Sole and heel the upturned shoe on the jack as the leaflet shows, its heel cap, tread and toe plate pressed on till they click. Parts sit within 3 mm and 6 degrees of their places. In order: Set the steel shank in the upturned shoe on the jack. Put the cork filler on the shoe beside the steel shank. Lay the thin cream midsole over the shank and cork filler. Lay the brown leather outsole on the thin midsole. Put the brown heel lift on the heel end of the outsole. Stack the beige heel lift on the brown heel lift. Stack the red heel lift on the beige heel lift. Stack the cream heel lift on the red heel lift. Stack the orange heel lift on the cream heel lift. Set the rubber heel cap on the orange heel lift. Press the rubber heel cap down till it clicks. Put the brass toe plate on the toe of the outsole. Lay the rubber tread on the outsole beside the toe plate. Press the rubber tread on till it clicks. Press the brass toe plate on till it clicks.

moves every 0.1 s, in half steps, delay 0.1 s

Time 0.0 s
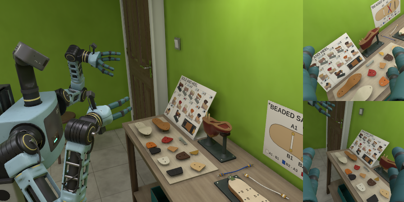C520 R460582467523507597596481478112t519434631i519566631m481566631r481434631e424650402 L449567579595529493481538410112t519566631i519434631m481434631r481566631e382617618

R497500499 L497498499
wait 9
R497496499 L497496499
R497486499e500488500 L497488499e500488500
R497472499e500474500 L497474499e500476500
R497458499e498460501 L497458499e500460500
R497446499e502448499 L497446499e500446500
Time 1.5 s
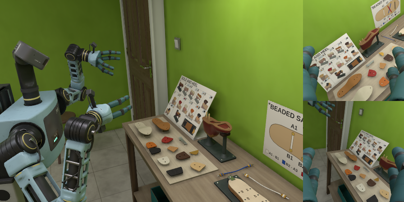C520 R460580467523507597596482478112t519434631i519566631m481566631r481434631e424648402 L450565579595529493481538410112t519566631i519434631m481434631r481566631e382615618

R497436499e507438497 L497434499e497434503
R497434499e509438496 L497434499e497432503
R497442499e504444499 L497442497e498442501
R497448499e500448500 L497446497e500448500
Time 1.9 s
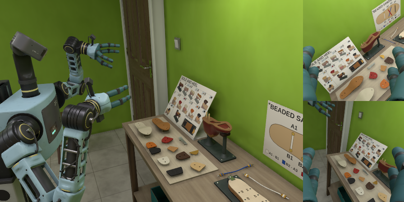C520 R460570467523507597596481478112t519434631i519566631m481566631r481434631e425638402 L449555579595529493481538410112t519566631i519434631m481434631r481566631e382604619

R497448499e498450501 L497448499e500450500
R497446499e500448500 L497446499e500448500
R497446499e500446500 L497446499e500448500
R497446499e500448500 L497446499e500446500
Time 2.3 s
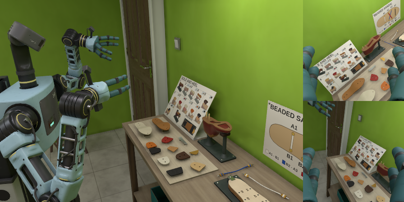C520 R460561467523507597596481478112t519434631i519566631m481566631r481434631e426629402 L449546579595529493481538410112t519566631i519434631m481434631r481566631e382595619

R499446496e500448500 L497446499e500448500
R497448497e499450503 L497448499e500450500
R497448499e498450501 L497448499e502450499
R497448499e498448501 L497448499e500448500
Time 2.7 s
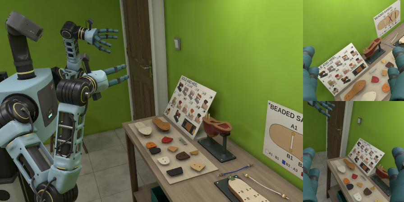C520 R460553467523507597596481478112t519434631i519566631m481566631r481434631e426620402 L449538579595529493481538410112t519566631i519434631m481434631r481566631e382586619

R497446499e500448500 L497446499e500448500
R497450499e498450501 L497448497e502450499
R497456499e493456503 L497456497e503460497
R497470499e491468504 L497468499e503472497
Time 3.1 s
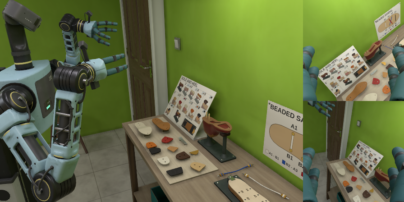C520 R460543467523507597596481478112t519434631i519566631m481566631r481434631e425611402 L449528579595529493481538410112t519566631i519434631m481434631r481566631e382577619

Re493482503
hold
hold
hold
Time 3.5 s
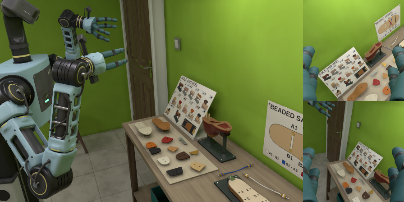C520 R460539467523507597596481478112t519434631i519566631m481566631r481434631e424607402 L449525579595529493481538410112t519566631i519434631m481434631r481566631e382574618

B501500501
L497498497 B505503508
B512507519
R501498504 B520513532
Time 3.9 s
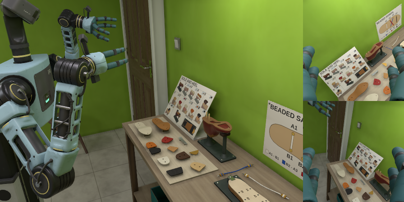C520 R461539468522507597596481480112t519434631i519566631m481566631r481434631e426607403 L449524580596529495483539409112t519566631i519434631m481434631r481566631e382574619

B528518545
B534522555
B539525563
B543528570
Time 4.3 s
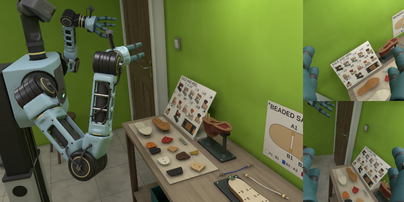C520 R476539492508507599598481494112t519434631i519566631m481566631r481434631e447607420 L448524601595529508496539408112t519566631i519434631m481434631r481566631e376574628

B545530574
B546531576
B546531575
B544530572
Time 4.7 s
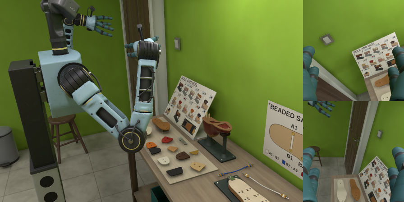C520 R491539532485507599597482516112t519434631i519566631m481566631r481434631e478607454 L439525632591529529517539409112t519566631i519434631m481434631r481566631e363574642

B540527567
B536524559
B531519549
B524515538
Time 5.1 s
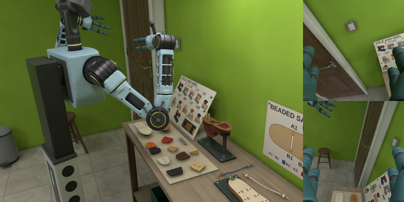C520 R496539566468507595593482533112t519434631i519566631m481566631r481434631e499607491 L427525656585529544532538413112t519566631i519434631m481434631r481566631e349574653

B516510526
B507505513
hold
hold
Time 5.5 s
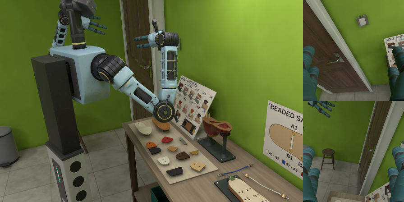C520 R496539583460508591590482540112t519434631i519566631m481566631r481434631e506607508 L420525666581529551539538416112t519566631i519434631m481434631r481566631e343574656

hold
hold
hold
hold
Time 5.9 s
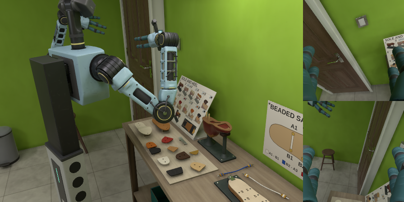C520 R496539581461507592590481540112t519434631i519566631m481566631r481434631e506607508 L420525664581529551539538416112t519566631i519434631m481434631r481566631e343574656

hold
hold
hold
hold
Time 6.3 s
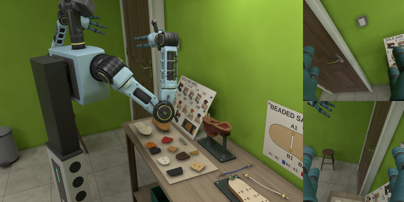C520 R496539581461507592590481540112t519434631i519566631m481566631r481434631e506607508 L420524664581529551539538416112t519566631i519434631m481434631r481566631e343574656

hold
hold
R498508505496500500500
R499526520488500496500
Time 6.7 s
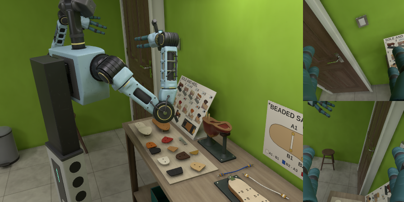C520 R496539582461507592590482540112t519434631i519566631m481566631r481434631e506607508 L420525665581529551539538416112t519566631i519434631m481434631r481566631e343574656

R501554542474500495500e513484484
R506590562460502491500e521476475
R510630573446504488500e523468466
R518672570433508482500e527462458
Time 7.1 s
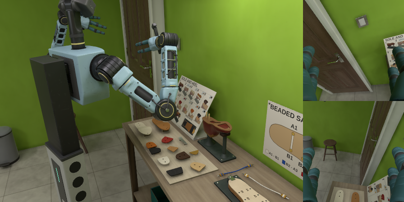C520 R496547588461519590589484542112t519434631i519566631m481566631r481434631e508605506 L420524665581529551539538416112t519566631i519434631m481434631r481566631e343574656

R527714554423510478500e527456451
R539750524415512474500e526450445
R552772485410514470500e522448440
R564780437409514468500e518446440
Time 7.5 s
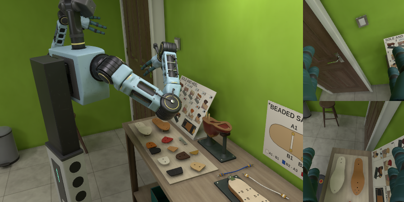C520 R501587599470564571590493543112t519434631i519566631m481566631r481434631e512598499 L420525665581529551539538416112t519566631i519434631m481434631r481566631e343574656

R569770393411514467500e512448440
R570744358416512470500e507452444
R564706341424510473500e502456450
R555660345434506478500e502462459
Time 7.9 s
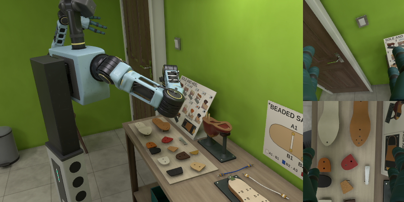C520 R511628584486592537592498539112t519434631i519566631m481566631r481434631e514590488 L420525665581529551539538416112t519566631i519434631m481434631r481566631e343574656

R540616367449504483500e499472470
R524572405466504489500e499482481
R513536448481502494500
R504514477
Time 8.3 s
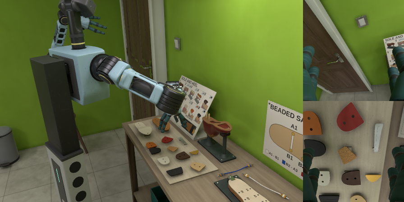C520 R520652560498600505593500536112t519434631i519566631m481566631r481434631e514584482 L420524664581529551539538416112t519566631i519434631m481434631r481566631e343574656

hold
hold
hold
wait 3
R497498499
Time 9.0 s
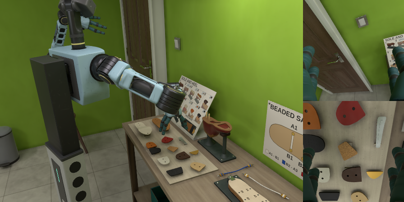C520 R520653558498600503593501536112t519434631i519566631m481566631r481434631e514584482 L420525665581529551539538416112t519566631i519434631m481434631r481566631e343574656

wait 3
R503504503t500509500i500491500m500491500r500509500
R510512509t500512500i500488500m500488500r500512500
R518524519t500511500i500489500m500489500r500511500
R526534529t500511499i500490499m500490499r500511499
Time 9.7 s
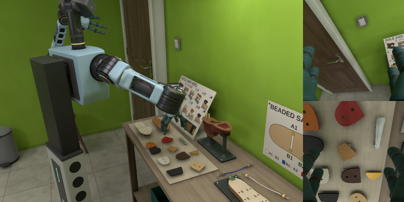C520 R521654559498600503593501536097t519444631i519557632m481557632r481443632e514585482 L420524664581529551539538416112t519566631i519434631m481434631r481566631e343574656

R534540539t500511499i500489500m500489500r500511500
R538544543t500511494i500489496m500489496r500511496
R538546545t500514486i500488490m500488490r500512489
R538548543503500497500t500516483i500485484m500485484r500515484
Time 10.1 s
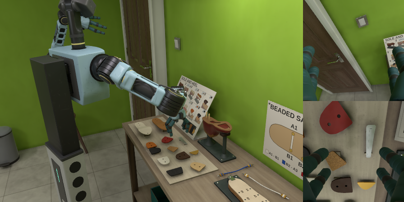C520 R527662566498600502593501536071t519458628i519544630m481544630r481456630e515590490 L420525665581529551539538416112t519566631i519434631m481434631r481566631e343574656

R533548537t500513486i500485484m500485484r500515484
R526544529t500509490i500488487m500488487r500512487
R515534518t500503496i500491491m500491491r500509491
R507524508t500503498i500497497m500497497r500503497
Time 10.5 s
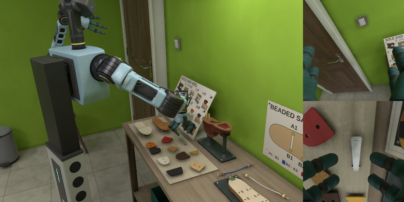C520 R532670572498600503593500536038t519474610i519528613m481528613r481473612e514595498 L420525665581529551539538416112t519566631i519434631m481434631r481566631e343574656

R503512501t500503499i500498498m500498498r500502498
Rt500501499i500499499m500499499
Rt500505497i500491495m500491495r500509495
R499500498t500502499i500498499m500498499r500502499
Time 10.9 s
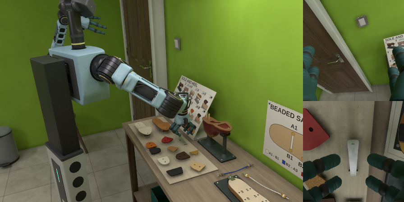C520 R533672573499600504593500536032t519476609i519525610m481525610r481476609e514596500 L420524665581529551539538416112t519566631i519434631m481434631r481566631e343574656

Rt500506497i500493496m500493496r500507496
Rt500498501i500503501m500502501r500497501
R499506498r500497502
R498518501m500504502
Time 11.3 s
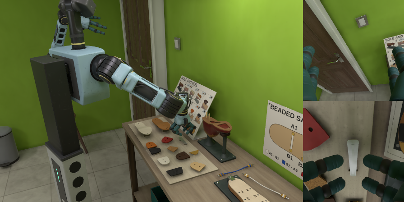C520 R533672573499600504593500536025t519479608i519520607m481520607r481480607e514596500 L420525665581529551539538416112t519566631i519434631m481434631r481566631e343574656

R498532501i500502501
R498540501498500501500
R497542499
R497536499
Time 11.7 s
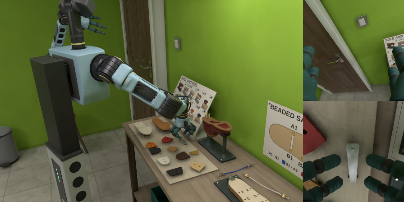C520 R533678573499600503593500536030t519477609i519523609m481523609r481477609e513598502 L420525665581529551539538416112t519566631i519434631m481434631r481566631e343574656

R499528498
R499518498502500499500
R499510498
R499504498
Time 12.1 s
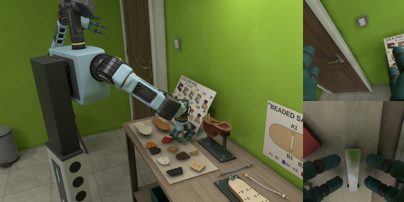C520 R533682573498600503593500536030t519477609i519523609m481523609r481477609e512600504 L420525665581529551539538416112t519566631i519434631m481434631r481566631e343574656

hold
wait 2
Rt500504500i500495500m500495500r500505499
Rr500505499
Rt500505500m500495500r500505500
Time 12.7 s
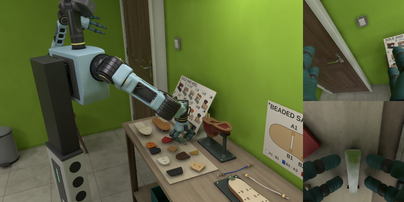C520 R533683573499600503593500536029t519478609i519523609m481522609r481478609e511600504 L420525665581529551539538416112t519566631i519434631m481434631r481566631e343574656

Rt500504500i500495500m500495500r500505500
Rt500504500i500495500m500495500r500505500
Rt500504500i500495500m500495500r500505500
Rt500504500i500495500m500495500r500505500
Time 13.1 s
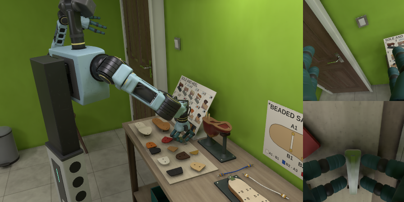C520 R533683573499600503593500536017t519483609i519516609m481516609r481484609e511600503 L420525665581529551539538416112t519566631i519434631m481434631r481566631e343574656

Rt500501500i500498500m500495500r500505500
Rt500499500i500501500m500495500r500505500
Rt500501500i500498499m500499499r500502499
Rt500503499i500496498m500498498r500502498
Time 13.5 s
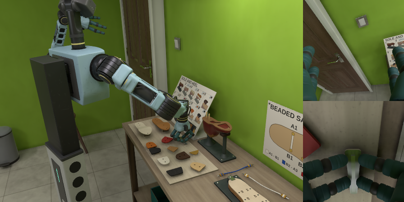C520 R533682573499600503593500536013t519485609i519514609m481511609r481489609e511600503 L420524665581529551539538416112t519566631i519434631m481434631r481566631e343574656

Rt500504498i500495497m500497497r500503497
Rt500503499i500496498m500497498r500503498
Ri500496498
Rt500503499i500495498m500496498r500504498
Rt500503498i500494497m500495497r500505497
R499500498
R499498498t500504498i500493496m500494496r500506496
R497496499
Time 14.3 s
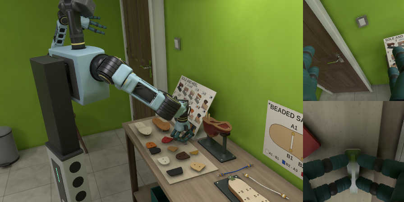C520 R533682573499600503593500536009t519487608i519512608m481511608r481489608e511600503 L420525665581529551539538416112t519566631i519434631m481434631r481566631e343574656

R497494499t500505497i500492495m500493495r500507495
R499488498
R501482497t500506496i500491493m500492494r500508494
R503468497498500501500
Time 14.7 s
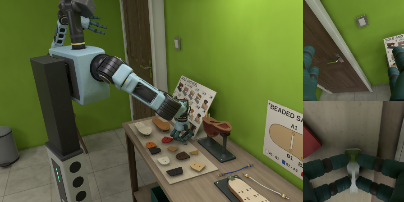C520 R533682573499600503593500536009t519487608i519512609m481511608r481489608e512600503 L420525665581529551539538416112t519566631i519434631m481434631r481566631e343574656

R507452495496500500500t500507495i500489492m500491493r500510493
R512430493492500497500e519470495
R519412488487500494500
R529396485483500494500
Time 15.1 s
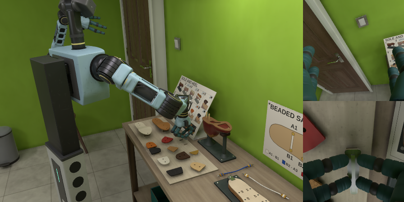C520 R534674573499600501593500536009t519487608i519512608m481511608r481489608e513597502 L420525665581529551539538416112t519566631i519434631m481434631r481566631e343574656

R537384480476500492500
R547376476473500491500
R557376470470502490500
R568380466470502490500
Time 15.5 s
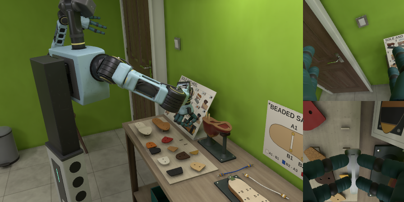C520 R540656570504599490593500536009t519487608i519512608m481511608r481489608e517590502 L420525665581529551539538416112t519566631i519434631m481434631r481566631e343574656

R576390458470500490500
R589408452476500492500
R603432444483500494500
R607468443
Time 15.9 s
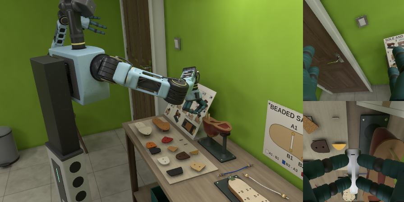C520 R553637563510596475593500536009t519487608i519512608m481511608r481489608e521583505 L420525665581529551539538416112t519566631i519434631m481434631r481566631e343574656

R597506446495500498500
R577534456
R554550469e500502513
R531548480
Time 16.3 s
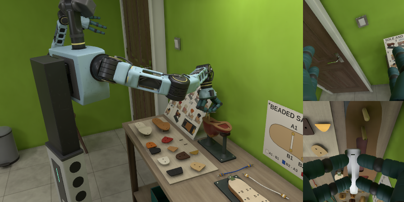C520 R569635555510595471593501536009t519487608i519512609m481511608r481489608e522580506 L420524664581529551539538416112t519566631i519434631m481434631r481566631e343574656

R515538488
R504524494
R501512497
hold
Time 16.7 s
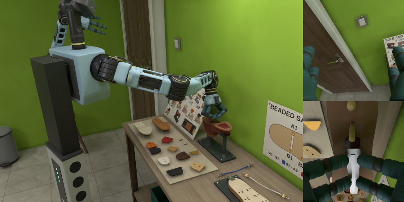C520 R574642552511595470593501536009t519487608i519512608m481511608r481489608e522581507 L420524665581529551539538416112t519566631i519434631m481434631r481566631e343574656

hold
hold
R497504499
R497508499503502501500
R496512500
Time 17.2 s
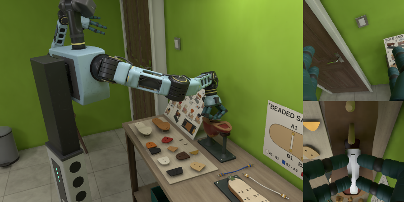C520 R574643552511595470593500536009t519487608i519512608m481511608r481489608e522581507 L420524665581529551539538416112t519566631i519434631m481434631r481566631e343574656

R496512501504502500500
R496512500
R497512499
R499510498
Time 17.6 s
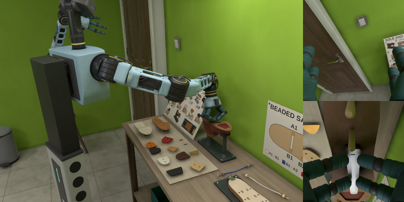C520 R573645552510595472594500535009t519487608i519512609m481511608r481489608e521582507 L420525665581529551539538416112t519566631i519434631m481434631r481566631e343574656

hold
Ri500488491m500490493
R497500499
hold
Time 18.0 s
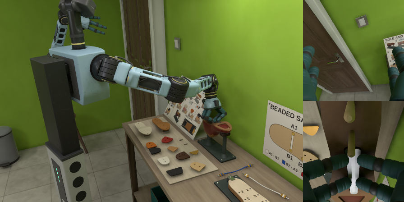C520 R573647553511595472594500535009t519487608i519512608m481511608r481489609e521582508 L420525665581529551539538416112t519566631i519434631m481434631r481566631e343574656

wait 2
Rt500504498i500494496m500495497r500505497
R499500498t500501500i500501500m500500499r500500499
Rt500498500i500502500m500502500r500498500
Rt500495500i500505500m500505500r500495500
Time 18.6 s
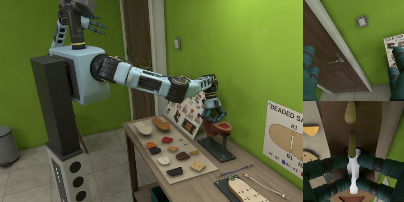C520 R573647553511595472594500535010t519487609i519513609m481511608r481489608e521583507 L420524665581529551539538416112t519566631i519434631m481434631r481566631e343574656

Rt500490500i500509500m500511500r500489500
Rm500510500r500490500
Rt500494500
Rt500496501m500503501
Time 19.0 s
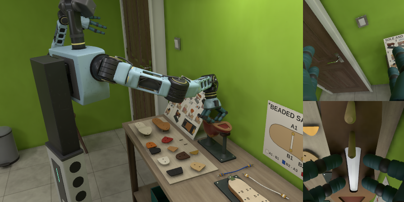C520 R573647553511596472594500535026t519478609i519520609m481520608r481480608e521583508 L420525665581529551539538416112t519566631i519434631m481434631r481566631e343574656

hold
Rm500501501r500499501
hold
Rt500500501i500501500
hold
Rt500501500m500501500
hold
R499500498t500501500e493516505
Re486534508
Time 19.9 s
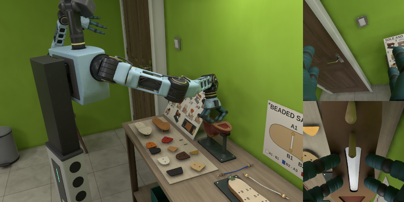C520 R573647553510596472594500535030t519476609i519523609m481522609r481477609e521583508 L420525665581529551539538416112t519566631i519434631m481434631r481566631e343574656

Rt500501500e481546512
Re478548517
Re475550520
Re475548524
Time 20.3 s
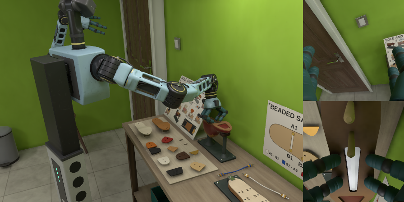C520 R573647553510596473594500535029t519477609i519523609m481523609r481477609e519589509 L420524665581529551539538416112t519566631i519434631m481434631r481566631e343574656

Re474546527
hold
hold
hold
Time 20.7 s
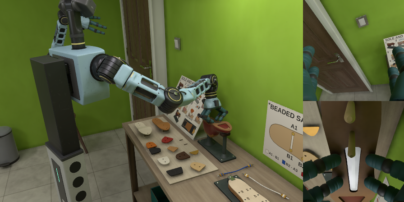C520 R573647553510596473594500535029t519477609i519523609m481523609r481477609e514596512 L420525665581529551539538416112t519566631i519434631m481434631r481566631e343574656

hold
R497484497
R495466498
R484442497505498502500
R470430499510494505500
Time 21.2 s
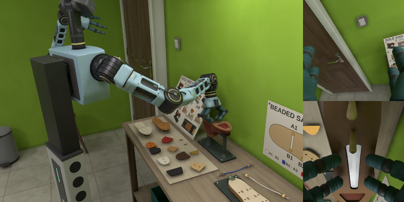C520 R573645553511595472594500535029t519478609i519523609m481523609r481477609e514596512 L420525665581529551539538416112t519566631i519434631m481434631r481566631e343574656

R439432502518486508500
R409448502524480512500e492498422
R388478504529476515500e490490401
R381508502531474520500e489476391
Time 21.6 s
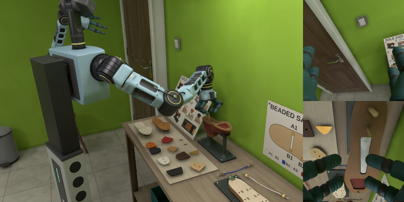C520 R564634553509598482591499541029t519478609i519523609m481523609r481477609e514597504 L420525665581529551539538416112t519566631i519434631m481434631r481566631e343574656

R381534502533472524500e483476398
R387548502534472528500
R394556502534472528500
R400562501532472528500
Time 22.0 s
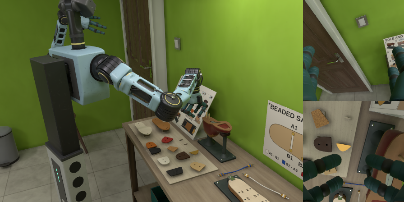C520 R545638554500600500583499555029t519478609i519523609m481523609r481477609e511593486 L420524664581529551539538416112t519566631i519434631m481434631r481566631e343574656

R404570500532472528500
R406576501530472529500
R410582500528474530500
R417584501525476527500
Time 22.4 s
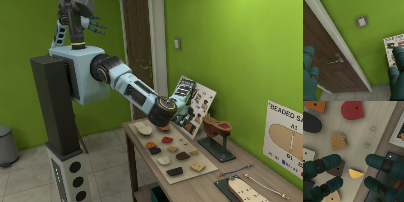C520 R528649555483597517573501568029t519478609i519523609m481523609r481477609e505594477 L420524665581529551539538416112t519566631i519434631m481434631r481566631e343574656

R430580501519480523500
R444570500515486516500
R460554500508492510500
R474540499504496505500
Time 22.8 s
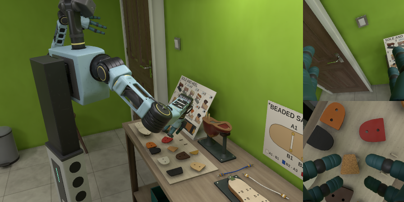C520 R515663556467591525564501577029t519478609i519523609m481523609r481477609e500599475 L420524664581529551539538416112t519566631i519434631m481434631r481566631e343574656

R485524499
hold
hold
hold
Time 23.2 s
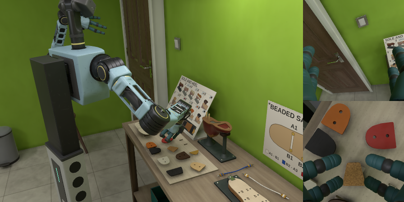C520 R512668556465590526562502578029t519478609i519523609m481523609r481477609e498601475 L420525665581529551539538416112t519566631i519434631m481434631r481566631e343574656

hold
R499500498t500498503i500502503m500501503r500498503
Rt500489513i500511513m500511513r500489513
Rt500475520i500526521m500526521r500474520
Rt500463518i500535519m500535519r500465519
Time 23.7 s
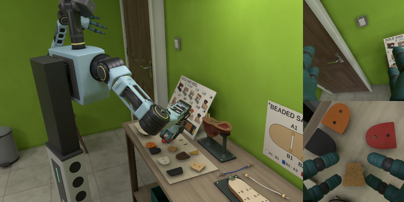C520 R512668556465590526562502578042t519471618i519528616m481528617r481471617e498601475 L420525665581529551539538416112t519566631i519434631m481434631r481566631e343574656

Rt500469509i500532511m500532511r500468511
Ri500519504r500481503
Rt500493499i500510499m500510499r500490499
Ri500504499m500504499
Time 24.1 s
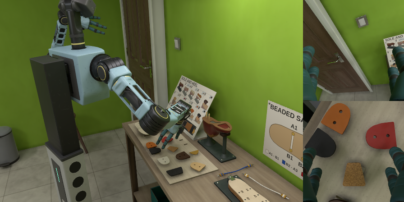C520 R512668556465590526562502578111t519435631i519563632m481563632r481437632e498601475 L420525665581529551539538416112t519566631i519434631m481434631r481566631e343574656

hold
Rt500512500i500488500m500489500r500512500
R499502498m500488500r500512500
R499504498t500511500i500488500m500489500r500511500
R497506499502500499500t500511499i500489499m500490499r500510499
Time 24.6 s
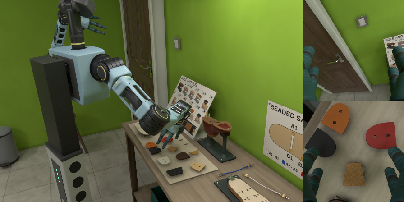C520 R512668556465590526562502578097t519443631i519557632m481558632r481443632e498601475 L420525665581529551539538416112t519566631i519434631m481434631r481566631e343574656

R497506499t500512500i500489500m500489500r500511500
R497506499t500512500i500488500m500489500r500511500
R500506500t500512500i500488500m500488500r500512500
R500506500499498498500t500511500i500488500m500489500r500511500
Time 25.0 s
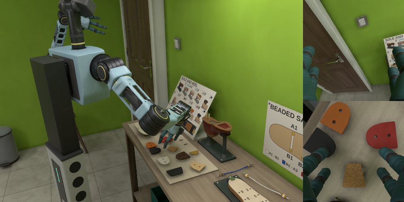C520 R512669556465590527562501578071t519457631i519544631m481545631r481455631e497601475 L420525665581529551539538416112t519566631i519434631m481434631r481566631e343574656

R500506500t500505500i500495500m500490500r500510500
R497506499t500504500i500495500m500495500r500505500
R497512499501500497500t500501500i500498500m500499500r500501500
R497522499t500506499i500491499m500493499r500507499
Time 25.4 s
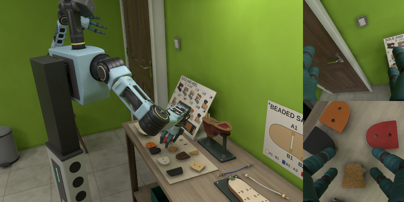C520 R512670556465590526562501579053t519466631i519535631m481534631r481466631e497602476 L420525665581529551539538416112t519566631i519434631m481434631r481566631e343574656

R497528499501500497500t500501500i500499500m500499500r500501500
R497528499t500505500i500492499m500491499r500509499
R499522498t500498500i500502500m500501500r500499500
R499514498t500498500
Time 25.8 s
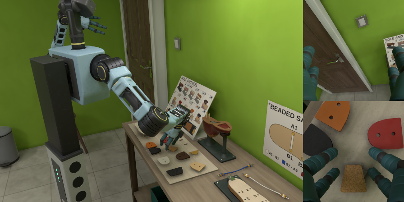C520 R512675556466590526562500579044t519470631i519530631m481531631r481469631e496603476 L420524665581529551539538416112t519566631i519434631m481434631r481566631e343574656

R499508498
Rm500502500
hold
hold
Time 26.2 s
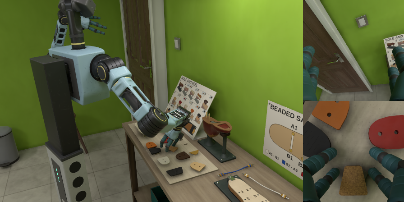C520 R512677556467590526561500579048t519468631i519532631m481533631r481469631e496604477 L420525665581529551539538416112t519566631i519434631m481434631r481566631e343574656

Rt500510500i500490500m500489500r500505500
hold
Rt500505500i500495500m500501500
Rt500503500i500496500m500502499r500505500
Rr500505500
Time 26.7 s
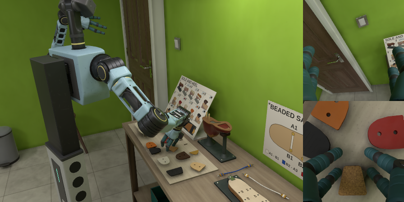C520 R512677556467591527561499579032t519476631i519524631m481531632r481473631e496604477 L420525665581529551539538416112t519566631i519434631m481434631r481566631e343574656

Rr500505500
Rt500502499i500496499m500493499r500504499
Rt500505498i500492497m500488498r500508497
Rt500507497i500489496m500484497r500511496
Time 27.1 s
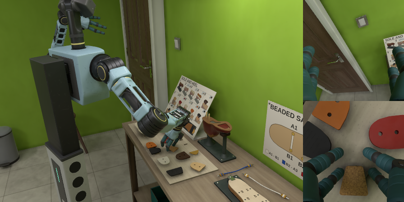C520 R512677556467591526561500579026t519479630i519521631m481531631r481477631e496604477 L420525665581529551539538416112t519566631i519434631m481434631r481566631e343574656

Rt500506498i500491497r500509497
Rt500505499i500492498m500485497r500507498
Rr500505499
R498494494t500493503i500511504m500493501r500492504
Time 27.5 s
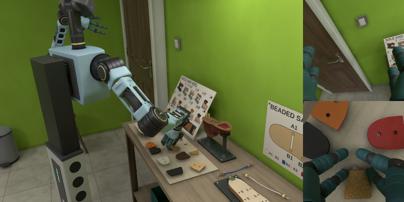C520 R512677557467590527561499579008t519486628i519510627m481527630r481485628e496604477 L420525665581529551539538416112t519566631i519434631m481434631r481566631e343574656

R498480494m500493501r500491504
R500468496501508502500m500492500r500491503
R501458497501516502500i500505501m500493500r500494502
R502452499501528502500r500497501
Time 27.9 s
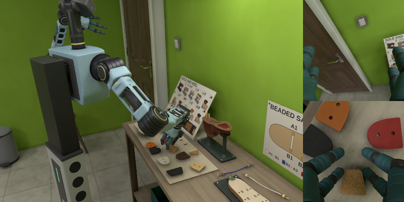C520 R512673556467590528563499578026t519479631i519521631m481521631r481476632e496603476 L420524664581529551539538416112t519566631i519434631m481434631r481566631e343574656

R502450499501536504500m500501500r500502499
R504446500503544503500r500504499
R506444500505550502500m500503500
R510440498505558502500r500502499
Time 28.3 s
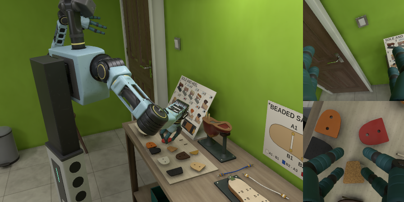C520 R513664556473590535578500562027t519478631i519522631m481520631r481476632e496598471 L420525665581529551539538416112t519566631i519434631m481434631r481566631e343574656

R514438497506564504500
R519436495506568504500
R523438493505570502500
R529442491507570502500e470478466
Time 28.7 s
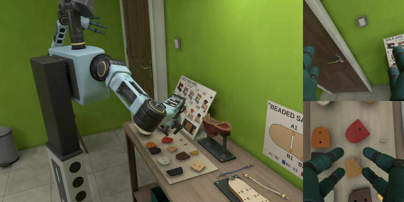C520 R516654556487588545596500529027t519478631i519522631m481521631r481478631e495591463 L420525664581529551539538416112t519566631i519434631m481434631r481566631e343574656

R532446488506570500500e460498472
R537452486506570500500
R540458483506572500500
R544462481506572498500
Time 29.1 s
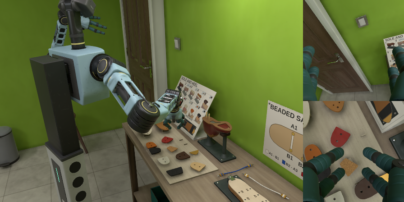C520 R522645555506587550599500488027t519478631i519522631m481522631r481478631e489589458 L420525664581529551539538416112t519566631i519434631m481434631r481566631e343574656

R546466480506572498500
R548470480505572496500
R549472477505572496500
R549476477505572496500
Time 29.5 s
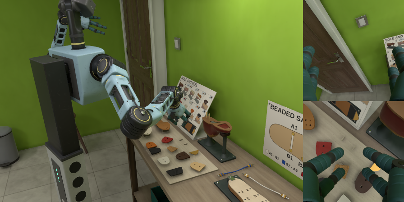C520 R530639551527585545585500448027t519478631i519522631m481522631r481478631e482594458 L420524664581529551539538416112t519566631i519434631m481434631r481566631e343574656

R549478477504572494500e493538526
R547480478504572494500e502538533
R549480477502572495500e510538539
R549482477502572495500e518540547
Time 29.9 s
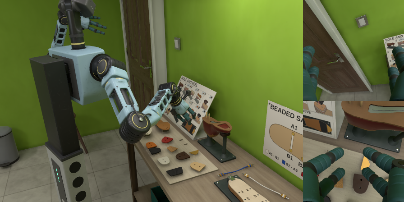C520 R539635547546583532557501418027t519478631i519522631m481522631r481478631e480601461 L420524664581529551539538416112t519566631i519434631m481434631r481566631e343574656

R549484477502572493500e522538554
R549486477502574493500e527538560
R549488477500572494500e531536565
R549488477500572494500e535532570
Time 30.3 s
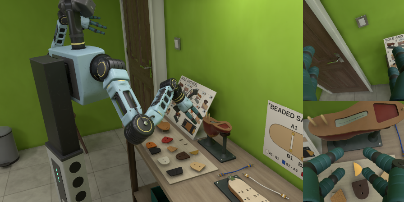C520 R548633543558581511517501402027t519478631i519522631m481522631r481478631e483607470 L420524665581529551539538416112t519566631i519434631m481434631r481566631e343574656

R549488477498572494500e527538584
R551488476498572494500e514548606
R551488476498572494500e504552625
R549492477496572495500e500546637
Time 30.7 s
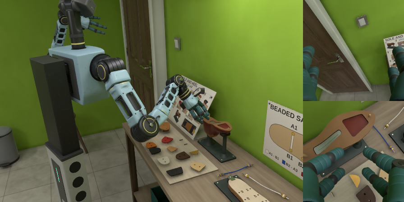C520 R558631538559579486475501403027t519478631i519522631m481522631r481478631e487614483 L420524665581529551539538416112t519566631i519434631m481434631r481566631e343574656

R550492479495572493500e504530640
R552494478494570496500e512512639
R554494478494568496500e522494631
R552494480494564496500e528480620
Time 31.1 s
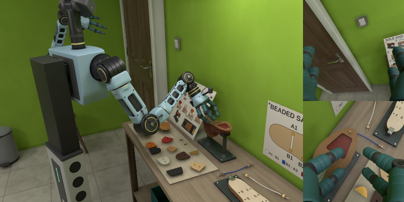C520 R567629533550577461437501422027t519478631i519522631m481522631r481478631e488620506 L420525665581529551539538416112t519566631i519434631m481434631r481566631e343574656

R551496481494558496500e532468608
R547496482494552496500e533462592
R542498486495544498500e535458576
R538500488496536500500e535456559
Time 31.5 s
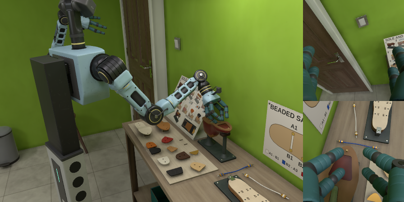C520 R575629529534575444414501449027t519478631i519522631m481522631r481478631e493616524 L420525665581529551539538416112t519566631i519434631m481434631r481566631e343574656

R533502490497528499500e532458546
R527504492497518499500e525466531
R521506494e515478522
R513506495e508488514
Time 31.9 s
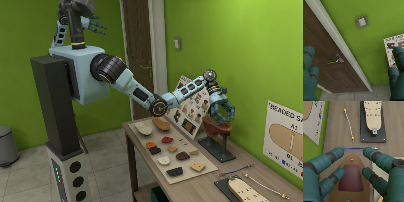C520 R581630527525574437407500463027t519478631i519522631m481522631r481478631e498609533 L420525665581529551539538416112t519566631i519434631m481434631r481566631e343574656

R507504497500500500500
hold
hold
hold
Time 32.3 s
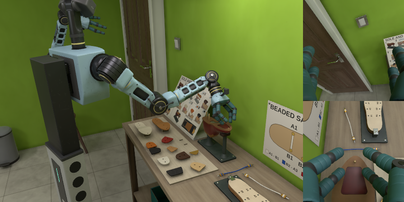C520 R582630527524574437407500464027t519478631i519522631m481522631r481478631e499607534 L420525665581529551539538416112t519566631i519434631m481434631r481566631e343574656

R494484500t500494500i500506500m500506500r500494500e495498510
R486472503t500484500i500516500m500516500r500484500e489500521
R467464508502498499500e473508530
R444468515505496502500e457520527
R416484521510492505500
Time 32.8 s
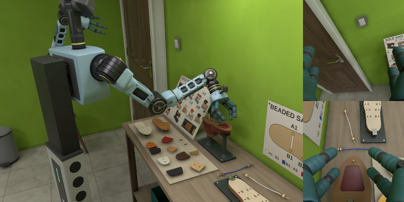C520 R580627528525574438407500463051t519466631i519533631m481533632r481467631e497608537 L420525665581529551539538416112t519566631i519434631m481434631r481566631e343574656

R397506526514488508500
R385528529518486508500
R383544529519484512500
R387558528522482513500m500501500e402544484
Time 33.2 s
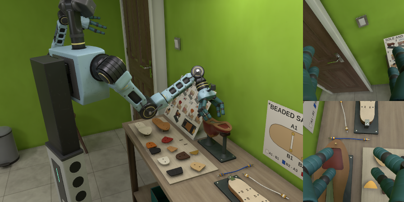C520 R565626533527579445410501457059t519463631i519537631m481537631r481462631e484615540 L420525665581529551539538416112t519566631i519434631m481434631r481566631e343574656

R391568528523480515500e410542459
R397576526523480515500e418540441
R401584527522480518500e421534438
R405590525522480518500e423526437
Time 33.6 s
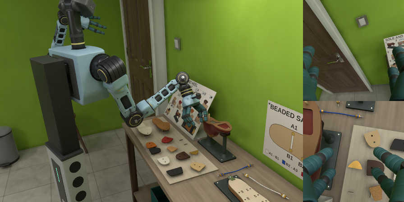C520 R546637538527587459415501447059t519462631i519537631m481538631r481462631e468622534 L420525665581529551539538416112t519566631i519434631m481434631r481566631e343574656

R409594526522482518500e425520438
R417594523519484516500e431512443
R428592519516486515500e443508446
R442584516513488512500e454504457
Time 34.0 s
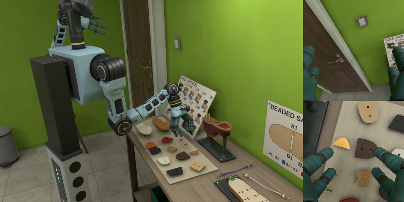C520 R531652543523593472421501438059t519462631i519537631m481538631r481462631e455626524 L420525665581529551539538416112t519566631i519434631m481434631r481566631e343574656

R455574511510490509500e463500469
R471560507507494506500
R482544503
R489526500
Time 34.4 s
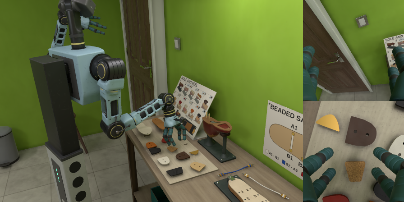C520 R522665546519596479425500433059t519462631i519537631m481538631r481462631e448627518 L420525665581529551539538416112t519566631i519434631m481434631r481566631e343574656

hold
hold
hold
hold
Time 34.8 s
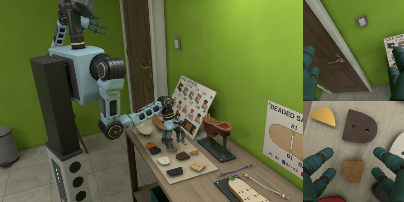C520 R521669546519596479426500433059t519462631i519537631m481538631r481462631e446626518 L420525665581529551539538416112t519566631i519434631m481434631r481566631e343574656

R501500497
R501502497
R501510497
R501520497
R501530497
R501534497
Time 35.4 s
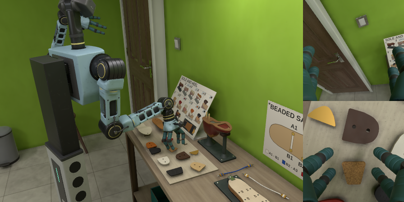C520 R521671546519596479426500433059t519462631i519537631m481538631r481462631e447626518 L420525665581529551539538416112t519566631i519434631m481434631r481566631e343574656

R499532498
R499528498
R499520498
R499512496503500501500
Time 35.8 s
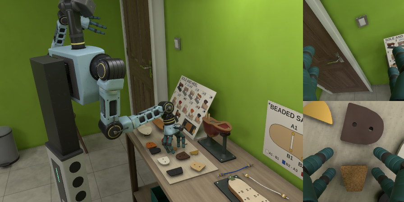C520 R521676546518596479426500433059t519462631i519537631m481538631r481462631e446626518 L420525665581529551539538416112t519566631i519434631m481434631r481566631e343574656

hold
hold
R501500497
hold
hold
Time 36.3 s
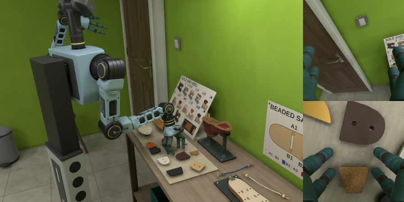C520 R521677546518596480426500433059t519462631i519537631m481538631r481462631e446626517 L420525665581529551539538416112t519566631i519434631m481434631r481566631e343574656

hold
hold
R500502496
hold
Rm500500499
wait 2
Rt500505500i500495500m500494500r500510500
Rm500495500
Rt500505500i500495500m500495501r500505500
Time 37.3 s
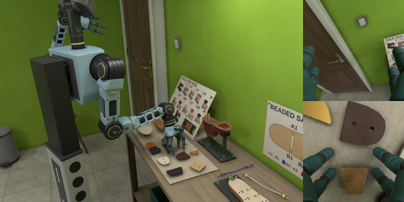C520 R522677546518596480426500433055t519465631i519536631m481536631r481464631e446626517 L420525665581529551539538416112t519566631i519434631m481434631r481566631e343574656

Rt500505500i500495500m500495500r500505500
Rt500505500i500495500m500495500r500504500
Ri500495500m500495500
Ri500498500m500498500r500502500
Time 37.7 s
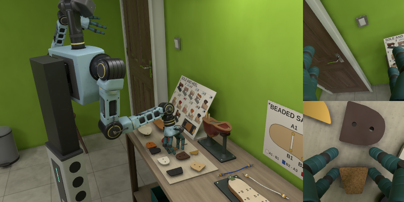C520 R522677546518596480426500433043t519471631i519530631m481531631r481469631e446626517 L420525665581529551539538416112t519566631i519434631m481434631r481566631e343574656

Rt500505499i500493499m500493499r500508499
R501494497500498500500t500508498i500489497m500488498r500513497
R501482497t500508498i500488497m500487497r500515497
R501466497499492498500t500497501i500504501m500498500r500502500e503502492
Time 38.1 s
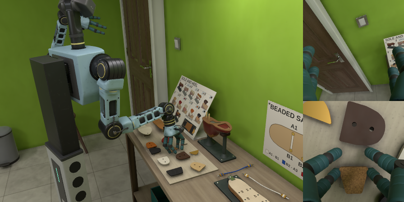C520 R522677546518596480426500433032t519476630i519524630m481529631r481471631e446626517 L420525665581529551539538416112t519566631i519434631m481434631r481566631e343574656

R502456499499484498500e506502487
R502450499497474497500i500508502e507502480
R503446501497466497500m500497500e509502478
R504442500497460497500t500499500r500503500
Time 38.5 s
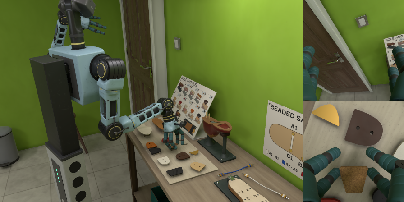C520 R522670546521596481433500426038t519473631i519527631m481530631r481471631e447627515 L420525665581529551539538416112t519566631i519434631m481434631r481566631e343574656

R505442502497456497500m500496500e501502487
R509444501499454496500r500504500e498500494
R509446501499454496500m500496500
R513448500498454494500m500495500
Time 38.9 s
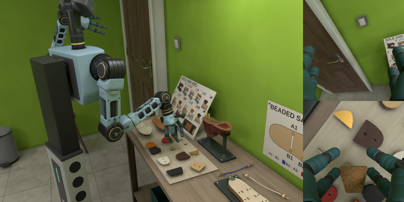C520 R523660547528595486455500411039t519472631i519527631m481529631r481470632e447627513 L420525665581529551539538416112t519566631i519434631m481434631r481566631e343574656

R515450499498454494500r500505499
R516452498498454494500
R518454497500454496500m500495499
R523458498500452496500r500506499
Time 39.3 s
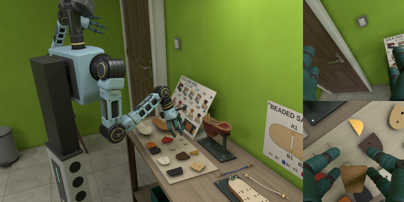C520 R525652547533594492477500403039t519472631i519527631m481529632r481471632e450627509 L420525665581529551539538416112t519566631i519434631m481434631r481566631e343574656

R525460497500452494500m500494499e537500467
R528462496500452494500m500494498e538498464
R528466494500454494500e541496461
R531468492502454495500m500494498e544492458
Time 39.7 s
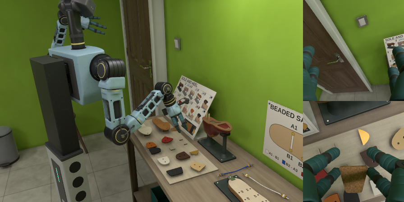C520 R530644548537593503509500400039t519472631i519527631m481529632r481471631e456627504 L420525665581529551539538416112t519566631i519434631m481434631r481566631e343574656

R531472492502454495500r500507499e542492458
R534474494502452495500m500493499r500507498
R534476494502452495500
R533478492502452495500
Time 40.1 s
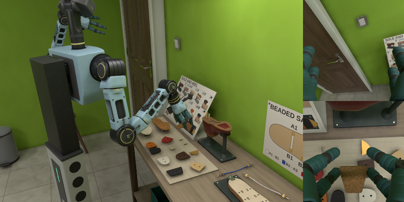C520 R536640547537592514536500407039t519472631i519527631m481529631r481471631e463626497 L420525665581529551539538416112t519566631i519434631m481434631r481566631e343574656

R535478491504454494500r500507499
R535480491505454496500r500508499
R535482491505454496500m500492499
R535484491505454496500
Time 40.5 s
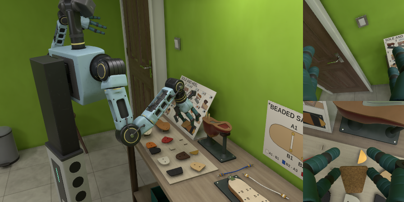C520 R542636546534591526560500420039t519472631i519527631m481529631r481471631e469624493 L420525665581529551539538416112t519566631i519434631m481434631r481566631e343574656

R537484490505452496500
R536486488505452496500m500491498
R536486488505452496500
R538486488505454496500r500509498
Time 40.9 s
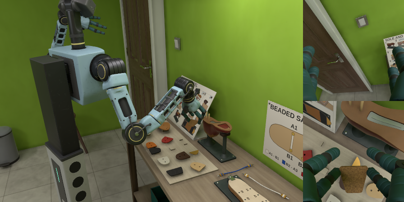C520 R548634545527589537580501440039t519472631i519527631m481529631r481471631e476622490 L420525665581529551539538416112t519566631i519434631m481434631r481566631e343574656

R539486490505454496500
R541488489505454496500m500491498
R540488487506454498500
R542490486506454498500
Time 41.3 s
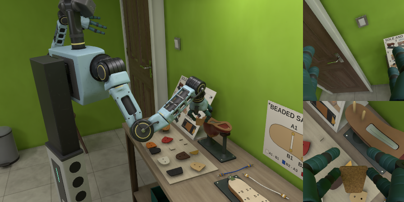C520 R555632544517588545594500465039t519472631i519527631m481529631r481471631e483618488 L420525665581529551539538416112t519566631i519434631m481434631r481566631e343574656

R542490486506454498500
R544492486506454498500m500490498r500510498
R546492485506454498500
R547492484506454498500
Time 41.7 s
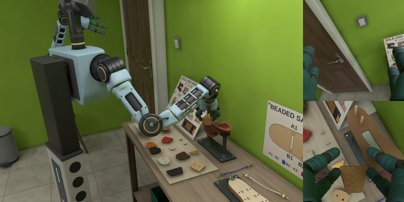C520 R561631542505586550599500489039t519472631i519527631m481528631r481471631e493613487 L420524664581529551539538416112t519566631i519434631m481434631r481566631e343574656

R549494484506454500500
R552494485506456500500
R550496485504460500500r500511498
R544498486504464499500
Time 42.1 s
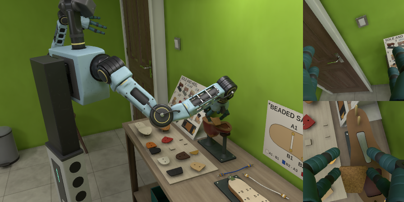C520 R570630540489584553598501519039t519472631i519527631m481528631r481471631e504604490 L420524664581529551539538416112t519566631i519434631m481434631r481566631e343574656

R537500486502472499500m500489498
R530502489501480497500
R522506492r500511497
R513506495
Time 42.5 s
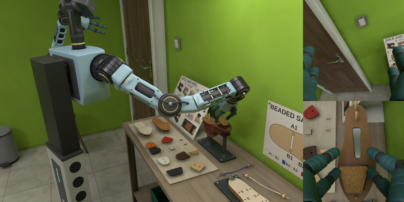C520 R577630538480583552594500535039t519472631i519527631m481528631r481472631e513596495 L421524664581529551539538416112t519566631i519434631m481434631r481566631e343574656

Rm500489497
hold
R499500498
R497500499500500500500r500511498
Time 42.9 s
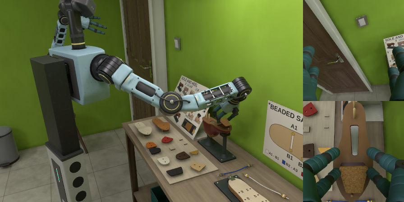C520 R578631537480583552593500536039t519472631i519527631m481528631r481472631e514594496 L421524664581529551539539416112t519566631i519434631m481434631r481566631e343574656

Rm500488498r500512498
hold
R496502501
R496506501497500499500
R495510504495502498500m500488497
R495512504
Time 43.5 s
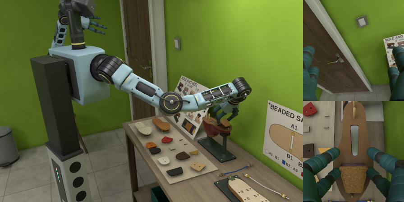C520 R578632538480584551593500536039t519472631i519527631m481528631r481472631e514594496 L421524664581529551539538416112t519566631i519434631m481434631r481566631e343574656

R494512502
R496512500
R497510499m500488497r500513497
hold
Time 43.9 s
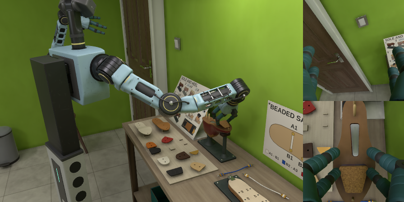C520 R578634538481585550594500535039t519472631i519527631m481528631r481471631e513595496 L420524664581529551539538416112t519566631i519434631m481434631r481566631e343574656

Rm500487497
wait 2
R499500498
Rt500494500i500506500m500493498r500508498
Rt500490500i500510500m500499499r500502498
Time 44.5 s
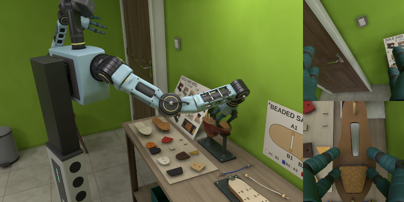C520 R578635538481585550594500535039t519472631i519527631m481528631r481472631e513595496 L420524664581529551539538416112t519566631i519434631m481434631r481566631e343574656

Rm500500499r500500499
Rm500501499r500499499
Rm500503500r500498500
Rm500504500r500497500
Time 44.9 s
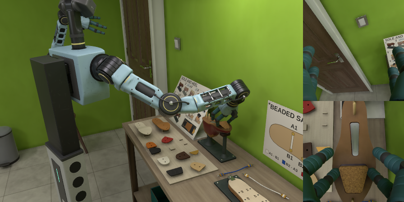C520 R578635538481585550594500535058t519463631i519536631m481530630r481470630e513595496 L420524664581529551539538416112t519566631i519434631m481434631r481566631e343574656

Rm500505500r500496500
Rm500506501r500495500
Rr500495501
Rr500496501
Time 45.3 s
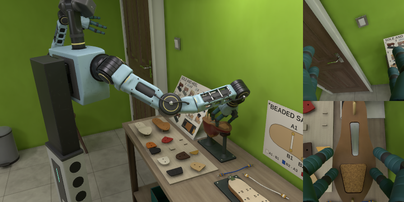C520 R578635538481585550594500535058t519463631i519537631m481535631r481466630e513595496 L421524664581529551539538416112t519566631i519434631m481434631r481566631e343574656

hold
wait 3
R496498501
hold
R496498500
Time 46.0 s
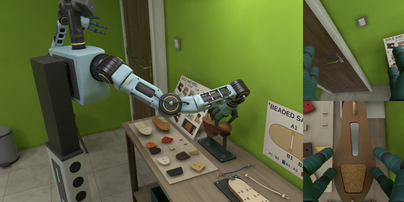C520 R578635538481585550594500535058t519463631i519537631m481537631r481463631e513596496 L421524664581529551539538416112t519566631i519434631m481434631r481566631e343574656

R496498500
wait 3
R496484501t500492500i500509500m500509500r500491500
R491468505498500501500
R476452515
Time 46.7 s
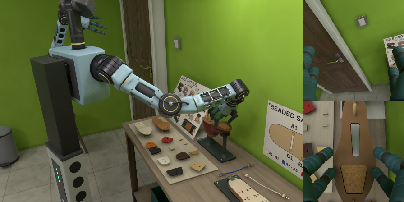C520 R577634538481585550594500535061t519461631i519538631m481539631r481462631e513596496 L421524664581529551539538416112t519566631i519434631m481434631r481566631e343574656

R458448531e488504473
R434456551497500499500t500499500e479508456
R412470567495498498500e474516459
R397488579493498498500
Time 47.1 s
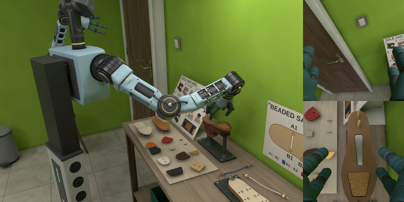C520 R572626543482586548594500535074t519455631i519545631m481546631r481455631e511597492 L421524664581529551539538416112t519566631i519434631m481434631r481566631e343574656

R389502587490498497500
R388514587489500498500
R388522587489500498500
R391526586489500498500
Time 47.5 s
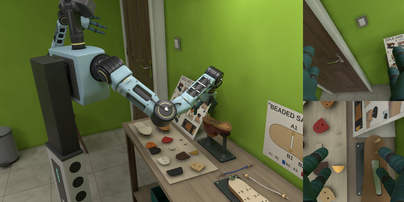C520 R554626557484589543594500535075t519455631i519546631m481546631r481454631e506602489 L420524664581529551539538416112t519566631i519434631m481434631r481566631e343574656

R391530586488498496500
R393534585488498496500
R393538585488498496500
R394540583488500496500
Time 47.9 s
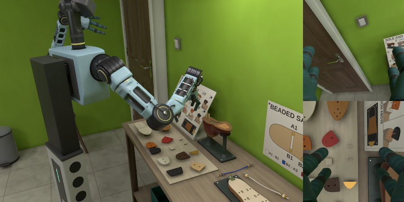C520 R536631571487593535593500535075t519455631i519546631m481546631r481454631e503607494 L420524664581529551539538417112t519566631i519434631m481434631r481566631e343574656

R394542583490500495500
R396544582490500495500
R398546581490500495500
R397548579490500495500
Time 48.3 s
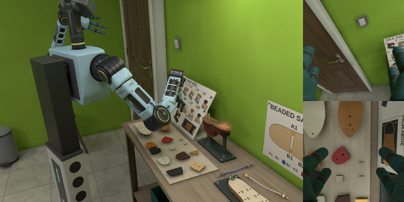C520 R519639586489595528593500536075t519455631i519546631m481546631r481454631e499612503 L420525665581529551539538417112t519566631i519434631m481434631r481566631e343574656

R399550579492498497500
R399552577
R400554576
R400556576
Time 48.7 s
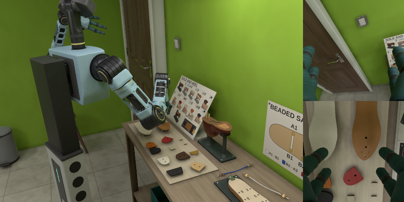C520 R501648600491597522593500536075t519455631i519546631m481546631r481454631e494617515 L420525665581529551539538416112t519566631i519434631m481434631r481566631e343574656

R402556575
R407556571
R413556565
R426552554
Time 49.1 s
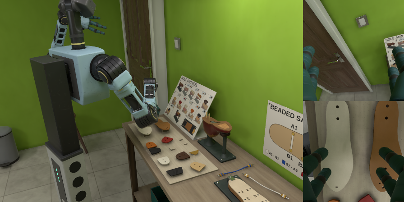C520 R485657613491597522593500536075t519455631i519546631m481546631r481454631e486619526 L420525665581529552539538416112t519566631i519434631m481434631r481566631e343574656

R442546543
R458538531
R473530519
R486518508
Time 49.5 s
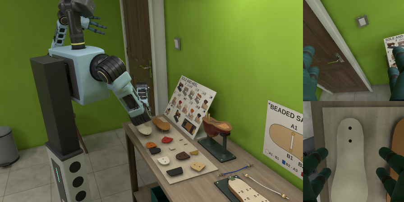C520 R474666622491597522593500536075t519455631i519546631m481546631r481454631e480620533 L420525665581529551539538416112t519566631i519434631m481434631r481566631e343574656

hold
hold
hold
hold
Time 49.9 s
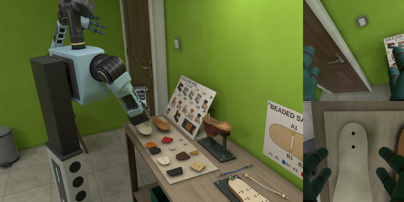C520 R472668623491597523593500536075t519455631i519546631m481546631r481454631e478620534 L420525665581529551539538416112t519566631i519434631m481434631r481566631e343574656

hold
hold
R501500497
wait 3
R500510496
R500522496
R500532496
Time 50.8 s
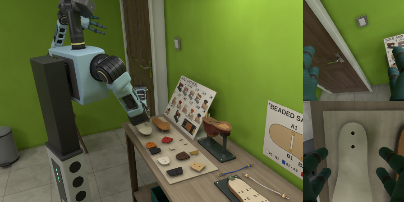C520 R472669623491597523593500536075t519455631i519546631m481546631r481454631e478620534 L420525665581529551539538416112t519566631i519434631m481434631r481566631e343574656

R499534496500502500500
R499532496
R499526498
R501520497
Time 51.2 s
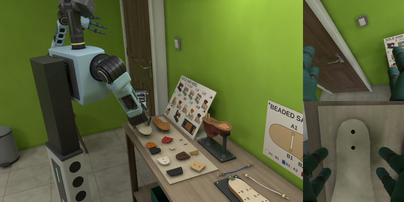C520 R472675623491597522594500535075t519455631i519546631m481546631r481454631e477621534 L420525665581529551539538416112t519566631i519434631m481434631r481566631e343574656

R499512498
hold
hold
hold
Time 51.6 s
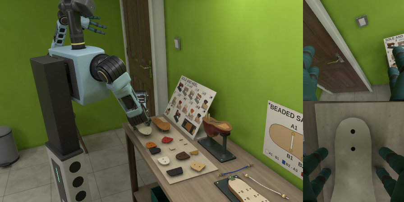C520 R472677623491597522594500535075t519455631i519546631m481546631r481454631e477621534 L420525665581529551539538416112t519566631i519434631m481434631r481566631e343574656

Rt500506500i500494500m500495500r500505500
R501500497t500512500i500488500m500489500r500512500
Rt500512500i500488500m500489500
Rt500512500i500488500m500489500r500511500
Rt500505500i500494500r500506500
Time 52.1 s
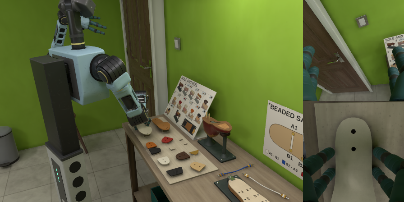C520 R472677623491597522594500535053t519466631i519535631m481538632r481463631e477621534 L420525665581529551539538416112t519566631i519434631m481434631r481566631e343574656

Rt500505500i500495500m500501500r500499500
Rt500501500i500499500m500498500r500502500
Rt500504499i500494499m500493499r500508499
Rt500507498i500488498m500486498r500514498
Rt500510497i500484496m500481496r500519496
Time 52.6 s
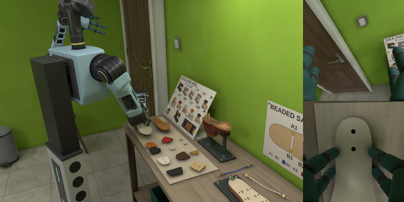C520 R472677623491597522594500535040t519473631i519528631m481537632r481464631e477621534 L420525665581529551539538416112t519566631i519434631m481434631r481566631e343574656

hold
Rm500482497r500518497
R501496497
R506486493
R513474489
R528462479
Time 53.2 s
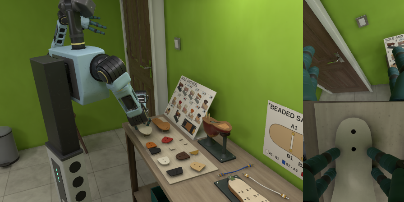C520 R473677623491597523594500535039t519473630i519528631m481536631r481465631e477621533 L420525665581529551539538416112t519566631i519434631m481434631r481566631e343574656

R542452469
R561442458
R575434450
R587430442e555486458
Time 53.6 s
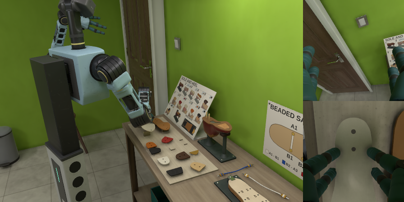C520 R479669618492597523594500535039t519473630i519528631m481536631r481465631e481621529 L420525665581529551539538416112t519566631i519434631m481434631r481566631e343574656

R594428437
R599428433
R602428431
R604432431
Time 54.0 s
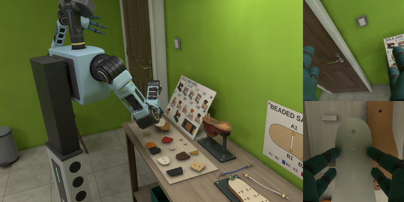C520 R494657608491597523594500535039t519473630i519528631m481536631r481465631e490618521 L420525665581529551539538416112t519566631i519434631m481434631r481566631e343574656

R604434431
R606436430
R607438427
R607440427
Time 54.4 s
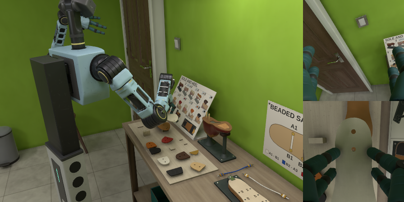C520 R512646597491597523594500535039t519473630i519528631m481536631r481465631e498614513 L420525665581529551539538416112t519566631i519434631m481434631r481566631e343574656

R607442427
R609446427
R611450426
R611454426e546444463
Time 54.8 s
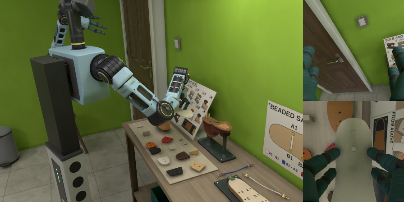C520 R530636585491597523593500536039t519473630i519528631m481536631r481465631e505608507 L420525665581529551539538416112t519566631i519434631m481434631r481566631e343574656

R610458424e544440464
R612464423499500498500e541442472
R612472423
R605486428
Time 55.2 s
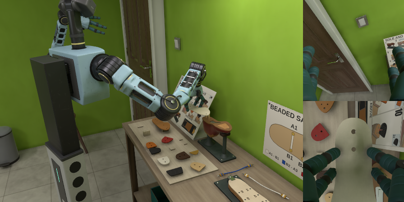C520 R549629573491597523593501536038t519473630i519528631m481536631r481465631e512599501 L420524665581529551539538416112t519566631i519434631m481434631r481566631e343574656

R594500437
R573518449
R552528463
R530530478
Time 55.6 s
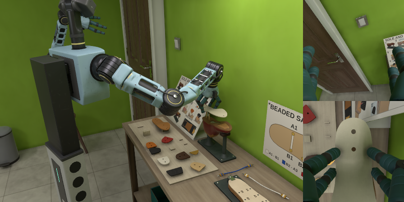C520 R566629562491597523593501536039t519473630i519528631m481536631r481465631e515593500 L420524664581529551539538416112t519566631i519434631m481434631r481566631e343574656

R515524488
R504516494
R499506498
hold
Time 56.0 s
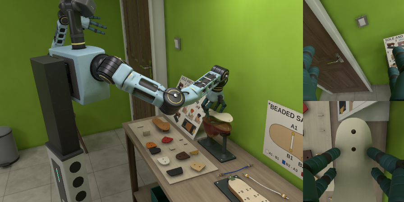C520 R571633559491597523593500536039t519473630i519528631m481536631r481465631e516593501 L420524664581529551539538416112t519566631i519434631m481434631r481566631e343574656

hold
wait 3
R496498500
hold
hold
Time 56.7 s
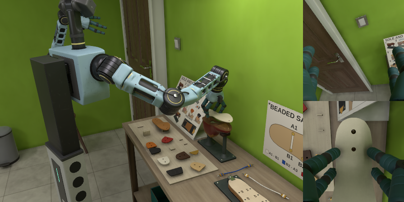C520 R571633559492597523593500536039t519473630i519528631m481536631r481465631e515593501 L420524664581529551539538416112t519566631i519434631m481434631r481566631e343574656

hold
R498504501
R498506501
R498508501499498498500
R497506499
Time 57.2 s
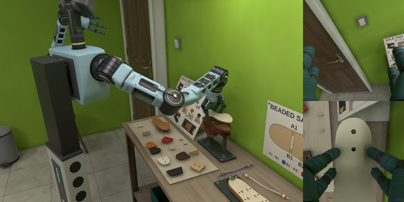C520 R570634560492597523593500536039t519473630i519528631m481536631r481465631e515594501 L420524664581529551539538416112t519566631i519434631m481434631r481566631e343574656

R497506499
R497508499
R499512498
R499516498
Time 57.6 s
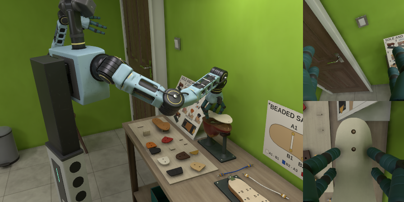C520 R570635560492597522593499537039t519473630i519528631m481536631r481465631e515594501 L420524664581529551539538416112t519566631i519434631m481434631r481566631e343574656

R499518498
R497518499
R497518499
R497518499
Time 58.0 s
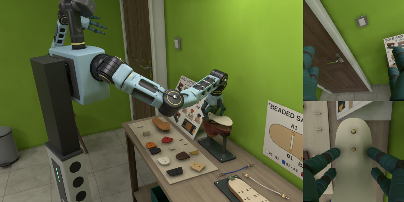C520 R570638560492597522593499536039t519473630i519528631m481536631r481465631e514595501 L420524665581529551539538416112t519566631i519434631m481434631r481566631e343574656

R497520499
R497518499
R497514499
R499508498
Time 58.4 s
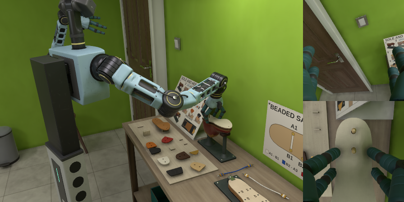C520 R570642560492597522593499536039t519473630i519528631m481536631r481465631e514596501 L420524664581529551539538416112t519566631i519434631m481434631r481566631e343574656

R499504498
hold
hold
hold
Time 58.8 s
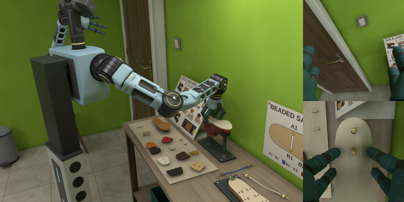C520 R570643560492597522593499537039t519473630i519528631m481536631r481465631e514596501 L420524664581529551539538416112t519566631i519434631m481434631r481566631e343574656

Rt500504499i500492498m500491499r500509499
Rt500499500i500499500m500499500r500499500
Rt500498500i500502500m500502500r500498500
Rt500496500i500505500m500504500r500496500
Rt500487500i500514500m500511500r500491500
Rt500484501i500516501m500514500r500487500
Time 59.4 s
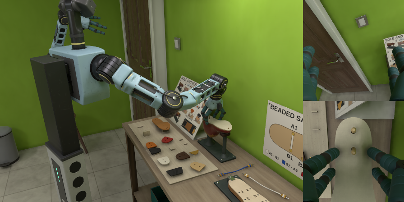C520 R570643560492597522593499536042t519471630i519529631m481538631r481462631e514596501 L420525665581529551539538416112t519566631i519434631m481434631r481566631e343574656

Ri500513500m500507500r500493500
Rm500500499r500499500
Rm500497500
hold
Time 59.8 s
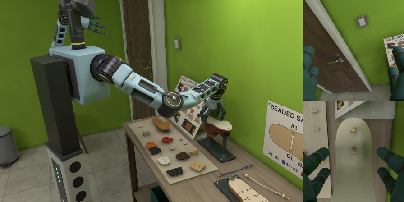C520 R570643560492597522593499536072t519456631i519544631m481548631r481453631e514596501 L420524664581529551539538416112t519566631i519434631m481434631r481566631e343574656

hold
Rm500499500
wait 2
R497482499t500499500i500501500
R496464501
R490440508
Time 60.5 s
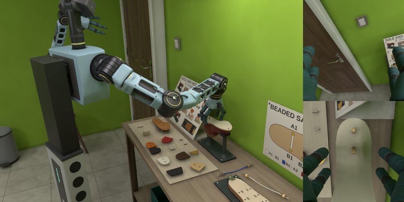C520 R570642560492597522593499536074t519455631i519545631m481545631r481454631e514596501 L420525665581529551539538416112t519566631i519434631m481434631r481566631e343574656

R480426516m500501500
R464416535
R446418555
R428434574501500502500
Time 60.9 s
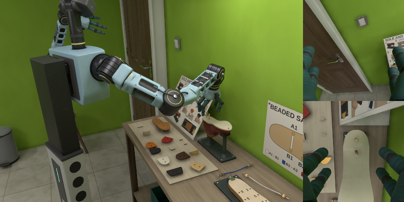C520 R567630564493597522593499536075t519454631i519546631m481546631r481454631e515594501 L420524664581529551539539416112t519566631i519434631m481434631r481566631e343574656

R414458588e502504533
R406486597e500506534
R401508599e494514541
R403526599503500503500
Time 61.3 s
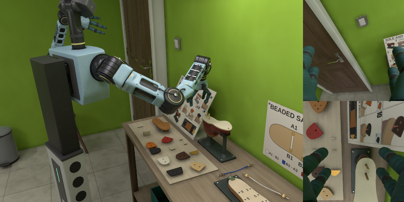C520 R552623579493597522593499536075t519454631i519546631m481546631r481454631e515595506 L420525665581529551539538416112t519566631i519434631m481434631r481566631e343574656

R403538599
R406548595
R407554593503500501500
R410562590
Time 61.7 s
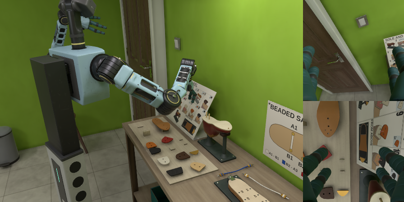C520 R536630595491597523593500536075t519454631i519546631m481546631r481454631e512599515 L420525665581529551539538416112t519566631i519434631m481434631r481566631e343574656

R412566589505500502500
R415572586
R416576583
R418580582
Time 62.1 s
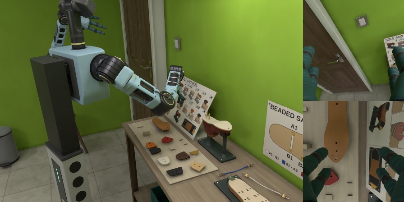C520 R522641611490597524593500536075t519454631i519546631m481546631r481454631e506604525 L420525665581529551539538416112t519566631i519434631m481434631r481566631e343574656

R421582579504500500500
R426582575
R433580566
R444572555
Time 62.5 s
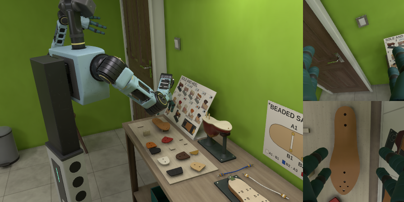C520 R508655625490596525593501536075t519454631i519546631m481546631r481454631e499608535 L420525665581529551539538416112t519566631i519434631m481434631r481566631e343574656

R454564543
R468550529
R478538517
R489524506
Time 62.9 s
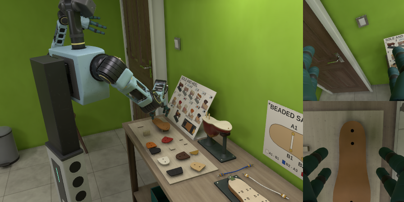C520 R501665632490596525593501536075t519454631i519546631m481546631r481454631e492608543 L420525665581529551539538416112t519566631i519434631m481434631r481566631e343574656

hold
hold
hold
hold
hold
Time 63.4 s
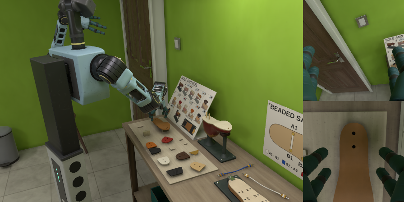C520 R500668633490596526593500536075t519454631i519546631m481546631r481454631e490609544 L420525665581529551539538416112t519566631i519434631m481434631r481566631e343574656

hold
R503498497
hold
hold
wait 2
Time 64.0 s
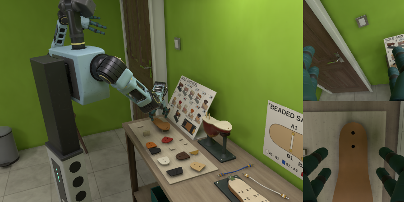C520 R500668633490596526593500536075t519454631i519546631m481546631r481454631e491609544 L420525665581529551539538416112t519566631i519434631m481434631r481566631e343574656

R499510498
R497522499
R497532499501500502500
R497534499
R499532498
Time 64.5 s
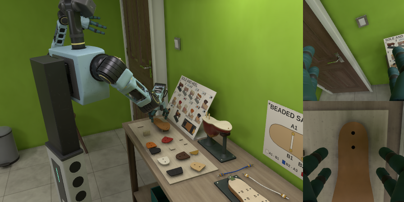C520 R500671633490596526593500536075t519454631i519546631m481546631r481454631e490609545 L420525665581529551539538416112t519566631i519434631m481434631r481566631e343574656

R499526496
R499518496
R499512498
hold
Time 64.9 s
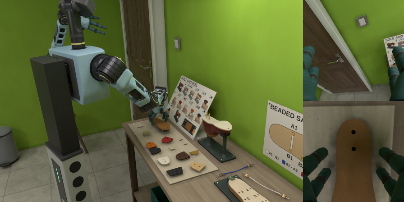C520 R500676633489596526593501536075t519454631i519546631m481546631r481454631e488609546 L420525665581529551539538416112t519566631i519434631m481434631r481566631e343574656

hold
hold
R500498496t500505500i500494500m500495500r500505500
Rt500511500i500488500m500489500r500511500
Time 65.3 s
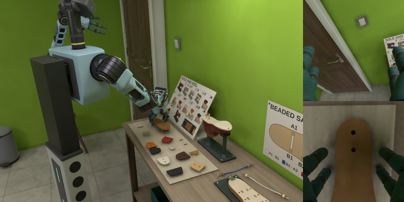C520 R500677634489596526593501536075t519455631i519546631m481546631r481454631e488609546 L420525665581529551539538416112t519566631i519434631m481434631r481566631e343574656

Rt500511500i500488500m500488500r500511500
Rt500511500i500488500m500489500r500511500
Rt500503500i500497500m500497500r500503500
Rt500502499i500496499m500494499r500506499
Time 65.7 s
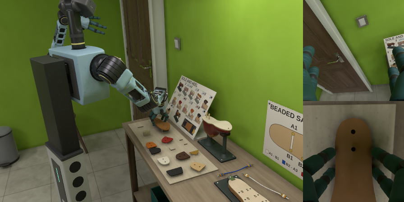C520 R500677634489596526593501536049t519467631i519533631m481537631r481463631e488609546 L420525665581529551539538416112t519566631i519434631m481434631r481566631e343574656

Rt500505498i500491498m500487498r500513498
Rt500510497i500483496m500479496r500521496
Rt500509498
hold
R501496497
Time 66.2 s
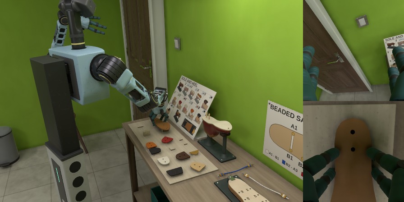C520 R500677634489596526593501536039t519472630i519527630m481535631r481464631e488609546 L420525665581529551539538416112t519566631i519434631m481434631r481566631e343574656

R504486494
R508472488
R518456478
R528442466
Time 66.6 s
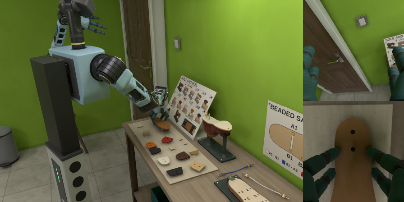C520 R501675633489596526593501536039t519472630i519527630m481535631r481464631e489609545 L420525665581529551539538416112t519566631i519434631m481434631r481566631e343574656

R542430452
R555422441
R563416429
R571414422
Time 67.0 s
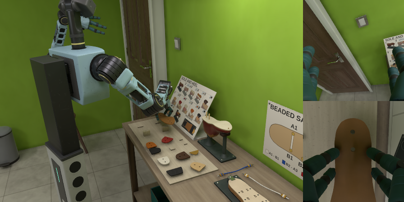C520 R508663625490596527593500536039t519472630i519527630m481535631r481464631e494610537 L420525665581529551539538416112t519566631i519434631m481434631r481566631e343574656

R576414418
R579418415
R581422414
R584426411
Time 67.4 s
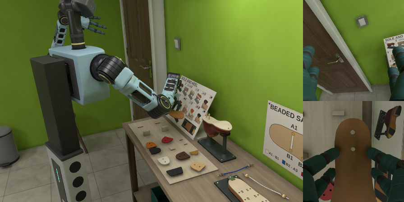C520 R521648611490596527593500536039t519472630i519527630m481535631r481464631e502608526 L420525665581529551539538416112t519566631i519434631m481434631r481566631e343574656

R585430408
R586434406
R588440405
R590446404
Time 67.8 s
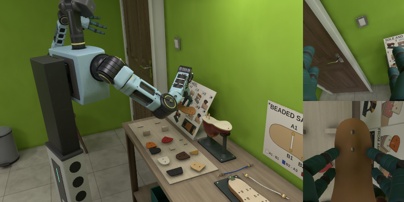C520 R535637596490596527593500536039t519472630i519527630m481535631r481464631e508604516 L420525665581529551539538416112t519566631i519434631m481434631r481566631e343574656

R591452402
R592460399e526460450
R594470398499500498500
R592480399
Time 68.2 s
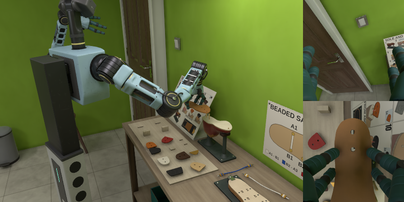C520 R551629580489596526593501536039t519472630i519527630m481535631r481464631e513599507 L420525665581529551539538416112t519566631i519434631m481434631r481566631e343574656

R586492406
R575506416
R560518432
R545526449
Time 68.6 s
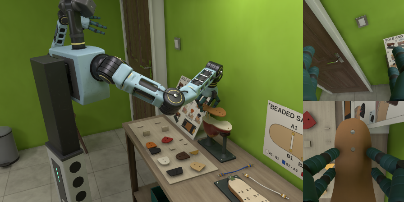C520 R566628565489596527593500536039t519472630i519527630m481535631r481464631e515593501 L420524664581529551539538416112t519566631i519434631m481434631r481566631e343574656

R527526469
R514522482
hold
hold
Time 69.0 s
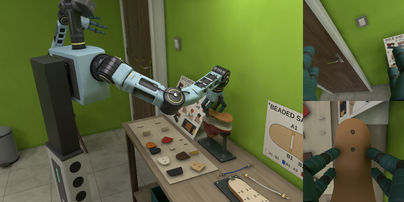C520 R571633559489596526593500536039t519472630i519527630m481535631r481464631e516592500 L421524664581529551539538416112t519566631i519434631m481434631r481566631e343574656

hold
R497500499
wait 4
R496498500
hold
hold
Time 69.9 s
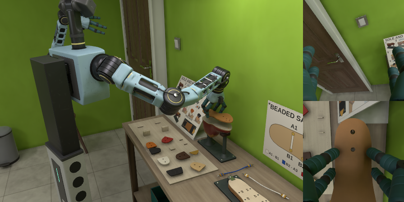C520 R571633559490596526593500536039t519472630i519527630m481535631r481464631e516593499 L420524664581529551539538416112t519566631i519434631m481434631r481566631e343574656

hold
R497500499
R498502501497502499500
R498504501
R498504501
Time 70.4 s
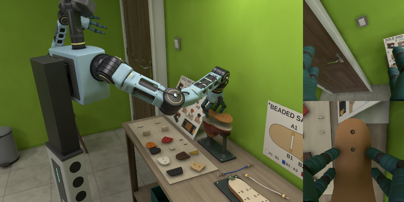C520 R570634560490596526593500536039t519472630i519527630m481535631r481464631e515593499 L420524664581529551539538416112t519566631i519434631m481434631r481566631e343574656

R497506499
R497508499
R499512498
R499518498
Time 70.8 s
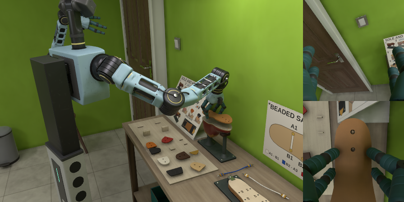C520 R570635560490596525594500535039t519472630i519527630m481535631r481464631e515593500 L420524664581529551539538416112t519566631i519434631m481434631r481566631e343574656

R499522498
R497524499
R497522499
R497522499
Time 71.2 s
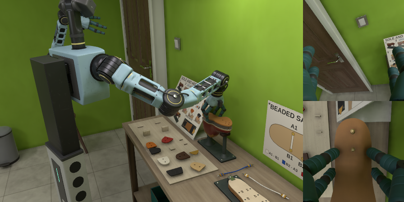C520 R570639560490596525594500535039t519472630i519527630m481535631r481464631e515594500 L420525665581529551539538416112t519566631i519434631m481434631r481566631e343574656

R499516498
R499510498
hold
hold
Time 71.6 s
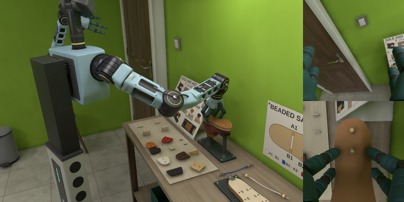C520 R571642560490596525594500535039t519472630i519527630m481535631r481464631e514595500 L420524664581529551539538416112t519566631i519434631m481434631r481566631e343574656

hold
R497500499t500504499i500491498m500485497r500515497
Rt500501500i500497500m500495500r500505500
Rt500499500i500501500m500501500r500499500
Rt500497500i500504500m500503500r500497500
Rt500494500i500506500m500505500r500495500
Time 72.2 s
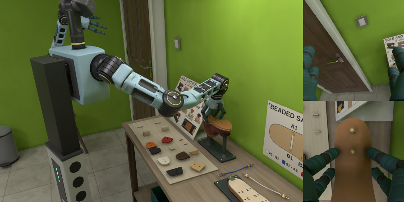C520 R570642560491596525594500535039t519472630i519527630m481537631r481462631e514595500 L420524664581529551539538416112t519566631i519434631m481434631r481566631e343574656

Rt500485501i500516501m500513500r500487500
R499498498t500486501i500515501m500510500r500490500
Rm500504500r500497500
Ri500506500
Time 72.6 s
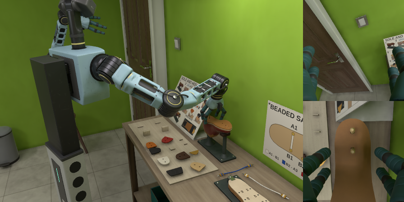C520 R570642560491596525594500535068t519457631i519541631m481547631r481452631e514595500 L420524664581529551539538416112t519566631i519434631m481434631r481566631e343574656

hold
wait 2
R497482499
R497464497500498500500
R496444495503492501500
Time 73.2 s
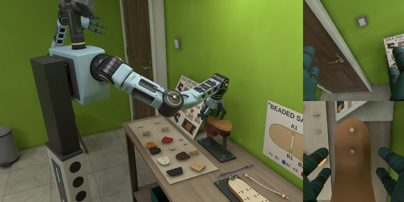C520 R570642560491596525594500535073t519455631i519545631m481546631r481454631e514595500 L420524664581529551539538416112t519566631i519434631m481434631r481566631e343574656

R492432495503482501500
R485422493505472502500
R478420487506462504500
R464434477506456504500e508474476
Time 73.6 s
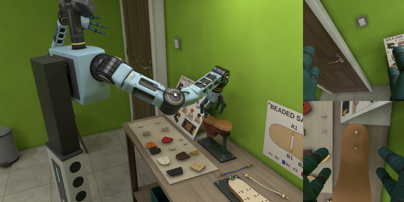C520 R569631559488596526590500543073t519455631i519545631m481546631r481454631e516592499 L420524664581529551539538416112t519566631i519434631m481434631r481566631e343574656

R450454470507454506500e503474458
R439484463507452506500e494484449
R436508462507452508500e489496453
R439526463505450509500e487498460
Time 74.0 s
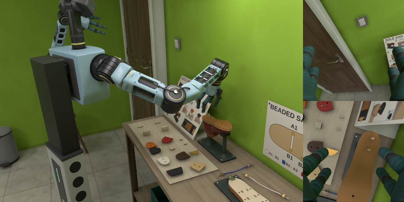C520 R562622555480595525576499565074t519455631i519545631m481546631r481454631e516588493 L420525665581529551539538416112t519566631i519434631m481434631r481566631e343574656

R445536467505450509500e490492463
R449542468504452509500e491492471
R452544469504452509500
R455546470504452509500
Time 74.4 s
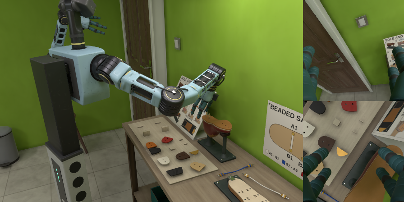C520 R553628549469593520555500584074t519455631i519545631m481546631r481454631e514587486 L420524664581529551539538416112t519566631i519434631m481434631r481566631e343574656

R457546471503452507500
R460548472503452507500
R460550474503452507500
R460550474501452508500
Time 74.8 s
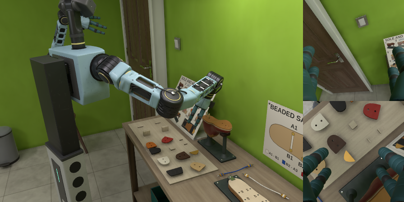C520 R545636544460591512529500596074t519455631i519545631m481546631r481454631e513588484 L420524664581529551539538416112t519566631i519434631m481434631r481566631e343574656

R460550474501452508500
R460552474499452509500
R460554474499452509500
R460558474499452509500
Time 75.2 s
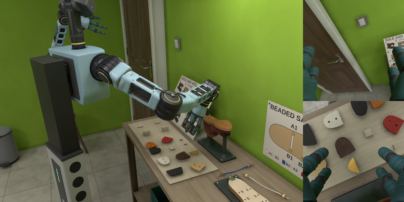C520 R539644540454589501501500600074t519455631i519545631m481546631r481454631e511591484 L420524664581529551539538416112t519566631i519434631m481434631r481566631e343574656

R460562474498452507500
R462562474498454507500
R463562475498458507500
R466560479498464505500
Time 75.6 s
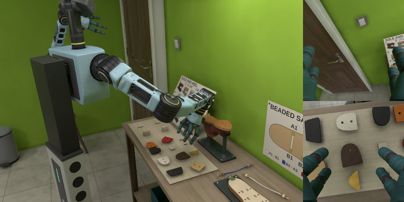C520 R532655535452586486473500596074t519455631i519545631m481546631r481454631e510594485 L420524664581529551539538416112t519566631i519434631m481434631r481566631e343574656

R470556482497472503500
R475546486499482503500
R483536489
R489522493
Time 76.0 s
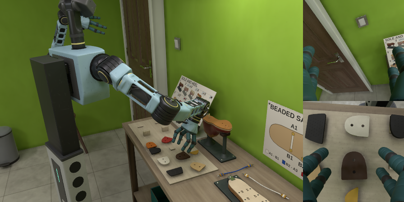C520 R527665532452585477456500590074t519455631i519545631m481546631r481454631e509597486 L420524665581529551539538416112t519566631i519434631m481434631r481566631e343574656

hold
R497502499499500498500
R499500498
hold
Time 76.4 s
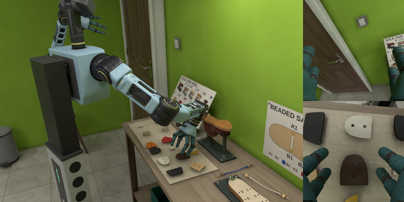C520 R526667531452585476454500589074t519455631i519545631m481546631r481454631e508597486 L420524664581529551539538416112t519566631i519434631m481434631r481566631e343574656

hold
hold
R498510501t500501501i500498501
R498522501i500499501m500499500r500501500
R498532501i500499500
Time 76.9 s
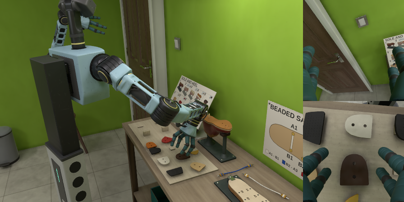C520 R526668531453585476454500589073t519456631i519544631m481546631r481454631e508598486 L420524664581529551539538416112t519566631i519434631m481434631r481566631e343574656

R498534501
R498532501
R500526500i500501500
R500518500502502499500
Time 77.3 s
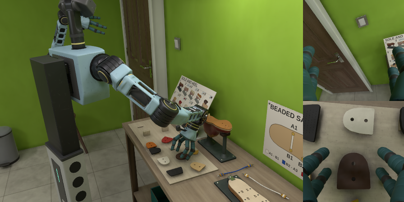C520 R526674532452585476454500589071t519456632i519544631m481545631r481455631e507600489 L420525665581529551539538416112t519566631i519434631m481434631r481566631e343574656

R499512498
hold
hold
hold
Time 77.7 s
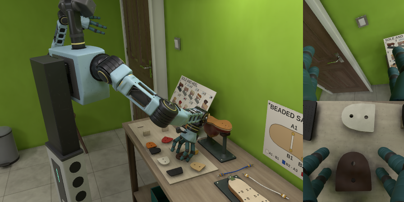C520 R526676532452585477455500589072t519456632i519544631m481545631r481455631e507601490 L420524664581529551539538416112t519566631i519434631m481434631r481566631e343574656

Rt500505500i500495500m500495500r500505500
Rt500511500i500489500m500489500r500511500
Rm500489500r500511500
Rt500503499i500494499m500494499r500507499
Rt500510498i500484498m500484498r500517498
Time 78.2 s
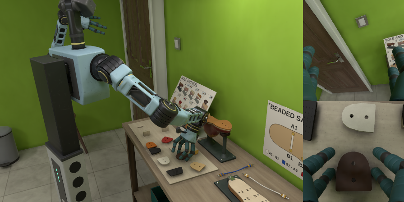C520 R526676531452585477455500589054t519466632i519536631m481536631r481463631e507601490 L420524664581529551539538416112t519566631i519434631m481434631r481566631e343574656

Rt500516496i500475494m500475494r500526494
R497496499t500514497i500479495m500477495r500523495
R497486499t500493501i500509501m500500501r500501500
R499470498500502500500m500501500r500501500
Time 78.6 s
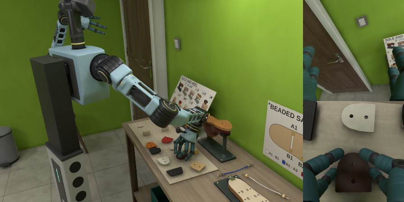C520 R526676532452585477455500589019t519480628i519515627m481533631r481466631e507601490 L420525665581529551539538416112t519566631i519434631m481434631r481566631e343574656

R500452500500510500500
R498438501500520500500m500498499r500503500
R500426500500530500500
R501420502501538502500m500497499
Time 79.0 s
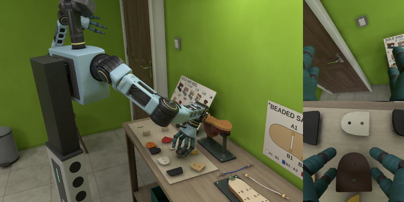C520 R526668532451585480462500592049t519467631i519532631m481535631r481465631e507598486 L420525665581529551539538416112t519566631i519434631m481434631r481566631e343574656

R502416506501542502500m500496500r500504500
R505414509501546502500
R509418512499548503500m500496500
R511420513499548503500m500495500r500504500
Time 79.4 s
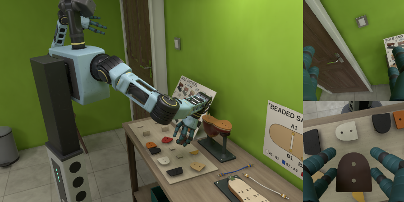C520 R527654533448585493485500599050t519467631i519533631m481535631r481465631e508593480 L420524664581529551539538416112t519566631i519434631m481434631r481566631e343574656

R515426518501548502500r500505500
R519430521501548502500m500495500
R524436525501550502500m500495500
R530440529501550502500m500494499e509480495
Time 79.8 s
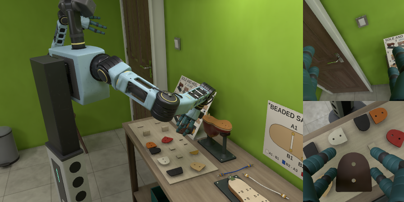C520 R529641537448585507514500599050t519467631i519533631m481535631r481465632e508588476 L420524664581529551539538416112t519566631i519434631m481434631r481566631e343574656

R534446534501548502500r500506499
R539452536500548500500
R543460541500548500500m500494499
R547466544502548499500
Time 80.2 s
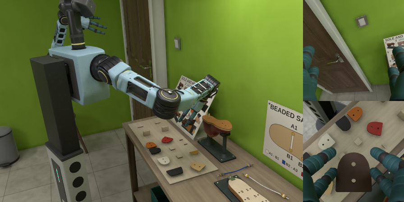C520 R536632543452585521541501591050t519467631i519533631m481535631r481466631e510585475 L420524664581529551539538416112t519566631i519434631m481434631r481566631e343574656

R550472547502548499500m500493499
R553478549502548499500r500507499
R556486552500548500500m500493500
R557492554500548500500
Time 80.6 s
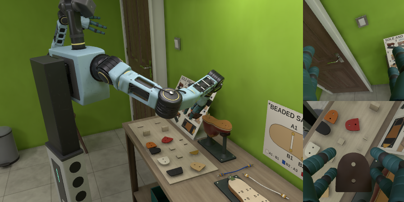C520 R545628552459585534565501576050t519467631i519533631m481534631r481466631e512586479 L420524664581529551539538416112t519566631i519434631m481434631r481566631e343574656

R560496557501548497500m500492500
R562502558501548497500r500508499
R562508556501546497500m500492499
R558512551499540498500
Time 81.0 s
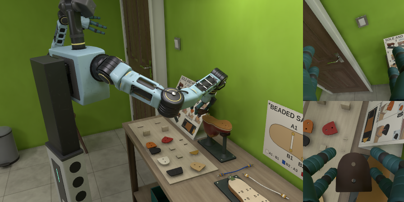C520 R556628562470585544584501555050t519467631i519533631m481534632r481466631e514589487 L420524664581529551539538416112t519566631i519434631m481434631r481566631e343574656

R549516546499534498500
R542520538501526497500m500491498
R529520525501516497500
R516518515r500509498
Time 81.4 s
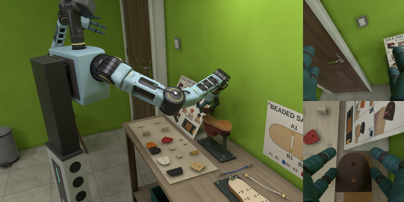C520 R564630569478585549592501539050t519467631i519533631m481534631r481466631e516591495 L421525665581529551539538416112t519566631i519434631m481434631r481566631e343574656

R507512506499504498500
hold
hold
Rm500491499r500509499
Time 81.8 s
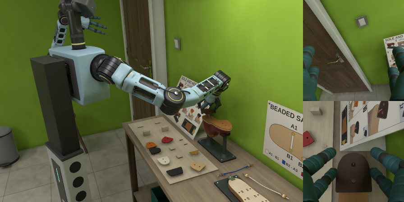C520 R566632571481585549593501536050t519467631i519533631m481534631r481466631e516591497 L420524664581529551539538416112t519566631i519434631m481434631r481566631e343574656

Rr500510499
Rm500490499
R497500499501500497500
R496502500500500496500
R496504500500500496500
R496504500
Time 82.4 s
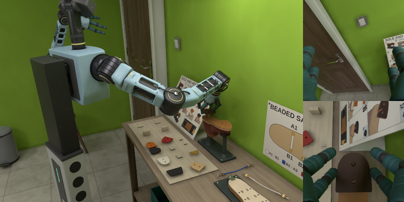C520 R566633571482585550593499536050t519467631i519533631m481534631r481466631e516591497 L420524665581529551539538416112t519566631i519434631m481434631r481566631e343574656

R497506499r500511499
R499506498
R499510498m500489498
R497514499r500511499
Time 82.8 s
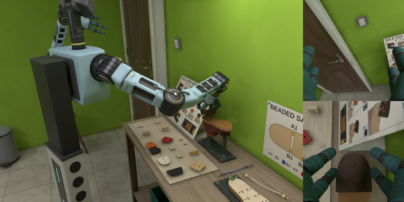C520 R566634571483585550593498536050t519467631i519533631m481534631r481466631e515592496 L420524664581529551539538416112t519566631i519434631m481434631r481566631e343574656

R497518499
R497520499
R499520498m500489499
R499522498
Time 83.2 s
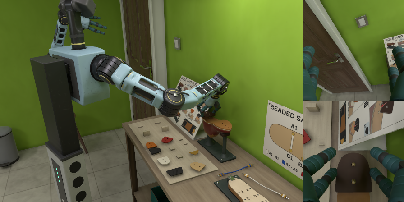C520 R566637571482585550593498536050t519467631i519533631m481534631r481466631e515593497 L420524664581529551539538416112t519566631i519434631m481434631r481566631e343574656

R499518498r500512499
R497514499
Rm500488498
Rr500512498
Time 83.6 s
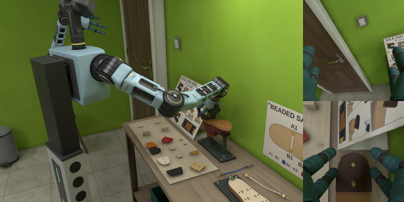C520 R566640571482585550593498536050t519467631i519533631m481534631r481466632e515594497 L420524664581529551539538416112t519566631i519434631m481434631r481566631e343574656

hold
hold
Rt500488500i500513500m500501500r500499499
Rt500486500i500514500m500505500r500495500
Ri500512500m500508500r500493500
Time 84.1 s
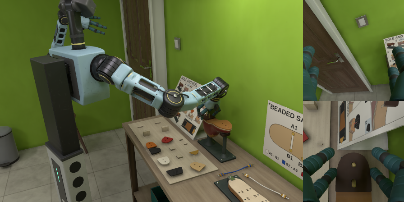C520 R566641571483585550593498536061t519461631i519538631m481535631r481465631e514594497 L420525665581529551539538416112t519566631i519434631m481434631r481566631e343574656

Rm500509500r500492500
Rm500509500r500492500
Rr500493500
hold
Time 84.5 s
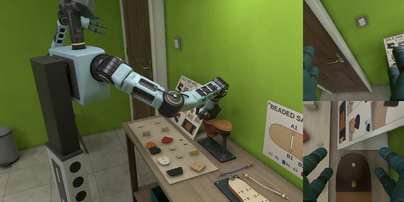C520 R566641571483585550593498536077t519453631i519546631m481544631r481456631e515594497 L420524664581529551539538416112t519566631i519434631m481434631r481566631e343574656

hold
R499490496
R499476496
R497454493502502499500
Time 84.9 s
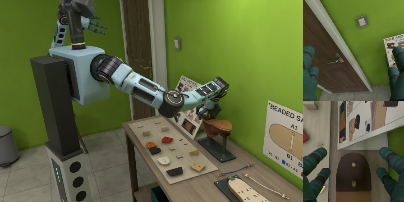C520 R566640571483585550593498536077t519453631i519546631m481546631r481453631e515594497 L420524665581529551539538416112t519566631i519434631m481434631r481566631e343574656

R492436486503506501500
R487422466507514502500
R479414444510526505500e483468410
R474424424512532504500
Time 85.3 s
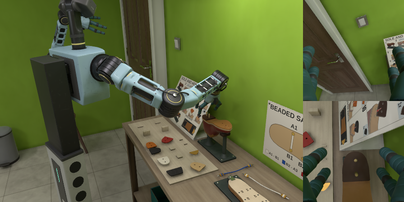C520 R565629568485584552595498530077t519453631i519546631m481546631r481453631e515592492 L421525665581529551539538416112t519566631i519434631m481434631r481566631e343574656

R468446414515534505500
R465470413515534505500
R463490420514532503500e436462398
R466506427512530504500e422508425
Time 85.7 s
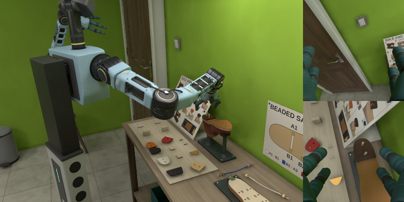C520 R560620554496579561600498510077t519453631i519546631m481546631r481453631e508583471 L420524664581529551539539416112t519566631i519434631m481434631r481566631e343574656

R467520425511530502500m500501500
R469536418513536501500
R469550411515542501500
R468562409516544498500
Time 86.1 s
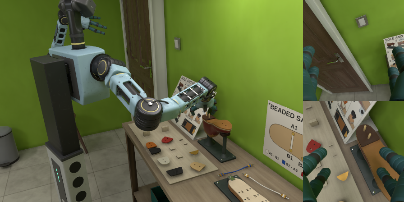C520 R555624542507574567600499491078t519453631i519547631m481547631r481453631e493588460 L421525665581529551539538416112t519566631i519434631m481434631r481566631e343574656

R469570411516544498500
R469578418514544497500
R471584423514546497500
R471594428515546494500
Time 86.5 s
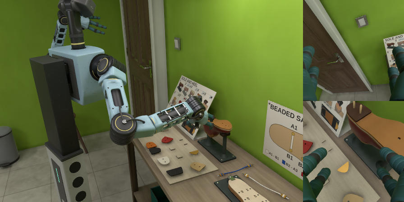C520 R551636528526567570594500466078t519453631i519547631m481547631r481453631e470600457 L420524664581529551539538416112t519566631i519434631m481434631r481566631e343574656

R472598431514544492500
R472602438512540493500
R475600445511536494500
R479592456509528495500
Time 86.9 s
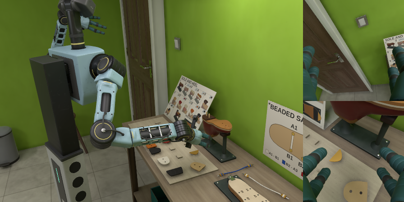C520 R547652517546559566582500443078t519453631i519547631m481547631r481453631e450606462 L420524664581529551539538416112t519566631i519434631m481434631r481566631e343574656

R485578467505520496500
R490560478501512497500
R496542489
R498524494
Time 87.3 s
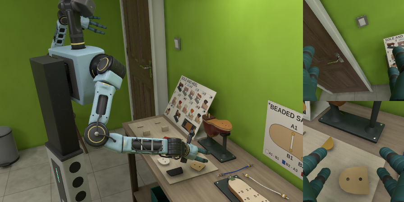C520 R545664511554556563576500434078t519453631i519547631m481547631r481453631e442611468 L420524664581529551539538416112t519566631i519434631m481434631r481566631e343574656

hold
hold
hold
hold
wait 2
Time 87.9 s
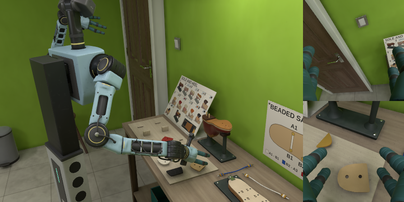C520 R544667511555556562575500434078t519453631i519547631m481547631r481453631e442612469 L420524664581529551539538416112t519566631i519434631m481434631r481566631e343574656

R502500499
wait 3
R498510501
R498520501
R498530501
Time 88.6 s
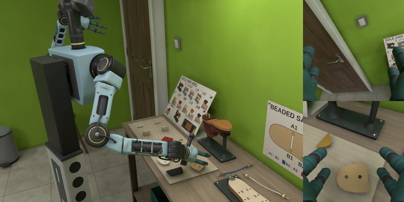C520 R545667511555556562575500434078t519453631i519547631m481547631r481453631e443612469 L420524664581529551539538416112t519566631i519434631m481434631r481566631e343574656

R498534501
R498534501
R498528501
R498518501
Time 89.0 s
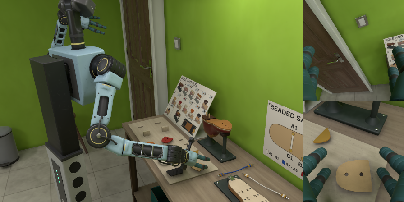C520 R544672511555556562575500434078t519453631i519547631m481547631r481453631e443614472 L420524664581529551539538416112t519566631i519434631m481434631r481566631e343574656

R499512498
hold
hold
hold
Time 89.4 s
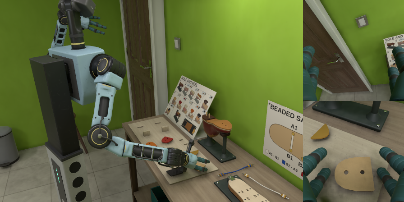C520 R544675511555556562575500434078t519453631i519547631m481547631r481453631e444615473 L420524664581529551539538416112t519566631i519434631m481434631r481566631e343574656

Rt500507500i500494500m500495499r500505499
Rt500511500m500489499r500511499
Rt500506500m500490500r500510500
Rt500505500i500494500m500494500r500505500
Ri500495500m500497500r500503500
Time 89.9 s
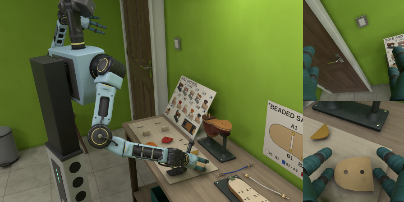C520 R544675511555556562575500434064t519461631i519542631m481539631r481461631e444615473 L420524664581529551539538416112t519566631i519434631m481434631r481566631e343574656

Rt500503500m500495500r500505500
Rt500507500i500489500m500487499r500513499
Rt500512499i500482498m500479497r500521497
R500498500t500499500i500501500m500499500r500501500
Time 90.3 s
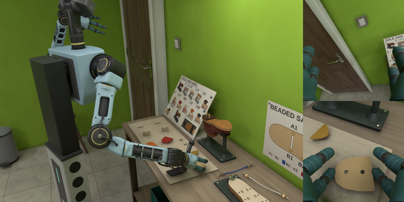C520 R544675511555556562575500434055t519465631i519536631m481537631r481463631e444615473 L420524664581529551539538416112t519566631i519434631m481434631r481566631e343574656

R500488500i500506500m500499500r500501500
R500472500e496488482
R501452502r500503500e493480475
R502434506m500497500e493476471
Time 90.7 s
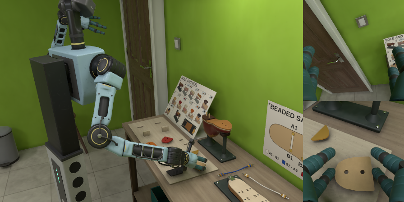C520 R545673511555556562575500434053t519465631i519534631m481538631r481462631e444614472 L420524664581529551539538416112t519566631i519434631m481434631r481566631e343574656

R506414515e494472468
R511398524m500496500r500504499
R517390539502502499500
R522386552502504499500
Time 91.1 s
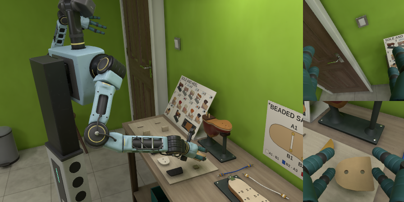C520 R545660513555557562575500434055t519464631i519536631m481538631r481462631e443609466 L420524664581529551539538417112t519566631i519434631m481434631r481566631e343574656

R525392567502512499500m500495500r500505500
R532400578502518499500
R536412589502526499500
R541422598502530499500m500495500r500506500
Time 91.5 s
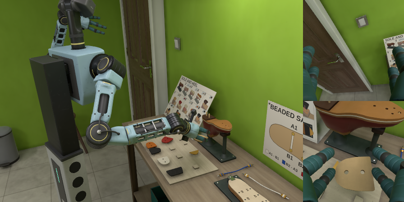C520 R550642524558556559571500430056t519464631i519536631m481538631r481462631e446609465 L420524664581529551539539417112t519566631i519434631m481434631r481566631e343574656

R544436605501534497500m500494500
R548448610499536498500
R549462614499536498500r500506500
R548474616500534500500m500493499
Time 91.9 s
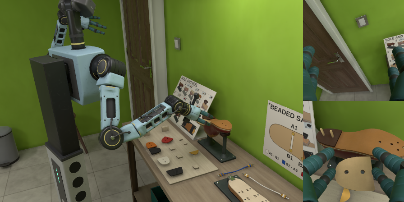C520 R557631541568556547557500418056t519464631i519536631m481538631r481463631e455620479 L420524664581529552539538417112t519566631i519434631m481434631r481566631e343574656

R544490612500530500500
R538500601500524500500r500507499
R531510582500518500500m500493499
R522516564501512497500
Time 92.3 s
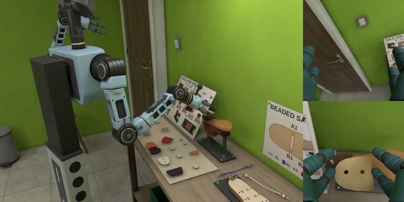C520 R566628560575556534541500409056t519464631i519536631m481537631r481462631e465627502 L420525665581529551539538416112t519566631i519434631m481434631r481566631e343574656

R514520542r500508499
R507520523500502500500m500492499
hold
R501508502
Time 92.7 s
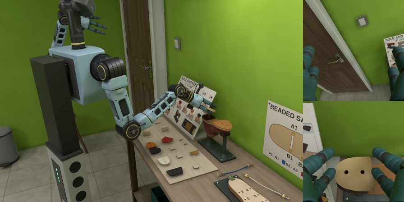C520 R569630569578556530536500407056t519464631i519536631m481537631r481463631e467627512 L420525665581529551539538416112t519566631i519434631m481434631r481566631e343574656

Rr500509499
hold
Rm500491499
hold
hold
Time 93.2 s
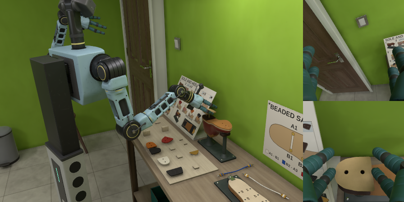C520 R569631569577556530536500407056t519464631i519536631m481537631r481463631e467627512 L420525665581529551539538416112t519566631i519434631m481434631r481566631e343574656

Rr500510499
R499500496
Rm500490499
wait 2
R497500499498500501500
R497502499495500504500r500511499
R497504499m500489499
R497504499
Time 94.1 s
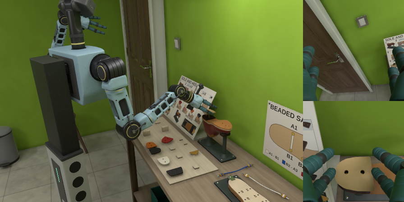C520 R569632569577557529536499407056t519464631i519536631m481537631r481463631e467627512 L420525665581529551539538416112t519566631i519434631m481434631r481566631e343574656

R499506496
R499510496
R499514496r500512499
R499518498m500488499
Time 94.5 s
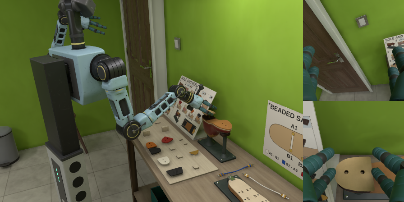C520 R568633569576558528536498407056t519464631i519536631m481537631r481463631e467627513 L420525665581529551539538416112t519566631i519434631m481434631r481566631e343574656

R499522498
R499522498
R499516498
R499510498
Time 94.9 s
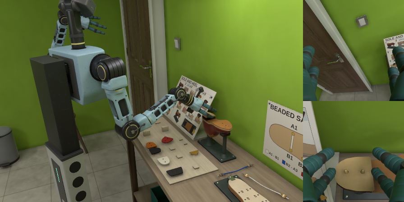C520 R568637569576558528536498407056t519464631i519536631m481537631r481463631e466627512 L420525665581529551539538416112t519566631i519434631m481434631r481566631e343574656

Rr500513499
Rm500487499
hold
Rr500513499
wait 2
Rt500489500i500511500m500498500r500502500
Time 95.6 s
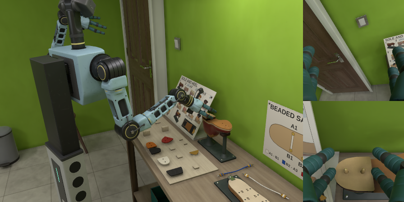C520 R568638569576558528536498407056t519464631i519536631m481537631r481463631e466627512 L420525665581529551539538416112t519566631i519434631m481434631r481566631e343574656

Rm500500501r500500501
Rm500502500r500498500
Rt500497500i500504500m500503500r500497500
Rm500504500r500496500
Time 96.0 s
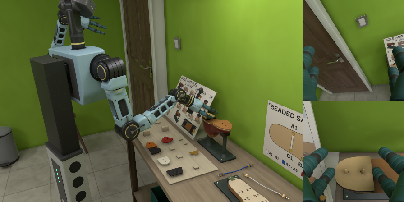C520 R568638569576558528536498407076t519454631i519546631m481539632r481461632e466627512 L420525665581529551539538416112t519566631i519434631m481434631r481566631e343574656

Rm500506500r500494500
Rm500506499r500494499
hold
R499492496
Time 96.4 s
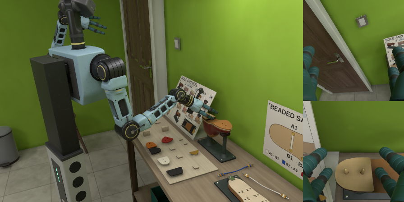C520 R568638569576558528536498407077t519453631i519546631m481545631r481455632e466627512 L420525665581529551539538416112t519566631i519434631m481434631r481566631e343574656

R499476496e507500497
R495460498500496500500m500501500r500499500e512498493
R489448500500488500500e518498485
R480446499500478500500e517496472
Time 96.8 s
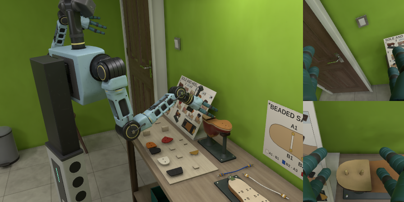C520 R568634569576558529537498407077t519453631i519546631m481546631r481454631e467627512 L420525665581529551539538416112t519566631i519434631m481434631r481566631e343574656

R470446501502468499500e516496458
R460456500502460499500
R449472502502456499500
R446486503500452500500
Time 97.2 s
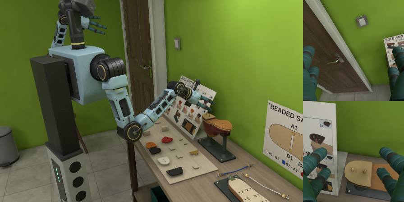C520 R563625570570558543553498415077t519453631i519547631m481547631r481453631e469626506 L420525665581529551539538416112t519566631i519434631m481434631r481566631e343574656

R444500504500452500500
R446508505500452500500
R448516505502452499500
R452520503503452501500
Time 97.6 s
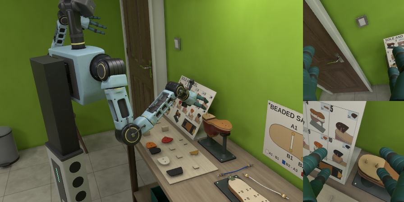C520 R553625571556558560574498433077t519453631i519547631m481547631r481453631e469625495 L420525665581529551539538416112t519566631i519434631m481434631r481566631e343574656

R454522502503452501500
R456524502501452502500
R458526501501452502500
R460528500501452502500
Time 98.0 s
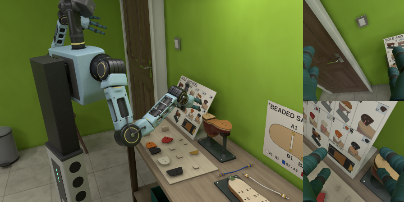C520 R546628573539557572588498453077t519453631i519547631m481547631r481453631e469622486 L420525665581529551539538416112t519566631i519434631m481434631r481566631e343574656

R462528501503452501500
R464530501503452501500
R464530501503452501500
R464530501500452500500
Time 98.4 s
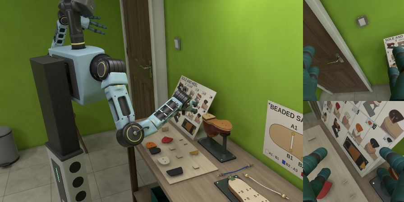C520 R538634573515557581598499483077t519453631i519547631m481547631r481453631e473618480 L420525665581529551539538416112t519566631i519434631m481434631r481566631e343574656

R465530503500452500500
R467532502500452500500
R467532502501454502500
R466532500501454502500
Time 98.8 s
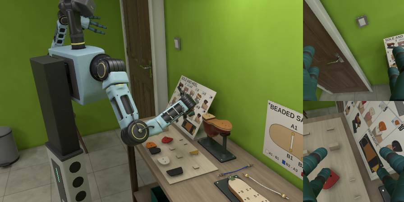C520 R531639574492557582599499511077t519453631i519547631m481547631r481453631e477616479 L420525665581529551539538416112t519566631i519434631m481434631r481566631e343574656

R465534503501454502500
R465534503500452500500
R465536503500452500500
R467538502500454500500
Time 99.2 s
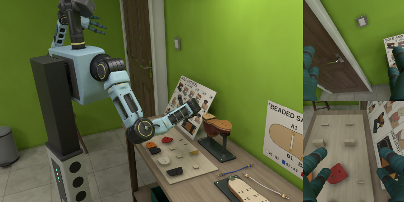C520 R525645575469557577593499537077t519453631i519547631m481547631r481453631e483616482 L420525665581529551539538416112t519566631i519434631m481434631r481566631e343574656

R467540502501454502500
R465542503501454502500
R463544503500454500500
R465544503498454501500
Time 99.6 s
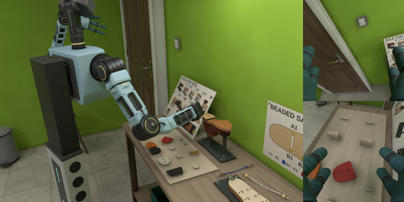C520 R519652575449556566579500561077t519453631i519547631m481547631r481453631e488616488 L420524665581529551539538416112t519566631i519434631m481434631r481566631e343574656

R465544503498456501500
R468544501498462501500
R470544501500468500500
R477540500499476498500
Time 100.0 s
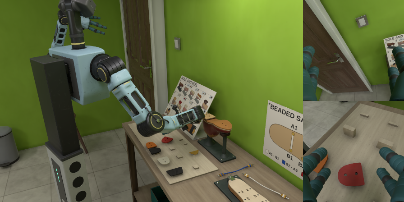C520 R513660576434555551561500579077t519453631i519547631m481547631r481453631e493615496 L420525665581529551539538416112t519566631i519434631m481434631r481566631e343574656

R481536501
R487526500
R493516498
hold
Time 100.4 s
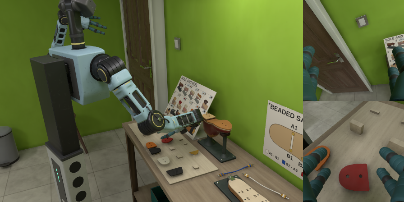C520 R510666576431556545555500584077t519453631i519547631m481547631r481453631e494616500 L420525665581529551539538416112t519566631i519434631m481434631r481566631e343574656

hold
hold
hold
R497508499
R498520501
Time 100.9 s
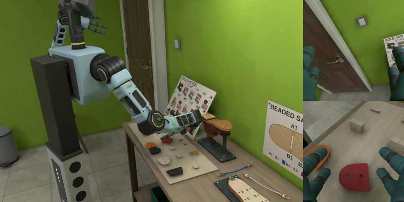C520 R510667576431556545555500584077t519453631i519547631m481547631r481453631e493616500 L420525665581529551539538416112t519566631i519434631m481434631r481566631e343574656

R498530501
R498534501
R497532499
R499526498
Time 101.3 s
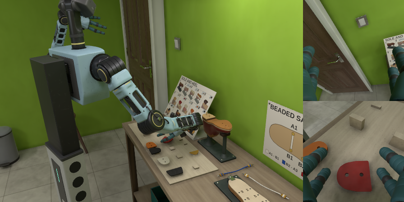C520 R509672576430556545555500584077t519453631i519547631m481547631r481453631e493616503 L420525665581529551539538416112t519566631i519434631m481434631r481566631e343574656

R499518498
R499512498
hold
hold
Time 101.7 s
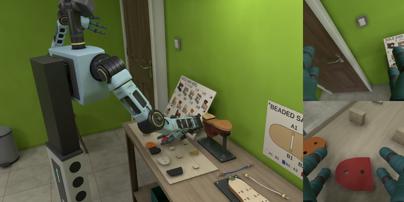C520 R509675576431556545555500584077t519453631i519547631m481547631r481453631e493617504 L420525665581529551539538416112t519566631i519434631m481434631r481566631e343574656

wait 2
Rt500511500i500489500m500489500r500511500
Rt500505500i500493500m500493500r500507500
Rt500503500i500496500m500496500r500504500
Rt500505500i500495500m500495500r500505500
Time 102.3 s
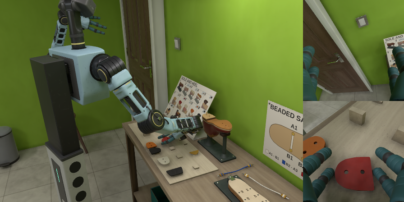C520 R509675576431556545555500584065t519459631i519540631m481540631r481460631e493617504 L420525665581529551539538416112t519566631i519434631m481434631r481566631e343574656

Ri500492500m500492500r500508500
Rt500512499i500482498m500482498r500518498
Rt500502500i500497500m500496500r500504500
Ri500503500m500499500r500501500
R499492498
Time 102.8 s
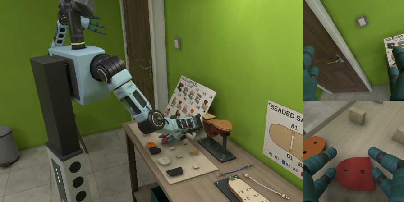C520 R509675576431556545555500584046t519468631i519529631m481536631r481464631e493617504 L420525665581529551539538416112t519566631i519434631m481434631r481566631e343574656

R499478498m500498500r500502500
R499464498500506500500m500497500r500503499
R499450498500514500500
R501442497500524500500m500496500r500504499
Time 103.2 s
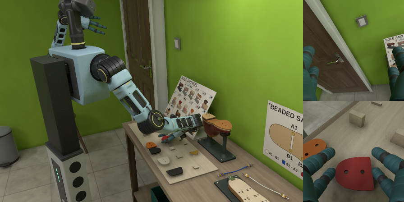C520 R509672576431556546556500583054t519465631i519535631m481537631r481463631e493617503 L420525665581529551539538416112t519566631i519434631m481434631r481566631e343574656

R501434497501532502500r500504500
R501430497503540501500
R503430497503544501500m500495500r500505500
R505430496503546501500
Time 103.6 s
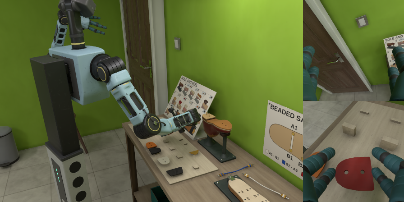C520 R510662576440557557569500573054t519465631i519535631m481537631r481463631e489617493 L420525665581529551539538416112t519566631i519434631m481434631r481566631e343574656

R509432496501548502500
R511434496501548502500m500494499
R513438495503548501500r500506500
R518442496503548501500
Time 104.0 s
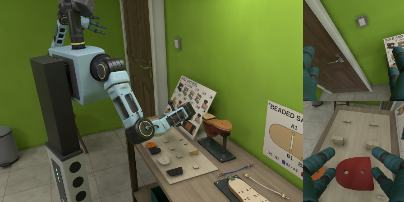C520 R512650576458557571586500551054t519465631i519535631m481537631r481463631e481616483 L420525665581529551539538416112t519566631i519434631m481434631r481566631e343574656

R521444494503548501500m500494499
R526448495502546499500r500507500
R528450496502546499500
R532454494500546500500m500493500
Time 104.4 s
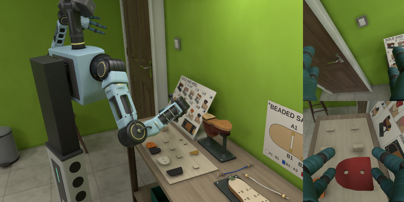C520 R516641576479556580597500525054t519465631i519535631m481536631r481463631e475616476 L420525665581529551539538416112t519566631i519434631m481434631r481566631e343574656

R537458495500548500500r500508499
R538462494502548499500
R542466493502548499500
R544470492502548499500m500492499r500508499
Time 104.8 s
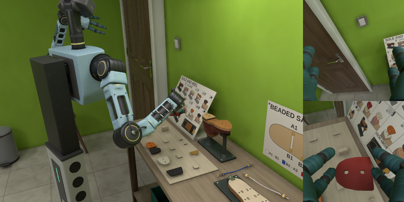C520 R522634575502557582600500498054t519465631i519535631m481537631r481464631e470616475 L420525665581529551539538416112t519566631i519434631m481434631r481566631e343574656

R547474493502546499500r500508499
R548478492502548499500m500491499
R552480491500548500500
R554484490500548500500r500509499
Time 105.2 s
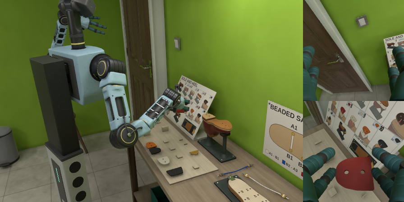C520 R531629574524556579596500470054t519465631i519535631m481537631r481464631e466618478 L420525665581529551539538416112t519566631i519434631m481434631r481566631e343574656

R555486492500548500500m500491499
R555490492499548498500
R557494491499548498500m500490499
R559496493499548498500
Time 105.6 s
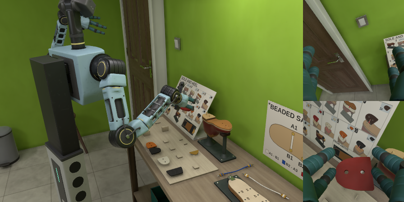C520 R540627573543556571585501448054t519465631i519535631m481537631r481464631e464622485 L420525665581529551539538416112t519566631i519434631m481434631r481566631e343574656

R561500492500548500500r500510499
R563502491500548500500e505516569
R565506491500548500500m500489499
R567508490499546498500r500510498
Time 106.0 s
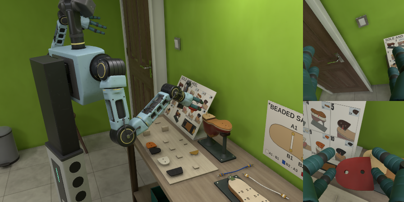C520 R552626571563556554565501424054t519465631i519535631m481536631r481464631e463626497 L420525665581529551539538416112t519566631i519434631m481434631r481566631e343574656

R563512491499542498500
R557514493497536499500r500511498
R547516495498528501500
R537516495500520500500m500489499
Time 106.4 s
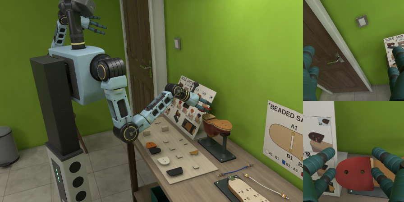C520 R563628570574556537544500410054t519465631i519535631m481536631r481464631e465627508 L420525665581529551539538416112t519566631i519434631m481434631r481566631e343574656

R524516495r500511499
R513514495
Rm500488498
Rr500512499
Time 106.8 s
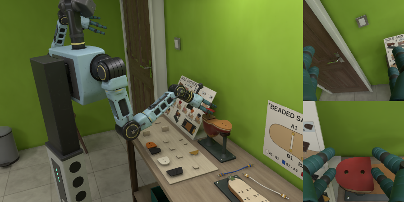C520 R568631569577556530536501407054t519465631i519535631m481536631r481464631e466627512 L420525665581529551539538416112t519566631i519434631m481434631r481566631e343574656

hold
hold
R500504500496502501500
R498506501493502503500m500488499r500513499
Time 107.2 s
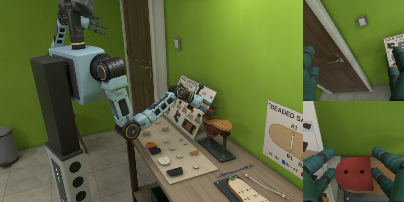C520 R569631569577556530536500407054t519465631i519535631m481536631r481463631e466627512 L420525665581529551539538416112t519566631i519434631m481434631r481566631e343574656

R498506501
R497506499
R499508496r500513498
R499510496m500487498
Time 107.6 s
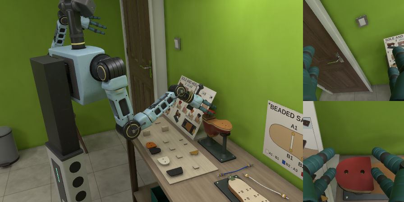C520 R569633569577558528535498407054t519465631i519535631m481536631r481464631e467627514 L420525665581529551539538416112t519566631i519434631m481434631r481566631e343574656

R499512496r500514498
R499514498
R499516498
R499518498m500486498
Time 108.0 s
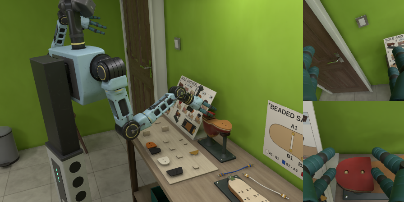C520 R568635569577558528535498407054t519465631i519535631m481536631r481464631e466627513 L420525665581529551539538416112t519566631i519434631m481434631r481566631e343574656

R501514497
R501510497
Rr500514498
hold
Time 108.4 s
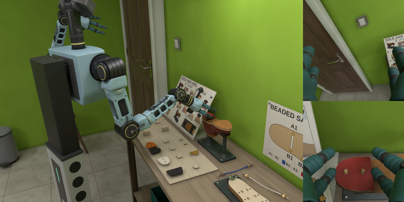C520 R568637569577558528535498407054t519465631i519535631m481536631r481464631e465627513 L420525665581529551539538416112t519566631i519434631m481434631r481566631e343574656

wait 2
Rm500485498r500515498
Rt500489500i500511500m500497500r500503500
Rm500498500r500501500
Ri500509500m500501500r500499500
Rm500501500r500499500
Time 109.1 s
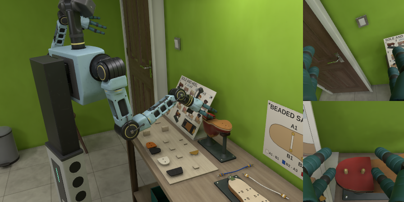C520 R568637569577558528535498407069t519457631i519542631m481537631r481463631e465627513 L420525665581529551539538416112t519566631i519434631m481434631r481566631e343574656

Rm500503500r500498500
Rm500504500r500496500
Rm500506500r500495500
Rm500506500r500494500
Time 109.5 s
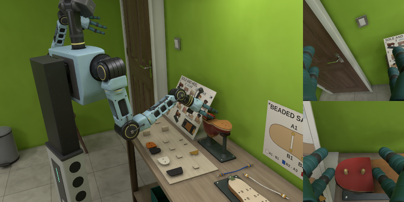C520 R569637569577558528535498407075t519454631i519546631m481539631r481461631e465627513 L420525665581529551539538416112t519566631i519434631m481434631r481566631e343574656

Rr500495500
Rm500503500
R499490496
R497476497
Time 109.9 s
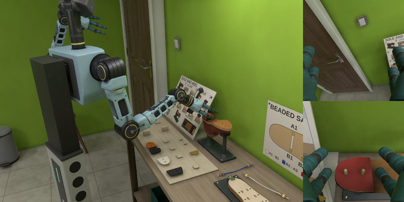C520 R569637569577558528535498407075t519454631i519546631m481545631r481455631e465627513 L420525665581529551539538416112t519566631i519434631m481434631r481566631e343574656

R496458495500496500500e515498494
R493446494500490500500e522496485
R489444487499480503500
R480448482500468504500
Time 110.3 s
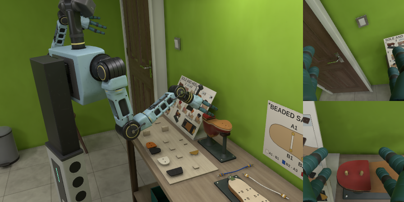C520 R568632569576558529537497407075t519454631i519546631m481545631r481455631e467627512 L420525665581529551539538416112t519566631i519434631m481434631r481566631e343574656

R471460475500458504500
R461474470500450504500
R455488466497446503500
R452498465497444503500
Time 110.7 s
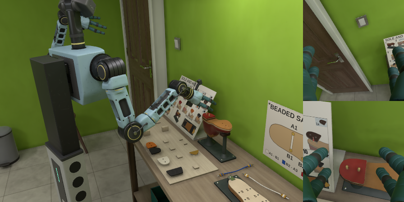C520 R564625567569560542553498415075t519454631i519546631m481546631r481454631e470626503 L420525665581529551539538416112t519566631i519434631m481434631r481566631e343574656

R455506466497444503500
R458512467498444505500
R460514468498444505500
R461516470497444503500
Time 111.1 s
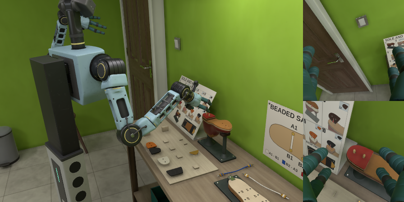C520 R555625561549562561580497439076t519454631i519546631m481546631r481454631e470622489 L420524665581529551539538416112t519566631i519434631m481434631r481566631e343574656

R462518472497444503500
R463520471497444503500
R464520473497444503500
R466522472496446501500
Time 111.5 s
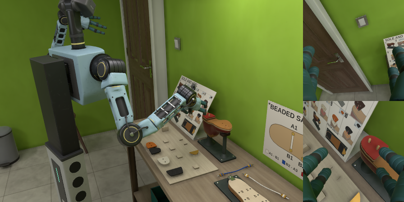C520 R548628557526564572595498468076t519454631i519546631m481546631r481454631e472618480 L420525665581529551539538416112t519566631i519434631m481434631r481566631e343574656

R467522474496446501500
R467522474496444501500
R465522475496444501500
R467524474494444500500
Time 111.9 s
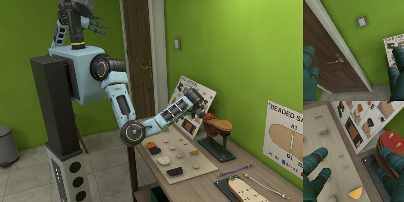C520 R542632552501566575600498500076t519454631i519546631m481546631r481454631e476615476 L420524665581529551539538416112t519566631i519434631m481434631r481566631e343574656

R467524476494446500500
R467524476494446500500
R466524477496446500500
R466524477496444500500
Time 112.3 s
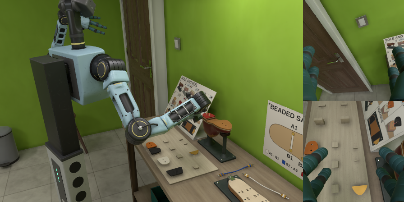C520 R536636548478568570595499532076t519454631i519546631m481546631r481454631e482611474 L420524664581529551539538416112t519566631i519434631m481434631r481566631e343574656

R466524477496444500500
R467524476495444498500
R467524476495446498500e538470492
R467524474495446498500e540464487
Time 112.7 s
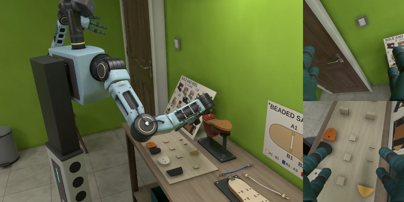C520 R530641544457570557579499561076t519454631i519546631m481546631r481454631e488608474 L420524664581529551539538416112t519566631i519434631m481434631r481566631e343574656

R467526474497446497500e542458486
R465526475497446497500e538462492
R465528475497446497500e537462495
R465528475496446495500e532468501
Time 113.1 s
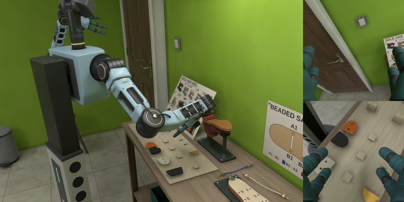C520 R524645540443572539556499583076t519454631i519546631m481546631r481454631e494602473 L420524664581529551539538416112t519566631i519434631m481434631r481566631e343574656

R466528472498446494500e530468501
R464530473499446496500e524478506
R463530471499446496500e522484507
R463532471499446496500e519486506
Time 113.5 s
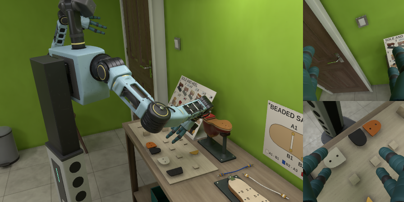C520 R519650536436574521531500595076t519454631i519546631m481546631r481454631e499597473 L421524664581529551539538416112t519566631i519434631m481434631r481566631e343574656

R461534470498446494500e513492506
R461536470500446494500e507498506
R461536470500448496500
R463536471500452496500
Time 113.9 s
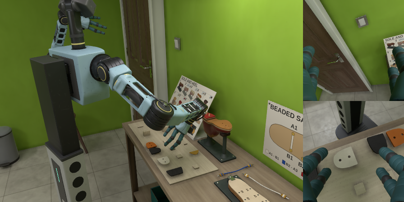C520 R512656531435576499499500600076t519454631i519546631m481546631r481454631e502595473 L420524664581529551539538416112t519566631i519434631m481434631r481566631e343574656

R467534474500460496500
R470532477501468497500
R474530482499478498500
R477528485
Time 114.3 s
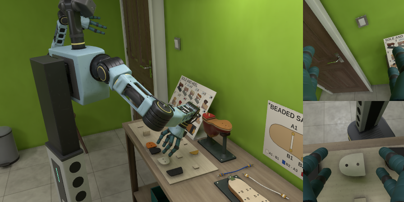C520 R506663525440577481470500595076t519454631i519546631m481546631r481454631e501596474 L420524664581529551539538416112t519566631i519434631m481434631r481566631e343574656

R482522487
R490514491500498500500
hold
hold
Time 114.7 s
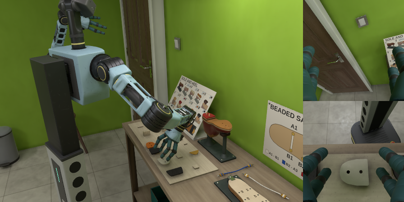C520 R503667523441577477465501594076t519454631i519546631m481546631r481454631e500597473 L420524665581529551539538416112t519566631i519434631m481434631r481566631e343574656

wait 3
R498498501
hold
R499500503
hold
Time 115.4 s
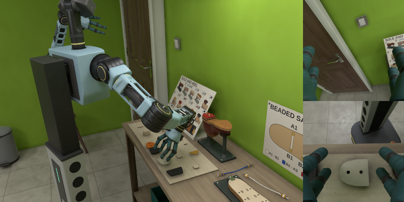C520 R503667523441577477465501594076t519454631i519546631m481546631r481454631e500597473 L420524664581529551539538416112t519566631i519434631m481434631r481566631e343574656

hold
hold
R499510496
R499520496502500499500
R497530497
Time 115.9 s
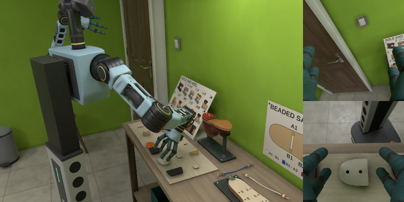C520 R503667523441577477465501594076t519454631i519546631m481546631r481454631e500598474 L420524665581529551539538416112t519566631i519434631m481434631r481566631e343574656

R497534499
R497532499
R499528498
R499520498
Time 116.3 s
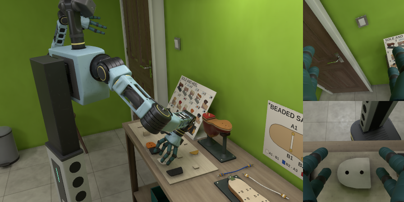C520 R503673523441578478465500594076t519454631i519546631m481546631r481454631e499600475 L420524664581529551539538416112t519566631i519434631m481434631r481566631e343574656

R499512498
hold
R497502499
hold
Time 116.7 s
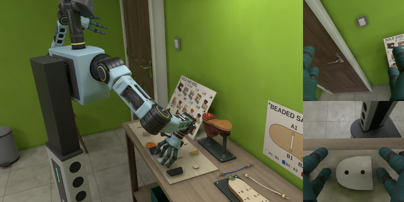C520 R503676523441578478465500594076t519454631i519546631m481546631r481454631e499601476 L420524664581529551539538416112t519566631i519434631m481434631r481566631e343574656

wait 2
Rt500511500i500489500m500489500r500511500
Rt500504500i500493500m500494500r500506500
Rt500503500i500496500m500497500r500503500
Rt500505500i500495500m500496500r500504500
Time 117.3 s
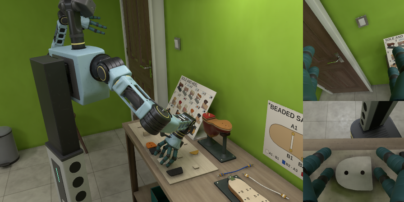C520 R503676523441578478465500594066t519459631i519542631m481541631r481459631e499601476 L420525665581529551539538416112t519566631i519434631m481434631r481566631e343574656

Rt500505500m500496500r500505500
Rt500505500m500495500
Rt500505499i500492499m500492499r500508499
Rt500510498i500483497m500483497r500517497
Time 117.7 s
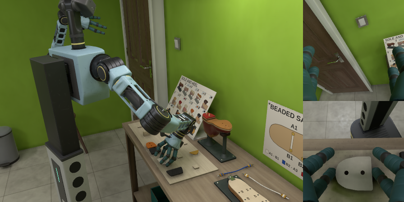C520 R503676523441578478465500594055t519464631i519536631m481537631r481463631e499601476 L420524665581529551539538416112t519566631i519434631m481434631r481566631e343574656

Rt500499500i500501500m500498500r500502500
Rt500497501i500505501m500498500e488514502
Rt500495501e478522504
R500490500
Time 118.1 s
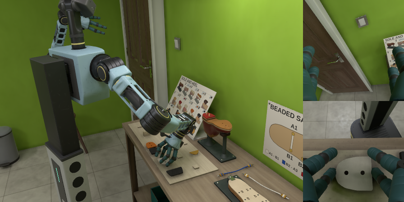C520 R503676523441578478465500594047t519467631i519531631m481537631r481464631e498601476 L420525665581529551539538416112t519566631i519434631m481434631r481566631e343574656

R499478498m500497500r500503500
R500462500500506500500m500496500r500504500
R499452498500514500500r500504499
R500442500500524500500m500495499r500505499
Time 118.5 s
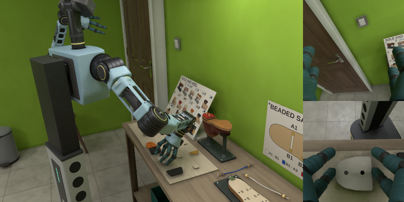C520 R503674523441578478465500594052t519466631i519534631m481537631r481463631e496602475 L420524665581529551539538416112t519566631i519434631m481434631r481566631e343574656

R501438502500534500500
R501432502500542500500
R501430504501548502500r500505500
R506428504501552502500m500494500r500506500
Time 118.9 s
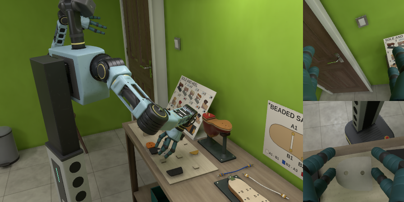C520 R503663524439578489482500598053t519466631i519534631m481536631r481464631e496597469 L420525664581529551539538416112t519566631i519434631m481434631r481566631e343574656

R509430507501554502500e494444455
R510432509501556502500
R513434512501556502500r500507499
R516438513501556502500m500493499
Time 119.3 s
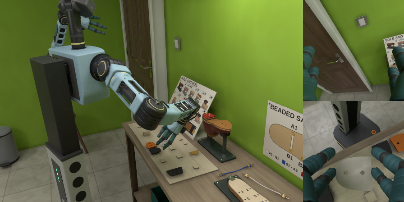C520 R504651525439578508513500599053t519465631i519534631m481536631r481464631e495587461 L421525664581529551539538416112t519566631i519434631m481434631r481566631e343574656

R518442514501556502500
R522446518501556502500r500507499
R526448518501556502500m500492499
R529452521501556502500r500508499
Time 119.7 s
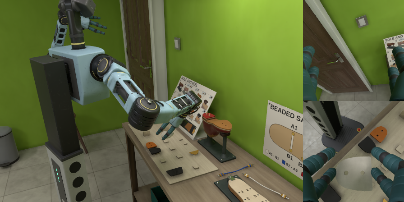C520 R508641529444578528545500590053t519465631i519534631m481536631r481464631e489586456 L420524664581529551539538416112t519566631i519434631m481434631r481566631e343574656

R532456522501556502500
R535462525501556502500e470528501
R536466527500554500500r500509499
R538468528502554499500m500491499
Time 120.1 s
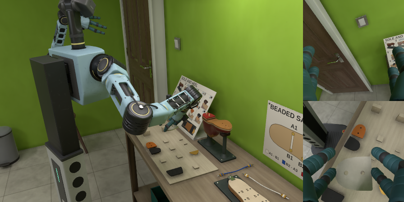C520 R514633533456578544571500570053t519465631i519534631m481536631r481464631e483589455 L420524664581529551539538416112t519566631i519434631m481434631r481566631e343574656

R540470528502556499500
R541474529502556499500
R543478529502556499500
R544482531502554499500m500490499r500510499
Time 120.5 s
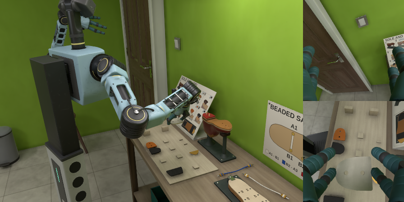C520 R521628538473578556590500544053t519465631i519534631m481536631r481464631e480593456 L420524664581529551539538416112t519566631i519434631m481434631r481566631e343574656

R545484530502556499500
R545486530500556500500
R545488530500556500500
R546490532502554499500m500489499r500511499
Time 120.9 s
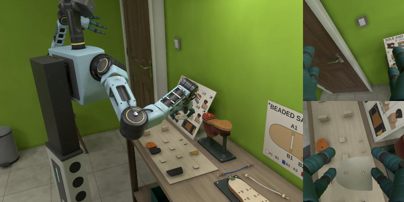C520 R529625544492578562599500512053t519465631i519534631m481536631r481464631e480594456 L420524664581529551539538416112t519566631i519434631m481434631r481566631e343574656

R546492532501554497500
R547494534501556497500
R547496534501556497500e530492510
R549498533501556497500
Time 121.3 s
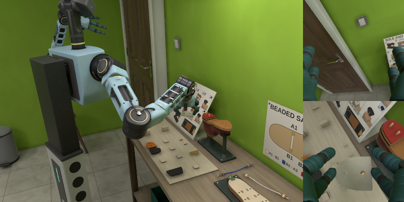C520 R538624549512578561598500480053t519465631i519534631m481536631r481464631e483594458 L420524664581529551539538416112t519566631i519434631m481434631r481566631e343574656

R551500532502554499500r500512499
R551502532500554500500m500488499
R553504533499556498500
R554506535499556498500
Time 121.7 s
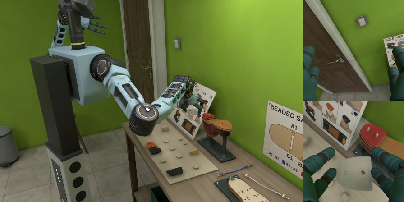C520 R547624555531578555587501450053t519465631i519534631m481536631r481465631e490593461 L420524664581529551539538416112t519566631i519434631m481434631r481566631e343574656

R556508535501556497500
R556510535501554497500
R555512537499552498500m500487498r500513498
R552514536499548498500
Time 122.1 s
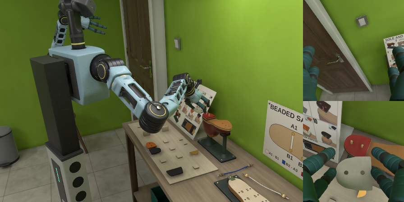C520 R557626561547578542566501425053t519465631i519534631m481536631r481464631e498596470 L421525665581529551539538416112t519566631i519434631m481434631r481566631e343574656

R547516534499544498500
R541518529499536498500
R533518524499528498500
R524518519499518498500
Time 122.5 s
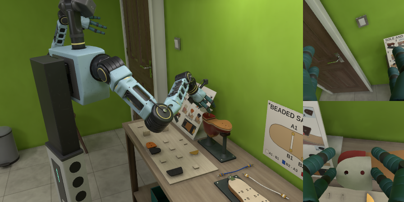C520 R566628567556578528544500410053t519465631i519534631m481536631r481464631e502604485 L420525665581529551539538416112t519566631i519434631m481434631r481566631e343574656

R517518511m500486498r500514498
R510514505
hold
Rm500486497r500514497
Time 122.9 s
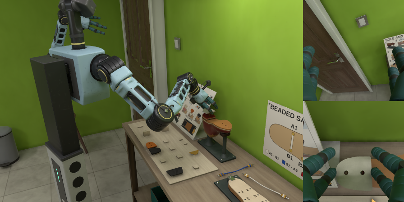C520 R570631569559578523536500407053t519465631i519534631m481535631r481464631e503606491 L420525665581529551539538416112t519566631i519434631m481434631r481566631e343574656

hold
hold
R498504501499500503500r500515498
R496508501497500503500
R496508501497500503500m500485498
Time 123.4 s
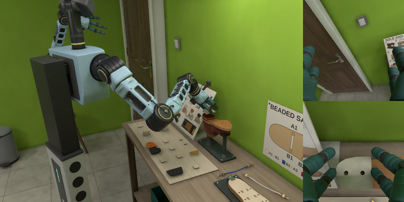C520 R570632570559578523536500407053t519465631i519534631m481535631r481464631e503606491 L420524665581529551539538416112t519566631i519434631m481434631r481566631e343574656

R497506499
R497506497
R497508497
R499510498r500516498
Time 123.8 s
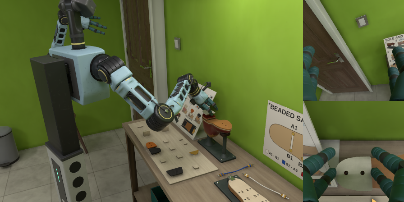C520 R570633570558579522536499407053t519465631i519534631m481535631r481464631e503606492 L420525665581529551539538416112t519566631i519434631m481434631r481566631e343574656

R499512498
R499512498
R499512498m500484498r500516497
R497510499
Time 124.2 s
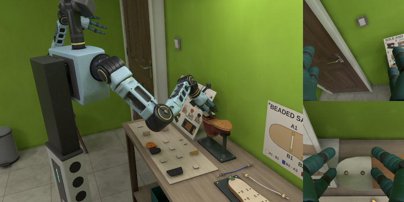C520 R570635570558579521536499407053t519465631i519534631m481535631r481465631e502607492 L420525665581529551539538416112t519566631i519434631m481434631r481566631e343574656

R497508499
Rr500516497
hold
Rm500483498
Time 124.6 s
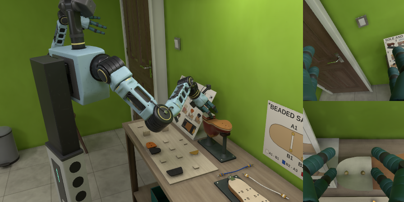C520 R570637570558579522536499407053t519465631i519534631m481536631r481465631e502607492 L420524665581529551539538416112t519566631i519434631m481434631r481566631e343574656

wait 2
Rt500489500i500511500m500494500r500505500
Rm500495500r500503500
Rm500497500r500501501
Rt500497500m500498500r500500501
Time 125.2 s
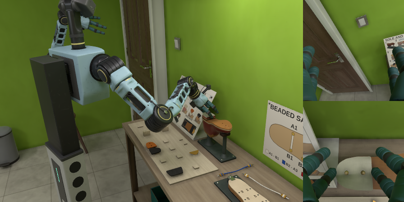C520 R570637570558579521536499407070t519456631i519543632m481537631r481464631e502607492 L420525665581529551539538416112t519566631i519434631m481434631r481566631e343574656

Rm500499500r500498500
Rm500502500r500497500
Rm500503500r500496500
Rm500504500r500495500
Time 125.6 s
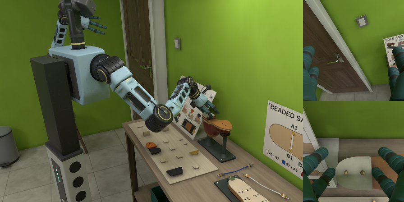C520 R570637570558579521536499407074t519455631i519545631m481538631r481461632e502607492 L420525665581529551539538416112t519566631i519434631m481434631r481566631e343574656

R497490499m500506500r500495500
R495474498m500506500r500496500
R484456497500496500500e510486492
R466444496500490500500e509482479
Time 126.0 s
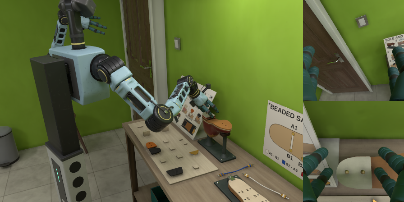C520 R569635570558579522536499407074t519455631i519545631m481543632r481457632e502607492 L420525665581529551539538416112t519566631i519434631m481434631r481566631e343574656

R445450495501478497500
R421466494501468497500
R405488493501458497500
R401504492503454497500
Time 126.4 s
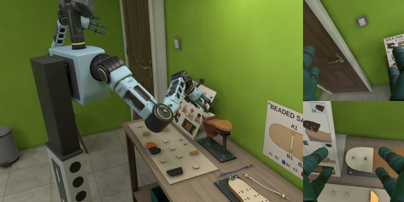C520 R559627569555578529548499412074t519455631i519545631m481545632r481456632e502604486 L420525665581529551539538416112t519566631i519434631m481434631r481566631e343574656

R404518494504450499500
R408524494504450499500
R413530496504448499500e476456432
R417532495504448499500
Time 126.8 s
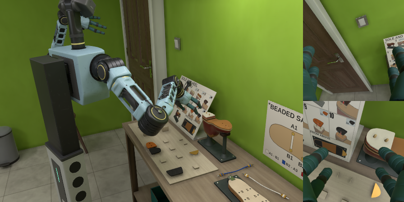C520 R543630569546576545571499429074t519455631i519545631m481545631r481456632e496600473 L420524664581529551539538416112t519566631i519434631m481434631r481566631e343574656

R419534494504450499500
R421536494504450500500
R423538495504450500500
R425540494504450500500
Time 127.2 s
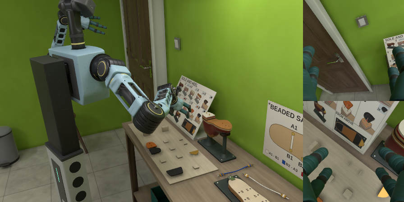C520 R529636568532575558588499453074t519455631i519545631m481545631r481456632e493593463 L420525665581529551539538416112t519566631i519434631m481434631r481566631e343574656

R427540493506450500500
R427542493506448500500
R427544493504448500500
R427548493504450500500
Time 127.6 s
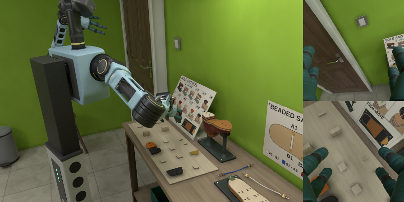C520 R516643568513573567598500481074t519455631i519545631m481545631r481456632e494584459 L420524664581529551539538416112t519566631i519434631m481434631r481566631e343574656

R427550493504450500500
R424554492504450500500
R426556490504452500500
R426558490505454502500
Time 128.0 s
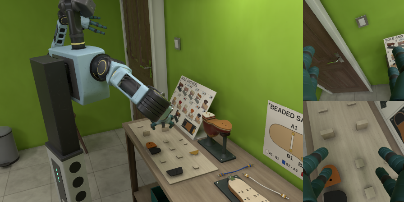C520 R503652567493572570599500510074t519455631i519545631m481545631r481456632e498580460 L420525665581529551539538416112t519566631i519434631m481434631r481566631e343574656

R429558493505458502500
R434556495503466503500
R447550496503476501500
R463542497500486500500
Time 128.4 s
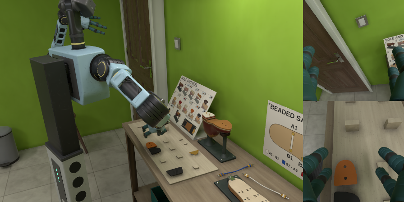C520 R492662566477570568595500532074t519455631i519545631m481545631r481456632e497586462 L420524664581529551539538416112t519566631i519434631m481434631r481566631e343574656

R477530496
hold
R495506498
hold
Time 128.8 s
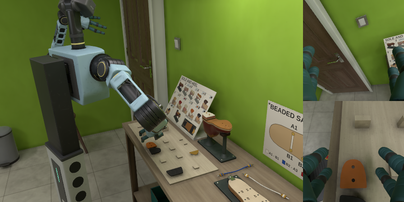C520 R488667566474570567593500537074t519455631i519545631m481545631r481456632e495591463 L420524665581529551539538416112t519566631i519434631m481434631r481566631e343574656

hold
hold
R499510498t500501500i500498500m500498500r500501500
R499522498t500507500i500489500m500489500r500510500
R499532498501498502500t500502500i500497500m500497500r500502500
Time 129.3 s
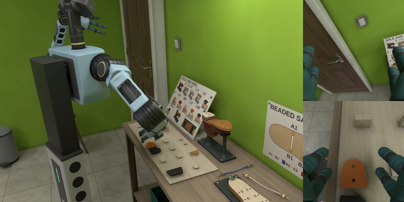C520 R488668566474570567593500536073t519455631i519544631m481544631r481456632e494591463 L420525665581529551539538416112t519566631i519434631m481434631r481566631e343574656

R499534498t500509499i500487499m500487499r500513499
R499530498t500500499i500502500m500502500r500498500
R499526498t500499500r500497500
R499520498m500506500r500494500
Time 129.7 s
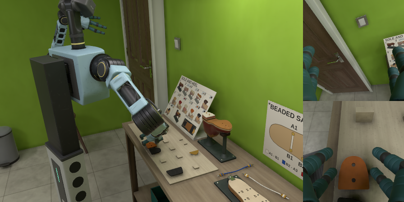C520 R488673566472569567593501537060t519461631i519537631m481537631r481463632e492595464 L420524665581529551539538416112t519566631i519434631m481434631r481566631e343574656

Rr500497499
R499506498
hold
hold
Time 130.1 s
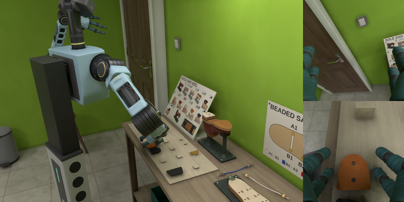C520 R488675566473569567593501537066t519458631i519541631m481541631r481459631e492597465 L420525665581529551539538416112t519566631i519434631m481434631r481566631e343574656

hold
Rt500506500i500495500m500494500r500506500
Rt500502500i500498500m500498500r500503500
Rt500507499i500489499m500489499r500511499
Rt500505500i500495500m500495500r500505500
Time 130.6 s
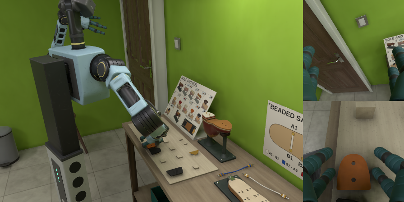C520 R488675566473569567593501537061t519462631i519539631m481538631r481462631e492597465 L420525665581529551539538416112t519566631i519434631m481434631r481566631e343574656

Rt500505500i500495500m500495500r500505500
Rt500505500i500497500m500497500r500503500
Rt500505499i500490498m500490498r500509499
Rt500511498i500481496m500481496r500519496
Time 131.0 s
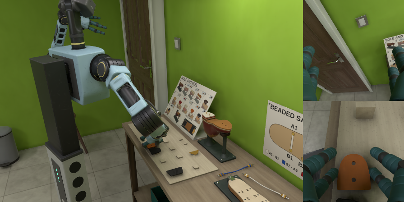C520 R488675566473569567593501537049t519467631i519533631m481533631r481467631e492597465 L420525665581529551539538416112t519566631i519434631m481434631r481566631e343574656

R500498500t500513497i500477494m500475494r500524494
R506486500t500498501i500505501m500499500r500501500
R513472500i500513503
R528456500m500499500
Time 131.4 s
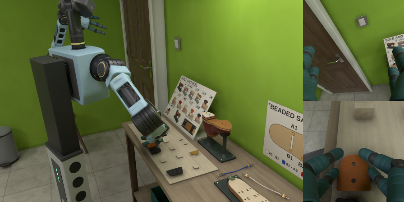C520 R488674566473569567593501537027t519475630i519519629m481532631r481468631e492596465 L420525665581529551539538416112t519566631i519434631m481434631r481566631e343574656

R541444502r500503500
R563428502m500497500
R578418503502500499500t500499500r500504500
R593410503m500496500
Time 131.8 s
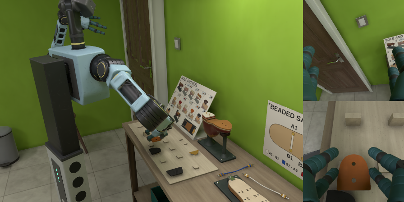C520 R496664566473570566593501537044t519470631i519530631m481532631r481468631e496591464 L420525665581529551539538416112t519566631i519434631m481434631r481566631e343574656

R602408504r500504500
R609408506500502500500m500495500r500505500
R612410507
R614414506
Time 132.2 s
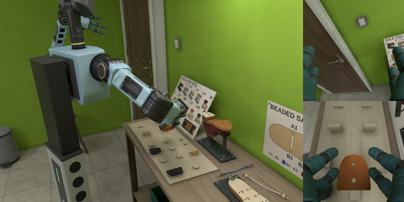C520 R514649567473569567593501537045t519470631i519530631m481532632r481468631e501583464 L420525665581529551539538416112t519566631i519434631m481434631r481566631e343574656

R617416505m500494499r500505500
R619422504r500506499
R622426505
R626436506m500494499
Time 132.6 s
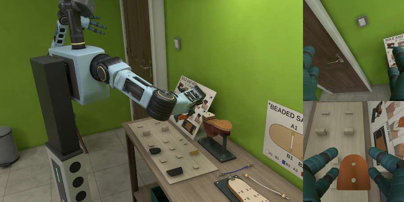C520 R534635568473569567593501536045t519470631i519530631m481532631r481468632e505584468 L420524664581529551539538416112t519566631i519434631m481434631r481566631e343574656

R629444507501502497500
R622462507m500493499r500507499
R609482506
R585508504
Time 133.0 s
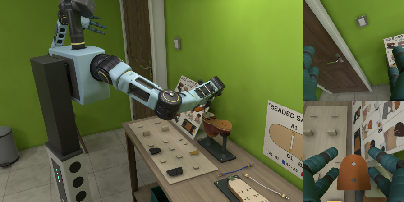C520 R556627569473569568593500536045t519470631i519530631m481532631r481468632e511588481 L421524664581529551539538416112t519566631i519434631m481434631r481566631e343574656

R561526503
R535532502m500492498r500508498
R515528501
R504520500
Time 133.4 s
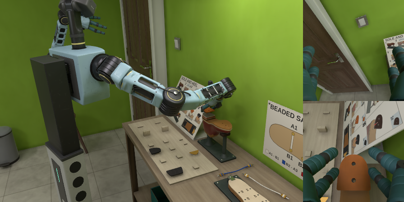C520 R566630570473569568593500536045t519470631i519530631m481532631r481469631e515590492 L421525665581529551539538416112t519566631i519434631m481434631r481566631e343574656

hold
R499504498m500491499
Rr500508499
Rr500509499
hold
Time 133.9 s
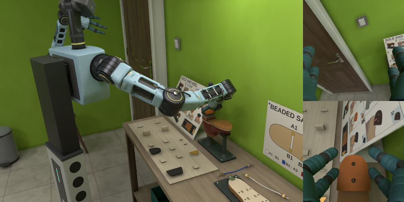C520 R567632570474569567593500536045t519470631i519530631m481531631r481468631e515591493 L420524664581529551539538416112t519566631i519434631m481434631r481566631e343574656

R497500499498500501500
R496502501494498502500m500490498
R494504502
R496504501r500510498
R498504501
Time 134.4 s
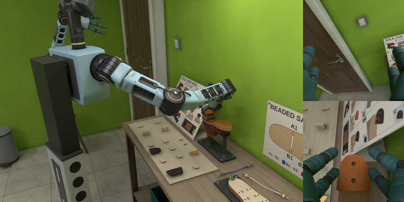C520 R566633570473571566593502536045t519470631i519530631m481531631r481468631e516590494 L420524664581529551539538416112t519566631i519434631m481434631r481566631e343574656

R497506499
R497508499
R497508499
R499508498m500490499r500511498
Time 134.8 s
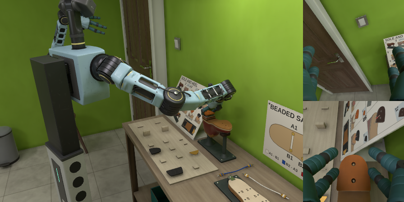C520 R566634570473571566593502537045t519470631i519530631m481531631r481469631e515591495 L420524664581529551539538416112t519566631i519434631m481434631r481566631e343574656

R497506499m500489499
R497504499
Rm500489498
hold
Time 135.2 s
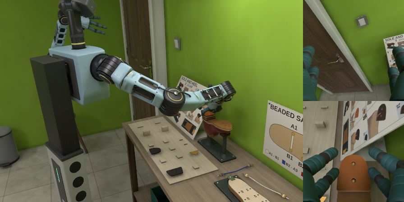C520 R566635570473571566593502536045t519470631i519530631m481531632r481469631e515591495 L421524664581529551539538416112t519566631i519434631m481434631r481566631e343574656

Rr500512498
Rm500489498
Rm500488498
Rt500494500i500506500m500495498r500506499
Rt500490500i500511500m500501499r500500499
Rm500502499r500498500
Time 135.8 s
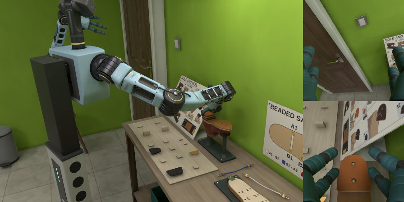C520 R566635570473571565593502536047t519468631i519531631m481531631r481469631e515591495 L420524664581529551539538416112t519566631i519434631m481434631r481566631e343574656

Rm500503500r500496500
Rt500498500m500504500r500495500
Rm500506500r500494500
Rm500506500r500494500
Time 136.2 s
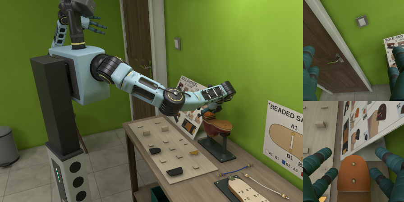C520 R566635570473571565593502536065t519460631i519540631m481535631r481465631e515591495 L420524664581529551539538416112t519566631i519434631m481434631r481566631e343574656

hold
hold
hold
hold
Re499508509
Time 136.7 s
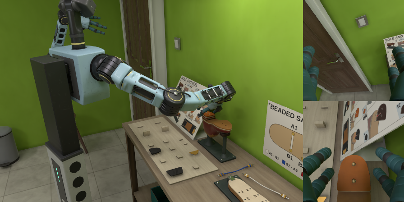C520 R566635570473571565593502536065t519460631i519541631m481540631r481460631e515591495 L420524664581529551539538416112t519566631i519434631m481434631r481566631e343574656

Re495518515
Re490526519
Re490528523
hold
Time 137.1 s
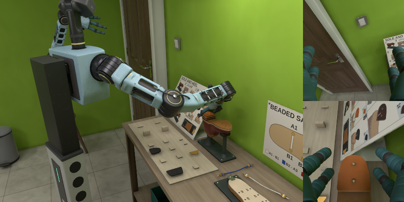C520 R566635570473571566593502537065t519460631i519541631m481540631r481460631e514594497 L420525664581529551539538416112t519566631i519434631m481434631r481566631e343574656

hold
hold
hold
R497482499
R495466498
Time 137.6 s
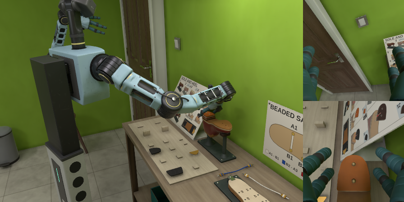C520 R566635570473571565593502537065t519460631i519541631m481540631r481460631e513596498 L420524664581529551539538416112t519566631i519434631m481434631r481566631e343574656

R485452495499508498500
R471452492497516499500
R456462487496528500500
R444476483496536500500
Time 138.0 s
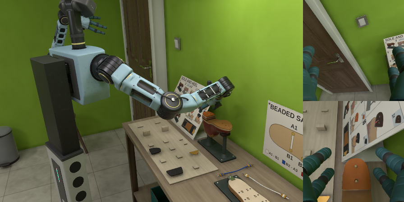C520 R564629570476571566595501533065t519460631i519541631m481540631r481460631e512595493 L421525665581529551539538416112t519566631i519434631m481434631r481566631e343574656

R440492482496542500500
R439502485496544500500
R441510486496544500500e450498429
R446514486496544500500
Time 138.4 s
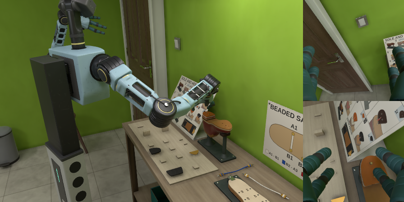C520 R556627567493574567600501509065t519459631i519541631m481540631r481460631e505596478 L420524664581529551539538416112t519566631i519434631m481434631r481566631e343574656

R448518487496546501500
R451520489494546502500
R453520488494546502500
R455520487494546502500
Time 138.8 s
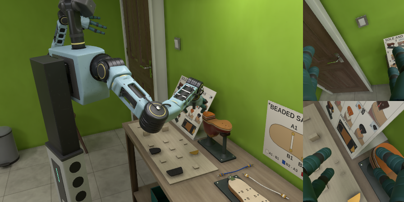C520 R547630565511576564598501482065t519459631i519541631m481540631r481460631e496595468 L420524664581529551539538416112t519566631i519434631m481434631r481566631e343574656

R456520487494546502500
R457522488494546502500
R457522488494548502500
R456524487494548502500
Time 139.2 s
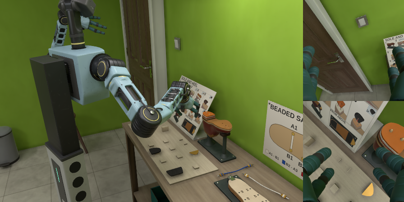C520 R540633563527578556590501456065t519459631i519541631m481540631r481460631e490598465 L420524664581529551539538416112t519566631i519434631m481434631r481566631e343574656

R458524486494548502500
R458524486495548504500
R458526486495548504500
R456526485495548504500
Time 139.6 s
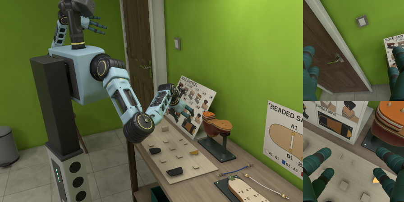C520 R534638561540581544574500433065t519459631i519541631m481540631r481460631e482605467 L420525665581529551539538416112t519566631i519434631m481434631r481566631e343574656

R454530485495546504500
R451532484496546506500e459538526
R449534483496546506500e457534527
R444538481496546506500e451530523
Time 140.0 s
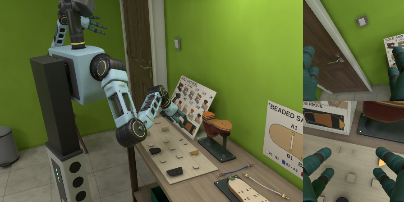C520 R526643558548583530553500415065t519459631i519541631m481540631r481459631e474612471 L420525665581529551539538416112t519566631i519434631m481434631r481566631e343574656

R429550476498536505500e439516508
R413562473497526503500e433502487
R406570471e434488472
R408570473e440482467
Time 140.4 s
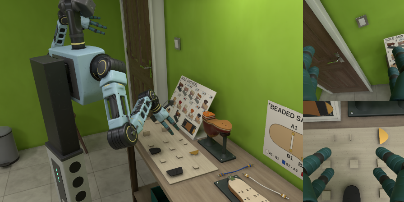C520 R515651554551585517532500405065t519459631i519541631m481540631r481459631e465615472 L420525665581529551539538416112t519566631i519434631m481434631r481566631e343574656

R421566477e441482473
R435558480e432486485
R454548485e442490494
R469536490
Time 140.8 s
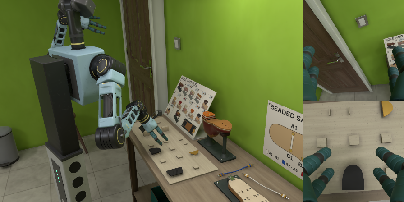C520 R501662550551585515530499405065t519459631i519541631m481540631r481459631e454612468 L420524664581529551539538416112t519566631i519434631m481434631r481566631e343574656

R483522494
hold
hold
hold
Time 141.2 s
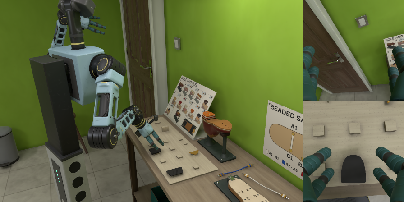C520 R497667549551585515530499405065t519459631i519541631m481540631r481459631e449612467 L420525665581529551539538416112t519566631i519434631m481434631r481566631e343574656

hold
hold
hold
R504500499
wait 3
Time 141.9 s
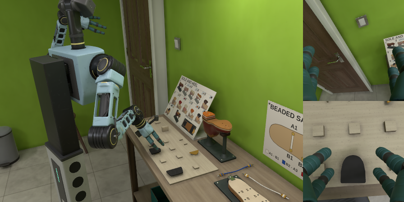C520 R497667549551585515530499405065t519459631i519541631m481540631r481459631e449612467 L420525665581529551539538416112t519566631i519434631m481434631r481566631e343574656

hold
R499512498
R499524498e482504509
R500534500503502501500e469506514
R500536500e471506515
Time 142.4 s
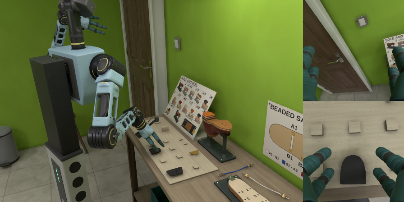C520 R497670549551585515530499405065t519459631i519541631m481540631r481459631e448612468 L420525665581529551539538416112t519566631i519434631m481434631r481566631e343574656

R500532500
R499528498500500500500
R499520498
R499512498
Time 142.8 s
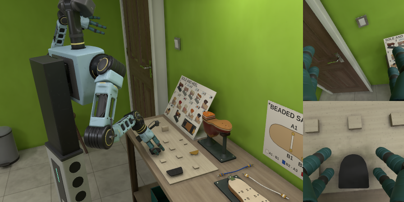C520 R497675549551585515529500404065t519459631i519541631m481540631r481459631e445613470 L420525665581529551539538416112t519566631i519434631m481434631r481566631e343574656

R499506498
hold
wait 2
Rt500511500i500489500m500489500r500511500
Rt500504500i500494500m500493500r500507500
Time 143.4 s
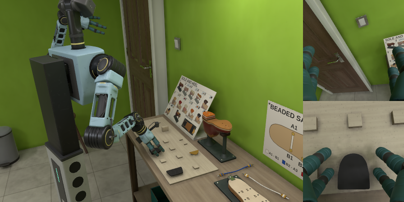C520 R497676549551585515529500404065t519459631i519541631m481540631r481459631e445613470 L420525665581529551539538416112t519566631i519434631m481434631r481566631e343574656

Rt500503500i500497500m500496500r500504500
Rt500505500i500495500m500495500r500505500
Rt500505499i500493499m500493499r500507499
Rt500511498i500483497m500484497r500516497
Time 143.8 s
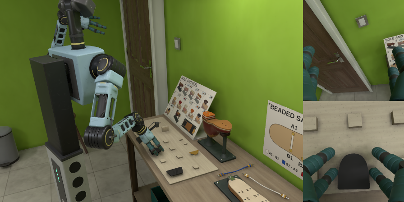C520 R497676549551585515529500404053t519466631i519535631m481534631r481466631e445613470 L420525665581529551539538416112t519566631i519434631m481434631r481566631e343574656

Rt500502500i500497500m500496500r500504500
Rt500506499i500491498m500488498r500512498
R504494499t500497501i500506501m500499500r500501500
R509482501i500505501m500499500
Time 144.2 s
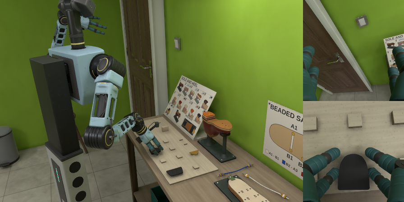C520 R497676549551585515529500404036t519473630i519525630m481531631r481469631e445613470 L420525665581529551539538416112t519566631i519434631m481434631r481566631e343574656

R518466504500494500500r500502500
R531452508500486500500m500498500
R543442512500476500500m500497500e557494481
R554436514500468500500r500503500e576490476
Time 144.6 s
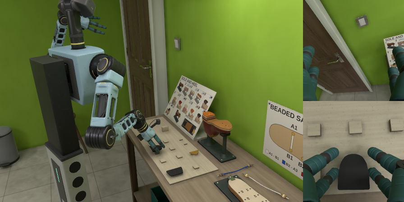C520 R499673550550585516531500405042t519471631i519529631m481531631r481468631e447613470 L420525665581529551539538416112t519566631i519434631m481434631r481566631e343574656

R562434517500460500500m500496500r500504500e589484475
R565434518500456500500e595476475
R563436519500454500500m500496500e598468476
R560438518502454499500r500505500
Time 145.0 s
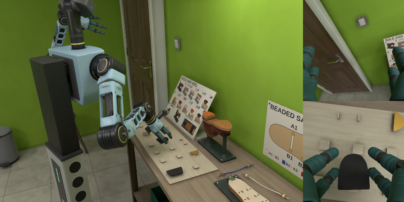C520 R509661553545585527552500414043t519471631i519530631m481531631r481469631e461611466 L420524665581529551539538416112t519566631i519434631m481434631r481566631e343574656

R560440518502452499500m500495500
R560444518502452499500r500505499
R558446519500452500500r500505499
R558448517500452500500m500494499
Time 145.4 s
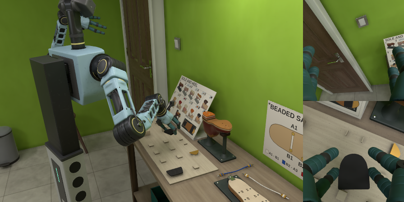C520 R518652556538585537571500429043t519471631i519530631m481531632r481469632e477604462 L420524665581529551539538416112t519566631i519434631m481434631r481566631e343574656

R558450517501452502500r500505499
R558452517501454502500
R559452516503454501500r500506499
R559452516502454499500m500494498
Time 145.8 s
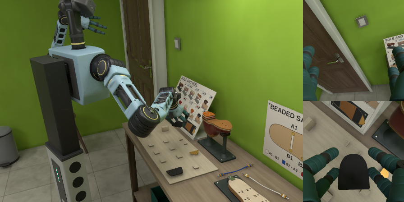C520 R529643560523585547589500455043t519470631i519530631m481531632r481469632e490594462 L420524665581529551539538416112t519566631i519434631m481434631r481566631e343574656

R561454515502452499500r500506498
R562456517502452499500m500493498r500507498
R567458518500454500500
R569458519500454500500
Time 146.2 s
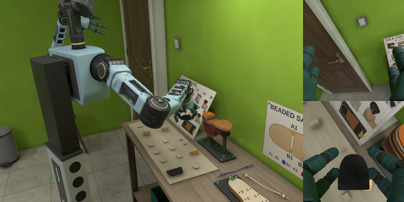C520 R539635563510585552598500482043t519470631i519530631m481531631r481469631e500589466 L420524664581529551539538416112t519566631i519434631m481434631r481566631e343574656

R572460520502452499500
R576464520502452499500m500493499r500507499
R579474522502454499500
R577486522502458499500
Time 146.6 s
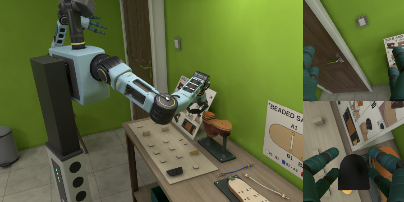C520 R550629566496585552600501506043t519471631i519530631m481530631r481469631e508591478 L420524664581529551539538416112t519566631i519434631m481434631r481566631e343574656

R567502520499464498500r500508499
R553520516499472498500m500492499
R536530510499482496500
R518530504499490496500
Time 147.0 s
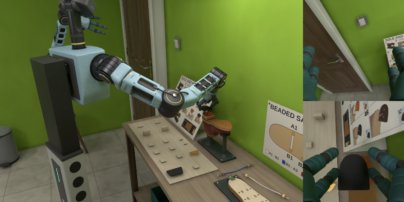C520 R564628570482584550595501532043t519471631i519530631m481530631r481470631e515591494 L421525665581529551539538417112t519566631i519434631m481434631r481566631e343574656

R506522500
R499512498499500498500r500508499
hold
R499500498m500491499r500509499
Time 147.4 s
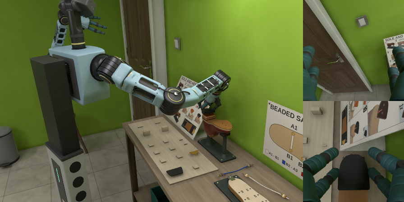C520 R566632571481585549593500536043t519471631i519530631m481531631r481469631e516592498 L420524664581529551539539416112t519566631i519434631m481434631r481566631e343574656

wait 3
Rr500510499
R497498497m500490499
hold
hold
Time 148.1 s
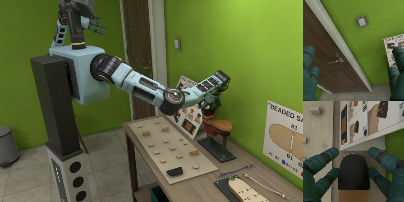C520 R566632571481585549593500536043t519471631i519530631m481531632r481469632e516592498 L420524664581529551539538416112t519566631i519434631m481434631r481566631e343574656

R497498499m500490498
Rr500511498
Rm500489498
hold
R497500499
R496502501497500499500m500489497r500511497
R496504501497500497500
R496504501
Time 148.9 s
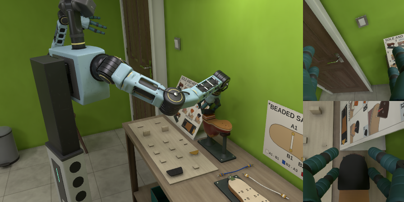C520 R566633571481585549593500536043t519471631i519530631m481530631r481469631e516592498 L420524664581529551539538416112t519566631i519434631m481434631r481566631e343574656

R498506501r500512497
R497508499
R499508498
Rm500488498
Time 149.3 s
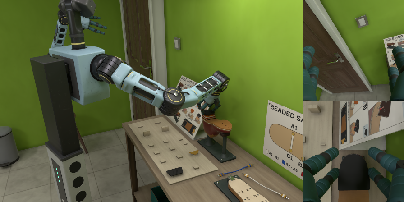C520 R566634571482586548593499536043t519471631i519530631m481531631r481470631e515592498 L420524665581529551539538416112t519566631i519434631m481434631r481566631e343574656

R497502499
R497500499r500512498
hold
Rm500487497
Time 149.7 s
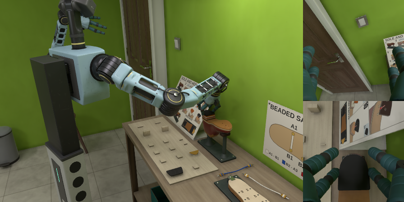C520 R566635571482586548593499536043t519471631i519530631m481531631r481470631e515593498 L420524664581529551539538416112t519566631i519434631m481434631r481566631e343574656

hold
hold
Rt500489500i500511500m500498499r500501499
Rm500500499r500499500
Ri500509500m500502500r500498500
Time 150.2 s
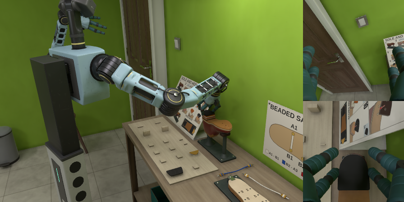C520 R566635571482586548593499536047t519468631i519531631m481531631r481469631e515593498 L420524664581529551539538416112t519566631i519434631m481434631r481566631e343574656

Rt500497500m500503500r500497500
Rm500504500r500496500
Rm500506500r500494500
Rm500506501r500494500
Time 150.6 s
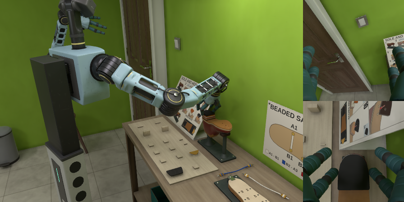C520 R566635571482586548593499536064t519460631i519540631m481534631r481466631e515593498 L420524664581529551539538416112t519566631i519434631m481434631r481566631e343574656

hold
R499494498m500503500
R499486498
R497478499
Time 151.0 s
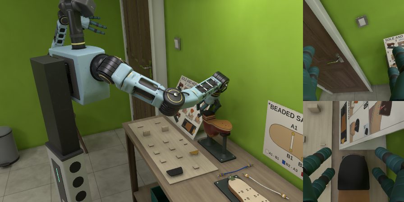C520 R566635571482586548593499536064t519460631i519540631m481539631r481461631e515593498 L420524664581529551539538416112t519566631i519434631m481434631r481566631e343574656

R497476499
R497480499
R499488498
R499494498
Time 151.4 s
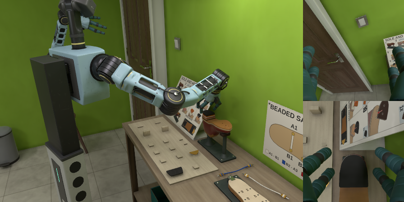C520 R566631571482586548593499536064t519460631i519540631m481540631r481460631e516592497 L420524664581529551539538416112t519566631i519434631m481434631r481566631e343574656

hold
hold
Rt500506500i500494500m500494500r500506500
Rt500512500i500488500m500488500r500512500
Rt500512500m500488500r500512500
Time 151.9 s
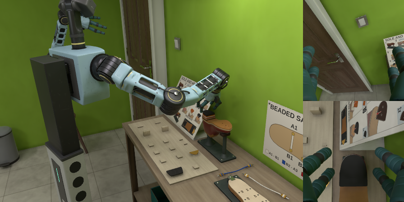C520 R566630571482586548593499536062t519461631i519539631m481539631r481461631e516591497 L420524664581529551539538416112t519566631i519434631m481434631r481566631e343574656

Rt500512500i500488500m500488500r500512500
Rt500512500i500487500m500488500r500512500
Rt500502500i500497500m500498500r500503500
Rt500507498i500489497m500489497r500511497
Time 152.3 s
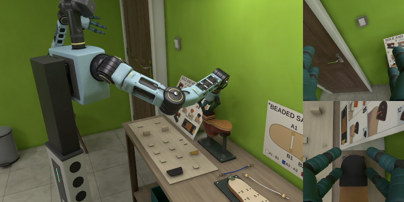C520 R566630571482586548593499536032t519476631i519525632m481525631r481475631e516591497 L420524664581529551539538416112t519566631i519434631m481434631r481566631e343574656

Rt500502500i500497499m500498500r500502500
Rt500508498i500488496m500489497r500511497
Rt500501501i500499501m500499501r500501501
Rt500504499i500494499m500494499r500506499
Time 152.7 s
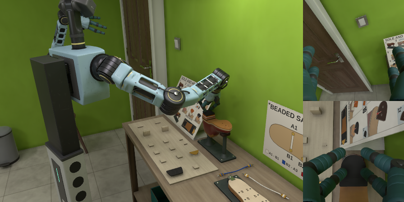C520 R566630571482586548593499536020t519482630i519517630m481518630r481482630e516591497 L420524664581529551539538416112t519566631i519434631m481434631r481566631e343574656

Rt500498501i500504502m500503502r500497502
Ri500503501m500502501
R498500501t500498501
R496502501
R498508501
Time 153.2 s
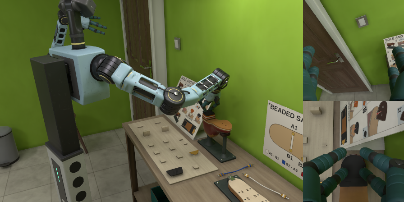C520 R566631571482586548593499536019t519482631i519517631m481517631r481483631e516591498 L420524664581529551539538416112t519566631i519434631m481434631r481566631e343574656

R497514499
R497516499
R499520498
R499522498
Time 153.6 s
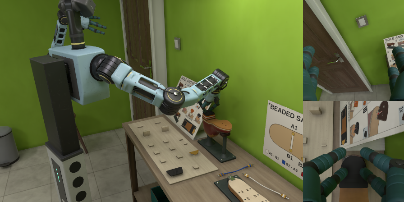C520 R566631572482586548593499536020t519482631i519518631m481518631r481483631e516592498 L420524664581529551539538416112t519566631i519434631m481434631r481566631e343574656

R499522498
Rm500499501r500498501
hold
R502506499r500497502
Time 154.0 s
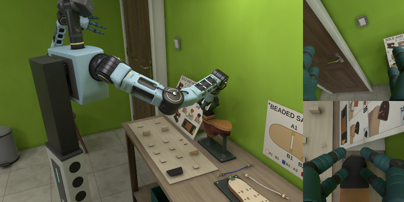C520 R565632572483586548594499535020t519482631i519518631m481519631r481484630e516592498 L419525665581529551539538416112t519566631i519434631m481434631r481566631e343574656

R501492497
R501482497m500498501r500497502
R499478498
R497480497m500499500r500499500
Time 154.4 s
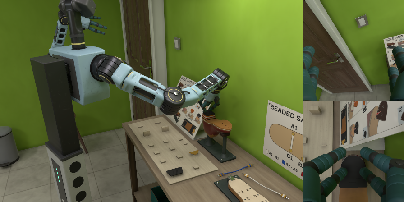C520 R566631572482586548593500536020t519482631i519518631m481518632r481481632e516592498 L421525665581530551539538416112t519566631i519434631m481434631r481566631e343574656

Rm500501499r500501499
hold
hold
hold
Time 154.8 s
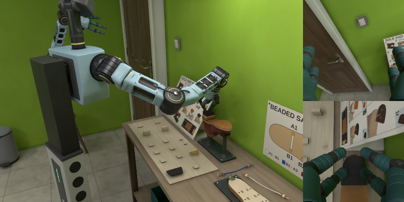C520 R566629571482586548593499536020t519482631i519518631m481518631r481482631e516591497 L420524664581529551539538416112t519566631i519434631m481434631r481566631e343574656

hold
R493486494t500494500i500506500m500506500r500494500
R488474485500502500500t500488500i500512500m500512500r500488500
R481472471503508501500
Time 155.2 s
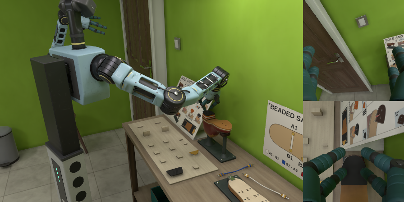C520 R565628571482586548593499536025t519479631i519520631m481521631r481480631e516591497 L421524665581529551539538416112t519566631i519434631m481434631r481566631e343574656

R474480460505518502500m500507500
R468490450508528503500t500498500i500503500
R464498445510536503500
R464506445512540504500
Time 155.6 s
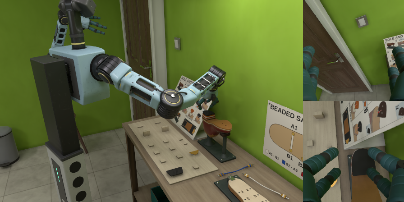C520 R561625565488584552597499524043t519470631i519529631m481529631r481471631e513591487 L420524665581529551539538416112t519566631i519434631m481434631r481566631e343574656

R465510447514542503500e448468396
R466514451513542501500
R466518455513542501500
R467522459513542500500
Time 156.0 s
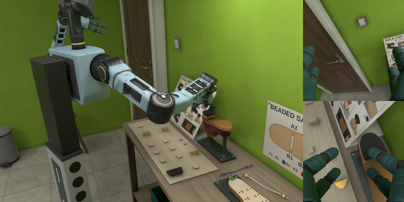C520 R556626556501580560600499499043t519470631i519529631m481530631r481470631e504586469 L420524664581529551539538416112t519566631i519434631m481434631r481566631e343574656

R469526458513542500500
R472530459513542500500
R474534460512544498500
R478536464511544496500
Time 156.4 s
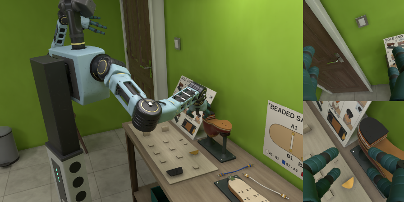C520 R552631550517575564597500474043t519470631i519529631m481530631r481470631e492589459 L420524664581529551539538416112t519566631i519434631m481434631r481566631e343574656

R479538467511544496500
R481540471511544494500
R482544475511544494500
R486548480510544492500
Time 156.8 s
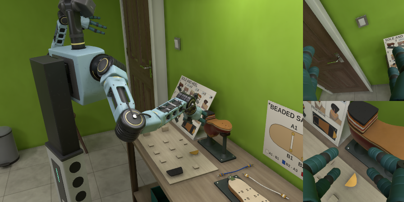C520 R549637544536570562587500450043t519470631i519529631m481530631r481470631e477596456 L420524664581529551539538416112t519566631i519434631m481434631r481566631e343574656

R487550483510544492500
R488552485510544492500
R489554489509544490500
R490558491509544490500
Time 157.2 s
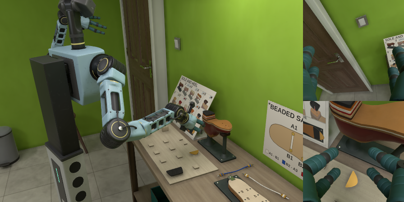C520 R548646541554564554571500429043t519470631i519529631m481530631r481470631e462606460 L420524664581529551539538416112t519566631i519434631m481434631r481566631e343574656

R493560494508544488500e405562589
R494560496507542489500
R495560498505540490500
R494558500503534492500
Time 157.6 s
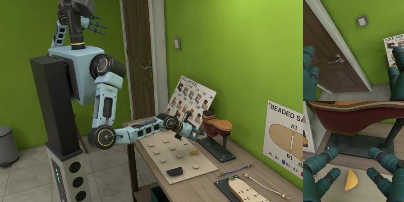C520 R547656539570558541551500414043t519470631i519529631m481530631r481470631e446616474 L420524664581529551539538416112t519566631i519434631m481434631r481566631e343574656

R494554502503528492500
R496546501502518495500
R498538501501510497500
R499524498
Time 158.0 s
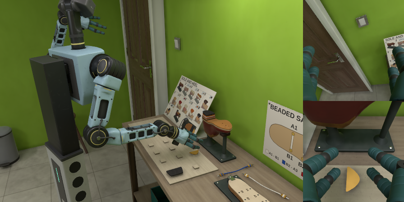C520 R547664539578554531537500407043t519470631i519529631m481530631r481470631e436621490 L420525665581529551539538416112t519566631i519434631m481434631r481566631e343574656

R499514498
hold
hold
hold
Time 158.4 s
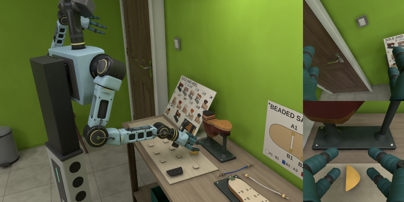C520 R547667539578554530536500407043t519470631i519529631m481530631r481470631e435622492 L420525665581529551539538416112t519566631i519434631m481434631r481566631e343574656

hold
hold
R501500497
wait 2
R502512499
R502522499
R502532499
R502534499499500503500
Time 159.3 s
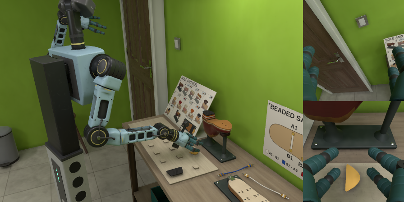C520 R547668539578554530536500407043t519470631i519529631m481530631r481470631e436622493 L420525665581529551539538416112t519566631i519434631m481434631r481566631e343574656

R500534500
R500528500
R499520498
R499512498
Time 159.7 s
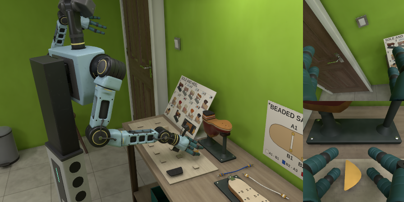C520 R547674540578555530536500407043t519470631i519529631m481530631r481470631e437623494 L420525665581529551539538416112t519566631i519434631m481434631r481566631e343574656

R499506498
hold
hold
Rt500506500i500494500m500494500r500506500
Rt500502500i500498500m500498500r500502500
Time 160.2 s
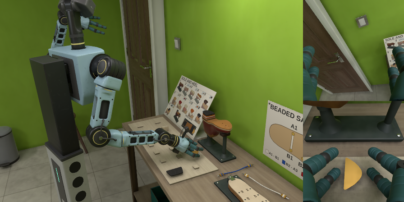C520 R547676540578555530536500407043t519470631i519529631m481530631r481470631e437623494 L420525665581529551539538416112t519566631i519434631m481434631r481566631e343574656

Rt500505499i500492499m500492499r500508499
Rt500509498i500487497m500487497r500513497
Rt500509498i500486497m500486497r500514497
Rt500508498i500489497m500489497r500512497
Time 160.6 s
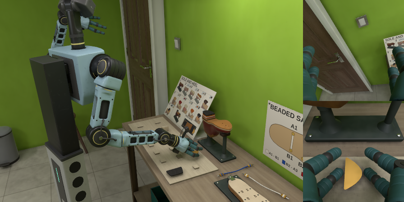C520 R547676540578555530536500407029t519476630i519522630m481522630r481477630e437623494 L420525665581529551539538416112t519566631i519434631m481434631r481566631e343574656

Rt500506499i500493498m500490497r500511497
hold
Rt500502500
Ri500499500
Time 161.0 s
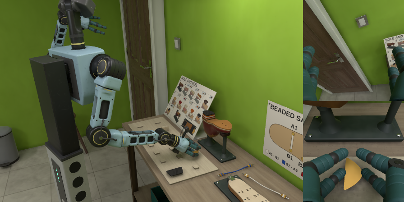C520 R547676540578555530536500407009t519486629i519511627m481520630r481480630e437623494 L420525665581529551539538416112t519566631i519434631m481434631r481566631e343574656

R499498498t500494502i500509504m500500501r500500501
R499488498m500500502
R499472498r500501501
R501454497m500498501r500502501
R501436497e492492486
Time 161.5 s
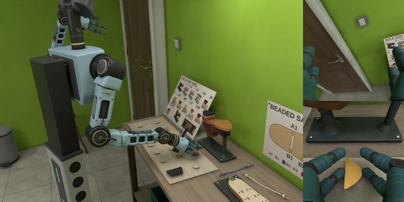C520 R547674540578555530536500407021t519481631i519518631m481521632r481479631e437623494 L420525665581529551539538416112t519566631i519434631m481434631r481566631e343574656

R503416497m500497500r500503500e495492481
R505400496e499492479
R511386494501500497500m500497499r500504499e507496480
R518380491e520500480
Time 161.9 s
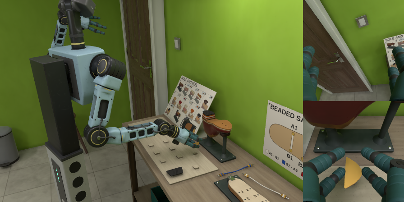C520 R547661539578555530536500407023t519480631i519519631m481521632r481479632e436621491 L420525665581529551539538416112t519566631i519434631m481434631r481566631e343574656

R532380488m500496499e541504478
R544386481m500496499r500504499e562508479
R563398474e583508477
R580412468m500496498e599506478
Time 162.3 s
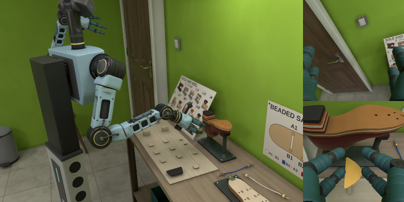C520 R551643538578555530536500407023t519480631i519519631m481521632r481479632e441622487 L420525665581529551539538416112t519566631i519434631m481434631r481566631e343574656

R597432461r500505498e608500481
R603452457m500496498e607494483
R601470456e595488486
R593486458m500495498r500505498e579486489
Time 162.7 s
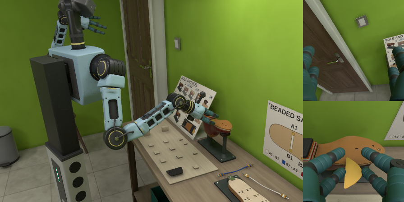C520 R567628532578555530536500407023t519480631i519519631m481521631r481480631e459622484 L420524665581529551539538416112t519566631i519434631m481434631r481566631e343574656

R576500465e562486494
R560508473
R540514481
R521514488m500494499
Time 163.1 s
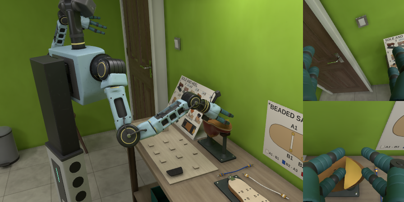C520 R581627526578555530536500407023t519480631i519519631m481521631r481480631e471620482 L421524664581529551539538416112t519566631i519434631m481434631r481566631e343574656

R508510493
Rr500506499
hold
hold
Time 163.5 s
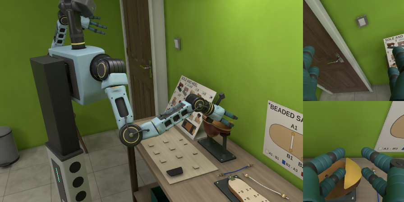C520 R585629525578555530536500407023t519480631i519519631m481520631r481480631e472619482 L420524664581529551539538416112t519566631i519434631m481434631r481566631e343574656

hold
Rm500494499
hold
Rm500493499r500507498
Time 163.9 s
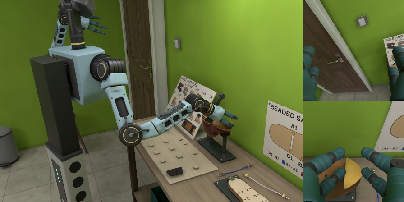C520 R585629525578555530536500407023t519480631i519519631m481520631r481480631e472619482 L420525665581529551539538416112t519566631i519434631m481434631r481566631e343574656

R496498500m500493498
hold
hold
hold
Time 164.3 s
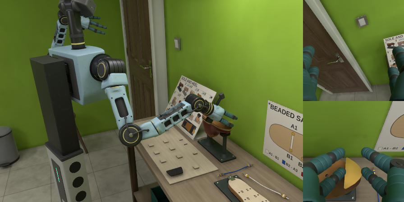C520 R584629525578555530536500407023t519480631i519519631m481520631r481480631e472620482 L420525665581529551539538416112t519566631i519434631m481434631r481566631e343574656

R497502499502500499500
R497506497501498497500m500493498
R495510498503498497500
R495512498r500508497
R495512498
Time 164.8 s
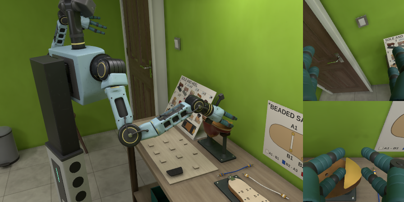C520 R584630525578554531537500407023t519480631i519519631m481520631r481480631e471620482 L420525665581529551539538416112t519566631i519434631m481434631r481566631e343574656

R497510499m500493497
R497508499
Rm500492497
hold
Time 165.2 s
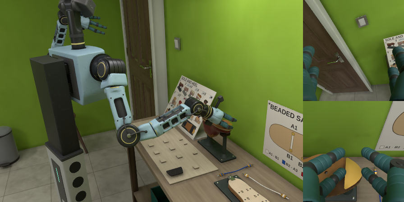C520 R584632525579553532537501407023t519480631i519519631m481520631r481480631e470620482 L420525665581529551539538416112t519566631i519434631m481434631r481566631e343574656

Rr500508498
R499500498
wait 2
Rm500491498
Rt500490501i500510500m500502499r500498499
Rm500504499r500496499
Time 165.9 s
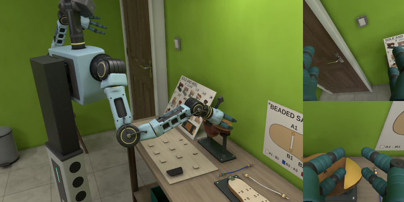C520 R584632525579553532537501407023t519480631i519519631m481520631r481480631e470620482 L420525665581529551539538416112t519566631i519434631m481434631r481566631e343574656

Rm500505499r500494499
Rm500506500r500494500
Rm500506501r500494501
hold
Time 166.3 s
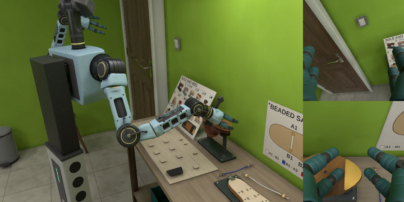C520 R584632525579553532537501407042t519471632i519529631m481526630r481475630e470620482 L420524664581529551539538416112t519566631i519434631m481434631r481566631e343574656

Rr500494501
Rr500494501
Rr500493501
Rr500493501
Rr500492501
Rr500491501
R496498500t500495500i500505500m500506500r500486501
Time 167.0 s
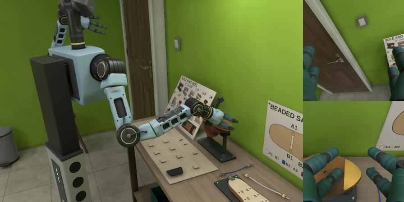C520 R584632525579553532537501407043t519470632i519529631m481529631r481473631e470620482 L420524664581529551539538416112t519566631i519434631m481434631r481566631e343574656

R490488495t500483500i500517500m500518500r500475499
R478478491500498500500t500479500i500522500m500522500r500469497
R459476483500492500500t500484499m500517500r500483499
R440480478500482500500r500497500
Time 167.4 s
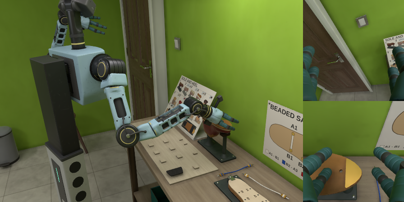C520 R582631524579553532537501407069t519456632i519542632m481542632r481450631e469620482 L421525665581529551539538416112t519566631i519434631m481434631r481566631e343574656

R425490471499470503500r500505501
R418498469498462505500
R418506469496456506500
R420512470496452506500
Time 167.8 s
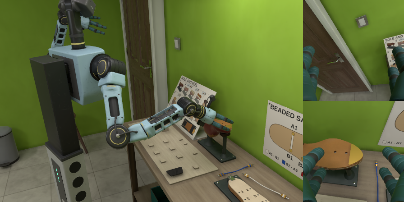C520 R571629521573554542550500413087t519449631i519551631m481551631r481447631e460615472 L420524665581529551539538416112t519566631i519434631m481434631r481566631e343574656

R426514473496450506500r500501500
R428518474498450505500
R431518475495450504500
R433520476497450503500
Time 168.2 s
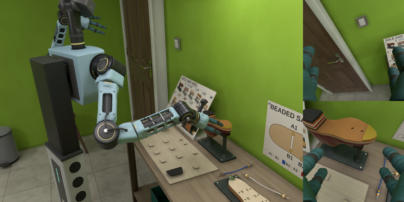C520 R557631516557558558572500430087t519448631i519552631m481551631r481448631e453607462 L420524664581529551539538416112t519566631i519434631m481434631r481566631e343574656

R436522477495450504500
R436526477495450504500
R437528479495450504500
R438530478494450502500
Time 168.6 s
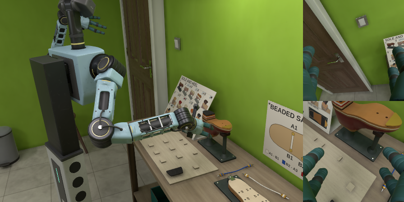C520 R545635513537561570588500453087t519448631i519552631m481551631r481448631e450603458 L420524664581529551539538416112t519566631i519434631m481434631r481566631e343574656

R438534478494450502500
R441536480494450502500
R441542480493450503500
R441546480493450503500
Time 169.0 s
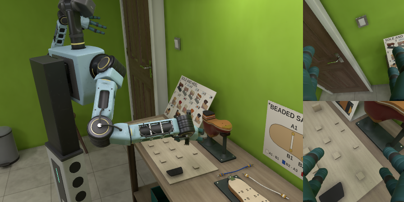C520 R534641509515564576598499480087t519448631i519552631m481551631r481448631e451601457 L420524664581529551539538416112t519566631i519434631m481434631r481566631e343574656

R441554480492450501500
R444558481494450500500
R449564483494452500500
R456568487494456500500e532494494
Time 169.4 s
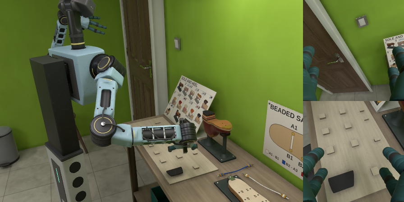C520 R524650506493567574600499509087t519448631i519552631m481551631r481448631e453599455 L420524664581529551539538416112t519566631i519434631m481434631r481566631e343574656

R466568489494462500500
R478566491495470498500
R487556494496482500500
R492544497
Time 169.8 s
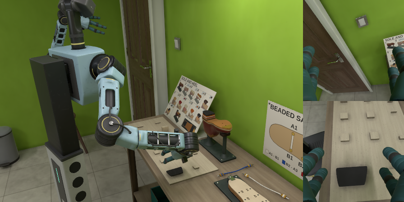C520 R517661504477569569595500532087t519448631i519552631m481551631r481448631e459599455 L420524664581529551539538416112t519566631i519434631m481434631r481566631e343574656

R495526498
R497512499
hold
hold
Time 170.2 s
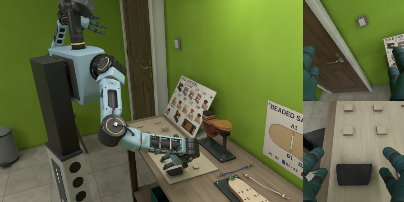C520 R516667503474569567593500536087t519448631i519552631m481551631r481448631e460601456 L420524664581529551539538416112t519566631i519434631m481434631r481566631e343574656

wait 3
R500500500
hold
hold
R501510502
R501520502502498499500
R501530502
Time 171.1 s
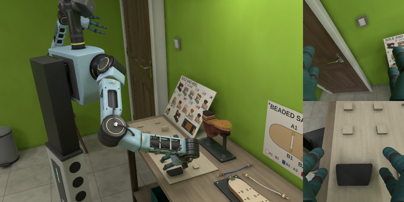C520 R517668504474570567593500536087t519448631i519552631m481551631r481448631e461601456 L420524664581529551539538416112t519566631i519434631m481434631r481566631e343574656

R501534502
R499532503
R498526501499500498500
R498518501
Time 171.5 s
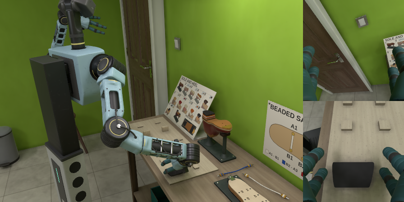C520 R517673504474569567593500537087t519448631i519552631m481551631r481448631e462603458 L420524664581529551539538416112t519566631i519434631m481434631r481566631e343574656

R499512498
hold
hold
hold
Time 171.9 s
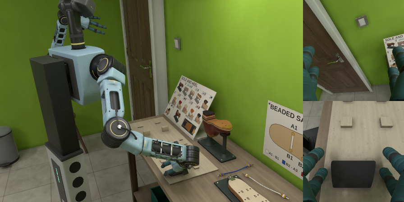C520 R517676504474569567593499536087t519448631i519552631m481551631r481448631e463604459 L420524664581529551539538416112t519566631i519434631m481434631r481566631e343574656

R500500500
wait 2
Rt500506500i500490500m500490500r500510500
hold
Rt500506500i500495500m500496500r500505500
Rt500506500i500496500m500496500r500504500
Rt500503500i500497500m500497500r500504500
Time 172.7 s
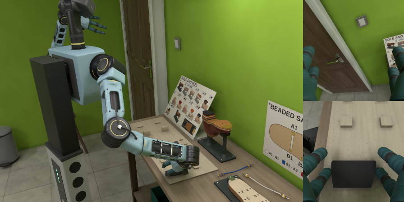C520 R517676504474569567593499536074t519454631i519544631m481544631r481456631e463604459 L420524664581529551539538416112t519566631i519434631m481434631r481566631e343574656

Rt500506500i500490500m500490500r500511500
Rt500508500i500486499m500485499r500515499
hold
R500492500t500498500i500505500m500499500r500501500
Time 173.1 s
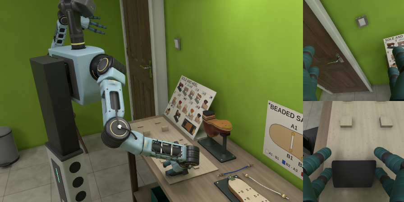C520 R517676504474569567593499536063t519459631i519538631m481543631r481458631e463604459 L420524664581529551539538416112t519566631i519434631m481434631r481566631e343574656

R503480501
R508462503
R514444508t500498500r500501500
R525426514m500497499
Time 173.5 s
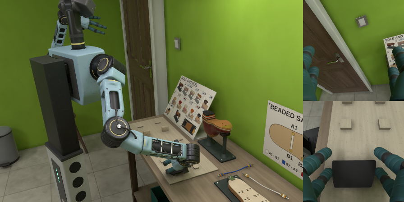C520 R517673504474570567593499536063t519460631i519539631m481543631r481458631e462603458 L420524664581529551539539416112t519566631i519434631m481434631r481566631e343574656

R537412520r500502500
R553402527
R563396532m500497500r500503500
R574396538
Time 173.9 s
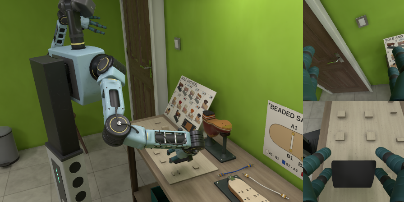C520 R522661507474570567593499536065t519459631i519541631m481543631r481457631e465600456 L420524664581529551539539417112t519566631i519434631m481434631r481566631e343574656

R580400542m500496500e579474505
R586408547r500504500e590470511
R591416549
R597424553m500496501
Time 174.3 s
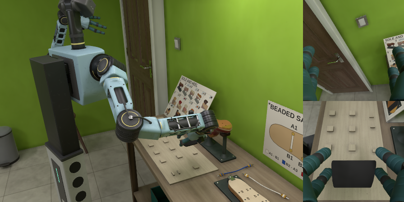C520 R536642514474570567593500537066t519459631i519541631m481542631r481457631e478596457 L420524664581529551539539416112t519566631i519434631m481434631r481566631e343574656

R602432556r500505500
R607444556m500495501
R613456556500502500500
R612470552m500495500r500505500
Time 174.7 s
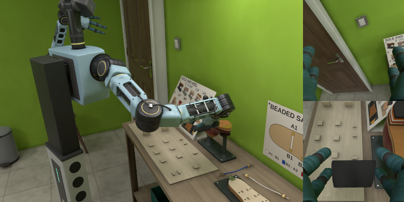C520 R554631524473569567593500537066t519459631i519541631m481542631r481457631e496589463 L421524664581529551539539417112t519566631i519434631m481434631r481566631e343574656

R606482548r500506500
R587496544
R571508540499502496500m500495500
R548516531r500506500
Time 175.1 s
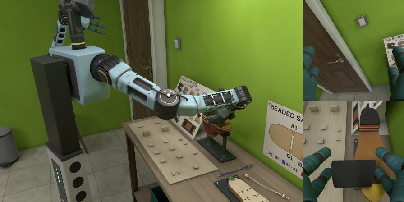C520 R572627532473569567593501537066t519459631i519541631m481542631r481458631e511587480 L421524664581529551539539417112t519566631i519434631m481434631r481566631e343574656

R527518522m500494499
R512516510
Rr500507500
hold
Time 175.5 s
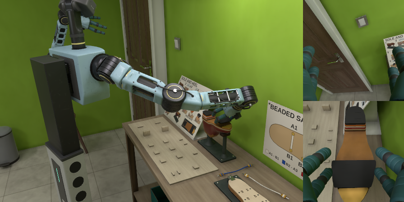C520 R578630536474569567593500536066t519459631i519541631m481542631r481458631e517585491 L421524664581529551539539416112t519566631i519434631m481434631r481566631e343574656

R498500501
hold
Rm500493500
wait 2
R496498500r500508500
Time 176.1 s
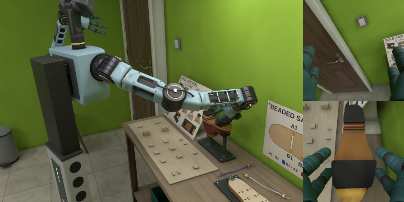C520 R579630536474570567593500536066t519459631i519541631m481542631r481458631e517585491 L421524664581529551539538416112t519566631i519434631m481434631r481566631e343574656

hold
Rm500492500
hold
R497498499
Rm500492501
Rr500509500
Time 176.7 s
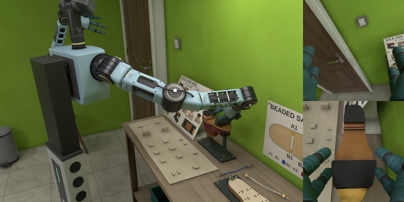C520 R579630536474570567593500536066t519459631i519541631m481542631r481458631e517585491 L421524664581529551539539416112t519566631i519434631m481434631r481566631e343574656

Rm500491500
R497502499499500498500m500491500
R496506500497500499500
R495510498497500497500
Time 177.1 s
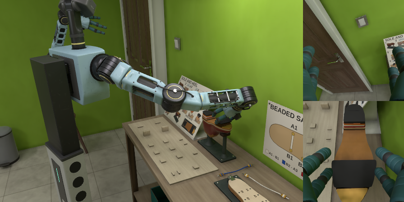C520 R579631536475570567593500536066t519459631i519541631m481542631r481458631e517586491 L421524664581529551539539416112t519566631i519434631m481434631r481566631e343574656

R495512498495500498500m500490500
R497512497
R497510499m500490499r500509500
hold
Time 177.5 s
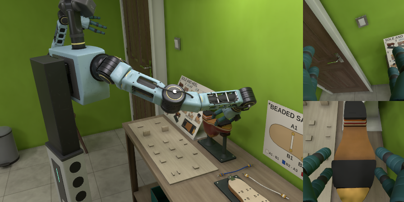C520 R578633536475572565593500536066t519459631i519541631m481542632r481458631e516586490 L421524664581529551539539416112t519566631i519434631m481434631r481566631e343574656

R498504501m500490499
hold
R497502499r500510499
hold
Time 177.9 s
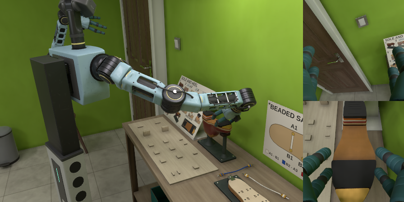C520 R578634536475572565593500536066t519459631i519541631m481542631r481458631e516586490 L421524664581529551539539416112t519566631i519434631m481434631r481566631e343574656

hold
Rr500510500
Rt500494500i500506500m500495500r500504500
Rt500490500i500510500m500501501r500499501
Rm500502501r500497501
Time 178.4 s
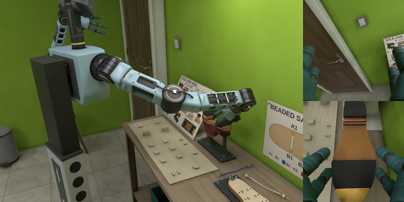C520 R578634536475572565593500536068t519458631i519542631m481542631r481458631e516586490 L420524664581529551539538416112t519566631i519434631m481434631r481566631e343574656

Rm500504501r500496501
Rm500504501r500495501
Rm500505500r500495500
R497496499m500504499r500496499
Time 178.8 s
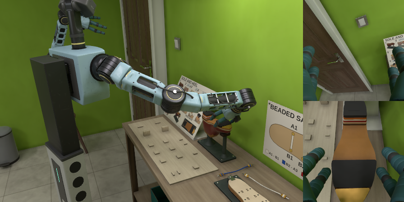C520 R578634536475572565593500536085t519449631i519550631m481547632r481453632e516587490 L421524664581529551539538416112t519566631i519434631m481434631r481566631e343574656

R497488499m500503499r500497499
R497480499m500502499
R497476499
R497476499
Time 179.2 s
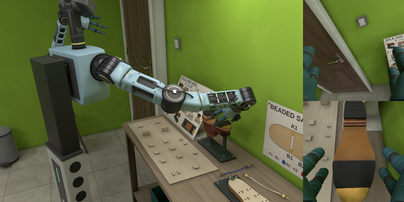C520 R578632536475572565593500536085t519449631i519550631m481550631r481450631e516586490 L421524664581529551539539416112t519566631i519434631m481434631r481566631e343574656

hold
R498490501
hold
hold
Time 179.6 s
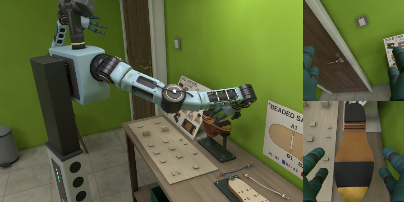C520 R578630536475572565593500536085t519449631i519550631m481551631r481449631e516586489 L421524664581529551539539416112t519566631i519434631m481434631r481566631e343574656

hold
Rt500506500i500495500m500494500r500505500
Rt500512500i500488500m500488500r500511500
Rt500512500m500488500r500511500
Rt500512500i500489500m500488500r500511500
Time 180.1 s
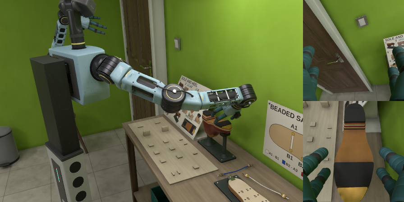C520 R578629536475572565593500536070t519457631i519544631m481544631r481456631e516586489 L421524664581529551539539416112t519566631i519434631m481434631r481566631e343574656

Rt500512500i500489500m500488500r500511500
Rt500512500i500488500m500488500r500512500
Rt500512500i500488500m500488500r500512500
Rt500512500i500488500m500488500r500512500
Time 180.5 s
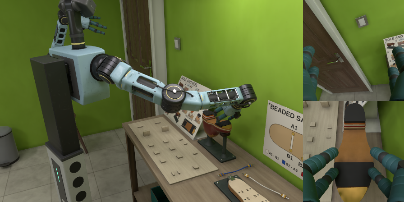C520 R578630536475572565593500536043t519472631i519531631m481530631r481468631e516586489 L421524664581529551539539416112t519566631i519434631m481434631r481566631e343574656

Rt500511500i500487500m500488500r500513500
Rt500505500i500489500m500493500r500512500
Rt500504500i500494500m500495500r500506500
Ri500497499m500497499r500503499
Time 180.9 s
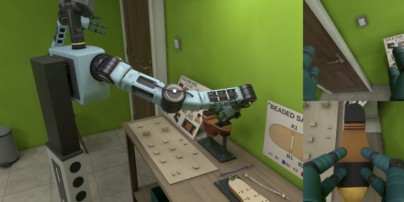C520 R578630536475572565593500536019t519483631i519518632m481519631r481482632e516586489 L421524664581529551539539416112t519566631i519434631m481434631r481566631e343574656

R497500499t500506498i500493497m500492497r500506497
R499502496t500502499i500496499m500497499r500504499
R498506494t500500501i500500501m500499501r500500501
R499510496t500498501i500502501
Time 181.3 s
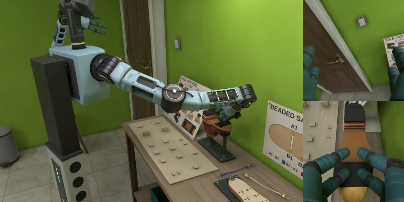C520 R578630536475572565593500536010t519487630i519513630m481514630r481487630e516586489 L421524664581529551539539416112t519566631i519434631m481434631r481566631e343574656

R497516497i500502501
R497520499
R497524499
R499528498
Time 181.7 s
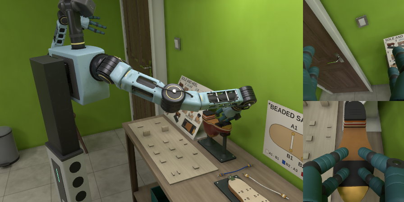C520 R578631535476572565593499536013t519485631i519515631m481515631r481485631e516586490 L420524664581529551539538416112t519566631i519434631m481434631r481566631e343574656

R500528500r500499500
R500530500
R502526499r500498501
R502508499
R500490496r500498502
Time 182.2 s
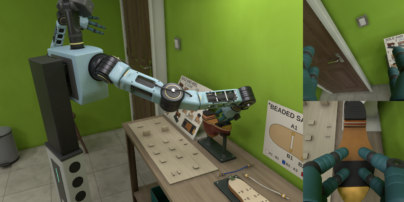C520 R578631536476572565593498536013t519485631i519515631m481516631r481486630e517586491 L419525665581529551539538416112t519566631i519434631m481434631r481566631e343574656

R506484483
R509482467
R508488454
R506498453r500501500
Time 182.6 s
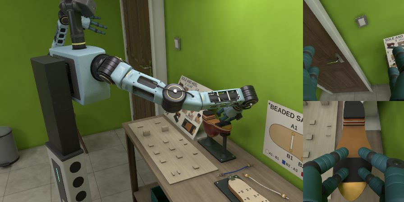C520 R580630533475572565593500536013t519485631i519515631m481515631r481484632e517585490 L421525665581530551539539416112t519566631i519434631m481434631r481566631e343574656

R504512466
R503520484r500501499
R500524496
R499522498
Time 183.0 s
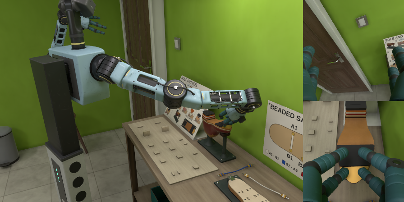C520 R581631527475571565593500536013t519485631i519515631m481515631r481485632e519582492 L420524664581529551539539416112t519566631i519434631m481434631r481566631e343574656

R499524498m500501500r500501500
R499526498
hold
R502524499
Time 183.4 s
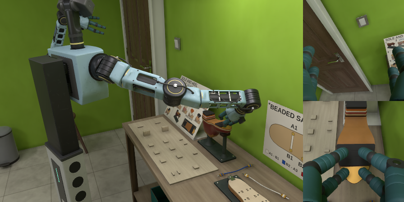C520 R580632527476572565593499536013t519485631i519515631m481516631r481485630e519581494 L419525665581529551539538416112t519566631i519434631m481434631r481566631e343574656

R504508499
R502490499m500499501
R501480497r500499502
R501474497m500499501
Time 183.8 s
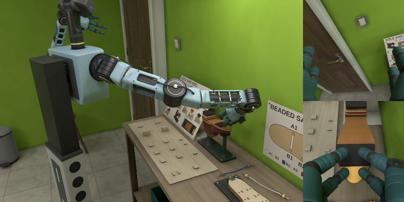C520 R581631527475572565593500536013t519485631i519515631m481515631r481485631e519582493 L420525665581529551539538416112t519566631i519434631m481434631r481566631e343574656

Rr500500501
Rr500500499
Rm500500499
R496498501
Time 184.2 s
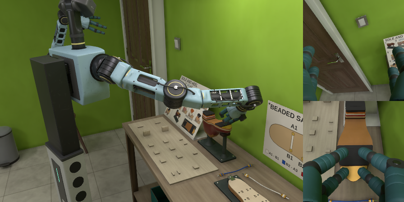C520 R581628527475572565593500536013t519485631i519515631m481515632r481485632e518582491 L421524664581529551539539417112t519566631i519434631m481434631r481566631e343574656

hold
hold
hold
R495484493t500488500i500512500m500512500r500488500
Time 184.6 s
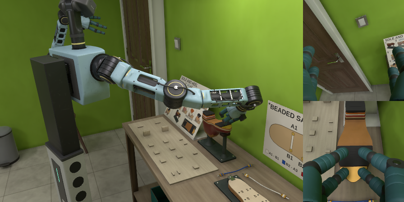C520 R581628527475572565593500536013t519485631i519515631m481515631r481485631e518582491 L421524664581529551539539416112t519566631i519434631m481434631r481566631e343574656

R494468485t500476500i500524500m500524500r500476500
R492454469t500469500i500531500m500531500r500469500
R491444454m500524500
R489442438
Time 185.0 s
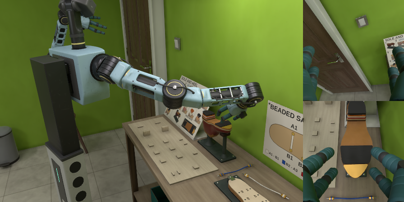C520 R581623524475572565593499536063t519459632i519538632m481538631r481461632e518581488 L421524664581529551539538416112t519566631i519434631m481434631r481566631e343574656

R488444428
R488454428
R488466434
R491478448
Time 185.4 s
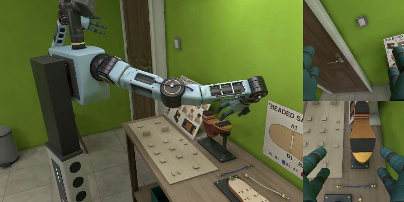C520 R579614512476572565593499536079t519452631i519547631m481548631r481452631e516577482 L421524664581529551539539416112t519566631i519434631m481434631r481566631e343574656

R492486462
R494490479
hold
hold
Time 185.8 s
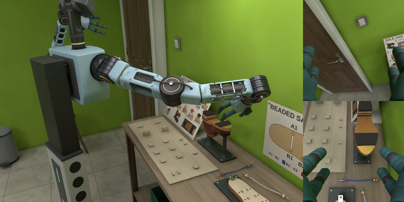C520 R579612506475572565593499536079t519452631i519547631m481548631r481452631e516575480 L421524664581529551539539416112t519566631i519434631m481434631r481566631e343574656

hold
hold
hold
hold
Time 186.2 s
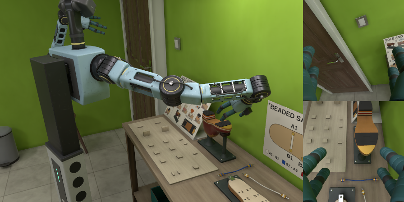C520 R578612506475572565593500536079t519452631i519547631m481548631r481452631e516575480 L421524664581529551539539416112t519566631i519434631m481434631r481566631e343574656

hold
hold
hold
hold
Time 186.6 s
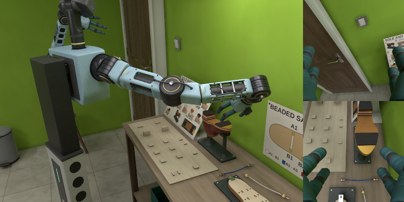C520 R578612506475572565593500536079t519452631i519547631m481548631r481452631e516575480 L421524664581529551539539416112t519566631i519434631m481434631r481566631e343574656

done
